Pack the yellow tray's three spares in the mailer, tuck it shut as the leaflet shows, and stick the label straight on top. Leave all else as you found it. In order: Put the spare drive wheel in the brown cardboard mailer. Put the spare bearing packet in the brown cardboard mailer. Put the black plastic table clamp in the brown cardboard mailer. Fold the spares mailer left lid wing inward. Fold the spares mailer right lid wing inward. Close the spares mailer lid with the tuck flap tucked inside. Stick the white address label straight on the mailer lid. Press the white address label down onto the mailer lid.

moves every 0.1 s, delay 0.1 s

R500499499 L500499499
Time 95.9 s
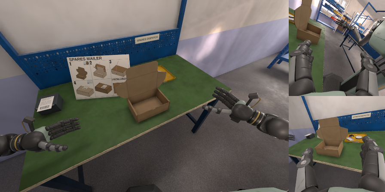C545 R581596344427507568568507573126t500425645i523574647m500574647r477574647e613619228 L427606305597507524525459412126t500576645i523426647m500426647r477426647e370596211 E495546

R500498499 L500498499
R500493499e500494500 L500493499e500494500
R501486499e500486500 L500486499e500486500
R501480499e500480500 L501480499e500480500
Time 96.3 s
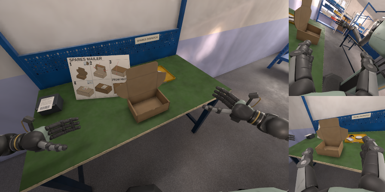C545 R581596344427507568568507573126t500425645i523574647m500574647r477574647e613620228 L426606305597507524525458413126t500576645i523426647m500426647r477426647e370597211 E495546

R500476499e501479501 L501477499e500479500
R500473499e501479502 L500474499e500480500
R500476499e501479501 L500476499e500480500
R500480499e500480500 L500479499e500480500
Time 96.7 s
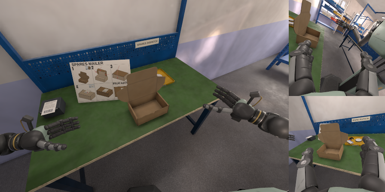C545 R581594344427507568568507573126t500425645i523574647m500574647r477574647e614620228 L426604305597507524525459413126t500576645i523426647m500426647r477426647e370597211 E495546

R500480499e500480500 L500479499e500480500
R501480499e499480500 L500480499e500480500
R501479499e500479500 L501479499e500480500
R500478499e500479500 L501478499e500479500
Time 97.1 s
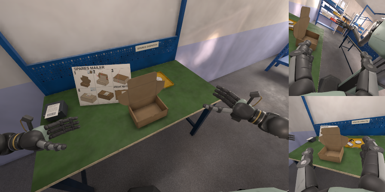C545 R581595344427507568568507573126t500425645i523574647m500574647r477574647e614620228 L426605305597507524525459413126t500576645i523426647m500426647r477426647e370597211 E495546

R500479498e500480500 L500479499e500480500
R500480498e499480500 L500480499e500480500
R500480499e500480500 L500480499e500479500
R500480499e500480500 L500480499e500480500
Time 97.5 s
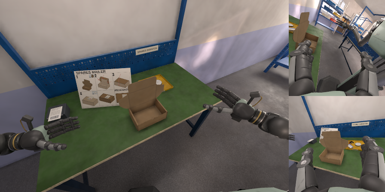C545 R581595343427507568568507573126t500425645i523574647m500574647r477574647e614620228 L427604305597507524525459413126t500576645i523426647m500426647r477426647e370597211 E495546

R501480499e500480500 L500480498e500481500
R501481499e500480499 L501481499e500480500
R500486499e498481498 L501486499e499479500
R500492499e498488499 L500492499e500486500
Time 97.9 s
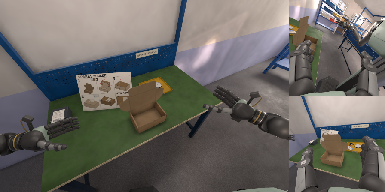C545 R581595344427507568568507573126t500425645i523574647m500574647r477574647e614620228 L427605305597507524525459412126t500576645i523426647m500426647r477426647e370597211 E495546

hold
L500499499
hold
hold
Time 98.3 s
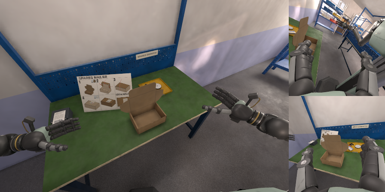C545 R581597344427507568568507573126t500425645i523574647m500574647r477574647e613619228 L427606305597507524525458413126t500576645i523426647m500426647r477426647e370596211 E495546

hold
B501496506
B504488516
B507478527
B510470538
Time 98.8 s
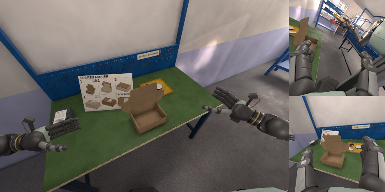C545 R582596344427507568568507573126t500425645i523574647m500574647r477574647e615619229 L427607305597507524525459412126t500576645i523426647m500426647r477426647e371596212 E495546

B513462548
B516456555
B519450564
B521448569
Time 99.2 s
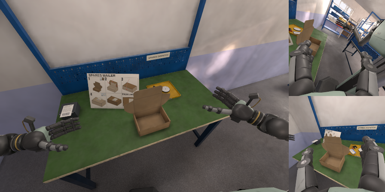C545 R582596344427507568568507573126t500425645i523574647m500574647r477574647e614619229 L427606305597507524525459412126t500576645i523426647m500426647r477426647e370596212 E495546

B522443575
B523441577
B523441577
B523441577
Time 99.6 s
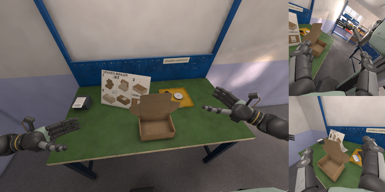C545 R581596344427507568568507573126t500425645i523574647m500574647r477574647e614619228 L427606305597507524525459413126t500576645i523426647m500426647r477426647e370596211 E495546

B523442577
B521445572
B520449567
B517454560
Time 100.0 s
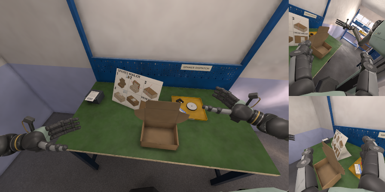C545 R581597344427507568568507573126t500425645i523574647m500574647r477574647e613619228 L426606305597507524525459413126t500576645i523426647m500426647r477426647e369596211 E495546

B514461551
B511467543
B509475533
B506484521
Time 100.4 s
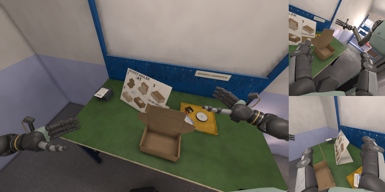C545 R581597344427507568568507573126t500425645i523574647m500574647r477574647e612619228 L426606305597507524525459413126t500576645i523426647m500426647r477426647e369596211 E495546

B503492510
hold
hold
hold
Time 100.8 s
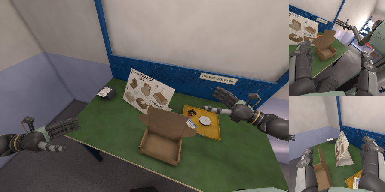C545 R581597343427507568568507573126t500425645i523574647m500574647r477574647e613619227 L426606305597507524525459413126t500576645i523426647m500426647r477426647e369596210 E495546

hold
hold
hold
hold
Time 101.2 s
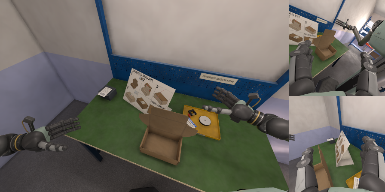C545 R581596344427507568568507573126t500425645i523574647m500574647r477574647e613619228 L427606305597507524525459413126t500576645i523426647m500426647r477426647e370596211 E495546

hold
hold
E488502
E461505
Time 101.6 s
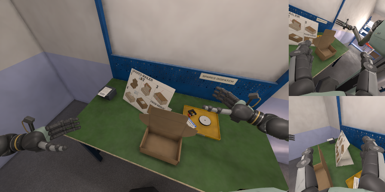C545 R581596344427507568568507573126t500425645i523574647m500574647r477574647e613619228 L427606305597507524525459413126t500576645i523426647m500426647r477426647e370596211 E495546

E431509
E413511
E416510
E440507
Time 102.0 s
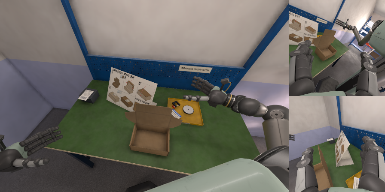C547 R554596359413507550550507586126t500425645i523574647m500574647r477574647e611619254 L412606286589507546545459421126t500576645i523426647m500426647r477426647e378596182 E481547

hold
hold
hold
hold
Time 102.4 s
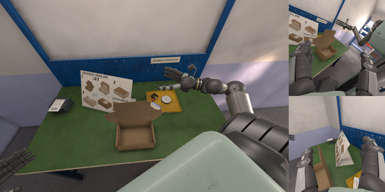C549 R527595368405507531531507595126t500425645i523574647m500574647r477574647e605618276 L403605267577507563560459431126t500576645i523426647m500426647r477426647e391595158 E470549

hold
hold
R501501500499502499500t500501500i500499500m500499500r500499500
R502503501497504497500t500504500i500496500m500496500r500496500
R503507504495507495500t500508500i500492500m500492500r500492500
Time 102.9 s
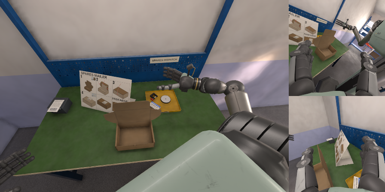C549 R526596368406509532533508594126t500425645i523573647m500573647r477573647e604618277 L402605267577507563560459432126t500576645i523426647m500426647r477426647e391595158 E469549

R505513507494509493500t500510500i500490500m500490500r500490500
R507520511493511491500t500505502i500498501m500498501r500498501
R508526514492512490500t500498500i500501500m500501500r500501500
R509530517491512490500t500499499i500499499m500499499r500499499
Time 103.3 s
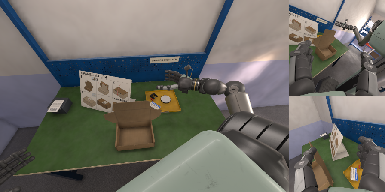C549 R528603373413522544547512587115t500433646i523566647m500566647r477566647e605618275 L402605267577507563560459432126t500576645i523426647m500426647r477426647e391595158 E469549

R510533518491512490500t500502499
R510533518492512490500i500497499m500497499r500497499
R510533518492512491500t500505501i500498501m500498501r500498501
R510533518492512491500t500514502i500493502m500493502r500493502
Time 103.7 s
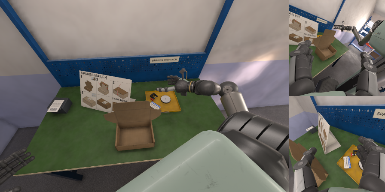C549 R533618381426541554564515576111t500434645i523563646m500563646r477563646e606617277 L402605267577507563560459432126t500576645i523426647m500426647r477426647e391595158 E469549

R509533517492512490500t500501499i500499500m500499500r500499500
R508532517492513490500t500502500i500498500m500498500r500498500
R508531518492513490500t500495498i500503499m500503499r500503499
R509531518491512490500
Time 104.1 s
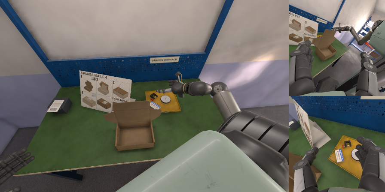C549 R537633390444557560578513561104t500439646i523560647m500560647r477560647e605617281 L402605267577507563560459432126t500576645i523426647m500426647r477426647e391595158 E469549

R509531518491512490500
R509532519492512490500
R508532519492512490500
R509532519492512490500
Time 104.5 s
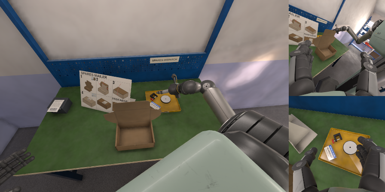C549 R541648398464572560590508544108t500436645i523562647m500562647r477562647e602617290 L402605267577507563560459432126t500576645i523426647m500426647r477426647e391595157 E469549

R509533519492512490500e473511521
R508533519492512490500e461518518
R506531517492512491500e460516516
R505527515492511491500e466510515
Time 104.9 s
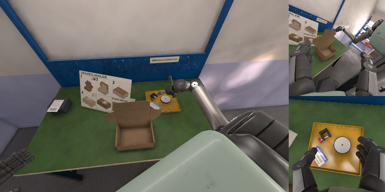C549 R545663407486582555596499526108t500436645i523562647m500562647r477562647e591621299 L403605267577507563560459432126t500576645i523426647m500426647r477426647e391595157 E469549

R504524512493510492500e472506514
R502516507495508493500e481503510
R501509503497505495500e489502506
R501503501499503498500
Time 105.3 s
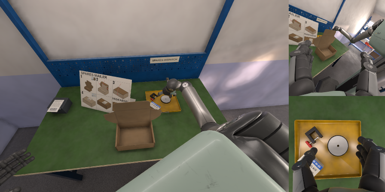C549 R547672411502588547599490514108t500436645i523562647m500562647r477562647e579624304 L403605267577507563560458432126t500576645i523426647m500426647r477426647e392595157 E469549

L501499499
R501499499
hold
hold
hold
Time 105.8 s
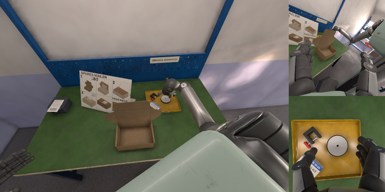C549 R547673412504588547599489512108t500436645i523562647m500562647r477562647e578624305 L403605267577507563560459432126t500576645i523426647m500426647r477426647e391595157 E469549

hold
R501499499
hold
R501499499
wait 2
R501506500
R502513502
R502523505
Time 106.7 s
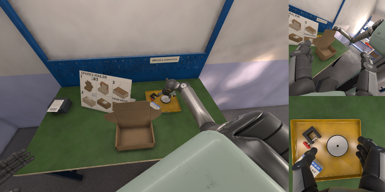C549 R547675412504588547599489512108t500436645i523562647m500562647r477562647e578624305 L403605267577507563560459432126t500576645i523426647m500426647r477426647e391595157 E469549

R502528506t500504500i500499500m500499500r500499500
R502527505t500508500i500495500m500495500r500495500
R502521504t500511500i500492500m500492500r500492500
R502512502t500511500i500489500m500489500r500489500
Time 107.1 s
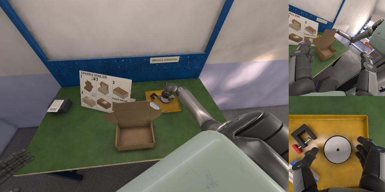C549 R548686414504588547599489512101t500441645i523560647m500560647r477560647e580622307 L403605267577507563560459432126t500576645i523426647m500426647r477426647e391595157 E469549

R501505501i500489500m500489500r500489500
Ri500488500m500488500r500488500
Rt500505500i500489500m500489500r500489500
R501502499t500496501i500495500m500495500r500501500
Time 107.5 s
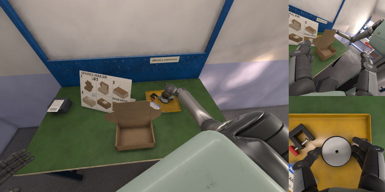C549 R548688416504588547599490512082t500447645i523546647m500546647r477549647e579622308 L403605267577507563560459432126t500576645i523426647m500426647r477426647e392595158 E469549

Rt500494500i500496500m500496500
Rt500504501i500499500m500499500r500497500
Rt500515500i500493500m500493500r500490500
Rt500521499i500490499m500490499r500486499
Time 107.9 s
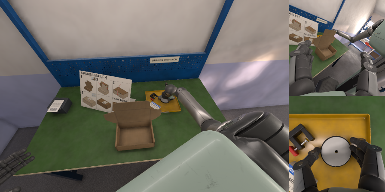C549 R548688416503588547599490512079t500445645i523542647m500542647r477549647e579622308 L403605267577507563560459432126t500576645i523426647m500426647r477426647e391595158 E469549

Rt500520499
R500501498t500519499i500493499m500488499r500485499
R501497498t500519499m500487499r500484499
R501491496e502499500
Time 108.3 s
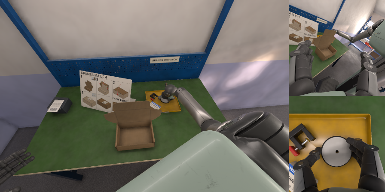C549 R548688415504588547599489512075t500449645i523532646m500542647r477548646e580622308 L403605267577507563560459432126t500576645i523426647m500426647r477426647e391595157 E469549

R501482491e505500495
R502477482500499500500
R503478468500498500500
R504481458500497500500
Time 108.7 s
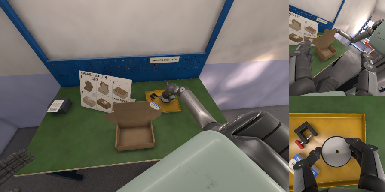C549 R548681409503588547599489513075t500450645i523531646m500542647r477548646e582623304 L403605267577507563560459432126t500576645i523426647m500426647r477426647e391595157 E469549

R504486452501496501500e501517455
R503489449501495501500
R503491446501495500500
R501490447501494500500
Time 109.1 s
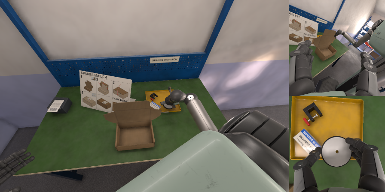C549 R549675389500588548598490519075t500450645i523531646m500542647r477548646e583629285 L403605267577507563560459432126t500576645i523426647m500426647r477426647e391595157 E469549

R499491447500494501500e504502455
R496491448500494501500
R492490449501493501500
R488489450501493501500
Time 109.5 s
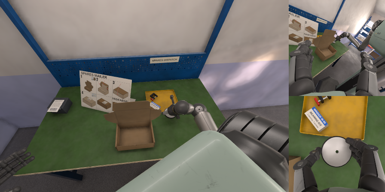C549 R548671366495587549595490528075t500450645i523531646m500542647r477548646e586630265 L402605267577507563560459432126t500576645i523426647m500426647r477426647e391595158 E469549

R482489453501493501500e509490463
R475489456501492501500e510488466
R470488463501492501500e509488473
R465488468501492501500e520484486
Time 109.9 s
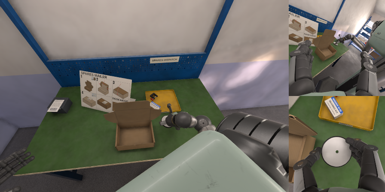C549 R539666346488586550592490539075t500450645i523531646m500542647r477548646e590626248 L402605267577507563560459432126t500576645i523426647m500426647r477426647e391595158 E469549

R466491476501493501500
R470494483501494501500
R471495487501495501500
R473496489501495501500
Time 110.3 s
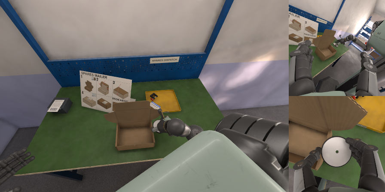C548 R524663337483585550587490548075t500450645i523531646m500542647r477548646e601619249 L402606267577507563560459432126t500576645i523426647m500426647r477426647e391595158 E469549

R476497491501496501500
R476498491501496502500
R477498490500496501500e499483573
R477498489500496501500e488486571
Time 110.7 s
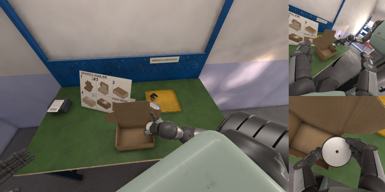C549 R512661333478584549584491553075t500450645i523531646m500542647r477548646e613609281 L402605267577507563560459432126t500576645i523426647m500426647r477426647e391595158 E469549

R477500490500496500500e482489559
R475500490500496500500e480496541
R474499490500496501500e478504527
R468500488501494501500e473510521
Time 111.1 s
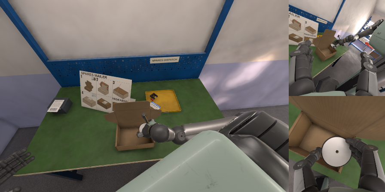C549 R502661330476584549582490557075t500450645i523531646m500542647r477548646e606604307 L403606267577507563560458432126t500576645i523426647m500426647r477426647e391595158 E469549

R461502486501491501500e467515519
R465503489501492501500e471515511
R475503491500493501500e481513503
R488501496500496501500e491507500
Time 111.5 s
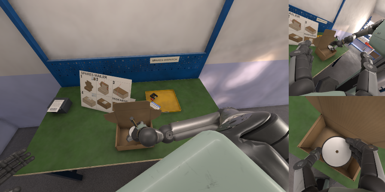C549 R487662326470582548575490565075t500450645i523531646m500542647r477548646e594608316 L403605267577507563560458432126t500576645i523426647m500426647r477426647e392595158 E469549

Re498504499
hold
hold
hold
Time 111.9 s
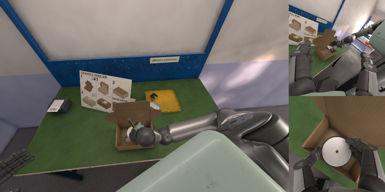C549 R485662326468582547574490567075t500450645i523531646m500542647r477548646e591610316 L403605267577507563560459432126t500576645i523426647m500426647r477426647e391595158 E469549

R500506500499500499500
R499513502497500497500
R500524503495501495500
R502535505495501494500
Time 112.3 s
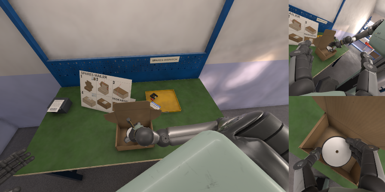C549 R485666326471585544573490567075t500450645i523531646m500542647r477548646e591616308 L403605267577507563560458432126t500576645i523426647m500426647r477426647e392595157 E469549

R501539507497501496500e491516474
R500539507498501498500t500514500m500490499r500488500e493506494
R500531506t500505500m500497500r500496500
R501524504t500499500m500501500r500501500
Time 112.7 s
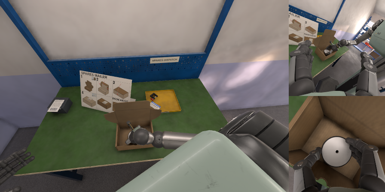C549 R485683329477589540574489567075t500449645i523531646m500542647r477548647e588625294 L402605267577507563560459432126t500576645i523426647m500426647r477426647e391595158 E469549

R501513501i500501500
R501505499t500499500i500502500m500501500
R501501499t500499500m500502500r500501500
Rt500497500i500504500m500504500r500502500
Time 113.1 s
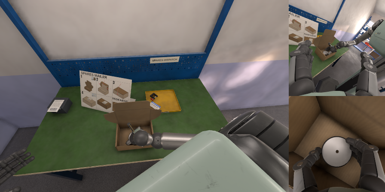C549 R485689330476588540574489567077t500448645i523532646m500543647r477550646e587625295 L403605267577507563560459432126t500576645i523426647m500426647r477426647e391595158 E469549

Rt500493500i500509500m500508500r500507500
Rt500491500i500516501m500511500r500509500
Rt500491500i500521501m500512500r500510500
Rt500495500i500519500r500506500
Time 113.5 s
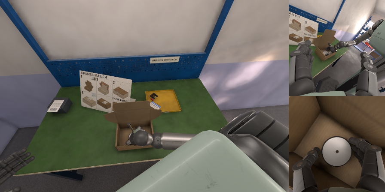C549 R485689330476588540574489567093t500441645i523543646m500552647r477557647e587625295 L403605267577507563560459432126t500576645i523426647m500426647r477426647e391595158 E469549

Rt500498500i500512500m500505499r500502500
Rt500501500r500499500
R501499500r500498500
R501495499r500498500
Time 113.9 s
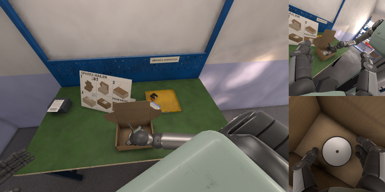C549 R485689330476588540574489567101t500440645i523558647m500558647r477561647e587625295 L403605267577507563560459432126t500576645i523426647m500426647r477426647e391595158 E469549

R502488498r500498500
R502477496
R502466495t500502500i500499500m500498500r500498500
R506460494501499500500t500505500i500495500m500494500r500495500
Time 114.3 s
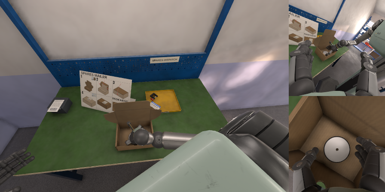C549 R485681329476588540574489567101t500440645i523558647m500558646r477559647e588625294 L403605267577507563560459432126t500576645i523426647m500426647r477426647e391595158 E469549

R512457494t500509500i500492500m500491500r500492500
R524465497502499500500t500511500i500489500m500489500r500490500
R535477498503498500500t500509500i500489500m500488500r500489500
R543488502503498500500t500507500i500495500m500494500r500495500
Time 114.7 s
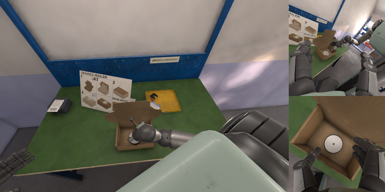C549 R492665327475587542572488568083t500448645i523549647m500549646r477550647e593624289 L403605267577507563560458432126t500576645i523426647m500426647r477426647e392595158 E469549

R546496505503498500500t500505500i500495500m500495500r500495500
R543499507503498500500t500503500i500499500m500499500r500499500
R538500509503499500500t500499500i500497500m500496500r500496500e500500422
R539502511503499499500t500497500i500499500m500499500r500499500e492499439
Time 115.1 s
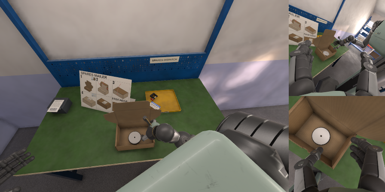C549 R509664328474586544570485570073t500453645i523544647m500543646r477545646e605618266 L402605267577507563560459432126t500576645i523426647m500426647r477426647e391595158 E469549

R544503516t500501500i500498500r500497500e501493469
R549504518501498499500t500501500i500499500m500499500r500499500e517483492
R549505523501497499500t500508500i500496500m500496500r500496500e526478509
R545505528501497499500t500501500i500499500m500500501r500499500e525480517
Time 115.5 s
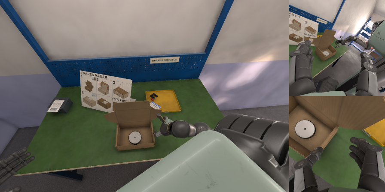C548 R529665336473585546568482571072t500452645i523543647m500542646r477543647e607615250 L402606267577507563560459432126t500576645i523426647m500426647r477426647e391595158 E469549

R537504535500497499500t500503500m500501500e520486529
R528503540500497498500e514491539
R516503546498498498500e507496551
R505502549497499498500
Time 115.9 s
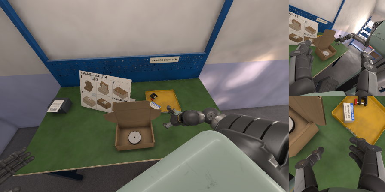C548 R543666352473585545564481574069t500455645i523542647m500542647r477542647e616608262 L402605267577507563560459432126t500576645i523426647m500426647r477426647e391595158 E469549

R494502550497499499500
R485502549496500499500
R477501546496500499500e469513556
R472502543497500499500
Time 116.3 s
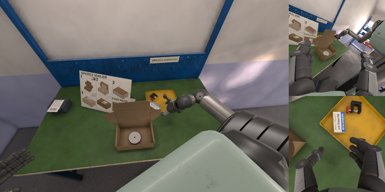C549 R539668373474588540564484576069t500456645i523542647m500542646r477542646e611609287 L402605267577507563560459432126t500576645i523426647m500426647r477426647e391595158 E469549

R468505537496500500500
R470507532496501500500
R477507524497501500500
R485506515
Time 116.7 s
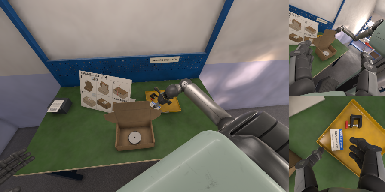C549 R526671389475590535564489576069t500456645i523542647m500542646r477542646e595614306 L403605267577507563560458432126t500576645i523426647m500426647r477426647e391595157 E469549

R493504506499500500500
hold
hold
hold
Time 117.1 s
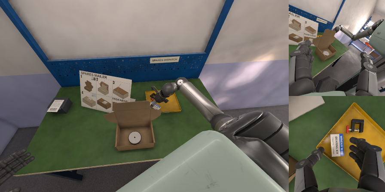C549 R523672391475591533564490576069t500456645i523542647m500542646r477542646e589615311 L403605267577507563560459432126t500576645i523426647m500426647r477426647e391595157 E469549

hold
R500506500500501500500
R500514501500503500500
R499522501500504500500
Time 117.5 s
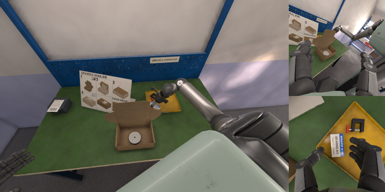C549 R523674392475591533565490575069t500456645i523542647m500542646r477542646e589615311 L403605267577507563560459432126t500576645i523426647m500426647r477426647e391595157 E469549

R498527502501504501500t500501500i500498500m500498500r500498500
R498526502t500505500i500495500m500495500r500495500
R499521502500501500500t500508500i500491500m500491500r500491500
R499512502t500511500i500489500m500489500r500489500
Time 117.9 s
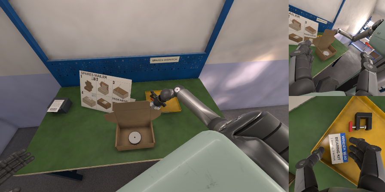C549 R522685393476591535569490572064t500458645i523539647m500540646r477539647e587618308 L403605267577507563560459432126t500576645i523426647m500426647r477426647e391595157 E469549

R499506500t500512500i500488500m500488500r500488500
Rt500512500i500488500m500488500r500488500
Ri500489500m500488500r500488500
Rt500503499i500501500m500499500r500499500
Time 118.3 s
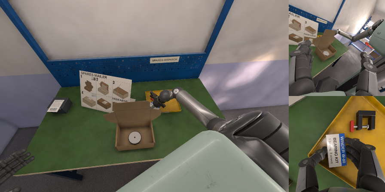C549 R522688394477591535569490572046t500466646i523526647m500530647r477530647e586619308 L403605267577507563560459432126t500576645i523426647m500426647r477426647e391595157 E469549

Rt500507497i500502499m500498498r500498498
Rt500511497i500501499m500497498r500498498
Rm500495498r500497499
Rt500511498i500497499m500492499r500494499
Rt500510498r500493499
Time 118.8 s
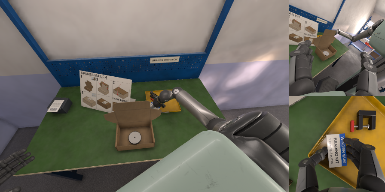C549 R522688393477591535569490572045t500468645i523526646m500531647r477531646e586619308 L403605267577507563560459432126t500576645i523426647m500426647r477426647e391595157 E469549

R501499500
R501495499
R502490498
R506483493
R511479486
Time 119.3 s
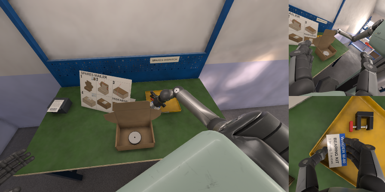C549 R523685393477591535569490572045t500468645i523526646m500531647r477530646e587619308 L403605267577507563560458432126t500576645i523426647m500426647r477426647e391595157 E469549

R519479476
R525483467501501500500
R528488460501501501500
R528491457e537487465
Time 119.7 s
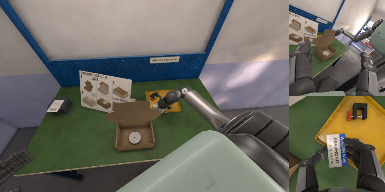C549 R531677381477590536569489571045t500468645i523526646m500531647r477530646e596617301 L403605267577507563560459432126t500576645i523426647m500426647r477426647e391595157 E469549

R526492456500501501500
R523491455501501501500
R517490453
R510489451501501501500
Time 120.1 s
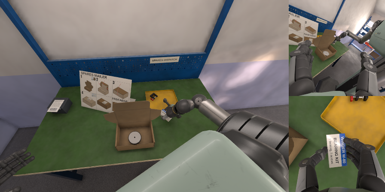C549 R541674362476590537570490571045t500468645i523526646m500531647r477530646e611611284 L402605267577507563560459432126t500576645i523426647m500426647r477426647e391595157 E469549

R499487454501501502500
R488486456501501502500
R475486464501501501500
R465487469501501501500
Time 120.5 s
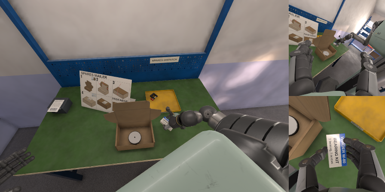C548 R538668342474588539571490570045t500468645i523526646m500531647r477530646e616608266 L402605267577507563560459432126t500576645i523426647m500426647r477426647e391595158 E469549

R458488478
R454489482501500501500
R452491486501500502500
R451494487e450539515
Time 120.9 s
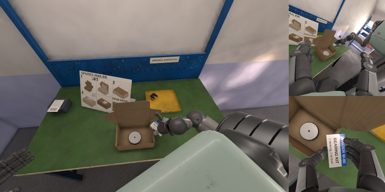C549 R520663333474587541572490569045t500468645i523526646m500531647r477530646e609615269 L402605267577507563560459432126t500576645i523426647m500426647r477426647e391595158 E469549

R452496490501500501500e432544495
R452496491501501501500e440535488
R454499490501501502500e475511518
R456501490e499497550
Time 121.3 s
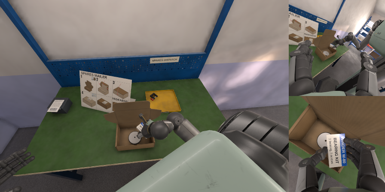C549 R499662328472586542573491568045t500468645i523526646m500531647r477530646e585631269 L403606267577507563560459432126t500576645i523426647m500426647r477426647e392595158 E469549

R469504493501500501500e503491553
R480504496e501490542
R490503498500500501500e501494524
Re501497509
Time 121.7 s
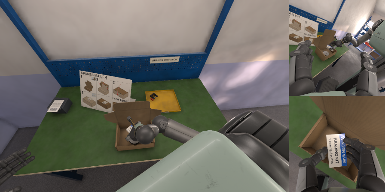C549 R485663326472585544573490567045t500468645i523526646m500531647r477530646e584629288 L403605267577507563560459432126t500576645i523426647m500426647r477426647e391595157 E469549

hold
hold
hold
hold
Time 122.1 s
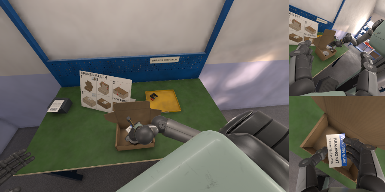C549 R485663326471585544573490567045t500468645i523526646m500531647r477530646e584628291 L403605267577507563560459432126t500576645i523426647m500426647r477426647e391595158 E469549

hold
hold
R502499499
hold
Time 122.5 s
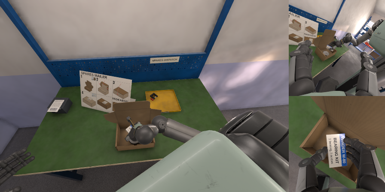C549 R485663326471585544573490567045t500468645i523526646m500531647r477530646e584628290 L403605267577507563560459432126t500576645i523426647m500426647r477426647e391595158 E469549

hold
R501505501499500499500
R501513502497500497500
R501523502495500496500e495506488
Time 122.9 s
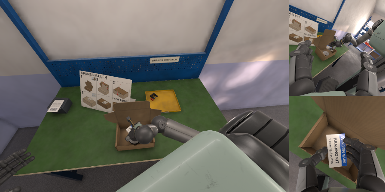C549 R485665326472586543573490567045t500468645i523526646m500531647r477530646e584628290 L403605267577507563560459432126t500576645i523426647m500426647r477426647e391595158 E469549

R501531503495500495500e499502498
R501534505496500496500e504494516
R501533504497500498500t500507499i500498500m500494499r500495500e507489526
R502526504499500499500t500502500i500499500m500498500r500498500e508489523
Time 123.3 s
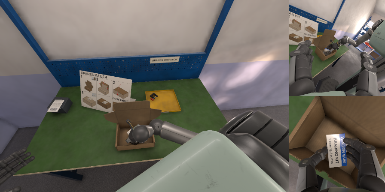C549 R485679328478591536573490568045t500468645i523526646m500531647r477530646e583629289 L403605267577507563560459432126t500576645i523426647m500426647r477426647e392595158 E469549

R502518502t500499500i500501500m500501500r500501500e506492514
R501509500e503496506
R501504500t500499500i500502500m500501500r500501500e501499501
Ri500502500m500501500r500501500e500500499
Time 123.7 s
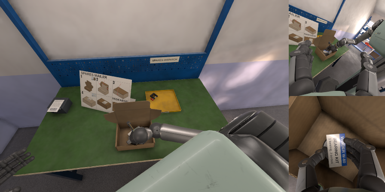C549 R485686329479591536573490568049t500466645i523526646m500532647r477532647e585625296 L403605267577507563560459432126t500576645i523426647m500426647r477426647e391595158 E469549

Rt500497500i500504500m500503500r500503500
Rt500493500i500509500m500506500r500508500
Ri500510501r500508500
Rt500496500
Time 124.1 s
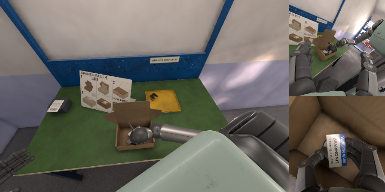C549 R485686329479591536573490568055t500463645i523532646m500536647r477536647e585625296 L403605267577507563560459432126t500576645i523426647m500426647r477426647e391595158 E469549

Ri500504500r500501500
Ri500502500
hold
R501499499r500499500
R501495499
R501488498e498507484
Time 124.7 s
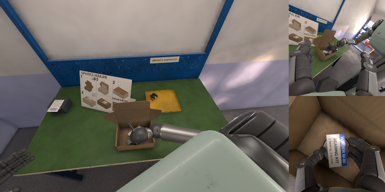C549 R485686329479591536573490568060t500460645i523538647m500538647r477539647e585625296 L403605267577507563560459432126t500576645i523426647m500426647r477426647e391595158 E469549

R501477496e494513467
R501470495e490515459
R502478496e493509472
Re500502492
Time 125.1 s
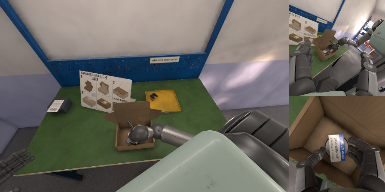C549 R485677328478591536573490568060t500460645i523538647m500538647r477538647e583630283 L403605267577507563560459432126t500576645i523426647m500426647r477426647e391595158 E469549

hold
hold
Re504498501
hold
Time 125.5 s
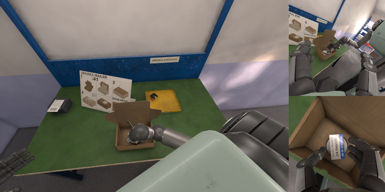C549 R485675327479591536573490568060t500460645i523538647m500538647r477538647e583631281 L403605267577507563560458432126t500576645i523426647m500426647r477426647e391595158 E469549

hold
hold
hold
Re497501504
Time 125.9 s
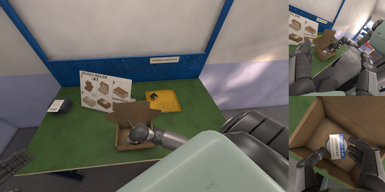C549 R485675327479591536573490568060t500460645i523538647m500538647r477538647e584630281 L403605267577507563560459432126t500576645i523426647m500426647r477426647e391595158 E469549

Re495502505
Ri500501500e492503505
R507487498t500496500i500504500m500504500r500504500e496504485
R516472497e510493515
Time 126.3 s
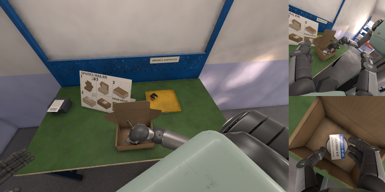C549 R485675327478591536573490568060t500460645i523538647m500538647r477538647e583630282 L403605267577507563560459432126t500576645i523426647m500426647r477426647e391595158 E469549

R528471496r500503500e522486522
R548475498498501499500e531484508
R564482500e528490466
R569491504497501499500
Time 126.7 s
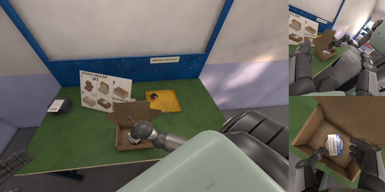C549 R491666328478590537573490568067t500457645i523541647m500542647r477542647e588629280 L403605267577507563560458432126t500576645i523426647m500426647r477426647e392595158 E469549

R556498508
R545502513500501498500e453508428
R543505516e441506448
R545506522500501497500e436506472
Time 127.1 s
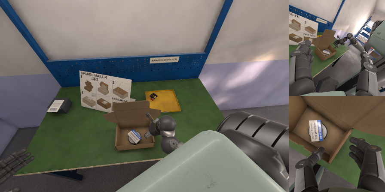C548 R515664331479592533573492568067t500457645i523541647m500542647r477542647e577631245 L402605267577507563560459432126t500576645i523426647m500426647r477426647e391595159 E469549

R548507526499501497500e443507496
R546508531e459510519
R540507536499501498500e478512536
R532505542498501498500e492511545
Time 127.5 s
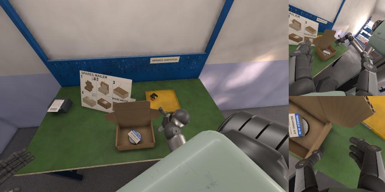C548 R534666340481593532573491568068t500457645i523541647m500542647r477542647e552634241 L403605267577507563560458432126t500576645i523426647m500426647r477426647e392595158 E469549

R523504547498501498500e496509549
R513503550499500498500
R505502551499500498500
R499501551499501499500
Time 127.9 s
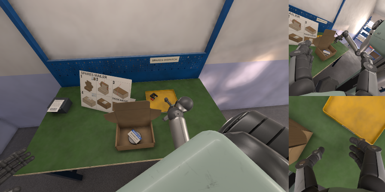C549 R543668360483594530573491567068t500457645i523541647m500542647r477542647e548638262 L402605267577507563560459432126t500576645i523426647m500426647r477426647e391595158 E469549

R493500551499501499500
R488500550499500499500
R485500550499500499500
R482500549
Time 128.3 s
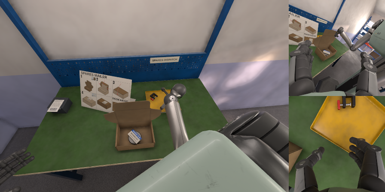C549 R541668382485595527574492567068t500457645i523541647m500542647r477542647e545636284 L403605267577507563560459432126t500576645i523426647m500426647r477426647e391595158 E469549

R481501548500501499500
R480501547
R478502546500500499500
R478505543499500499500
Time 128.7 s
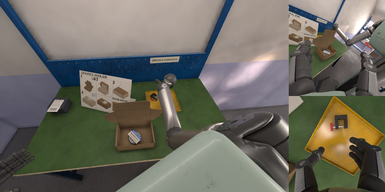C549 R532669404487596526574492567068t500457645i523541647m500542647r477542647e537629304 L403605267577507563560459432126t500576645i523426647m500426647r477426647e392595157 E469549

R480507539499500499500
R485507529499500499500
R490506517
R496503507
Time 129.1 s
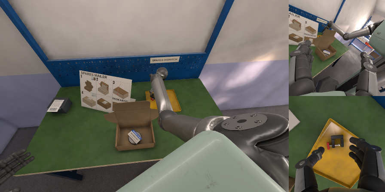C549 R524672420489597523574492567068t500457645i523541647m500542647r477542647e530617319 L403605267577507563560458432126t500576645i523426647m500426647r477426647e392595157 E469549

hold
hold
R501500499
hold
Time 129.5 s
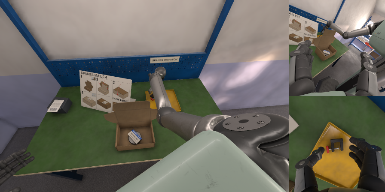C549 R523673422489596524574492567068t500457645i523541647m500542647r477542647e529616321 L403605267577507563560459432126t500576645i523426647m500426647r477426647e392595157 E469549

hold
hold
hold
R501506499500501500500t500501500i500499500m500499500r500499500
R500514499t500505500i500498500m500498500r500497500
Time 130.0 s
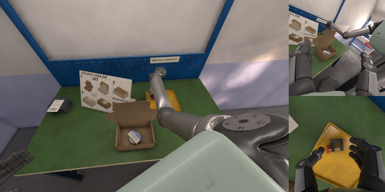C549 R523673422489596524574492567068t500457645i523541647m500542647r477542647e529616321 L403605267577507563560459432126t500576645i523426647m500426647r477426647e392595157 E469549

R499523500t500501500i500499500m500499500r500499500
R499528500t500505500i500497500m500497500r500497500
R500527500t500501500i500499500m500499500r500499500
R500520501t500505500i500495500m500495500r500495500
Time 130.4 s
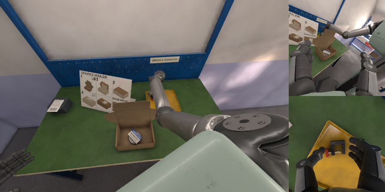C549 R522682423489597524574492566064t500459645i523540647m500541647r477540647e527615321 L403605267577507563560459432126t500576645i523426647m500426647r477426647e392595157 E469549

R501512501t500507500i500493500m500493500r500493500
R501505500t500510500i500490500m500490500r500490500
Rt500512500i500489500m500489500r500488500
Rt500513500i500488500m500488500r500488500
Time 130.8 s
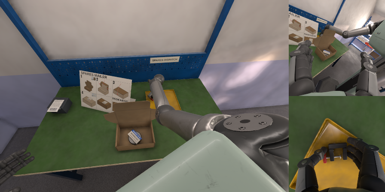C549 R522689423489597524575492566052t500465645i523534647m500534647r477534647e527614322 L403605267577507563560459432126t500576645i523426647m500426647r477426647e392595157 E469549

Rt500504499i500499499m500498499r500498499
Rt500512496i500498498m500494498r500495498
Rt500520493i500496498m500489497r500491497
Rt500522492i500493498m500487497r500488497
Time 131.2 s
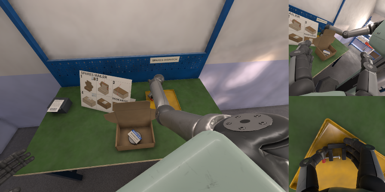C549 R522689423489596524575492566046t500468646i523526646m500532647r477531647e527614323 L403605267577507563560459432126t500576645i523426647m500426647r477426647e392595157 E469549

Rt500522493i500492499m500484497r500486497
Rm500484496r500485497
hold
Rt500520494m500483496e497494504
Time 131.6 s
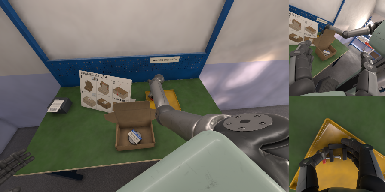C549 R522689423489596524575492566044t500471644i523519644m500533647r477532647e527614322 L403605267577507563560459432126t500576645i523426647m500426647r477426647e392595157 E469549

R502499500e494491506
Re494492506 Lt500498500i500502500m500502500r500502500
R501495499 L501498499t500495500i500505500m500505500r500505500
R501489497 L502495499t500491500i500508500m500508500r500508500
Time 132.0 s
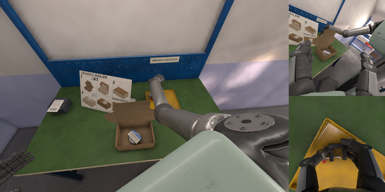C549 R522689423489596524575492566044t500471644i523517644m500533647r477532647e525612324 L403605267577507563560459432126t500575645i523426647m500426647r477426647e392595157 E469549

R505482492 L502495499t500490500i500510500m500510500r500510500
R509478484 L502495499t500490500i500511500m500511500r500511500
R515479473 Lt500492500i500511500m500511500r500511500
R519483463501500501500 Lt500493500i500511500m500511500r500511500
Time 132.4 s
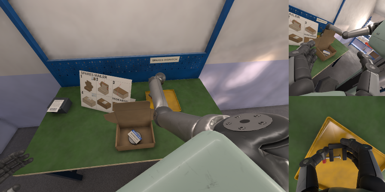C549 R524682420489596524575492566044t500471644i523517644m500533647r477532647e525615319 L403604266577507563560459432109t500565645i523438647m500438647r477438647e392595157 E469549

R522488456501499502500 Lt500494500i500511500m500511500r500511500
R523492452501498502500 Lt500494500i500511500m500511500r500511500
R522494451 Lt500493500i500511500m500511500r500511500
R521494451500499502500 Lt500492499i500511500m500511500r500511500
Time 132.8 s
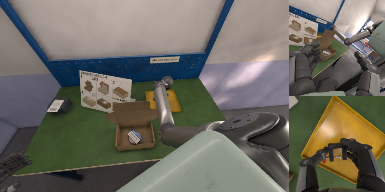C549 R532676402487596526574492567044t500471644i523517644m500533647r477532647e531628303 L403603267577507563560459432089t500558646i523451647m500451647r477451647e392595157 E469549

R520494450501499502500 Lt500491499i500512500m500512500r500512500
R518494449501499502500 Lt500490500i500512500m500512500r500512500
R515493448501499502500 Lt500490500i500512500m500512500r500512500
R512492448501499502500 Lt500490500i500512500m500512500r500512500
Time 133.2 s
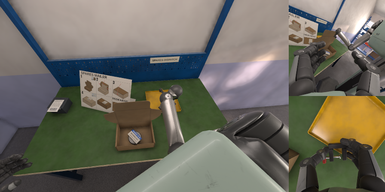C549 R540674381484595528573492568044t500471644i523517644m500533647r477532647e541636283 L403603267577507563560459432068t500549645i523464647m500464647r477464647e392595157 E469549

R507491449501499502500 Lt500490500i500505500m500505500r500505500
R502491449501498502500 Lt500490500i500506500m500506500r500506500
R494490451501498502500 Lt500489500i500504500m500504500r500504500
R487489452501499502500 Lt500488500
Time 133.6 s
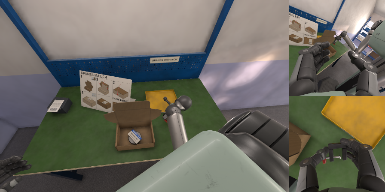C549 R542670358481594530572492569044t500471644i523517644m500533647r477532647e546638261 L403603267577507563560459432047t500539645i523473647m500473647r477473647e392595158 E469549

R478489456501499502500e512492456 Lt500498499
R471490462502498502500e514490462 Lt500491498i500506499m500506499r500506499
R464490469502498503500e519491471 Lt500497500i500501500m500501500r500501500
R459491475501498503500e529492482 Lt500495500
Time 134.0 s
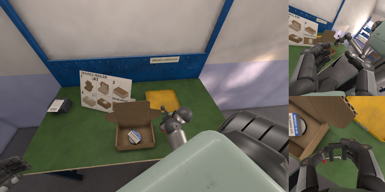C548 R533665340478592532570492571044t500471644i523517644m500533647r477532647e551635242 L403604267577507563560459432035t500530645i523477647m500477647r477477647e392595158 E469549

R455493480501498502500e541495497 Lt500499500i500499500m500499500r500499500
R452494485502498503500 Lt500497500i500498500m500498500r500498500
R450495488502498503500 Lt500498500
R449497491502498503500
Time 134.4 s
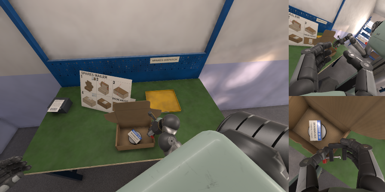C548 R512662331474591534569492572044t500471644i523517644m500533647r477532647e569632241 L403604267577507563560459432030t500526645i523478647m500478647r477478647e392595158 E469549

R452500494502498503500
R455501497502498503500
R465501498
R477500499501499502500
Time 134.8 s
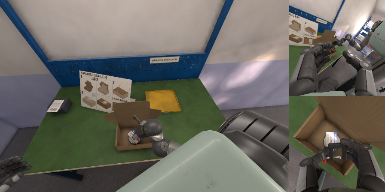C549 R491663327471589536567492574044t500471644i523517644m500533647r477532647e584631271 L402604267577507563560459432030t500525645i523477647m500477647r477477647e391595158 E469549

R489498500501499502500
R497498499
hold
R501499501
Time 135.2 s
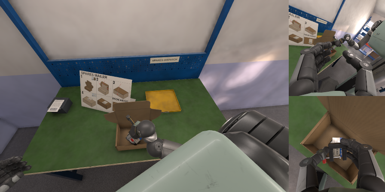C549 R485663327469588537566493574044t500471644i523517644m500533647r477532647e581632277 L403604267577507563560459432030t500525645i523477647m500477647r477477647e392595158 E469549

hold
hold
hold
hold
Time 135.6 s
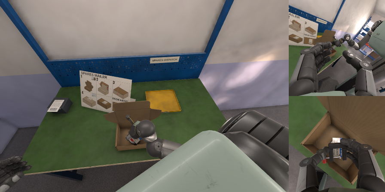C549 R485663327469588537566493574044t500471644i523517644m500533647r477532647e581632276 L403604267577507563560459432030t500525645i523477647m500477647r477477647e392595158 E469549

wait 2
L502499500
L503498500
hold
L502499499
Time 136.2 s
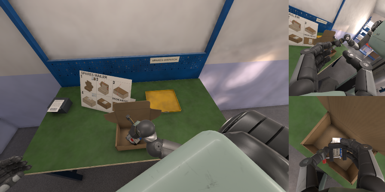C549 R485663327469588537566493574044t500471644i523517644m500533647r477532647e581632276 L403603267577507563560458432030t500525645i523477647m500477647r477477647e392596158 E469549

hold
hold
R501506501498500498500
R501514502497500496500
R500524504496500495500
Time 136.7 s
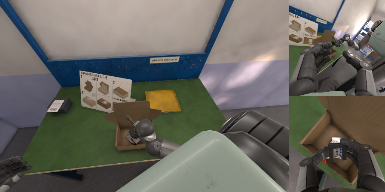C549 R485665327470589535566493575044t500471644i523517644m500533647r477532647e579633275 L403603267577507563560459432030t500525645i523477647m500477647r477477647e392596158 E469549

R500531506495500495500t500515496m500487497r500488498
R500531505496500496500t500505499m500496499r500496499
R500524503t500499500m500501500r500501500
R502515502500500499500i500501500
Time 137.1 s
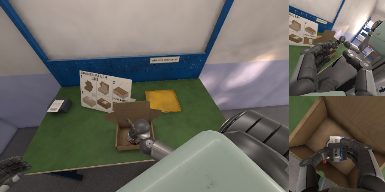C549 R485678330477593529566493575046t500470645i523517644m500533647r477532647e569636263 L403603267577507563560459432030t500525645i523477647m500477647r477477647e392596158 E469549

R502507501t500499500i500502500m500501500r500501500
hold
Rt500497500i500504500m500503500r500503500
Rt500493500i500510501m500506500r500507500
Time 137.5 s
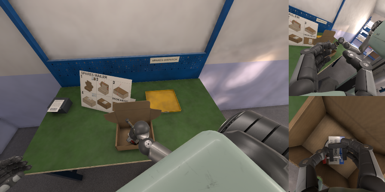C549 R485681330477593529566492575049t500468645i523519644m500535647r477534647e565637259 L403603267577507563560459432030t500525645i523477647m500477647r477477647e392596158 E469549

Rt500491500i500516502m500507500r500507500
Rt500493500i500515502m500504500r500504500
Rt500496500i500511501m500501500r500501500
Rt500499500m500498500r500499500
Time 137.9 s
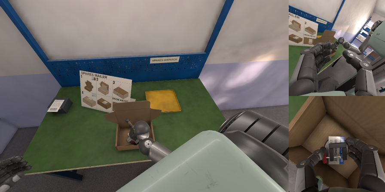C549 R485681330477593530566492575062t500461645i523534646m500541647r477540647e565637259 L403603267577507563560459432030t500525645i523477647m500477647r477477647e392596158 E469549

Ri500503500r500498500
R502499500
R502494499
R501488498t500502500i500498500m500498500r500498500
R501478496501500501500t500505500i500495500m500495500r500495500
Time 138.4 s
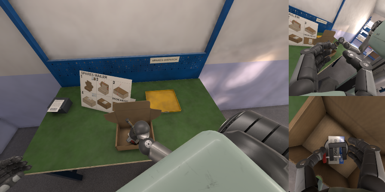C549 R485680330477593530566492575061t500461645i523537646m500539647r477539647e566637260 L403603267577507563560459432030t500525645i523477647m500477647r477477647e392596158 E469549

R503470494501500502500t500509500i500491500m500492500r500492500
R505470490504500505500t500511500i500489500m500489500r500490500
R506474487506500508500t500502500i500499500m500498500r500499500
R506480485508500511500t500509498i500496499m500495499r500495499
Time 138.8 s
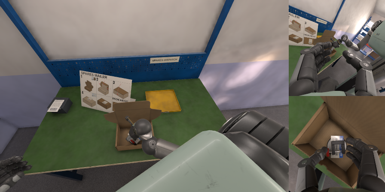C549 R485669327474591533566492575047t500467645i523530647m500532647r477532647e577634274 L403603267577507563560458432030t500525645i523477647m500477647r477477647e392596157 E469549

R506486486510500512500t500502500i500498500r500497500
R506491489509500510500t500504500i500496500m500494500r500495500e510492431
R504494493506500507500t500502500i500499500m500498500r500499500e506491449
R503497497t500510498i500495499m500495499r500495499e504494477
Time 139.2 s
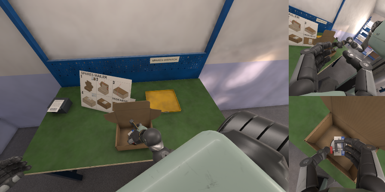C548 R487662322460581543567493574038t500472644i523527646m500528646r477528647e585630257 L403603267577507563560459432030t500525645i523477647m500477647r477477647e392596158 E469549

Rt500500501i500500501m500499500r500499500e503498495
Rt500505499i500497500m500496499r500496499
Rt500497501i500500501m500500501r500500501
hold
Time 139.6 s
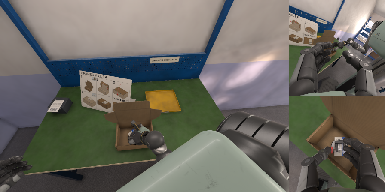C549 R488662321458579545567493574031t500476644i523525647m500524646r477525646e587629251 L403604267577507563560458432030t500525645i523477647m500477647r477477647e392596158 E469549

hold
Rm500501500
hold
B500500499
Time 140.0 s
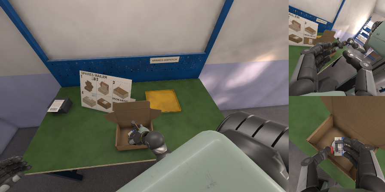C548 R488662322458579545567493574033t500474645i523525647m500525647r477525647e587629251 L403604267577507563560459432030t500525645i523477647m500477647r477477647e392596158 E469549

B500503492
B500507480
B501513466
B502517453
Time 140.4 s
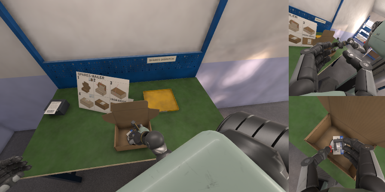C549 R487662321458579545567493574034t500474645i523525647m500525647r477525647e586629252 L403603267577507563560459432030t500525645i523477647m500477647r477477647e392596156 E469549

B502521441
B502524434
B503526429
B503526428
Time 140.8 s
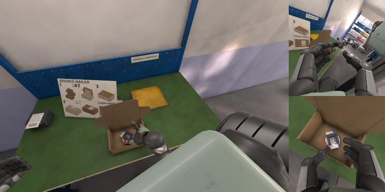C549 R487662322458579545567493574034t500474645i523525647m500525647r477525647e587629254 L403603267577507563560459432030t500525645i523477647m500477647r477477647e395596156 E469549

B503525429
B503524432
B502521442
B501517451
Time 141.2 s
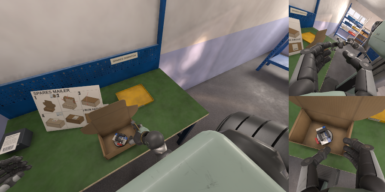C548 R488662322458579545567493574034t500474645i523525647m500525647r477525647e587629254 L403604267577507563560459432030t500525645i523477647m500477647r477477647e395596156 E469549

B501513463
B501508477
hold
hold
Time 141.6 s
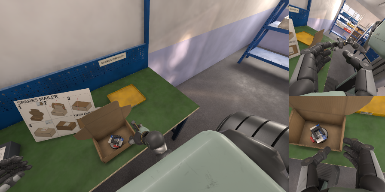C548 R488662322458579545567493574034t500474645i523525647m500525647r477525647e587629252 L403604267577507563560458432030t500525645i523477647m500477647r477477647e393596158 E469549

hold
hold
hold
hold
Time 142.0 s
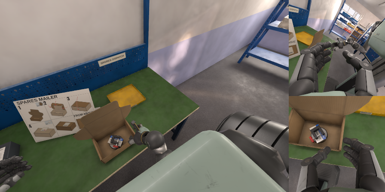C549 R487662322458579545567493574034t500474645i523525647m500525647r477525647e586629251 L403603267577507563560459432030t500525645i523477647m500477647r477477647e391596158 E469549

E510500
E534500
E568500
E600500
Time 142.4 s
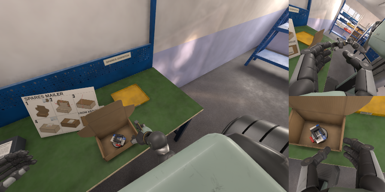C549 R494662322462579548572493569034t500474645i523525647m500525647r477525647e588629245 L406604275582507557555458427030t500525645i523477647m500477647r477477647e386596167 E474549

E621500
E627500
E616500
E590500
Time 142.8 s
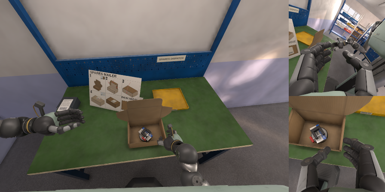C549 R538662314490579561597493525034t500474645i523525647m500525647r477525647e583629201 L438604315599507511513459410030t500525645i523477647m500477647r477477647e369596230 E503549

E554500
hold
hold
hold
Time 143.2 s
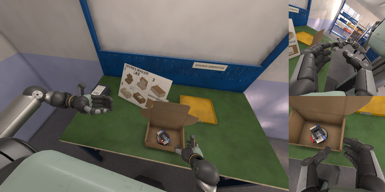C549 R557662303505579561600493501034t500474645i523525647m500525647r477525647e573629182 L460603328599507486490459410030t500525645i523477647m500477647r477477647e372596263 E517549

hold
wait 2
R503497502502498501500t500502500i500497500m500498500r500497500 L503503501502499502500t500499500i500501500m500501500r500501500
R505497503503495501500i500498500m500499500r500498500 L505507503504499504500t500497500i500502500m500502500r500502500
R507497504503493501500t500506499i500496499m500496499r500496499e513493492 L507510504504499504500t500499500i500501500m500501500r500501500
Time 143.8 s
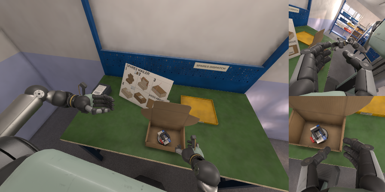C549 R558661303504578562600494501033t500474645i523524647m500525647r477525647e573628181 L461604329599508486491459409030t500525645i523477647m500477647r477477647e372596263 E517549

R508497503502493502500t500501500i500499500m500498500r500498500e516496499 L509512506504498505500t500498500i500502500m500502500r500502500
R509498503502493502500t500503499i500497499m500498499r500497499e518498505 L509513508504498505500t500501500i500499500m500499500r500499500
R509498503502492502500t500499500i500501500m500499500r500499500e521499509 L509513508504498505500i500499500m500499500r500499500
R513496507503489503500r500501500e533498517 L512520511506497506500i500499500m500499500r500499500
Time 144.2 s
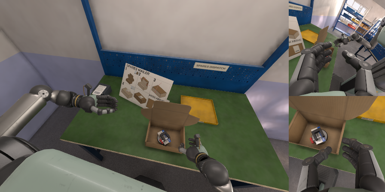C549 R561660306497576565599495511027t500477644i523522647m500522646r477522647e579626180 L464610332598516489495464407027t500523645i523479647m500479647r477479647e372595266 E517549

R522494512504485504500t500499501i500501500r500501500e549493524 L519531517508496508500
R528493516505483505500e553488526 L523537522509496510500
R531493518505483505500e548486525 L525538524510495511500
R531492518505482505500e540486525 L524539523510495511500
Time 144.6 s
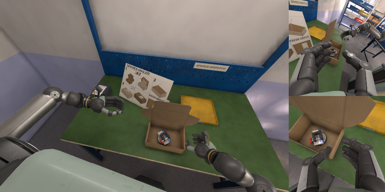C549 R569657311480571567595498530028t500476645i523522646m500522646r477522647e597623189 L471623340596527496503474403029t500524645i523478647m500478647r477478647e374596272 E517549

R529490517505482505500 L523539522510495511500
R527490518506482505500 L522536521510495511500
R525490520506483505500 L523533520509496510500
R524490522506483505500 L520526517508496509500
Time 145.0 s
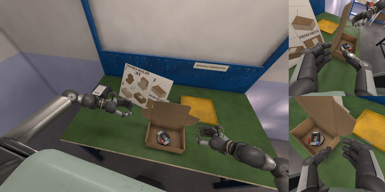C549 R581654319457564564584502554028t500476645i523522646m500522646r477522647e612618199 L481640351590542508513490401029t500524645i523478647m500478647r477478647e380602279 E517549

R521491523506483504500 L514516512506497507500
R516492523506483504500e521485545 L508508505503498504500
R510493523505484504500e520481546 L502502501
R506495519504487503500e516482540
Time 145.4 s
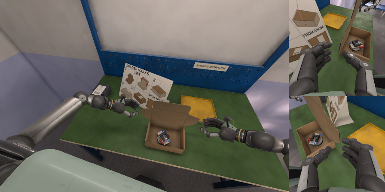C549 R590650329438555556567501574028t500476645i523522646m500522646r477522647e621612216 L487648357585550515518500402029t500524645i523478647m500478647r477478647e385607282 E517549

R502497512503491502500e509487528 L499499499
R500499505502495501500e504493516
hold
hold
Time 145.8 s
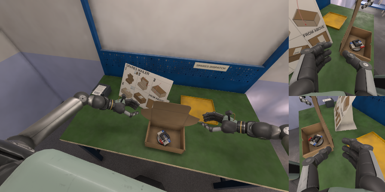C549 R592648335428550548556500583028t500476645i523522646m500522646r477522647e626606229 L487649356585550515518500402029t500524645i523478647m500478647r477478647e386607282 E517549

R499499499500500500500
hold
hold
hold
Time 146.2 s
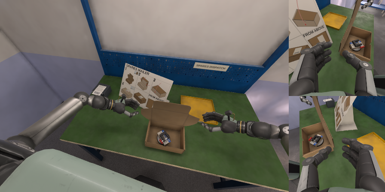C549 R591648335428550548555500583028t500476645i523522646m500522646r477522647e626606229 L487648357585550515518500402029t500524645i523478647m500478647r477478647e386607282 E517549

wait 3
L499499499
hold
hold
R499499499
R495500499 L503501498
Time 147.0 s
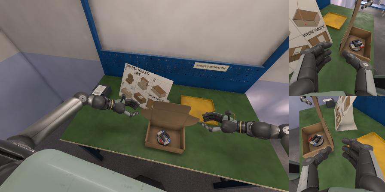C549 R591648335428550548555500583028t500476645i523522646m500522646r477522647e626606229 L487648357585550515518500402029t500524645i523478647m500478647r477478647e386607282 E517549

R491502500t500502500i500499500m500499500r500498500 L508502496t500499500i500502500m500502500r500502500
R485505501t500505500i500496500m500496500r500495500 L513503495t500496500i500505500m500505500r500505500
R481506502t500505500 L516503494i500505500m500505500r500505500
R481504503t500505500i500496500m500496500r500495500 L517502494t500496500i500505500m500505500r500505500
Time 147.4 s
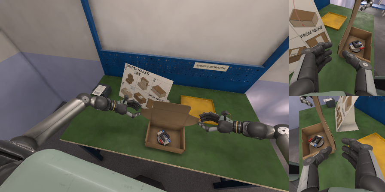C549 R586650336428550548555500583023t500479645i523520646m500520646r477520647e624608229 L491650355585550515518500402025t500522645i523480647m500480647r477480647e387609282 E517549

R484501503t500505500i500496500m500496500r500495500 L515500495t500496500i500505500m500505500r500505500
R489499501t500505500i500496500m500496500r500495500 L509499497t500496500i500505500m500505500r500505500
R492499500t500505500i500496500m500496500r500495500 L505499498t500496500i500505500m500505500r500505500
Rt500505500i500496500m500496500r500495500 Lt500496500i500505500m500505500r500505500
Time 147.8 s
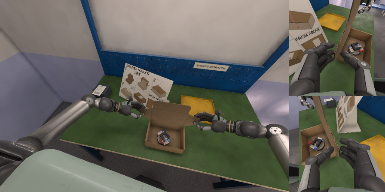C549 R581651337428550548555500583014t500484645i523516646m500515646r477514647e622611230 L497650354585550515518500402015t500518645i523486647m500486647r477485647e390612283 E517549

Rt500505500i500496500m500496500r500495500 L500499498500499500500t500496501i500505500m500505500r500506500
R499499497500501500500t500505500i500496500m500496500r500495500 L500499497500497500500t500496501i500505500m500505500r500506500
R498499495500504500500t500501500i500496501m500496501r500500499 L500500494500495500500t500496501i500505500m500505500r500501500
R497500492500508500500i500496500m500496500r500500499 L500500490501491500500t500494500i500506500m500506500
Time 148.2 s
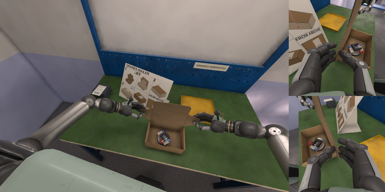C549 R580651337429550549556500583005t500488645i523511646m500511646r477511648e621611229 L497650353585550518521500402005t500514645i523491647m500491647r477490647e390612281 E517549

R494500488500512500500i500495500m500495500 L501500486501487500500t500494500r500499499
R492500485500515500500i500494500m500494500 L502500483500485500500t500498499i500501500m500501500r500504499
R491500485501517500500t500504498i500499499m500499499r500496499 L504500483500483500500t500496498i500501499m500503498r500508498
R489501487501518500500t500508497i500499498m500499498r500494498 L506500484500482500500t500494496i500502498m500505497r500511496
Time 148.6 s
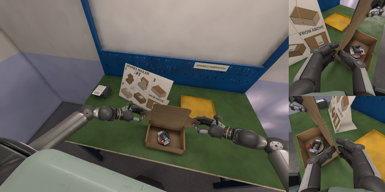C549 R578651332439551561571500571002t500488645i523506647m500507647r477514647e618615216 L497651349579550534539500408001t500511646i523495647m500493648r477487648e389615270 E517549

R487501488500519501500t500510496i500499498m500498497r500492497 L507500484500482499500t500492496i500503498m500506497r500511496
R486500488500518501500t500507497m500496498 L509499485501482499500t500493497
R484500489500518500500t500505498m500494498 L511499485501482499500r500508497
R483501491500518500500i500498499 L512500486500482499500
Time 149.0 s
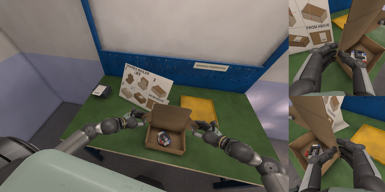C549 R574652328458550576587500549000t500492644i523506645m500509646r477512646e609620200 L500651343568550554562500422000t500510644i523496646m500493647r477491647e394621253 E517549

R481501492501518501500i500496499r500495499 L514500486500481499500i500504498r500505498
R481501494502518500500i500494498m500494498r500497499 L515500487501482500500
R480502495502518500500 L516501488503483499500i500506497r500502499
R479503496503517500500i500492497r500500501 L516503489504483499500
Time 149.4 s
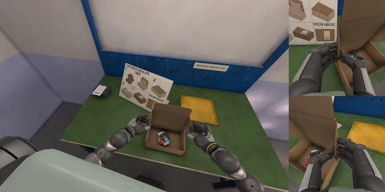C549 R568652326480549585597499523000t500491644i523509647m500508646r477508645e591626189 L504652338552549570581500441000t500510645i523493647m500494647r477493646e412628232 E517549

R479505496505515500500i500493498m500495499r500499500 L515504489505484499500i500509497r500500501
R482508494508511499500 L511508489508488498500i500508497r500502499
R485511492511508497500 L508511489512492498500
R488516490514504496500 L504514487514496498500
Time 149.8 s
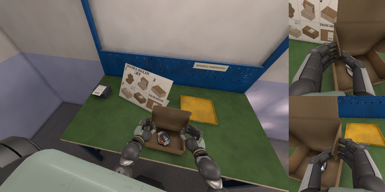C548 R562654324498540592600499502001t500491645i523512647m500509647r477508646e565629181 L509654334537540584591501459000t500511645i523491647m500494647r477495645e432628216 E517549

R491519489515501496500 L501517487516499497500
R493521488516499496500 L500519488517502497500
R495522490516497495500 L499520490517503498500e485502508
R497523491515495494500 L497520492516504499500
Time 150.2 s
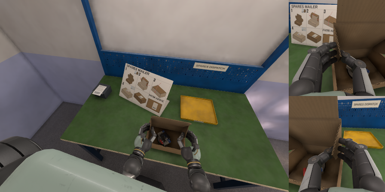C548 R561660319503516599600493498001t500490645i523512647m500509647r477508645e559625175 L508660329536517592592507462000t500511645i523491646m500494647r477496644e430626213 E517549

R498522492513495495500t500505498i500490496m500495498 L497519494515505500500
R499518495510496496500 L498514496511504500500
R498512497506497497500i500488495 L500509497507503500500
R497507499 L501504499504502500500
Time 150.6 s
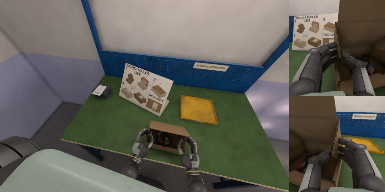C548 R561666315499497600599487501000t500490645i523511647m500509647r477508645e562626176 L506666326540498592591513460000t500511645i523492646m500494647r477496644e426627216 E517549

R497505501500499499500
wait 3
R497503501t500502499i500495498m500498499 Lm500504499
R496503500t500499500i500499500m500499500
R496503497i500501500m500501500r500501500
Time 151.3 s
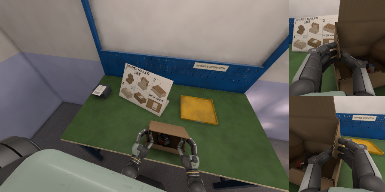C548 R561666314498496600599486501001t500490645i523511646m500509647r477508645e563626177 L506667326541496591591513460000t500511645i523492646m500494647r477496644e426627217 E517549

R496503493t500499500
R495502486t500499500i500500499m500501499r500502500 Lt500493497i500509497m500504498
R495501481499498500500t500498500i500500499m500501499r500502500
R498500478498496499500t500495500i500503499m500505499r500506500 L502501499
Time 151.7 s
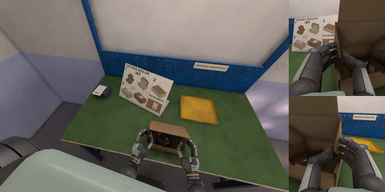C549 R560667311498497600599486502004t500489645i523514647m500511647r477508645e563625174 L506666325541496591591513460000t500511645i523492646m500494647r477496644e426627217 E517549

R502497480496494497500t500491500i500508500m500510500r500510501
R505492484493491495500t500488500i500512499m500514499r500513501
R507487489491489494500t500487500i500513500m500513500r500513501e540481486 Li500510496
R507481492491488494500t500487500i500512500m500511500r500513500
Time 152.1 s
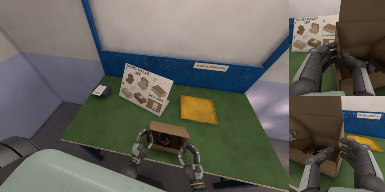C548 R560666302489504599598482512019t500482645i523520646m500519646r477517646e570619166 L506666325541496591591513460000t500511645i523492646m500494647r477496645e426627217 E517549

R506476494490487494500t500487500i500511500m500510500r500513500
R506471496490487494500t500487500i500511500m500510500r500513500
R507468499490487494500t500487500i500511500m500511500r500513500
R509467502490487494500t500487500i500512500m500512500r500512500
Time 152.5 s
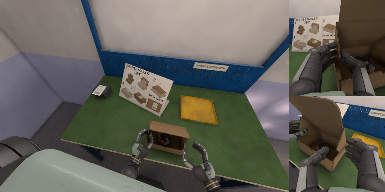C548 R562656299472520594592477533046t500468645i523534646m500532646r477532646e589609163 L506666325541496591591513460000t500511645i523492646m500494647r477496645e426627217 E517549

R510466504490487494500t500488500i500511500m500511500r500511500
R510465508490487494500i500507500r500507500
R509466511490487494500i500502500
R507469514490487494500
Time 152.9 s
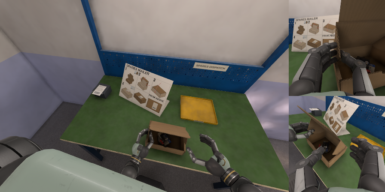C548 R566642301457537582581476553071t500455645i523546646m500544646r477545647e613597169 L506666325541496591591513460000t500511645i523492646m500494647r477496645e426627217 E517549

R503472517490487494500
R499478517492489495500
R496485514493491496500
R493489513494492496500
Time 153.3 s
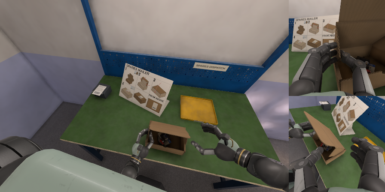C549 R567630307447552567568478570075t500453645i523546646m500545646r477546647e632586188 L506666325541496591591513460000t500511645i523493646m500494647r477496645e425627217 E517549

R490491513494492496500
R487493514494492497500
R485494515495492497500
R482495515495492496500
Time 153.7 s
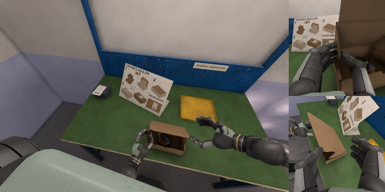C549 R564627312443561555558482579075t500453645i523546646m500545646r477546647e636588205 L506666325541496591591513460000t500511645i523493646m500494647r477496645e426627217 E517549

R476498518493491495500
R468500521492489495500
R461503522491488494500e483508577
R457506521491488493500e484492577
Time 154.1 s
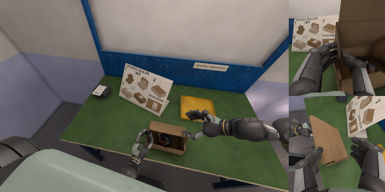C548 R554627320440569541545487588075t500453645i523546646m500545646r477546647e632598231 L506666325541496591591513460000t500511645i523493646m500494647r477496645e426627217 E517549

R458508518491488493500e483483571
R463509514492489494500e482480560
R474507509494491496500e485483542
R484505504496494497500e489488527
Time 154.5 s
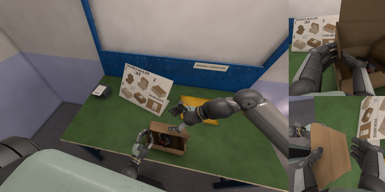C549 R536631327442579520528496596075t500453645i523546646m500545646r477546647e624592260 L506666325541496591591513460000t500511645i523493646m500494647r477496645e426627216 E517549

R492502501497497498500 Lm500502499
hold
hold
hold
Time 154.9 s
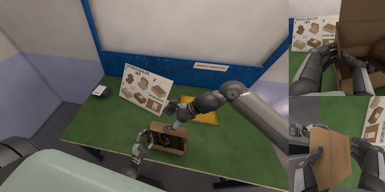C549 R532632329443581513523500597075t500453645i523546646m500545646r477546647e621589268 L506666325541496591591513460000t500511645i523493646m500494647r477496645e426627216 E517549

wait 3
R500500500
hold
R499500500
hold
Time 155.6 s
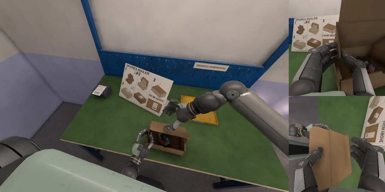C549 R532632329443581513523500597075t500453645i523546646m500545646r477546647e621589268 L506666325541496591591513460000t500511645i523493646m500494647r477496645e426627216 E517549

hold
R500501495502500500500e505498495
R499504489503500500500e509498490
R498509483505500499500e511499485
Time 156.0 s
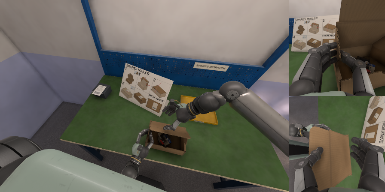C549 R532633328443581514523499597075t500453645i523546646m500545646r477546647e622589267 L506666325541496591591513460000t500511645i523493646m500494646r477496645e426627216 E517549

R497515480506500498500e511504481
R497521481505500499500t500498500
R497527486
R499531494498500500500 Li500507497m500503498
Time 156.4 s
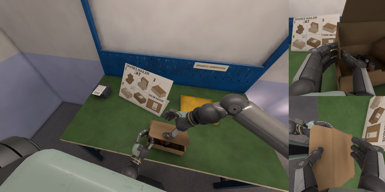C549 R531638322444581520523492597074t500454645i523546646m500545646r477546647e625590261 L506667325542496591590513459000t500513646i523494645m500495646r477496645e426627216 E517549

R501532502496500500500t500498500
R502530508494500501500
R502526511492500501500 Lt500492497i500505498m500501500r500501500
R502521511491500501500t500503500 Lt500497499i500502499m500500501
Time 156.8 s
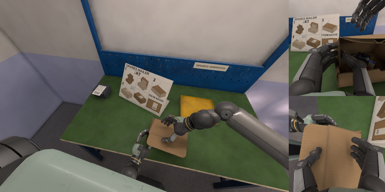C549 R531650322443581514523499597079t500449645i523546646m500545646r477546647e623595260 L506667325542496591590514459000t500513646i523495645m500496645r477495645e426627217 E517549

R502515509492500501500t500505500 Lt500501500i500499500r500499500
R501510505494500501500t500505500 L498499497m500499500
R500505503497500501500t500505500 L498500494t500502500i500497501r500498500
R500503501498500500500 L497500488i500497500m500498499r500498500
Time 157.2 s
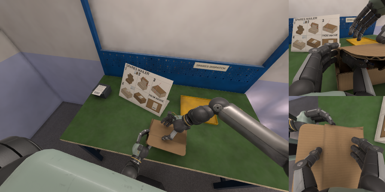C549 R532657325440580504523512597077t500450644i523546646m500545646r477546647e618596265 L506666325542496591590514459002t500514646i523495645m500495646r477495645e425627216 E517549

Rt500504501 L494501483i500498500m500499499
R499502498502500499500 L489501481t500504500i500496500m500496500r500495500
R498504497505501499500t500502501 L484500481t500506499i500491501m500490501r500490501
R498507495508501498500 L478498486t500507499i500489501m500487501r500488501
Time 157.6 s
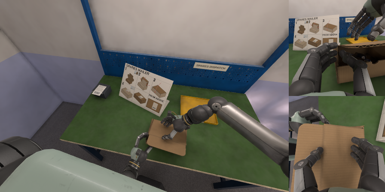C549 R532658326440580503523514596074t500454645i523546646m500545646r477546647e618596265 L503667319542496591590514459004t500516646i523492645m500493645r477493645e423624213 E517549

R498508494510500498500 L474498492t500505499i500490501r500490502
R497508494510500498500t500499500 L478498497i500494501
R498508494509500498500 L485498499t500501500m500497501
R498506496507500498500 L493499500
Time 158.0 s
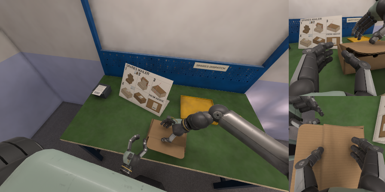C549 R532661324443581513523501597073t500454645i523546646m500545646r477546647e620599259 L494666315542496591590514459022t500522645i523481646m500481646r477481646e416620210 E517549

R499504497505500499500 Lr500499500
Rt500498500
hold
L499499500
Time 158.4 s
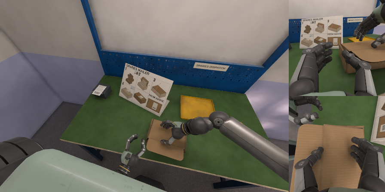C549 R531663323444581519523493597074t500454645i523546646m500545646r477546647e621600256 L492666315542496591590514459024t500522645i523481646m500480647r477480647e415619209 E517549

Rt500498499
Rt500497499
hold
Rt500498500
hold
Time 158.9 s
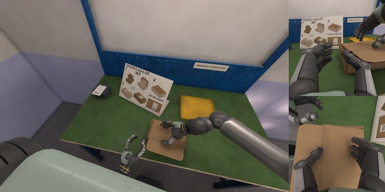C549 R531663323444581519523493597076t500452644i523546646m500545646r477546647e621600256 L492666315542496591590514459024t500522645i523481646m500480647r477480647e415619209 E517549

R499499499
R499496499
R498491499
R497484500t500501500
R496479500
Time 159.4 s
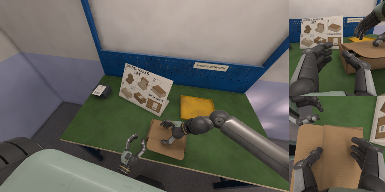C549 R531660323444581519523493597077t500451645i523546646m500545646r477546647e622600256 L492666315542496591590514459024t500522645i523481646m500480647r477480647e415619209 E517549

R494474502
R492469506499501500500e499487517
R490464511498502500500
R488462515497503500500
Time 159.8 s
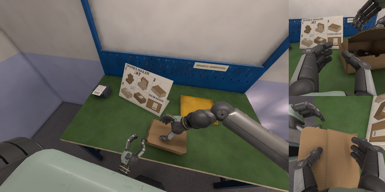C549 R528648325444581519524494597076t500452645i523546646m500545646r477546647e622596261 L492666315542496591590514459024t500522645i523481646m500480647r477480647e415619210 E517549

R486462516496503501500
R487465516497503501500
R491474512498502500500
R494482507498501500500e496485514
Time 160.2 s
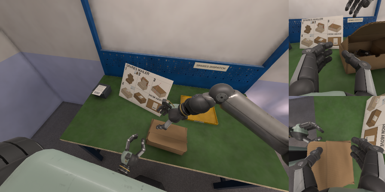C549 R523633332444581518529499596076t500452645i523546646m500545646r477546647e618589272 L492666315542496591590514459024t500522645i523481646m500480647r477480647e415619209 E517549

R497491502e500489507
Re501495502
hold
hold
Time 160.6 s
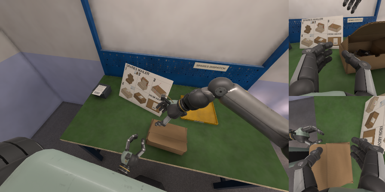C549 R522630333444581517529500596076t500452645i523546646m500545646r477546647e616585276 L492666315542496591590514459024t500522645i523481646m500480647r477480647e415619209 E517549

hold
hold
L498499500499502501500t500501500i500498500m500499500r500498500
L495499501498505502500t500504500i500494500m500495500r500495500
L492498503497509504500t500508500i500491500m500492500r500492500
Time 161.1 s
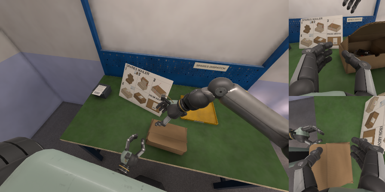C549 R522630333444581517529500596076t500452645i523546646m500545646r477546647e616585276 L492666315544498590589514457025t500522645i523480647m500480647r477479647e414619210 E517549

L491498506497512505500t500511500i500489500m500489500r500490500
R499499500 L493498508496514506500t500512500i500488500m500488500r500488500
L496498509495515507500t500513500i500488500m500488500r500488500
L499498509495516507500t500513500i500488500m500488500r500488500
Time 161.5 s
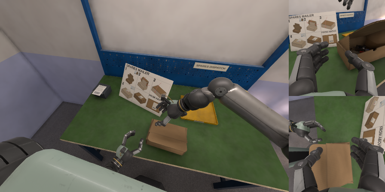C549 R522630333444581517529500596076t500452645i523546646m500545646r477546647e617585276 L489665318559507580578518441047t500533645i523468647m500468647r477468647e401616217 E517549

L501499510495516506500t500513500i500488500m500488500r500488500e468491539
L503500511495516506500t500513500i500488500m500488500r500488500
L504500512496516507500t500513500i500488500m500488500r500488500
L504501512496516507500t500513500i500488500m500488500r500488500
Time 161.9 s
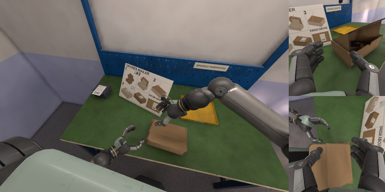C549 R522630333444581517529500596076t500452645i523546646m500545646r477546647e617585276 L491666323575519563560520423075t500547646i523454647m500454647r477454647e387612233 E517549

L505501512495516507500t500514500i500488500m500488500r500488500
L504502512495516507500t500513499i500488499m500488499r500488499
L504503513495516507500t500512499i500488499m500488499r500488499
L504503513495516507500t500511500i500490500m500489500r500488500
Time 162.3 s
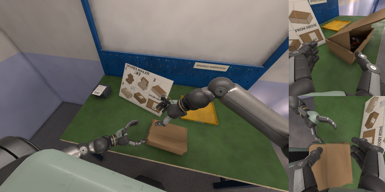C549 R522630333444581517529500596076t500452645i523546646m500545646r477546647e617585275 L493667328585531542538519410103t500561645i523440647m500440647r477440647e381609250 E517549

L503503513495516507500t500512500i500492501m500489500r500488500
L502504512495516507500t500508500i500495501m500492500
L502504513495516507500t500504500i500494500r500496500
L503504512495516507500t500503500m500498500
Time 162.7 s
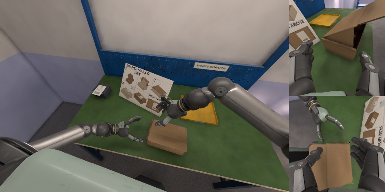C549 R522630333444581517529500596076t500452645i523546646m500545646r477546647e617585275 L494669334589542519514515402126t500573645i523429647m500427647r477427646e381607268 E517549

L503505511496516507500
L505505510496516507500
L506505508495515507500
L507505506495515507500
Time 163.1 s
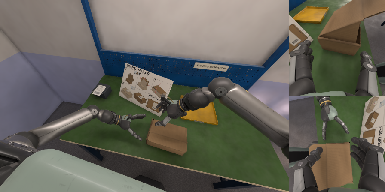C549 R522630333444581517529500596076t500452645i523546646m500545646r477546647e617585275 L496672338586551495489508401126t500575645i523425647m500426647r477426646e387607285 E517549

L507505504496514506500
L506503502497510504500
L505501500498507503500
hold
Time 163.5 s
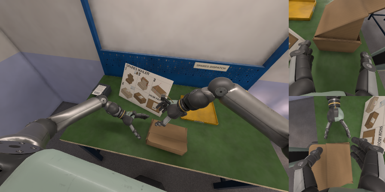C549 R522630333444581517529500596076t500452645i523546646m500545646r477546647e616585275 L498674340579556477472501404126t500576645i523425647m500426647r477426646e397607299 E517549

hold
hold
hold
hold
hold
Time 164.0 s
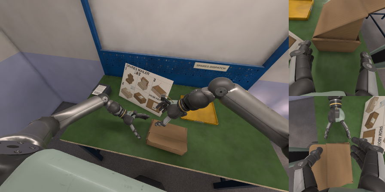C549 R522630333444581517529500596076t500452645i523546646m500545646r477546647e617585275 L498674340578557475470500405126t500576645i523425647m500426647r477426646e400607301 E517549

hold
L501499499
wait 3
Lt500502498i500499499m500499499r500498499
Lt500509495i500491496m500491496r500491496
Lt500519487i500481489m500481489r500481489
Lt500524482i500478486m500477486r500477486
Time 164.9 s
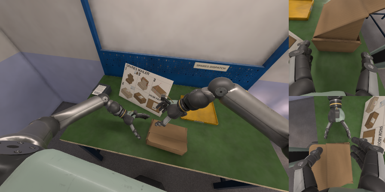C549 R522630333444581517529500596076t500452645i523546646m500545646r477546647e617585275 L499674340578557475470500405126t500579643i523421645m500422645r477422645e400607301 E517549

Lt500521483i500481486m500480486r500479485
Li500487490m500487490r500487490
hold
Lt500503497
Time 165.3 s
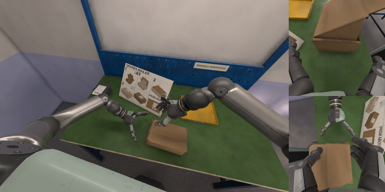C549 R522630333444581517529500596076t500452645i523546646m500545646r477546647e617585275 L499674340578557475470500405126t500601627i523400630m500400630r477399630e400607301 E517549

hold
L502501499t500499500i500501500
L505504498t500497502i500501501m500501501r500501501
L509508496t500499501r500502501
L514512494i500501500m500501500r500501500
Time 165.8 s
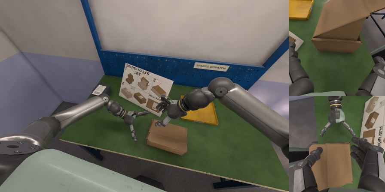C549 R522630333444581517529500596076t500452645i523546646m500545646r477546647e617585275 L500675340578557475470500405126t500601626i523400630m500398629r477398629e401608302 E517549

L517515493t500498502i500503502m500501501r500502501
L518516493t500498502m500502501r500502501
L517515494t500495505i500505503m500506504r500505503
L514512494t500492507i500508505m500510506r500508505
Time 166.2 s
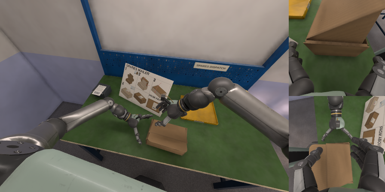C549 R522630333444581517529500596076t500452645i523546646m500545646r477546647e617585275 L506681338578557475470500405126t500600627i523401631m500399630r477402631e406612302 E517549

L510508495t500490509i500511507m500511507r500511507
L506504497t500488509i500512507m500511507r500512508
L503502497t500488509i500498499m500510507r500506505
Lt500494504m500506504r500505503
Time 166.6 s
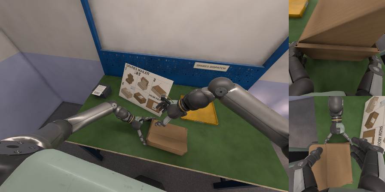C549 R522630333444581517529500596076t500452645i523546646m500545646r477546647e617585275 L511685337579557476470500405126t500591635i523409635m500411637r477412638e410614301 E517549

Lt500500499m500505504r500504503
Lt500496502i500509505m500502501r500502501
Lt500493504i500514507m500505502r500503501
Lt500488507i500509506m500507503r500505502
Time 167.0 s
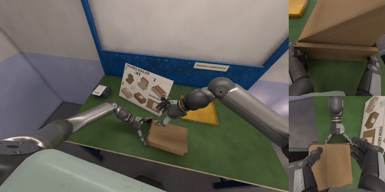C549 R522630333444581517529500596076t500452645i523546646m500545646r477546647e617585275 L511686336578557476470500405126t500589636i523406634m500413640r477417642e410614302 E517549

Li500504503
Li500501501
Li500504502r500503501
L502499498
hold
R499502496501500500500
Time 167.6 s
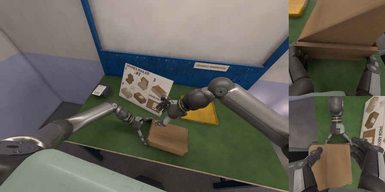C549 R522630333444581517529500596076t500452645i523546646m500545646r477546647e617585275 L511686336578557475470500405126t500587638i523409636m500415640r477418642e410614302 E517549

R498506492502500500500
R496512485503501499500 Lt500490505i500502502m500507503r500504502
R492519477504501499500
R490525472506500499500
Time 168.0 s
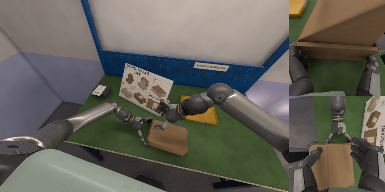C549 R520634329445581520530497595076t500452645i523546646m500545646r477546647e617587273 L511686336578557475470500405126t500587638i523408635m500415640r477418642e410614302 E517549

R490527471507500498500
R491529473507501498500
R492529477508501498500
R494528481509500497500
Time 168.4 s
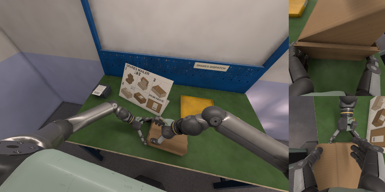C549 R516647318448580528530486594075t500452645i523546646m500545646r477546647e618597264 L511686336578557475470500405126t500587638i523408635m500415640r477418642e410614302 E517549

R495528483510500497500
R495528485511500497500
R496527488511500497500e502517468
R497526490512500497500e501515468 Lt500491505i500503502r500505503
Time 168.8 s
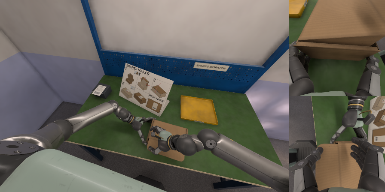C549 R514659312452578540529471591075t500453645i523546646m500545646r477546647e618606252 L511686336578557475470500405126t500587638i523408635m500415640r477419642e410614302 E517549

R498523492513500497500
R498519494515500496500t500499501
R499514496516500496500
R501510499516501495500t500498501
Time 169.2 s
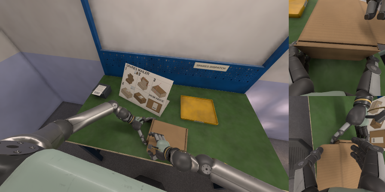C549 R513668309456571554526453584074t500453645i523546646m500545646r477546647e618613239 L511686336578557475470500405126t500587638i523408635m500415640r477419642e410614302 E517549

R502507504516501495500 Li500502501
R504505509514501496500
R505502513512501497500t500499500
R506501515509500497500
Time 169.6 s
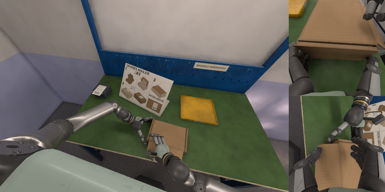C549 R514671311460562567523436573078t500450645i523546646m500545646r477546647e615617231 L511686337578557475470500405126t500587638i523408635m500415640r477419642e411614303 E517549

R505499514507500498500t500502500e498500506 Lm500508504r500506502
R504498512t500504500
R503497510t500505500
Rt500507500
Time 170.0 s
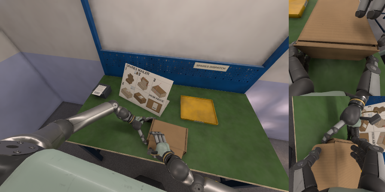C549 R515671314461559571522431569080t500447645i523546646m500545646r477546647e614618232 L511686337578557475470500405126t500586638i523408635m500414639r477419642e411614303 E517549

Rt500508500 Lt500492504m500510505
R502498505t500508500
Rt500509500
Rt500509500
Rt500509500
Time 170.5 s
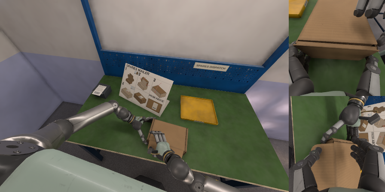C549 R516671315461559571522431569078t500450645i523546646m500545646r477546647e614617232 L511686337578557475470500405126t500585639i523408635m500414639r477420642e411614303 E517549

Rt500509500 Lt500494503i500502501m500512505
hold
Rt500508500
R501498503
R501497502
R500495499501500500500
R500492495499500501500
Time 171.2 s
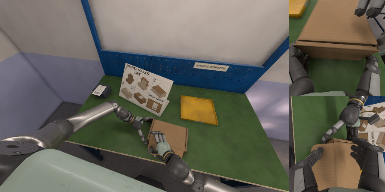C549 R516670314461559571522431569073t500454645i523546646m500545646r477546647e614617232 L511686337578557475470500405126t500586638i523408635m500414639r477420642e411614302 E517549

R501489493497500501500t500502501i500502500m500503500r500502500
R502486493495500502500t500495501i500506500m500506500r500506500
R503483494492500503500t500498501i500501500m500501500r500501500 Lt500497501i500501500m500506503r500502501
R504480495488499504500t500492500i500503500m500503500r500503500 Lt500499500i500499500m500499500r500499500
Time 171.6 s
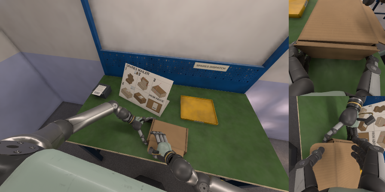C549 R516666311460563567523437574076t500456645i523549647m500549646r477549647e617615232 L511686336578557476470500405126t500586638i523408635m500415639r477420642e410614302 E517549

R506480497486499505500t500490499i500505500m500505500r500505500 Lt500501500
R508483497485500505500t500486499i500509500m500509500r500509500 L500499499i500498499m500499499r500499499
R508489495486500504500t500486500i500511500m500511500r500511500e510481525 L501496499t500501499m500500499r500499499
R506495494487500503500t500489500i500509500m500509500r500509500e506485522 L502491499t500501499i500498499m500499499r500498499
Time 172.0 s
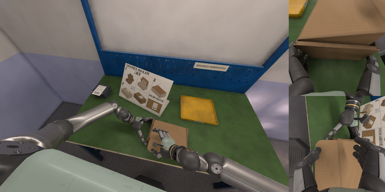C549 R518658310455572553527454585092t500445645i523555647m500555647r477555647e623608238 L511686336578557475470500405126t500588638i523406634m500413638r477419642e410614302 E517549

R504500494489500503500 L504487499t500506495i500494497m500495496r500494495
R501503495493499502500 L506483498t500511491i500492495m500491494r500485490
R500503496497499501500 L507484498t500502499i500505503m500503502r500501501
L506488498t500501499i500512507r500502502
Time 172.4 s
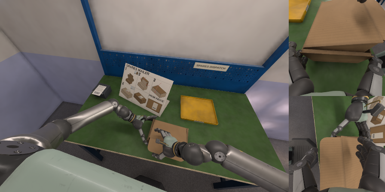C549 R520659308452576543528467590106t500438645i523562647m500561647r477562647e624603244 L513680336578557475470500405126t500593633i523400630m500407634r477410636e409613302 E517549

L504493498t500501500m500511508r500506504
L503498498i500510507m500499500r500505504
Li500505504m500498499r500505503
Li500505504
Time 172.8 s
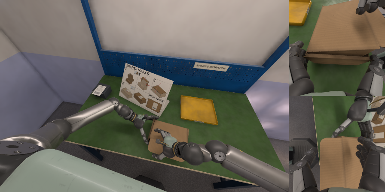C549 R520659307452576543528467590107t500437645i523562647m500562647r477562647e624603244 L515678336578557476470500405126t500595632i523413639m500411638r477415640e409613302 E517549

Lt500496502i500501500m500504502r500501500
Lt500492505i500502501m500506504r500502501
Lt500491506i500502501m500507504r500504502
Lt500493505m500505503
Lr500505503
Lt500495503
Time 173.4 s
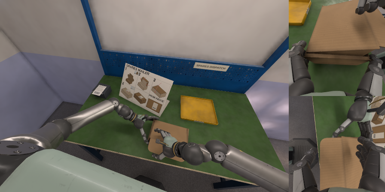C549 R520659308452576543528467590107t500437645i523562647m500562647r477562647e624603244 L515678336578557475470500405126t500592634i523417642m500412638r477417641e409613302 E517549

hold
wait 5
R501499498
hold
hold
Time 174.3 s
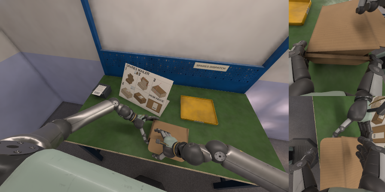C549 R520659307452576543528467590107t500437645i523562647m500562647r477562647e624603244 L515678336578557476470500405126t500592634i523418642m500412638r477417642e409613302 E517549

hold
R500501499499500500500
R501503500
R502503500499500500500
R502504500499500501500
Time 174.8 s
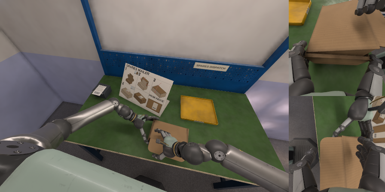C549 R520660307452577542528468590107t500437645i523562647m500562647r477562647e624603244 L515678336578557476470500405126t500592634i523418642m500412638r477417642e409613302 E517549

R502505500498500501500
R502505500
R502504501499500500500
R503504501 Lt500496503r500506503
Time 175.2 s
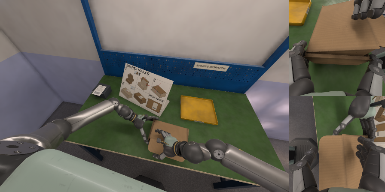C549 R521662308451578540529471591107t500437645i523562647m500562647r477562647e624603244 L515678336578557476470500405126t500592634i523418642m500412638r477417642e409613302 E517549

R503503502
R502503503499499501500
R502502503
R502501504501500500500
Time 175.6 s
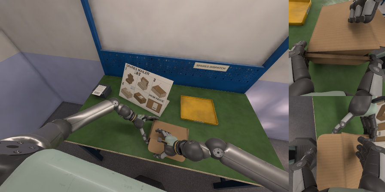C549 R522664309450578539528472592108t500436645i523562647m500562647r477562647e624603244 L515678336578557476470500405126t500593634i523418642m500413639r477417642e409613302 E517549

R503500505502501499500
R503500505502501499500
R502499506502500499500t500503501
R502499506502500499500t500504501
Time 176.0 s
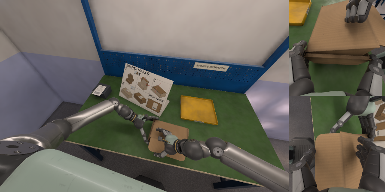C549 R523664311451577540528470591111t500433644i523562647m500562647r477562647e624603244 L515678336578557476470500405126t500593634i523418642m500413639r477417642e409613302 E517549

R503499507502500499500t500505501
R503499507503500500500t500507501
R502499507503500500500
R503499506503501499500t500508502
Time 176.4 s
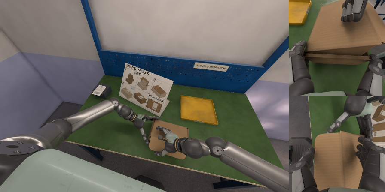C549 R523664313451577542527468591112t500432644i523562647m500562647r477562647e624603244 L515678336578557476470500405126t500592634i523418642m500412638r477417642e409613302 E517549

R502499507t500509502
R502499505502500499500t500509502 Li500501500m500506503r500508503
Rt500510502
Lt500494504i500502501m500507504r500509504
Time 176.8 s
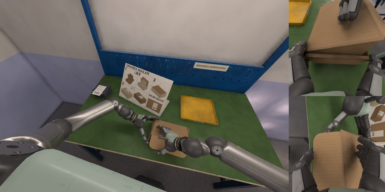C549 R524664315452576543527466590110t500434644i523562647m500562647r477562647e624603244 L515678336578557476470500405126t500592634i523418642m500413638r477417642e409613302 E517549

R501499502501501500500t500509502
hold
Rt500508503 Lt500494504i500503501m500508504r500510504
R500499502 L500500498
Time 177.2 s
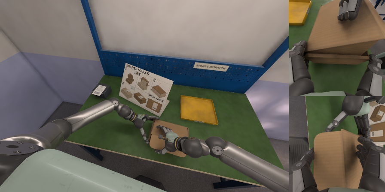C549 R524664315452576544527465590108t500436644i523562647m500562647r477562647e624603244 L515678336578557476470500405126t500592634i523418642m500412638r477417642e409613302 E517549

Rt500508502
Rt500508502
hold
R501499503
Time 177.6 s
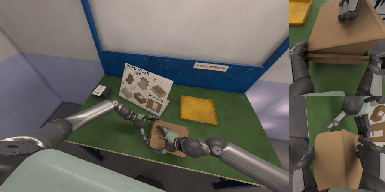C549 R524664315452576544527465590107t500437645i523562647m500562647r477562647e624604244 L515678336578557476470500405126t500592634i523419642m500414639r477418642e409613302 E517549

R501499504501501499500t500506501 Lm500506503
R501499507501502497500
R502498509501502494500
R502498512501503493500
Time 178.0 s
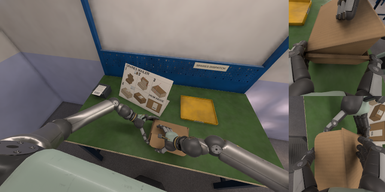C549 R524664317455577545527464589106t500438645i523562647m500562647r477562647e623604245 L515678336578557476470500405126t500592634i523419642m500414639r477418642e409613303 E517549

R502499513501503493500t500505501
R503499513501503492500t500504501e491499521
R503498513500504492500
R503498514500504493500t500503501 Lt500495503i500503502m500505503
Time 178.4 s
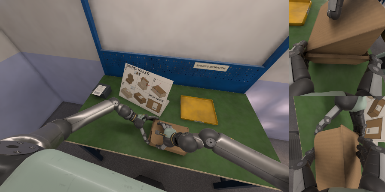C549 R526664321466582547527461588105t500438645i523562647m500562647r477562647e620604252 L515678336578557476470500405126t500592634i523419642m500414639r477418642e409613302 E517549

R503499513500503495500
R503500511500502496500t500502501
R502500510500502497500
R502500508500501497500t500502500
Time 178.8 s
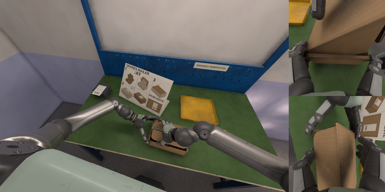C549 R527664326473584547527460588106t500438645i523562647m500562647r477562647e616604259 L515678336579557476470501405126t500592634i523419643m500414639r477418642e409613302 E517549

R501499506
hold
hold
R500499501t500502501
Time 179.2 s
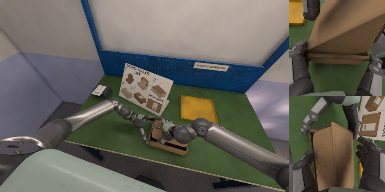C549 R527664328475585547526460588107t500437645i523562647m500562647r477562647e615603261 L515678336579557476470501404126t500592634i523419643m500414639r477418642e409613302 E517549

hold
hold
Rt500502500
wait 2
R499498497501500501500
R499497493502500502500
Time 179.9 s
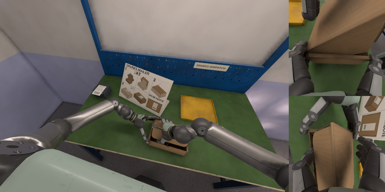C549 R527664328475585547526460588107t500437645i523562647m500562647r477562647e614603261 L515678336579557476470501404126t500592634i523419643m500414639r477418642e409613302 E517549

R498496489503498504500
R497495485503497505500t500501501
R497494483503497506500
R496493482503497506500i500499500m500498500r500499500 Li500504501r500510504
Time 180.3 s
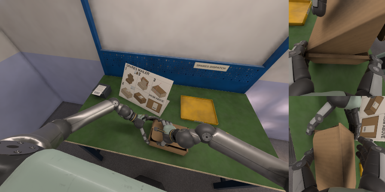C549 R526663324470582549526458587107t500437645i523562647m500562647r477562647e618604256 L515678336579557476470501404126t500592634i523420643m500414639r477418642e409613302 E517549

R497492484502497506500t500501500i500495500m500495500r500495500e512495484
R497491487501497506500t500499500i500492500m500491500r500492500
R498490491499498506500i500489500m500489500r500489500
R499491493498498506500i500489500m500489500r500489500
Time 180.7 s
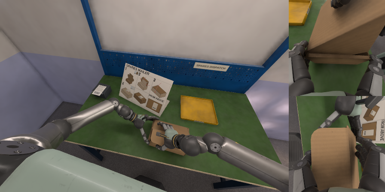C549 R525659318461577549526458587102t500438645i523558647m500557647r477558647e623602249 L515678336579557476470501404126t500592634i523421643m500414639r477419642e409613302 E517549

R499492496498498505500t500502500i500501500m500501500r500500501
R500494498t500509501i500501501m500501501r500499501
R500496500500499501500t500518501i500495500m500495500r500493500
R501498501t500523500i500490500m500490500r500489500 Lt500494504i500501501m500504502
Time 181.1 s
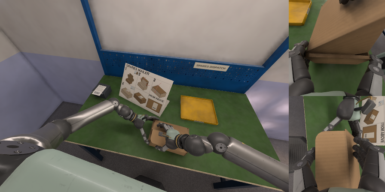C549 R524656317454576547527462588096t500439646i523553647m500552647r477554647e625600247 L515678336579557476470501404126t500592634i523422643m500414639r477419642e409613302 E517549

R501498501500500501500t500499499i500501500m500501500r500502500
R501498502i500502500m500501500r500503500
R502500503499500501500i500500499m500501500
R502502505498500501500t500505500i500495500m500495500r500497500
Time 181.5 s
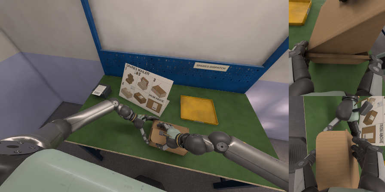C549 R525655317454575547527462588084t500447646i523549647m500548647r477552647e626600247 L515678336579557476470501405126t500592634i523421643m500414639r477419642e409613302 E517549

R502504507497500501500t500515500i500492500m500491500r500493500
R502506509495499502500t500522500i500490500m500489500r500490500
R504508510493500502500t500518499m500491499r500489500
R504511511491500502500i500493499m500487499r500485500 Li500505502m500503502
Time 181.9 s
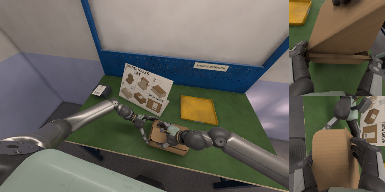C549 R525656321451576543527466590077t500451645i523542647m500545647r477552647e625599250 L515678336579557476470501404126t500592634i523420643m500414639r477419642e409613302 E517549

R505514511488500503500i500496500m500490500r500489501
R505518511485500503500t500506501i500498500m500492501r500490501 Lt500495503m500506503r500511505
R505521510484500503500t500503501i500501500m500493501r500492501 Li500508503m500508504r500512505
R504521508484500503500t500502501m500492501r500490501 Li500510504m500510505
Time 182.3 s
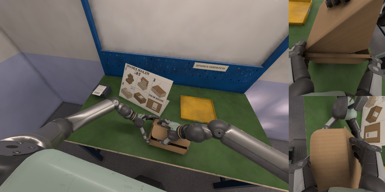C548 R526657325449577537529475592077t500453644i523541646m500548646r477556645e624599255 L515678338578557476471500404126t500591635i523417641m500410637r477417641e410613304 E517549

R503520505485499502500t500503501i500498500
R502518501486499502500t500509501i500494500m500486501r500484502
R501517499t500516501i500490501m500482501r500481503
Rt500519501i500488501m500480501r500479503 Lm500507504
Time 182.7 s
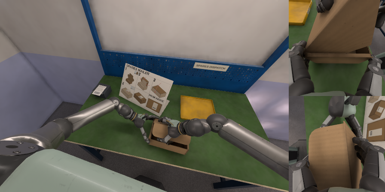C549 R527659327447578532529482594089t500447644i523547646m500554645r477561644e622598257 L515678337578557476471500404126t500590635i523418642m500412638r477418642e410613304 E517549

hold
Rt500516500i500488500r500479503
R500518496
R500518496
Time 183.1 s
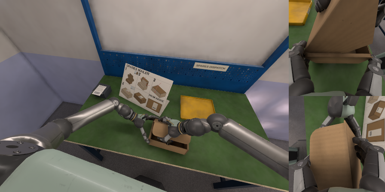C549 R527658327447578532529482594082t500454644i523547646m500554645r477561644e622598257 L515678337579557476471500404126t500590635i523419642m500413638r477419642e410613304 E517549

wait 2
R500517496t500506500i500494500m500490501r500489502
R500515496t500499500i500500501m500500501r500500501 Lm500507504
R500512496490499500500i500501500m500501500r500501500
R499507497493500501500
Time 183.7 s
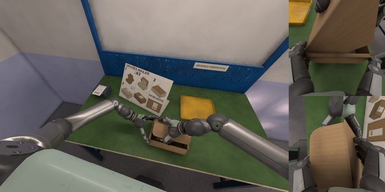C549 R527659327447579531529483594087t500453643i523550646m500557645r477564644e623598257 L515678337579557476471501404126t500590635i523419642m500413639r477419642e410613303 E517549

R499500497496500501500t500501500i500498500m500498500r500497500
R499496497498499500500t500500501i500499501r500498501 L500500496499501501500i500507503
R499493498500499500500t500496501i500502500m500501501r500501501e501494505 Li500506503m500505503
R499492498501500501500t500488502i500510501m500504502r500502503
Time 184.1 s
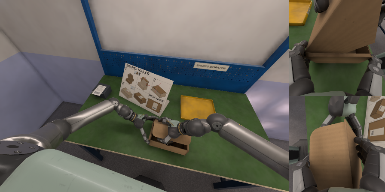C549 R527658325447579531529483594089t500451644i523551646m500558645r477565644e622598256 L515678336578557476471501404126t500591635i523421643m500414639r477420643e409613302 E517549

R500493499501500500500t500483501i500514500m500507501r500504502
R500495499501500500500t500484500i500511500m500505501r500502502
Rt500485499i500505500r500499501
R500500499t500489499r500497501
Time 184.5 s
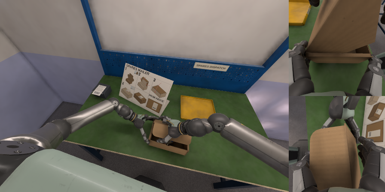C549 R527656325447578532529481594112t500435645i523564646m500564646r477569646e624597256 L515678336578557476471501404126t500591635i523421643m500414639r477420643e409613302 E517549

Rt500494499r500496500
Rt500499499m500499500r500496500
Rt500502500
Rt500503500
Rt500503501
Rt500504501
R500499499501500500500m500501500r500501500
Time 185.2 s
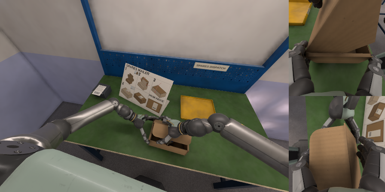C549 R527656325447578532529481594116t500430644i523564647m500564646r477564646e624597256 L515678336579557477471501404126t500591635i523421643m500414639r477420643e409613302 E517549

R499498496502500499500t500504501
R499496493504500499500t500504501
R498494488507499498500t500503501
R496492483509499497500t500502501
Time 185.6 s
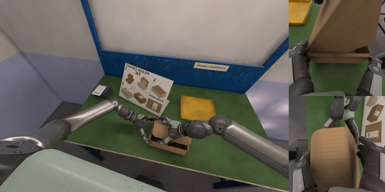C549 R526655324448577535529477593114t500433645i523564647m500565646r477564646e624597255 L515678336579557477470501404126t500591635i523421643m500414639r477420643e409613301 E517549

R496491481511499496500
R496489482510499496500t500499500
R497486484506499497500t500499500
R498482489501499499500t500501500i500498500m500497500r500497500 Li500504502m500504502r500508504
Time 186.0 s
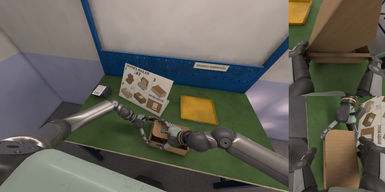C549 R525651317451575545525462589113t500434645i523564647m500565646r477565646e627598248 L515678336579557477470501404126t500591635i523421643m500414640r477420643e409613302 E517549

R500479498493499502500t500505500i500495500m500494500r500494500
R501477504488500503500t500509500i500491500m500491500r500491500
R503481508487500503500t500511500i500489500m500489500r500489500
R503487508489500503500i500488500m500489500r500489500
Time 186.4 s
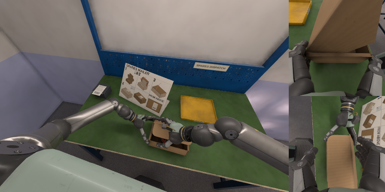C549 R524642316449578537526473593101t500439645i523558647m500558646r477558646e627593254 L515678336579557476470501405126t500591634i523421643m500415640r477420643e409613302 E517549

R503493507492500502500t500507499i500495500m500494500r500494500
R502498506t500506499i500495500m500494500r500494500
R502500506498500500500t500506499i500496500m500496500r500496500
R502501505498500500500t500497500i500498500m500497500r500497500
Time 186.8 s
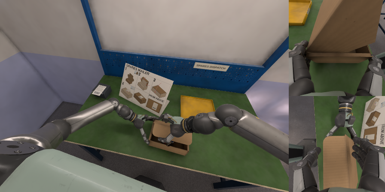C549 R526639319447580529526483595084t500448645i523550646m500549646r477549646e626589260 L515678336578557477470501404126t500591634i523421643m500415640r477420643e409613302 E517549

R502501505498500501500t500504501i500494500m500494500r500494500
R501501504t500500501i500498500m500499500r500499500
R501500503499500500500t500505500
R501500501t500506500i500498500m500498500r500499500
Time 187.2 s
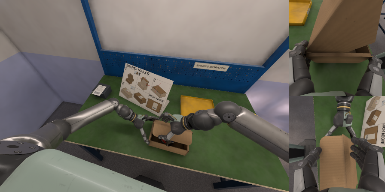C549 R526640322447580527526485595079t500449645i523545646m500545646r477545646e625589261 L515678336578557476470501404126t500591634i523421643m500415640r477420643e409613302 E517549

Rt500503499i500501500m500501500r500501500
hold
Ri500501500
hold
Rt500501500
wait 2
R501500501499500501500
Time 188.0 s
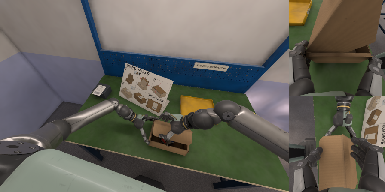C549 R526640322447580526526486595076t500452645i523546646m500546646r477546646e625589262 L515678336578557476470501404126t500591634i523421643m500415640r477420643e409613302 E517549

R501502503498499501500
R501506504496499501500 L501500498
R501510504494500501500e495499508
R501514504494500501500t500502501
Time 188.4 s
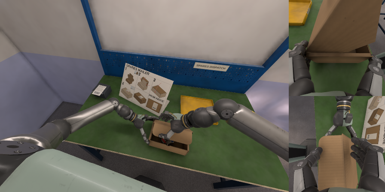C549 R527642324445581523526490596077t500451645i523546646m500546646r477546646e624589263 L515678336578557476470501404126t500591634i523421643m500415640r477420643e409613302 E517549

R501517504496500501500t500503501
R502519504499500501500
R502518504t500504500
R502517505498500500500t500504500
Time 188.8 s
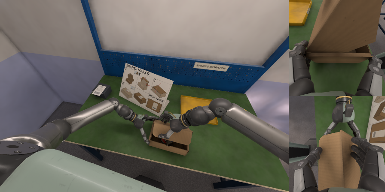C549 R527649325444581518525496597078t500451645i523546646m500546646r477546646e622591264 L515678336578557476470501404126t500591634i523421643m500415640r477420643e409613302 E517549

R501516506496500501500
R501515505494500502500
R501514502493501502500t500505500r500498501
R501510500495500501500r500497501
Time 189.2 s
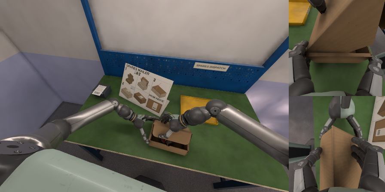C549 R528656328443581513525502597078t500450645i523546646m500546646r477549646e620593266 L515678336578557476470501404126t500591634i523421643m500415640r477420643e409613302 E517549

R501508499497500500500t500506500r500496501
R501506498r500494501
Rt500507500r500493501
R501504498498500501500r500492501
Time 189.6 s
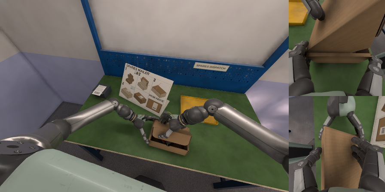C549 R528658329442581511525505597078t500450645i523546646m500546646r477550646e618594267 L515678336578557476470501404126t500591634i523421644m500415640r477420643e409613302 E517549

R501503498r500491501
Rt500508500r500490502 Lm500502501r500507503
hold
Rr500489501
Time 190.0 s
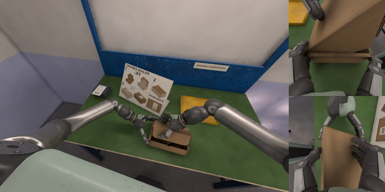C549 R528658329442581511525505597078t500451645i523546646m500546646r477550646e618594267 L515678336578557476470501405126t500591634i523421644m500415640r477420643e409613302 E517549

Rt500509499r500489501
Rr500488500
hold
Rr500487500
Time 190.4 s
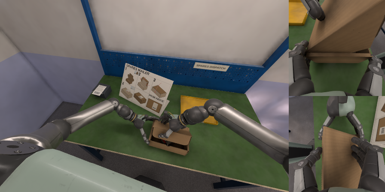C549 R528658329442581511525505597076t500452645i523546646m500546646r477549647e618594267 L515678336578557476470501405126t500591634i523421644m500415639r477420643e409613302 E517549

Rt500507500r500487501
hold
Rr500486500
R500504496498500500500t500506500r500486500
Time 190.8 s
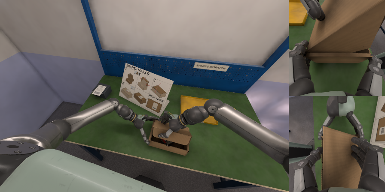C549 R528658329442581511525505597075t500453645i523546646m500546646r477548647e618594267 L515678336578557476470501405126t500591634i523422644m500415639r477420643e409613302 E517549

R500506495500500500500
R499509492504500499500r500486500
R498513489508500498500r500486500
R498516488512500497500t500506500
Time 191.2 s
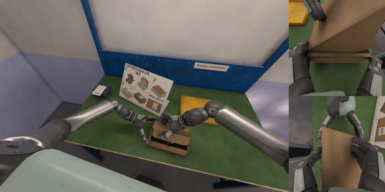C549 R528659328443581515525500597075t500453645i523546646m500546646r477547646e619595265 L515678336578557476470501405126t500591634i523422644m500415639r477420643e409613302 E517549

R498517488513500497500
R498516489511501498500t500504500i500502500m500502500r500488500e505509480
R498513490507501499500t500499500i500506500m500506500r500492501 Li500502500
R498510491501500500500t500494501i500509500m500509500r500497502 Lt500494504i500502501m500504502r500508503
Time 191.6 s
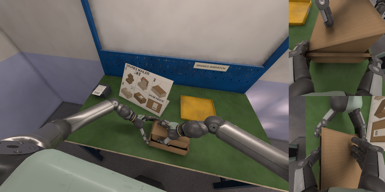C549 R527665325448579531525479595076t500453645i523546646m500546646r477547646e622599256 L515678336578557476470501405126t500591634i523423644m500415639r477420643e409613302 E517549

R499506491495500502500t500488501i500511500m500511500r500501502
R499503492491500503500i500510500m500509500r500503502 Lt500492505i500504502m500506503r500510504
R499500493488500503500t500491500m500506500r500504501
R499498493485500503500r500503501
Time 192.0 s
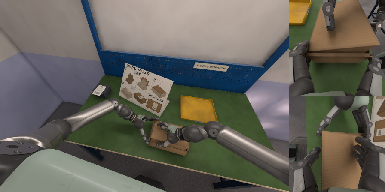C549 R526667322447580530525481595096t500443646i523557647m500557646r477553648e622600254 L515678336578557476470501405126t500591635i523423644m500416640r477421643e409613302 E517549

R499498493484500504500t500497499i500501500r500502500
R499499494485500504500
R500501496486500504500r500497500 Li500503501m500503502
R501502496488500503500
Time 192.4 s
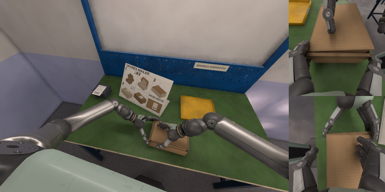C549 R526666320443581514526502597103t500439645i523560647m500560647r477563647e620598260 L515678336578557476470501405126t500591635i523424644m500417640r477421643e409613302 E517549

R501504496490500502500r500494501
R501505496492500502500r500492501
Rr500491501
R501504495496500501500r500490501
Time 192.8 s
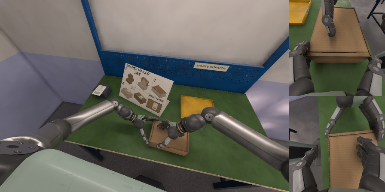C549 R526666320440580504525514596103t500439645i523560647m500560647r477565646e618598264 L515678335578557476469502405126t500592635i523424645m500416641r477421644e409613302 E517549

Rr500489502
hold
Rr500488502
R500504495r500487502
Rr500486503
Rr500486503
hold
Rr500486503
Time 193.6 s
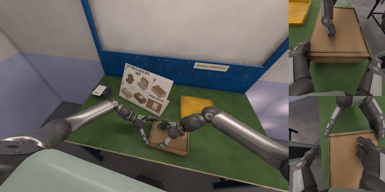C549 R526666320440580504525514596103t500439645i523560647m500560647r477562646e618598264 L515678335578557476469502405126t500592635i523424645m500416641r477421644e409613302 E517549

L500499499500500500500
hold
hold
hold
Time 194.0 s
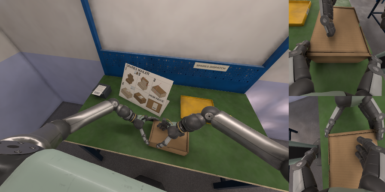C549 R526666320440580504525514596103t500438645i523560647m500560647r477560647e618598264 L514678335578557476469503405126t500591635i523424645m500416641r477421644e408613301 E517549

L500499499500500500500
hold
hold
hold
Lm500502501
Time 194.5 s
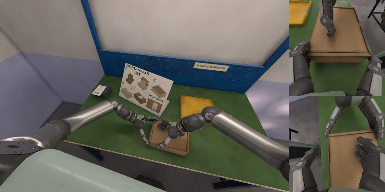C549 R526666320440580504525514596103t500438645i523560647m500560647r477559647e618598264 L514678335579557476469503405126t500593634i523424644m500415640r477420643e408613301 E517549

Lt500497502i500501500m500501500r500503501
Lt500501500i500499500m500499500r500499500
Lt500501499
Lt500501499i500499500m500499499r500499499
Rr500489501 Lt500501499i500499500m500499499
Lt500502498i500497500m500498498r500498498
Rr500490501 Lt500506494i500494497m500494495r500492494
Lt500509491i500490493m500490494r500486491
Li500488491m500490494r500486491
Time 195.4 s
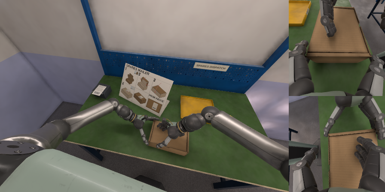C549 R526666320440580504525515596103t500438645i523560647m500560647r477558647e618598264 L514678335578557476469502405126t500596631i523419643m500412637r477416640e408613301 E517549

Rr500492502 Lt500505496i500486490r500490494
Rr500493502 Lt500501499i500488492
Lt500499501
Lt500498502r500499499
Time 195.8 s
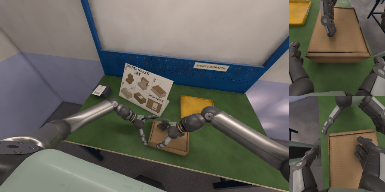C549 R526666320440580504525515596103t500438645i523560647m500560647r477558647e617598264 L514678335578557476469502405126t500602626i523405633m500403632r477404633e408613302 E517549

Rr500493502 Lt500497503
Rr500494501 L500498500499500500500
L498497501498500501500
L491493503
L483488504
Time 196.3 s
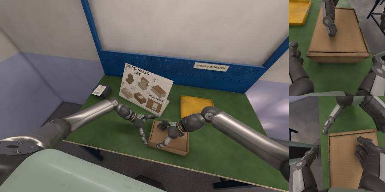C549 R526666320440580504525515596103t500439645i523560647m500560647r477558647e618598264 L514677336578557475469501405126t500599628i523403632m500403632r477404632e409613302 E517549

Rr500495501 L476485505499500500500
L472484504
Rr500496502 L475486503
L482491502
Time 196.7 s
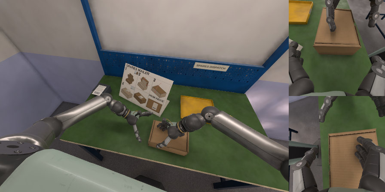C549 R526666320440580504525515596103t500439645i523560647m500560647r477559647e618598264 L503671338578557475470500405126t500598628i523403632m500403632r477404633e402609302 E517549

L491495501
hold
Rr500496501
R500505496
hold
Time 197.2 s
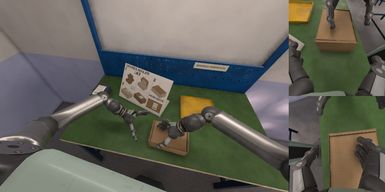C549 R526666320440580504525515596103t500439645i523560647m500560647r477559647e618598264 L500669339578557475469500405126t500598628i523403632m500403632r477404633e398606301 E517549

Lt500497502i500502501m500502501r500501501
Rr500497501 Lt500491508i500508506m500508506r500508506
Lt500483513i500515511m500516511r500515511
Rr500498500 Lt500479514i500515510m500516510r500516510
Lt500483511i500517510m500516510r500516510
Li500511506r500511506
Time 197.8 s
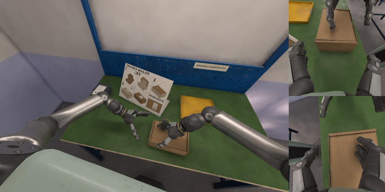C549 R526666320440580504525515596103t500439645i523560647m500560647r477559647e618598264 L500669339578557475469500405126t500586638i523415641m500415641r477415641e399606301 E517549

Rr500498501
hold
Rt500501500i500499500m500499500r500496501 L500499499t500498500i500502500m500503500r500502500
R501501496t500505500i500496500m500495500r500494500 L497499500502499501500t500495500i500505500m500505500r500505500
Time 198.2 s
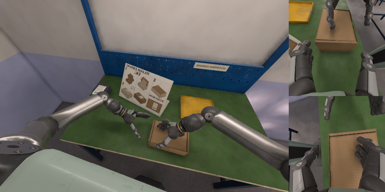C549 R526666320440580503525515596103t500439645i523560647m500560647r477559646e618598264 L500669339578557475469500405126t500576645i523425646m500425647r477426647e399606301 E517549

R502496496498499500500i500495500 L492498502505498501500t500492500i500508500m500508500r500508500
R509488497501497499500i500495500m500495500 L481497506509497502500t500490500i500510500m500510500r500510500
R519481499505494498500t500503500i500495500m500495500r500494500 L470497511513496503500t500489500i500511500m500511500r500510500
R532484501508491496500i500495500m500495500r500494500 L463497516515495504500t500491500i500511500m500510500r500511500
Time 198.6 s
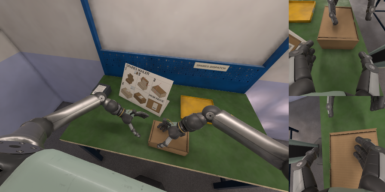C549 R527664319441581502523514596095t500442645i523556647m500555646r477554646e619596263 L495669340577560481472506404117t500569645i523434647m500434647r477434647e394604298 E517549

R543489502510489495500t500502500i500495500m500495500r500494500 L458498521515495504500t500492500i500511500m500510500r500511500
R549494503511488495500t500503500i500495500m500495500r500494500 L457499524515496504500t500494500i500511500m500510500r500511500
R554497504511488495500t500504500i500495500m500494500r500494500 L456501526515496504500t500494500i500511500m500510500r500511500
R554498503511488495500t500505500i500495500m500495500r500494500 L456501526514495503500t500493500i500512500m500510500r500511500
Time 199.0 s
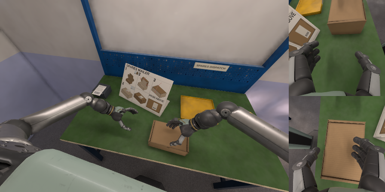C549 R545659321446584506509499600088t500444645i523550647m500550646r477548646e627589259 L478668350574567501477526406095t500559645i523447647m500446647r477447647e382596292 E517549

R554497503512488495500t500505500i500495500m500495500r500494500 L456501526514495503500t500492500i500512500m500510500r500511500
R553497502511488495500t500505500i500495500m500495500r500495500e515482483 L456500526515495504500t500491500i500512500m500511500r500511500
R553498503511488495500t500505500i500495500m500495500r500495500e514480485 L456501527515495504500t500491500i500512500m500511500r500512500
R548498503511488495500t500505500i500495500m500495500r500495500e511484486 L457501526515495504500t500490500i500512500m500511500r500512500
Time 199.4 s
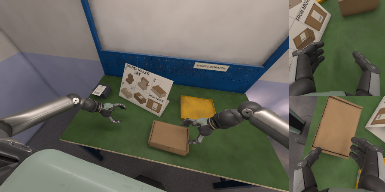C549 R568658322451587511490482598077t500449645i523545647m500544646r477541646e635581250 L458669362570569521482545412076t500552646i523460647m500458647r477459647e374587287 E517549

R543499502511489495500t500505500i500495500m500495500r500495500e508491486 L456501527516495504500t500490500i500512500m500512500r500512500
R530500501508491496500t500505500i500495500m500495500r500495500e505494490 L455501526516495504500t500490500i500512500m500512500r500512500
R517501500505494497500t500504500i500495500m500495500r500495500 L456500525515495504500t500490500i500506500m500512500r500506500
R507500500503497498500t500505500i500495500m500495500r500495500 L455500525515495504500t500490500i500506500m500506500r500506500
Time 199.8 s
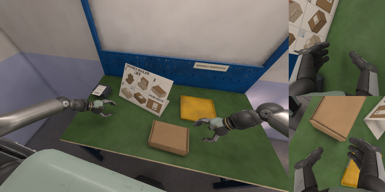C549 R586657324455588516473469591067t500454645i523539647m500538646r477536646e639576244 L438669375563566541484563424053t500542646i523474647m500471647r477473647e370582283 E517549

Rt500505500i500495500m500495500r500495500 L456501525515495504500t500489499m500506499r500504499e499500497
R500499499t500505500i500495500m500495500r500496500 L456501526514495504500t500488499
Rt500505500i500495500m500495500r500495500 L457500526514495503500t500494500m500502500r500501500
Rt500505500i500495500m500495500r500496500 L457501527515495503500t500497499i500503499m500503499r500503499
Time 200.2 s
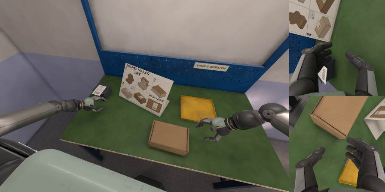C549 R588657324456588517470467589056t500459645i523534647m500533646r477531646e639575243 L419669387556559558485577438034t500530645i523479647m500479647r477479646e370581282 E517549

Rt500505500i500495500m500495500r500496500 L459502526515495504500t500499500i500501500m500501500r500501500
Rt500505500i500495500m500495500r500496500 L466502525516495504500t500495500i500499500
Rt500505500i500495500m500495500r500496500 L474503522516495504500i500499500m500499500
Rt500505500i500495500m500495500r500496500 L484503516512495504500t500495500
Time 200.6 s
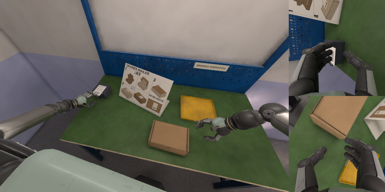C549 R588657324456588517470467590046t500464645i523528647m500527646r477526646e639575243 L401670399549546574484588455028t500527645i523481647m500481646r477480646e374590282 E517549

Rt500505500i500495500m500495500r500496500 L492502510508496503500t500497499i500502500m500501500r500502500
Rt500505500i500495500m500495500r500496500 L497500504505498501500t500499500i500499500m500500501r500500501
Rt500505500i500495500m500495500r500496500 Lt500499500i500499500m500500501
Rt500505500i500495500m500495500r500496500 Li500499500m500499500r500499500
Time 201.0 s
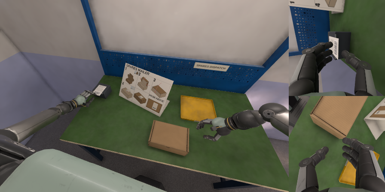C549 R588657324456588517470467590035t500469645i523523647m500522646r477521646e639575243 L395671404543538582483593467024t500522645i523481647m500481647r477481646e378597283 E517549

Rt500505500i500495500m500495500r500496500
Rt500505500i500495500m500495500r500496500
Rt500505500i500495500m500495500r500496500
Rt500505500i500495500m500495500r500496500
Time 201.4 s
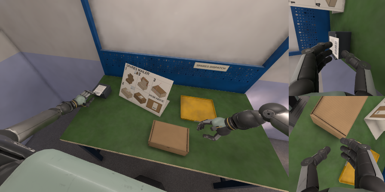C549 R588657324456588517470467590024t500474645i523517647m500516646r477517646e639575243 L395671404543537582483593467024t500522645i523480647m500480647r477480647e378597283 E517549

Rt500505500i500495500m500495500r500496500
Rt500505500i500495500m500495500r500496500
Rt500505500i500495500m500495500r500496500
Rt500505500i500495500m500495500r500496500
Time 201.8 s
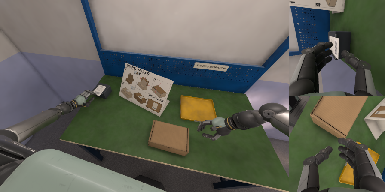C549 R588657324456588517470467590014t500479645i523512647m500511647r477513646e639575243 L395671404543537582483593467024t500522645i523480647m500480647r477480646e378597283 E517549

Rt500505500i500495500m500495500r500496500
Rt500505500i500495500m500496500r500496500
Rt500505500r500496500
Rt500505500r500496500
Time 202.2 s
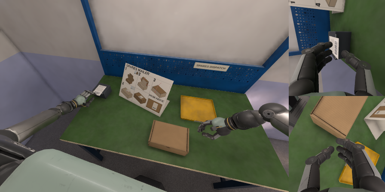C549 R588657324456588517470467590003t500485645i523506647m500505647r477508646e639575243 L395671404543537582483593467024t500522645i523480647m500480647r477480646e378597283 E517549

Rt500505500 L501500500
Rt500505500 L501503502501500500500
Rt500505500 L502507505503500499500t500497500i500503500m500503500r500503500
Rt500502499i500499499m500498499 L503511508504499498500t500495500i500505500m500505500r500505500
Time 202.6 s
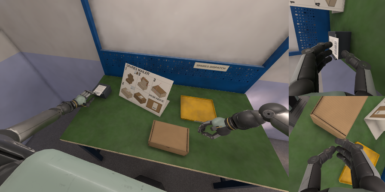C549 R588657324456588517470467590000t500489645i523504647m500505647r477505646e639575243 L396672405543537582483593467024t500522645i523480647m500480647r477480646e379598283 E517549

Rt500504498i500498499m500497499r500498500 L504510512504499497500
L505506514504500498500t500495500i500505500m500505500r500505500
L505503512503500499500t500495500i500505500m500505500r500505500
L503500508t500495500i500505500m500505500r500505500
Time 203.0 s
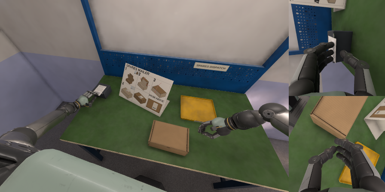C549 R588657324456588517470467590000t500491645i523503646m500505647r477503646e639575243 L397676410544531584486595473015t500517645i523484647m500484647r477485647e388605289 E517549

L502499504t500495500i500505500m500505500r500505500
Lt500495500i500505500m500505500r500499500
Lt500495500i500501500m500501500r500499500
Lt500495500i500499500m500499500
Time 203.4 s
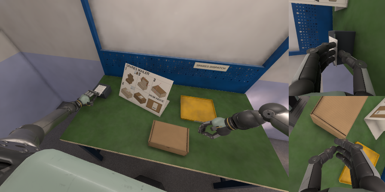C549 R588657324456588517470467590000t500491645i523502646m500506647r477503646e639575243 L398676413544529585487596474005t500512645i523489647m500489647r477489647e390606292 E517549

Lt500495500
L500499499t500499499i500503499m500503499r500502499
L500495497t500497498i500505499m500505499r500503499
L499490495t500495497i500507498m500507498r500505499
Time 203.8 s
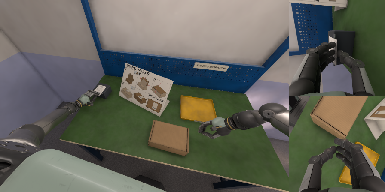C549 R588657324456588517470467590000t500491645i523502646m500506647r477503646e639575243 L398676413544529585487596474001t500507645i523488647m500488647r477487647e390606292 E517549

L499484491t500494497r500504499
L499477485t500493497i500505498m500505498r500504499
L506473480501500500500m500506498
L517475477t500496498
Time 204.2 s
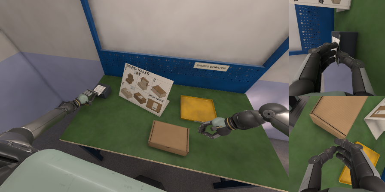C549 R588657324456588517470467590000t500491645i523502646m500506647r477503646e639575242 L397670409544530585487595473000t500505643i523494645m500491647r477492645e383602285 E517549

L529481475501500499500m500507498e481484478
L538487473i500501500
L543492472
L546494472502500500500
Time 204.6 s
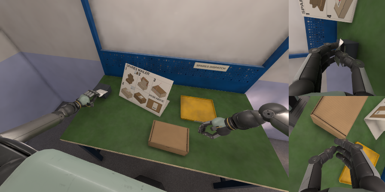C549 R588657324456588517470467590000t500491645i523502646m500506647r477503646e639575243 L409662400544529585487596474000t500505643i523496645m500491647r477493645e374595276 E517549

L546495473i500501500
L545496473501500499500
L544496473
L546497472
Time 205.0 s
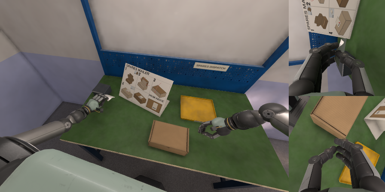C549 R588657324456588517470467590000t500491645i523502646m500506647r477503646e639575243 L428660388543527586488596476000t500505643i523496645m500491647r477493645e373595269 E517549

L545496474501500500500m500507497r500501500
L545497474e509515492
L546497473501500499500e511517492
R500500499 L546496473
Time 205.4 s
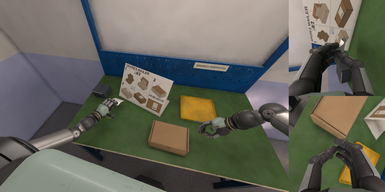C549 R588657324456588517470467590000t500491645i523502646m500506647r477503646e639575243 L448660377543527586488596476000t500505643i523497645m500492647r477494645e375601264 E517549

L544496473501500499500t500496499
L545496473
L545496473502500500500
L545495472
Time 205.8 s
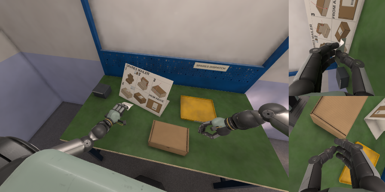C549 R588658324456588517470467590000t500491645i523502646m500506647r477503646e639576243 L467658366543526587489597477000t500505644i523497645m500492647r477494645e382610259 E517549

L544495473i500501500m500508497r500501500
L544495473501500499500
L544495473
L545496473t500495498e534522487
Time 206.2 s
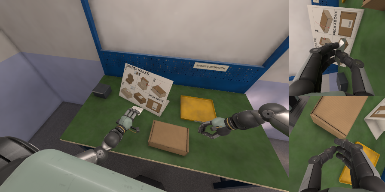C549 R588658324456588517470467590000t500491645i523502646m500506647r477503646e639576243 L487657354543524587489597478000t500505644i523497645m500492647r477494645e394621252 E517549

L544496474e535520488
L543496474501500499500e537518485
L544496473e540516483
L544496473e541514484
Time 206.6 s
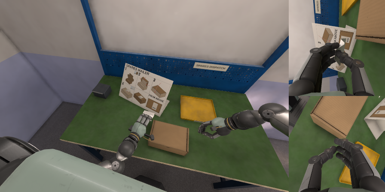C549 R588658324456588517470467590000t500491645i523502646m500506647r477503646e639576243 L507655343543523587490597479000t500505644i523497645m500491647r477495645e409630245 E517549

L544496473501500500500e542512484
L543496474e541509485
L542498474501500499500e541506486
L540498476e539504488
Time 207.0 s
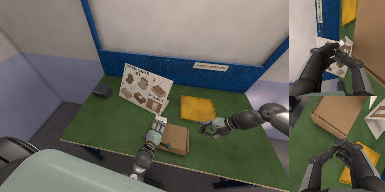C549 R588658324456588517470467590000t500491645i523502646m500506647r477503646e639576244 L526654332543522588490597480000t500505644i523497645m500491647r477495645e427635238 E517549

L533499480e532502491
L523499486501500500500
L512499492
L503499497
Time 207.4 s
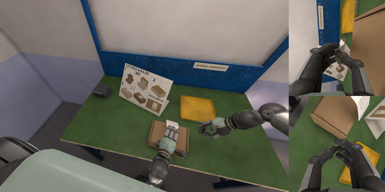C549 R588658325456588517470467590000t500491645i523502646m500506647r477503646e638576244 L541654323542521588491598481000t500505644i523497645m500491647r477495645e440636234 E517549

hold
hold
hold
Lt500496498m500509496
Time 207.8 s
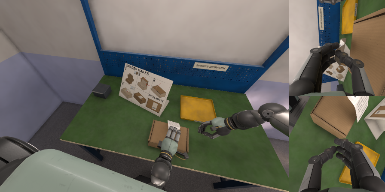C549 R588658325456588517470467590000t500491645i523502646m500506647r477503646e639576244 L542654323543521588491598481000t500505644i523497645m500491647r477495645e441636233 E517549

hold
hold
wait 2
L497500499
hold
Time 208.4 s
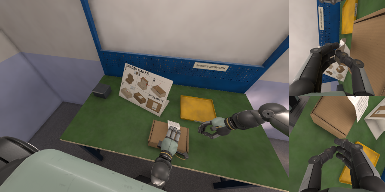C549 R588658325456588517470467590000t500491645i523502646m500506647r477503646e638576244 L542654323543521588491598481000t500505644i523497645m500492647r477495645e441636233 E517549

hold
L499499500
hold
hold
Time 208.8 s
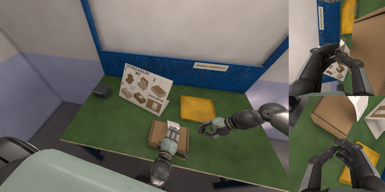C549 R588658325456588517470467590000t500491645i523502646m500506647r477503646e638576244 L542654323543521588491598481000t500505644i523497645m500492647r477495645e441636233 E517549

R494499501500500499500 L499503498
R488500503500500497500 L500507496499499500500
R480501506499500494500 L500513493497499501500
R472502509498500491500 L500517491494499502500
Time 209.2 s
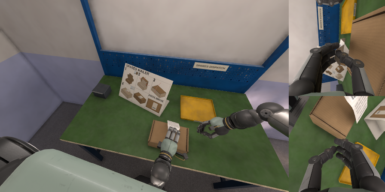C549 R586658325457589517469468590000t500491645i523502646m500506647r477503646e638576245 L542656322542521588491598481000t500505644i523497645m500492647r477495645e441636233 E517549

R467502511497500489500 L498518491490500504500
R465503512497500489500 L497516491487500506500
R466502512498500489500 L497513493486500507500
R469502510498500490500e476498539 L498510494486500507500
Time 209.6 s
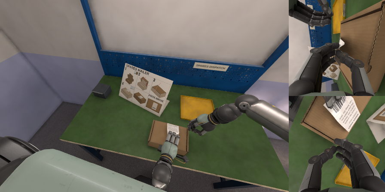C549 R573660330470595514465476591000t500491645i523502646m500506647r477503646e631579259 L542664318540536584485593468000t500505644i523497645m500492647r477495645e444635229 E517549

R477502507498500492500e480492533 L499506495489500505500
R484501505499500495500e486493522 L499503497493500504500
R491500502499500497500e492496512 L499501498
hold
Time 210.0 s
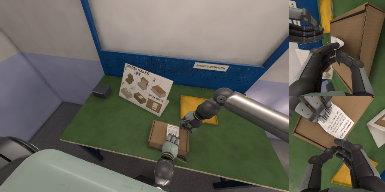C549 R563661334482598511463483591000t500491645i523502646m500506647r477503646e623577272 L542668316536552577478585453000t500505644i523497645m500492647r477495645e449634227 E517549

R499499499500500500500
hold
R499499499 Lt500497499m500510496
hold
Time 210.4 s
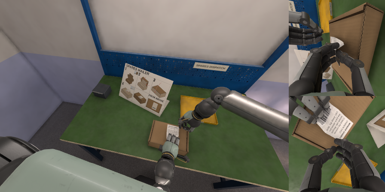C549 R562661334482598510463484591000t500491645i523502646m500506647r477503646e622577274 L542668316536553577477585452000t500505644i523497645m500492647r477495645e449634227 E517549

hold
hold
hold
hold
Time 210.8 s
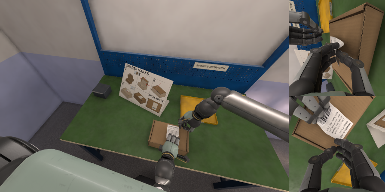C549 R562661334482598510463484591000t500491645i523502646m500506647r477503646e622577273 L542668316536553577477585452000t500506644i523497645m500492647r477495645e449634227 E517549

R498499500
hold
hold
hold
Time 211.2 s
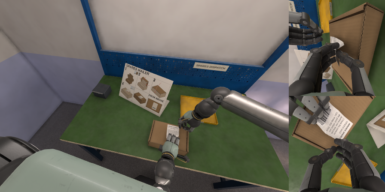C549 R562661334482598510463484591000t500491645i523502646m500506647r477503646e622577274 L542668316536553577477585452000t500506644i523497645m500492647r477495645e449634227 E517549

R494501500500500498500
R487504501499500496500e487496516
R478508503498500493500e477490528
R473511505498500490500e468487535
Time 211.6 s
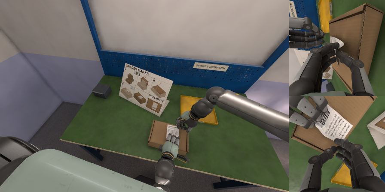C549 R559662335486599509462486592000t500491645i523502646m500506647r477503646e619577277 L542668316536553577477585452000t500506644i523497645m500492647r477495645e448634227 E517549

R477513504498500491500e468488531
R483513502499500494500e474490523
R490512500499500497500
R496511499
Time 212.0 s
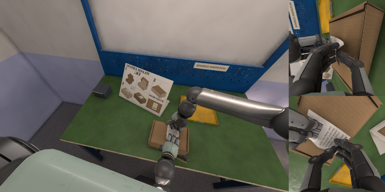C549 R551668336497600507461493592000t500491645i523502646m500506647r477503646e607571289 L542668316536553577478585452000t500506644i523497645m500492647r477495645e449634227 E517549

R498508499
R499504499
R498504497t500508497i500497499m500494498r500497499
R498504495t500514493i500494497m500491496r500494497 Lm500507497
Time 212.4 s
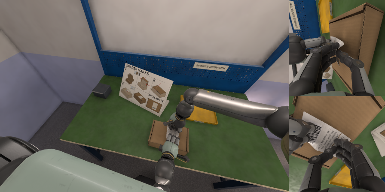C549 R550671336498600506461493592000t500491644i523502646m500505647r477503646e604573291 L542668316536553577477585452000t500506644i523497645m500492647r477495645e449634227 E517549

R497505492t500516492i500493497m500490495r500493496 Lt500499500m500503499
R497505490 Lt500501500m500499500
R497505490t500513493i500498499m500489496 L500498500i500499500r500499500
R497505491r500499500 L500498501t500501500i500498500m500499500r500498500
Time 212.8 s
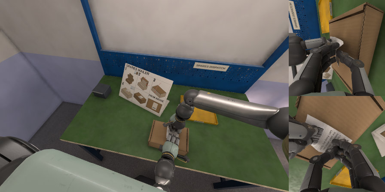C549 R549671335498600507462492592000t500495643i523497644m500507647r477496643e605573290 L542668316536553577477585452000t500507644i523497645m500491647r477495645e449634227 E517549

Lt500501500i500498500m500499500
L499497500t500503500i500496500m500497500r500496500
Lt500509500i500491501m500494500r500492501
Lt500511500i500491501m500494500r500492501
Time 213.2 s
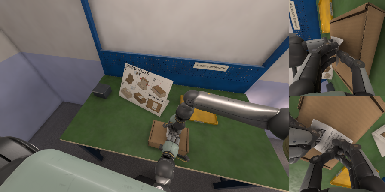C549 R549671334497600507461492592000t500496643i523497643m500508647r477496643e606573290 L542667317536553577477585452002t500509645i523494645m500489647r477492645e449634227 E517549

Rt500506497i500502501m500490497r500503501 Lt500511499
Rt500499500i500505503m500494499r500506503 Lt500509500i500496501
R499505496499500500500t500497501i500506503m500496500r500507503
Rm500496499r500505502 Lt500503500
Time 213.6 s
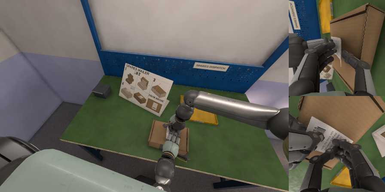C549 R549671334497600507461492592000t500494643i523498644m500508647r477499645e606573290 L542667317536553577477585452018t500520645i523486646m500484647r477485646e449634227 E517549

Rt500499500 Li500499500
Rt500505497i500499499m500493498r500498499 Lt500499500
Rt500511494i500495498m500491497r500494497 Lt500498500
Rt500514493i500494497m500489496r500493497 Lt500496499
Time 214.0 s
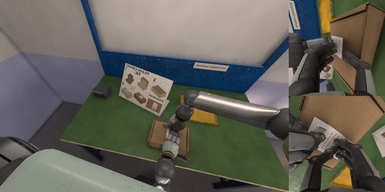C549 R549671333497600507461492592000t500493643i523501645m500506646r477501645e606573290 L542667317536553577478585452021t500523645i523485647m500484647r477485646e449634228 E517549

Lt500495499
Lt500495499
R500505497 Lt500494499
R499506497 L499499498t500494499
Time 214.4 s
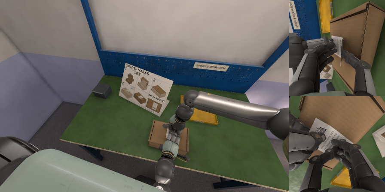C549 R549671333497600507461492592000t500495643i523495643m500507646r477495643e606573290 L542667317536553577477585452019t500521645i523485647m500484647r477485646e449634228 E517549

L499499496t500494499
L498499493t500494499
Rt500509496i500501501m500491498r500502501 L498499490
Rt500502498i500505502m500495499r500505502 L497498487t500493498
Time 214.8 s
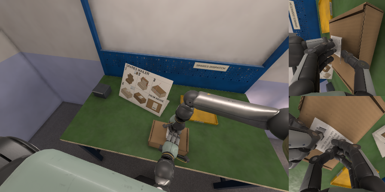C549 R549671333497600507461492592000t500495643i523495643m500506646r477495643e606573290 L542667316536553577477585452018t500520646i523485647m500484647r477485646e449634227 E517549

R500506497t500497500i500507503m500498500r500507503 L495498482
Rt500504498i500503501m500495499r500503501 L494497477t500492496
Rt500511495i500498499m500492498r500498499 L494497477499500500500
Rt500514494i500495498m500491498r500496498 L495497480t500491495
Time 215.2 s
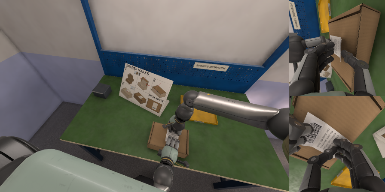C549 R548671333497600507461493592000t500492643i523500645m500505645r477500644e606573290 L540668310536552577478585453018t500520647i523485647m500484647r477485646e447633224 E517549

L496497485
Rm500491497 L497498492t500498499
Rt500513494m500490497 Lt500503501
Rt500513494 Lt500505502
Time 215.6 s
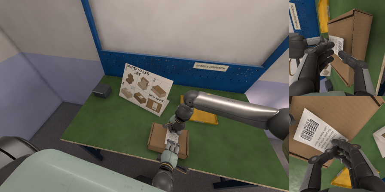C548 R549671334497600507461493592000t500494642i523496643m500505646r477496643e606574291 L539667306536553577478585452011t500513643i523485647m500484647r477485646e445632221 E517549

hold
L500500500
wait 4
L501500501
hold
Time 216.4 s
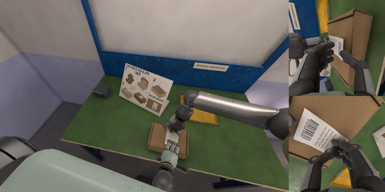C548 R549671333497600507461493592000t500494643i523496643m500505646r477496643e606574290 L539667306536553577477585452015t500517644i523485647m500484647r477485646e445632221 E517549

hold
hold
R499506496 L494499496500501500500
R497506492 L486498492500502500500t500502500i500498500m500498499r500497500
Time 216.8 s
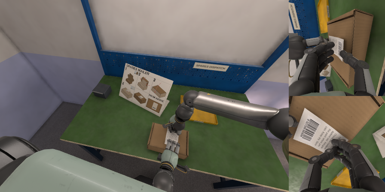C548 R549671333497600507461493592000t500494643i523496643m500505646r477496643e606574290 L539667306536553577477585452015t500517644i523485647m500484647r477485646e446632221 E517549

R493506485 L475497487501503499500t500506500i500494500m500495499r500494500
R489506478 L465496485501504499500t500509501i500491500m500491500r500491501e454494500
R488506475499499500500 L457496489501505499500t500511500i500489500m500489500r500489500
R489506476 L452495496501506499500r500492500
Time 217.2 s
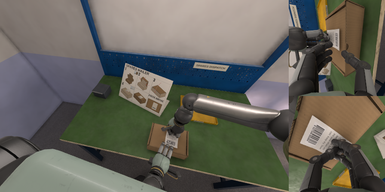C549 R546671328497600508462492592000t500496642i523496643m500507646r477496643e606574289 L527666300540552575475585454026t500522645i523479647m500479646r477479647e431630219 E517549

R492505481 L451495502501507499500t500506500
R495505486 L453496505501507499500
R497505492t500509496i500501500m500489496r500501500 L464497505501505500500
Rt500502499i500504502m500493498r500504502 L476498503501503500500
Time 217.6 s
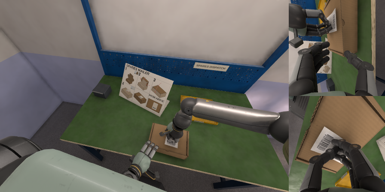C549 R543671322498600508461492592000t500496642i523496643m500508647r477496643e607576288 L508664301548551571472586458039t500529645i523472647m500472646r477472646e404622226 E517549

Rt500497501i500507503m500496499r500506503 L489499501
Rt500497501m500497500
Rt500498500 L501499499
Rt500502499i500501500m500495499r500501500
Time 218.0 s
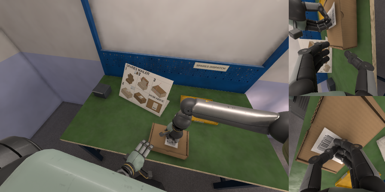C549 R543671322498600508461492592000t500493643i523501645m500507646r477501645e607576288 L503664302550550571471586459040t500529645i523472647m500472646r477472646e396618230 E517549

Rt500508496i500496499m500492498r500497499
Rt500514493i500493497m500489496r500494497
Rm500489496
hold
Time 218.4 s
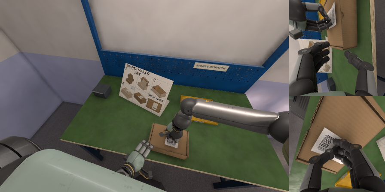C549 R543671322498600508461492592000t500495642i523498644m500507646r477498644e607576288 L503664302549550571471586459040t500529645i523472647m500472646r477472646e396618230 E517549

Rt500511495m500488496
hold
Rm500487496 L500500499
hold
Rt500505497i500503501m500491497r500502501
R500505496t500498500i500506503m500495499r500506503
Rt500496501i500507503m500496499
Rm500496500 L500499499
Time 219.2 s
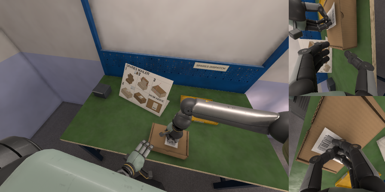C549 R543671322498600508461492592000t500495643i523497644m500508647r477497643e607576288 L503664302549550571471586459040t500529645i523472647m500472646r477472646e396618230 E517549

R499505493
R498505488t500502499i500499500m500495499
R497505481t500509496i500496498m500492498r500497499e500499500
R497505474t500514493i500493497m500489496r500494497e502493501
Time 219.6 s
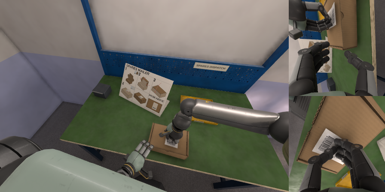C549 R543671320497600508461492592000t500492643i523502646m500507646r477501645e607576288 L503664302549550571471586459040t500529645i523472647m500472646r477472646e396618229 E517549

R500505473r500494497e504494499
R507505477
R512505488t500510495
R516504500t500510495m500487496
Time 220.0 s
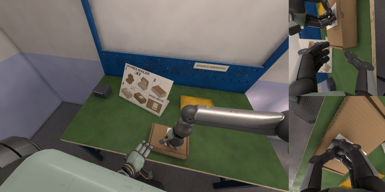C549 R543672312497600508461492592000t500497642i523496643m500508647r477496643e610573288 L504664302549550571472586459040t500529645i523472647m500472646r477472646e396618230 E517549

R517504513
R515504525m500487496
R513503532t500505498i500503501m500492498r500503502
R512503535t500498501i500506503m500496500r500506503
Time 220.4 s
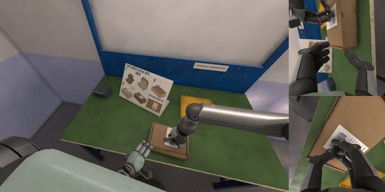C548 R548672317497600507461493592000t500496642i523495643m500507646r477496643e612572287 L504664302549550571471587459040t500529645i523472647m500472646r477472646e396618230 E517549

R510503532t500496501i500507503m500497500r500507503e493495507
R508503527m500499500r500505502
R508500519500500501500t500505498i500500499m500496499r500499500
R509494510501500503500t500512494i500495497m500493497r500495497
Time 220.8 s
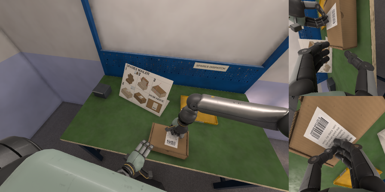C549 R552671330497600506461493592000t500491643i523501646m500505646r477501645e609570289 L504664302549550571471586459040t500529645i523472647m500472646r477472646e396618230 E517549

R513485500502500506500t500509495i500498498m500495498r500498498
R520476491503500510500t500495499i500511501m500506499r500511501
R529473484504500514500t500481503i500520503m500516500r500523503
R536474479504500516500t500480503i500524503m500521500r500527503
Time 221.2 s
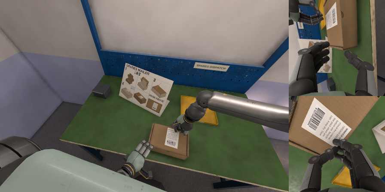C549 R557665330489599509462488592000t500494642i523500644m500508647r477500644e618567281 L503664301549550571471586459040t500529645i523472647m500472646r477472646e396618229 E517549

R539476477504500517500t500480502m500517500
R538478477504500517500t500487501i500513500r500512500e538490433
R531482481504500515500i500508500e526491444
R522487487503500511500
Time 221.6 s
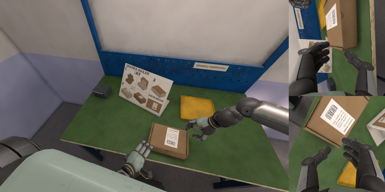C549 R573654322465593515466473590035t500474644i523523647m500527647r477526647e638563255 L503664302549550571471586459040t500529645i523472647m500472646r477472646e395618230 E517549

R512492493501500506500r500501500
R504497497
hold
hold
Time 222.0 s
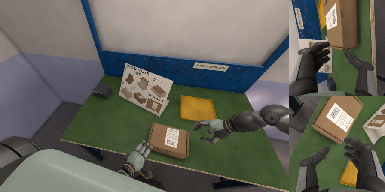C549 R579650318456588518469467589040t500470645i523528647m500528646r477528646e642561243 L503663302549550571471586459040t500529645i523472647m500472646r477472646e396618230 E517549

hold
hold
R499499499
hold
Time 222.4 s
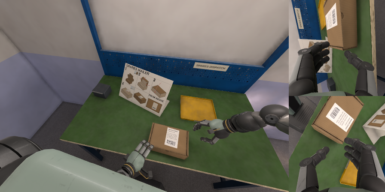C549 R579651318456588517469467589040t500470645i523528647m500528646r477528646e642561243 L503664302549550571471586459040t500529645i523472647m500472646r477472646e396618230 E517549

hold
hold
hold
hold
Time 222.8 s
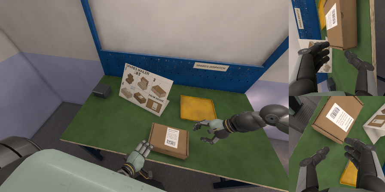C549 R579651318456588517469467589040t500470645i523528647m500528646r477528646e642561243 L503664302549550571471586459040t500529645i523472647m500472646r477472646e396618230 E517549

done
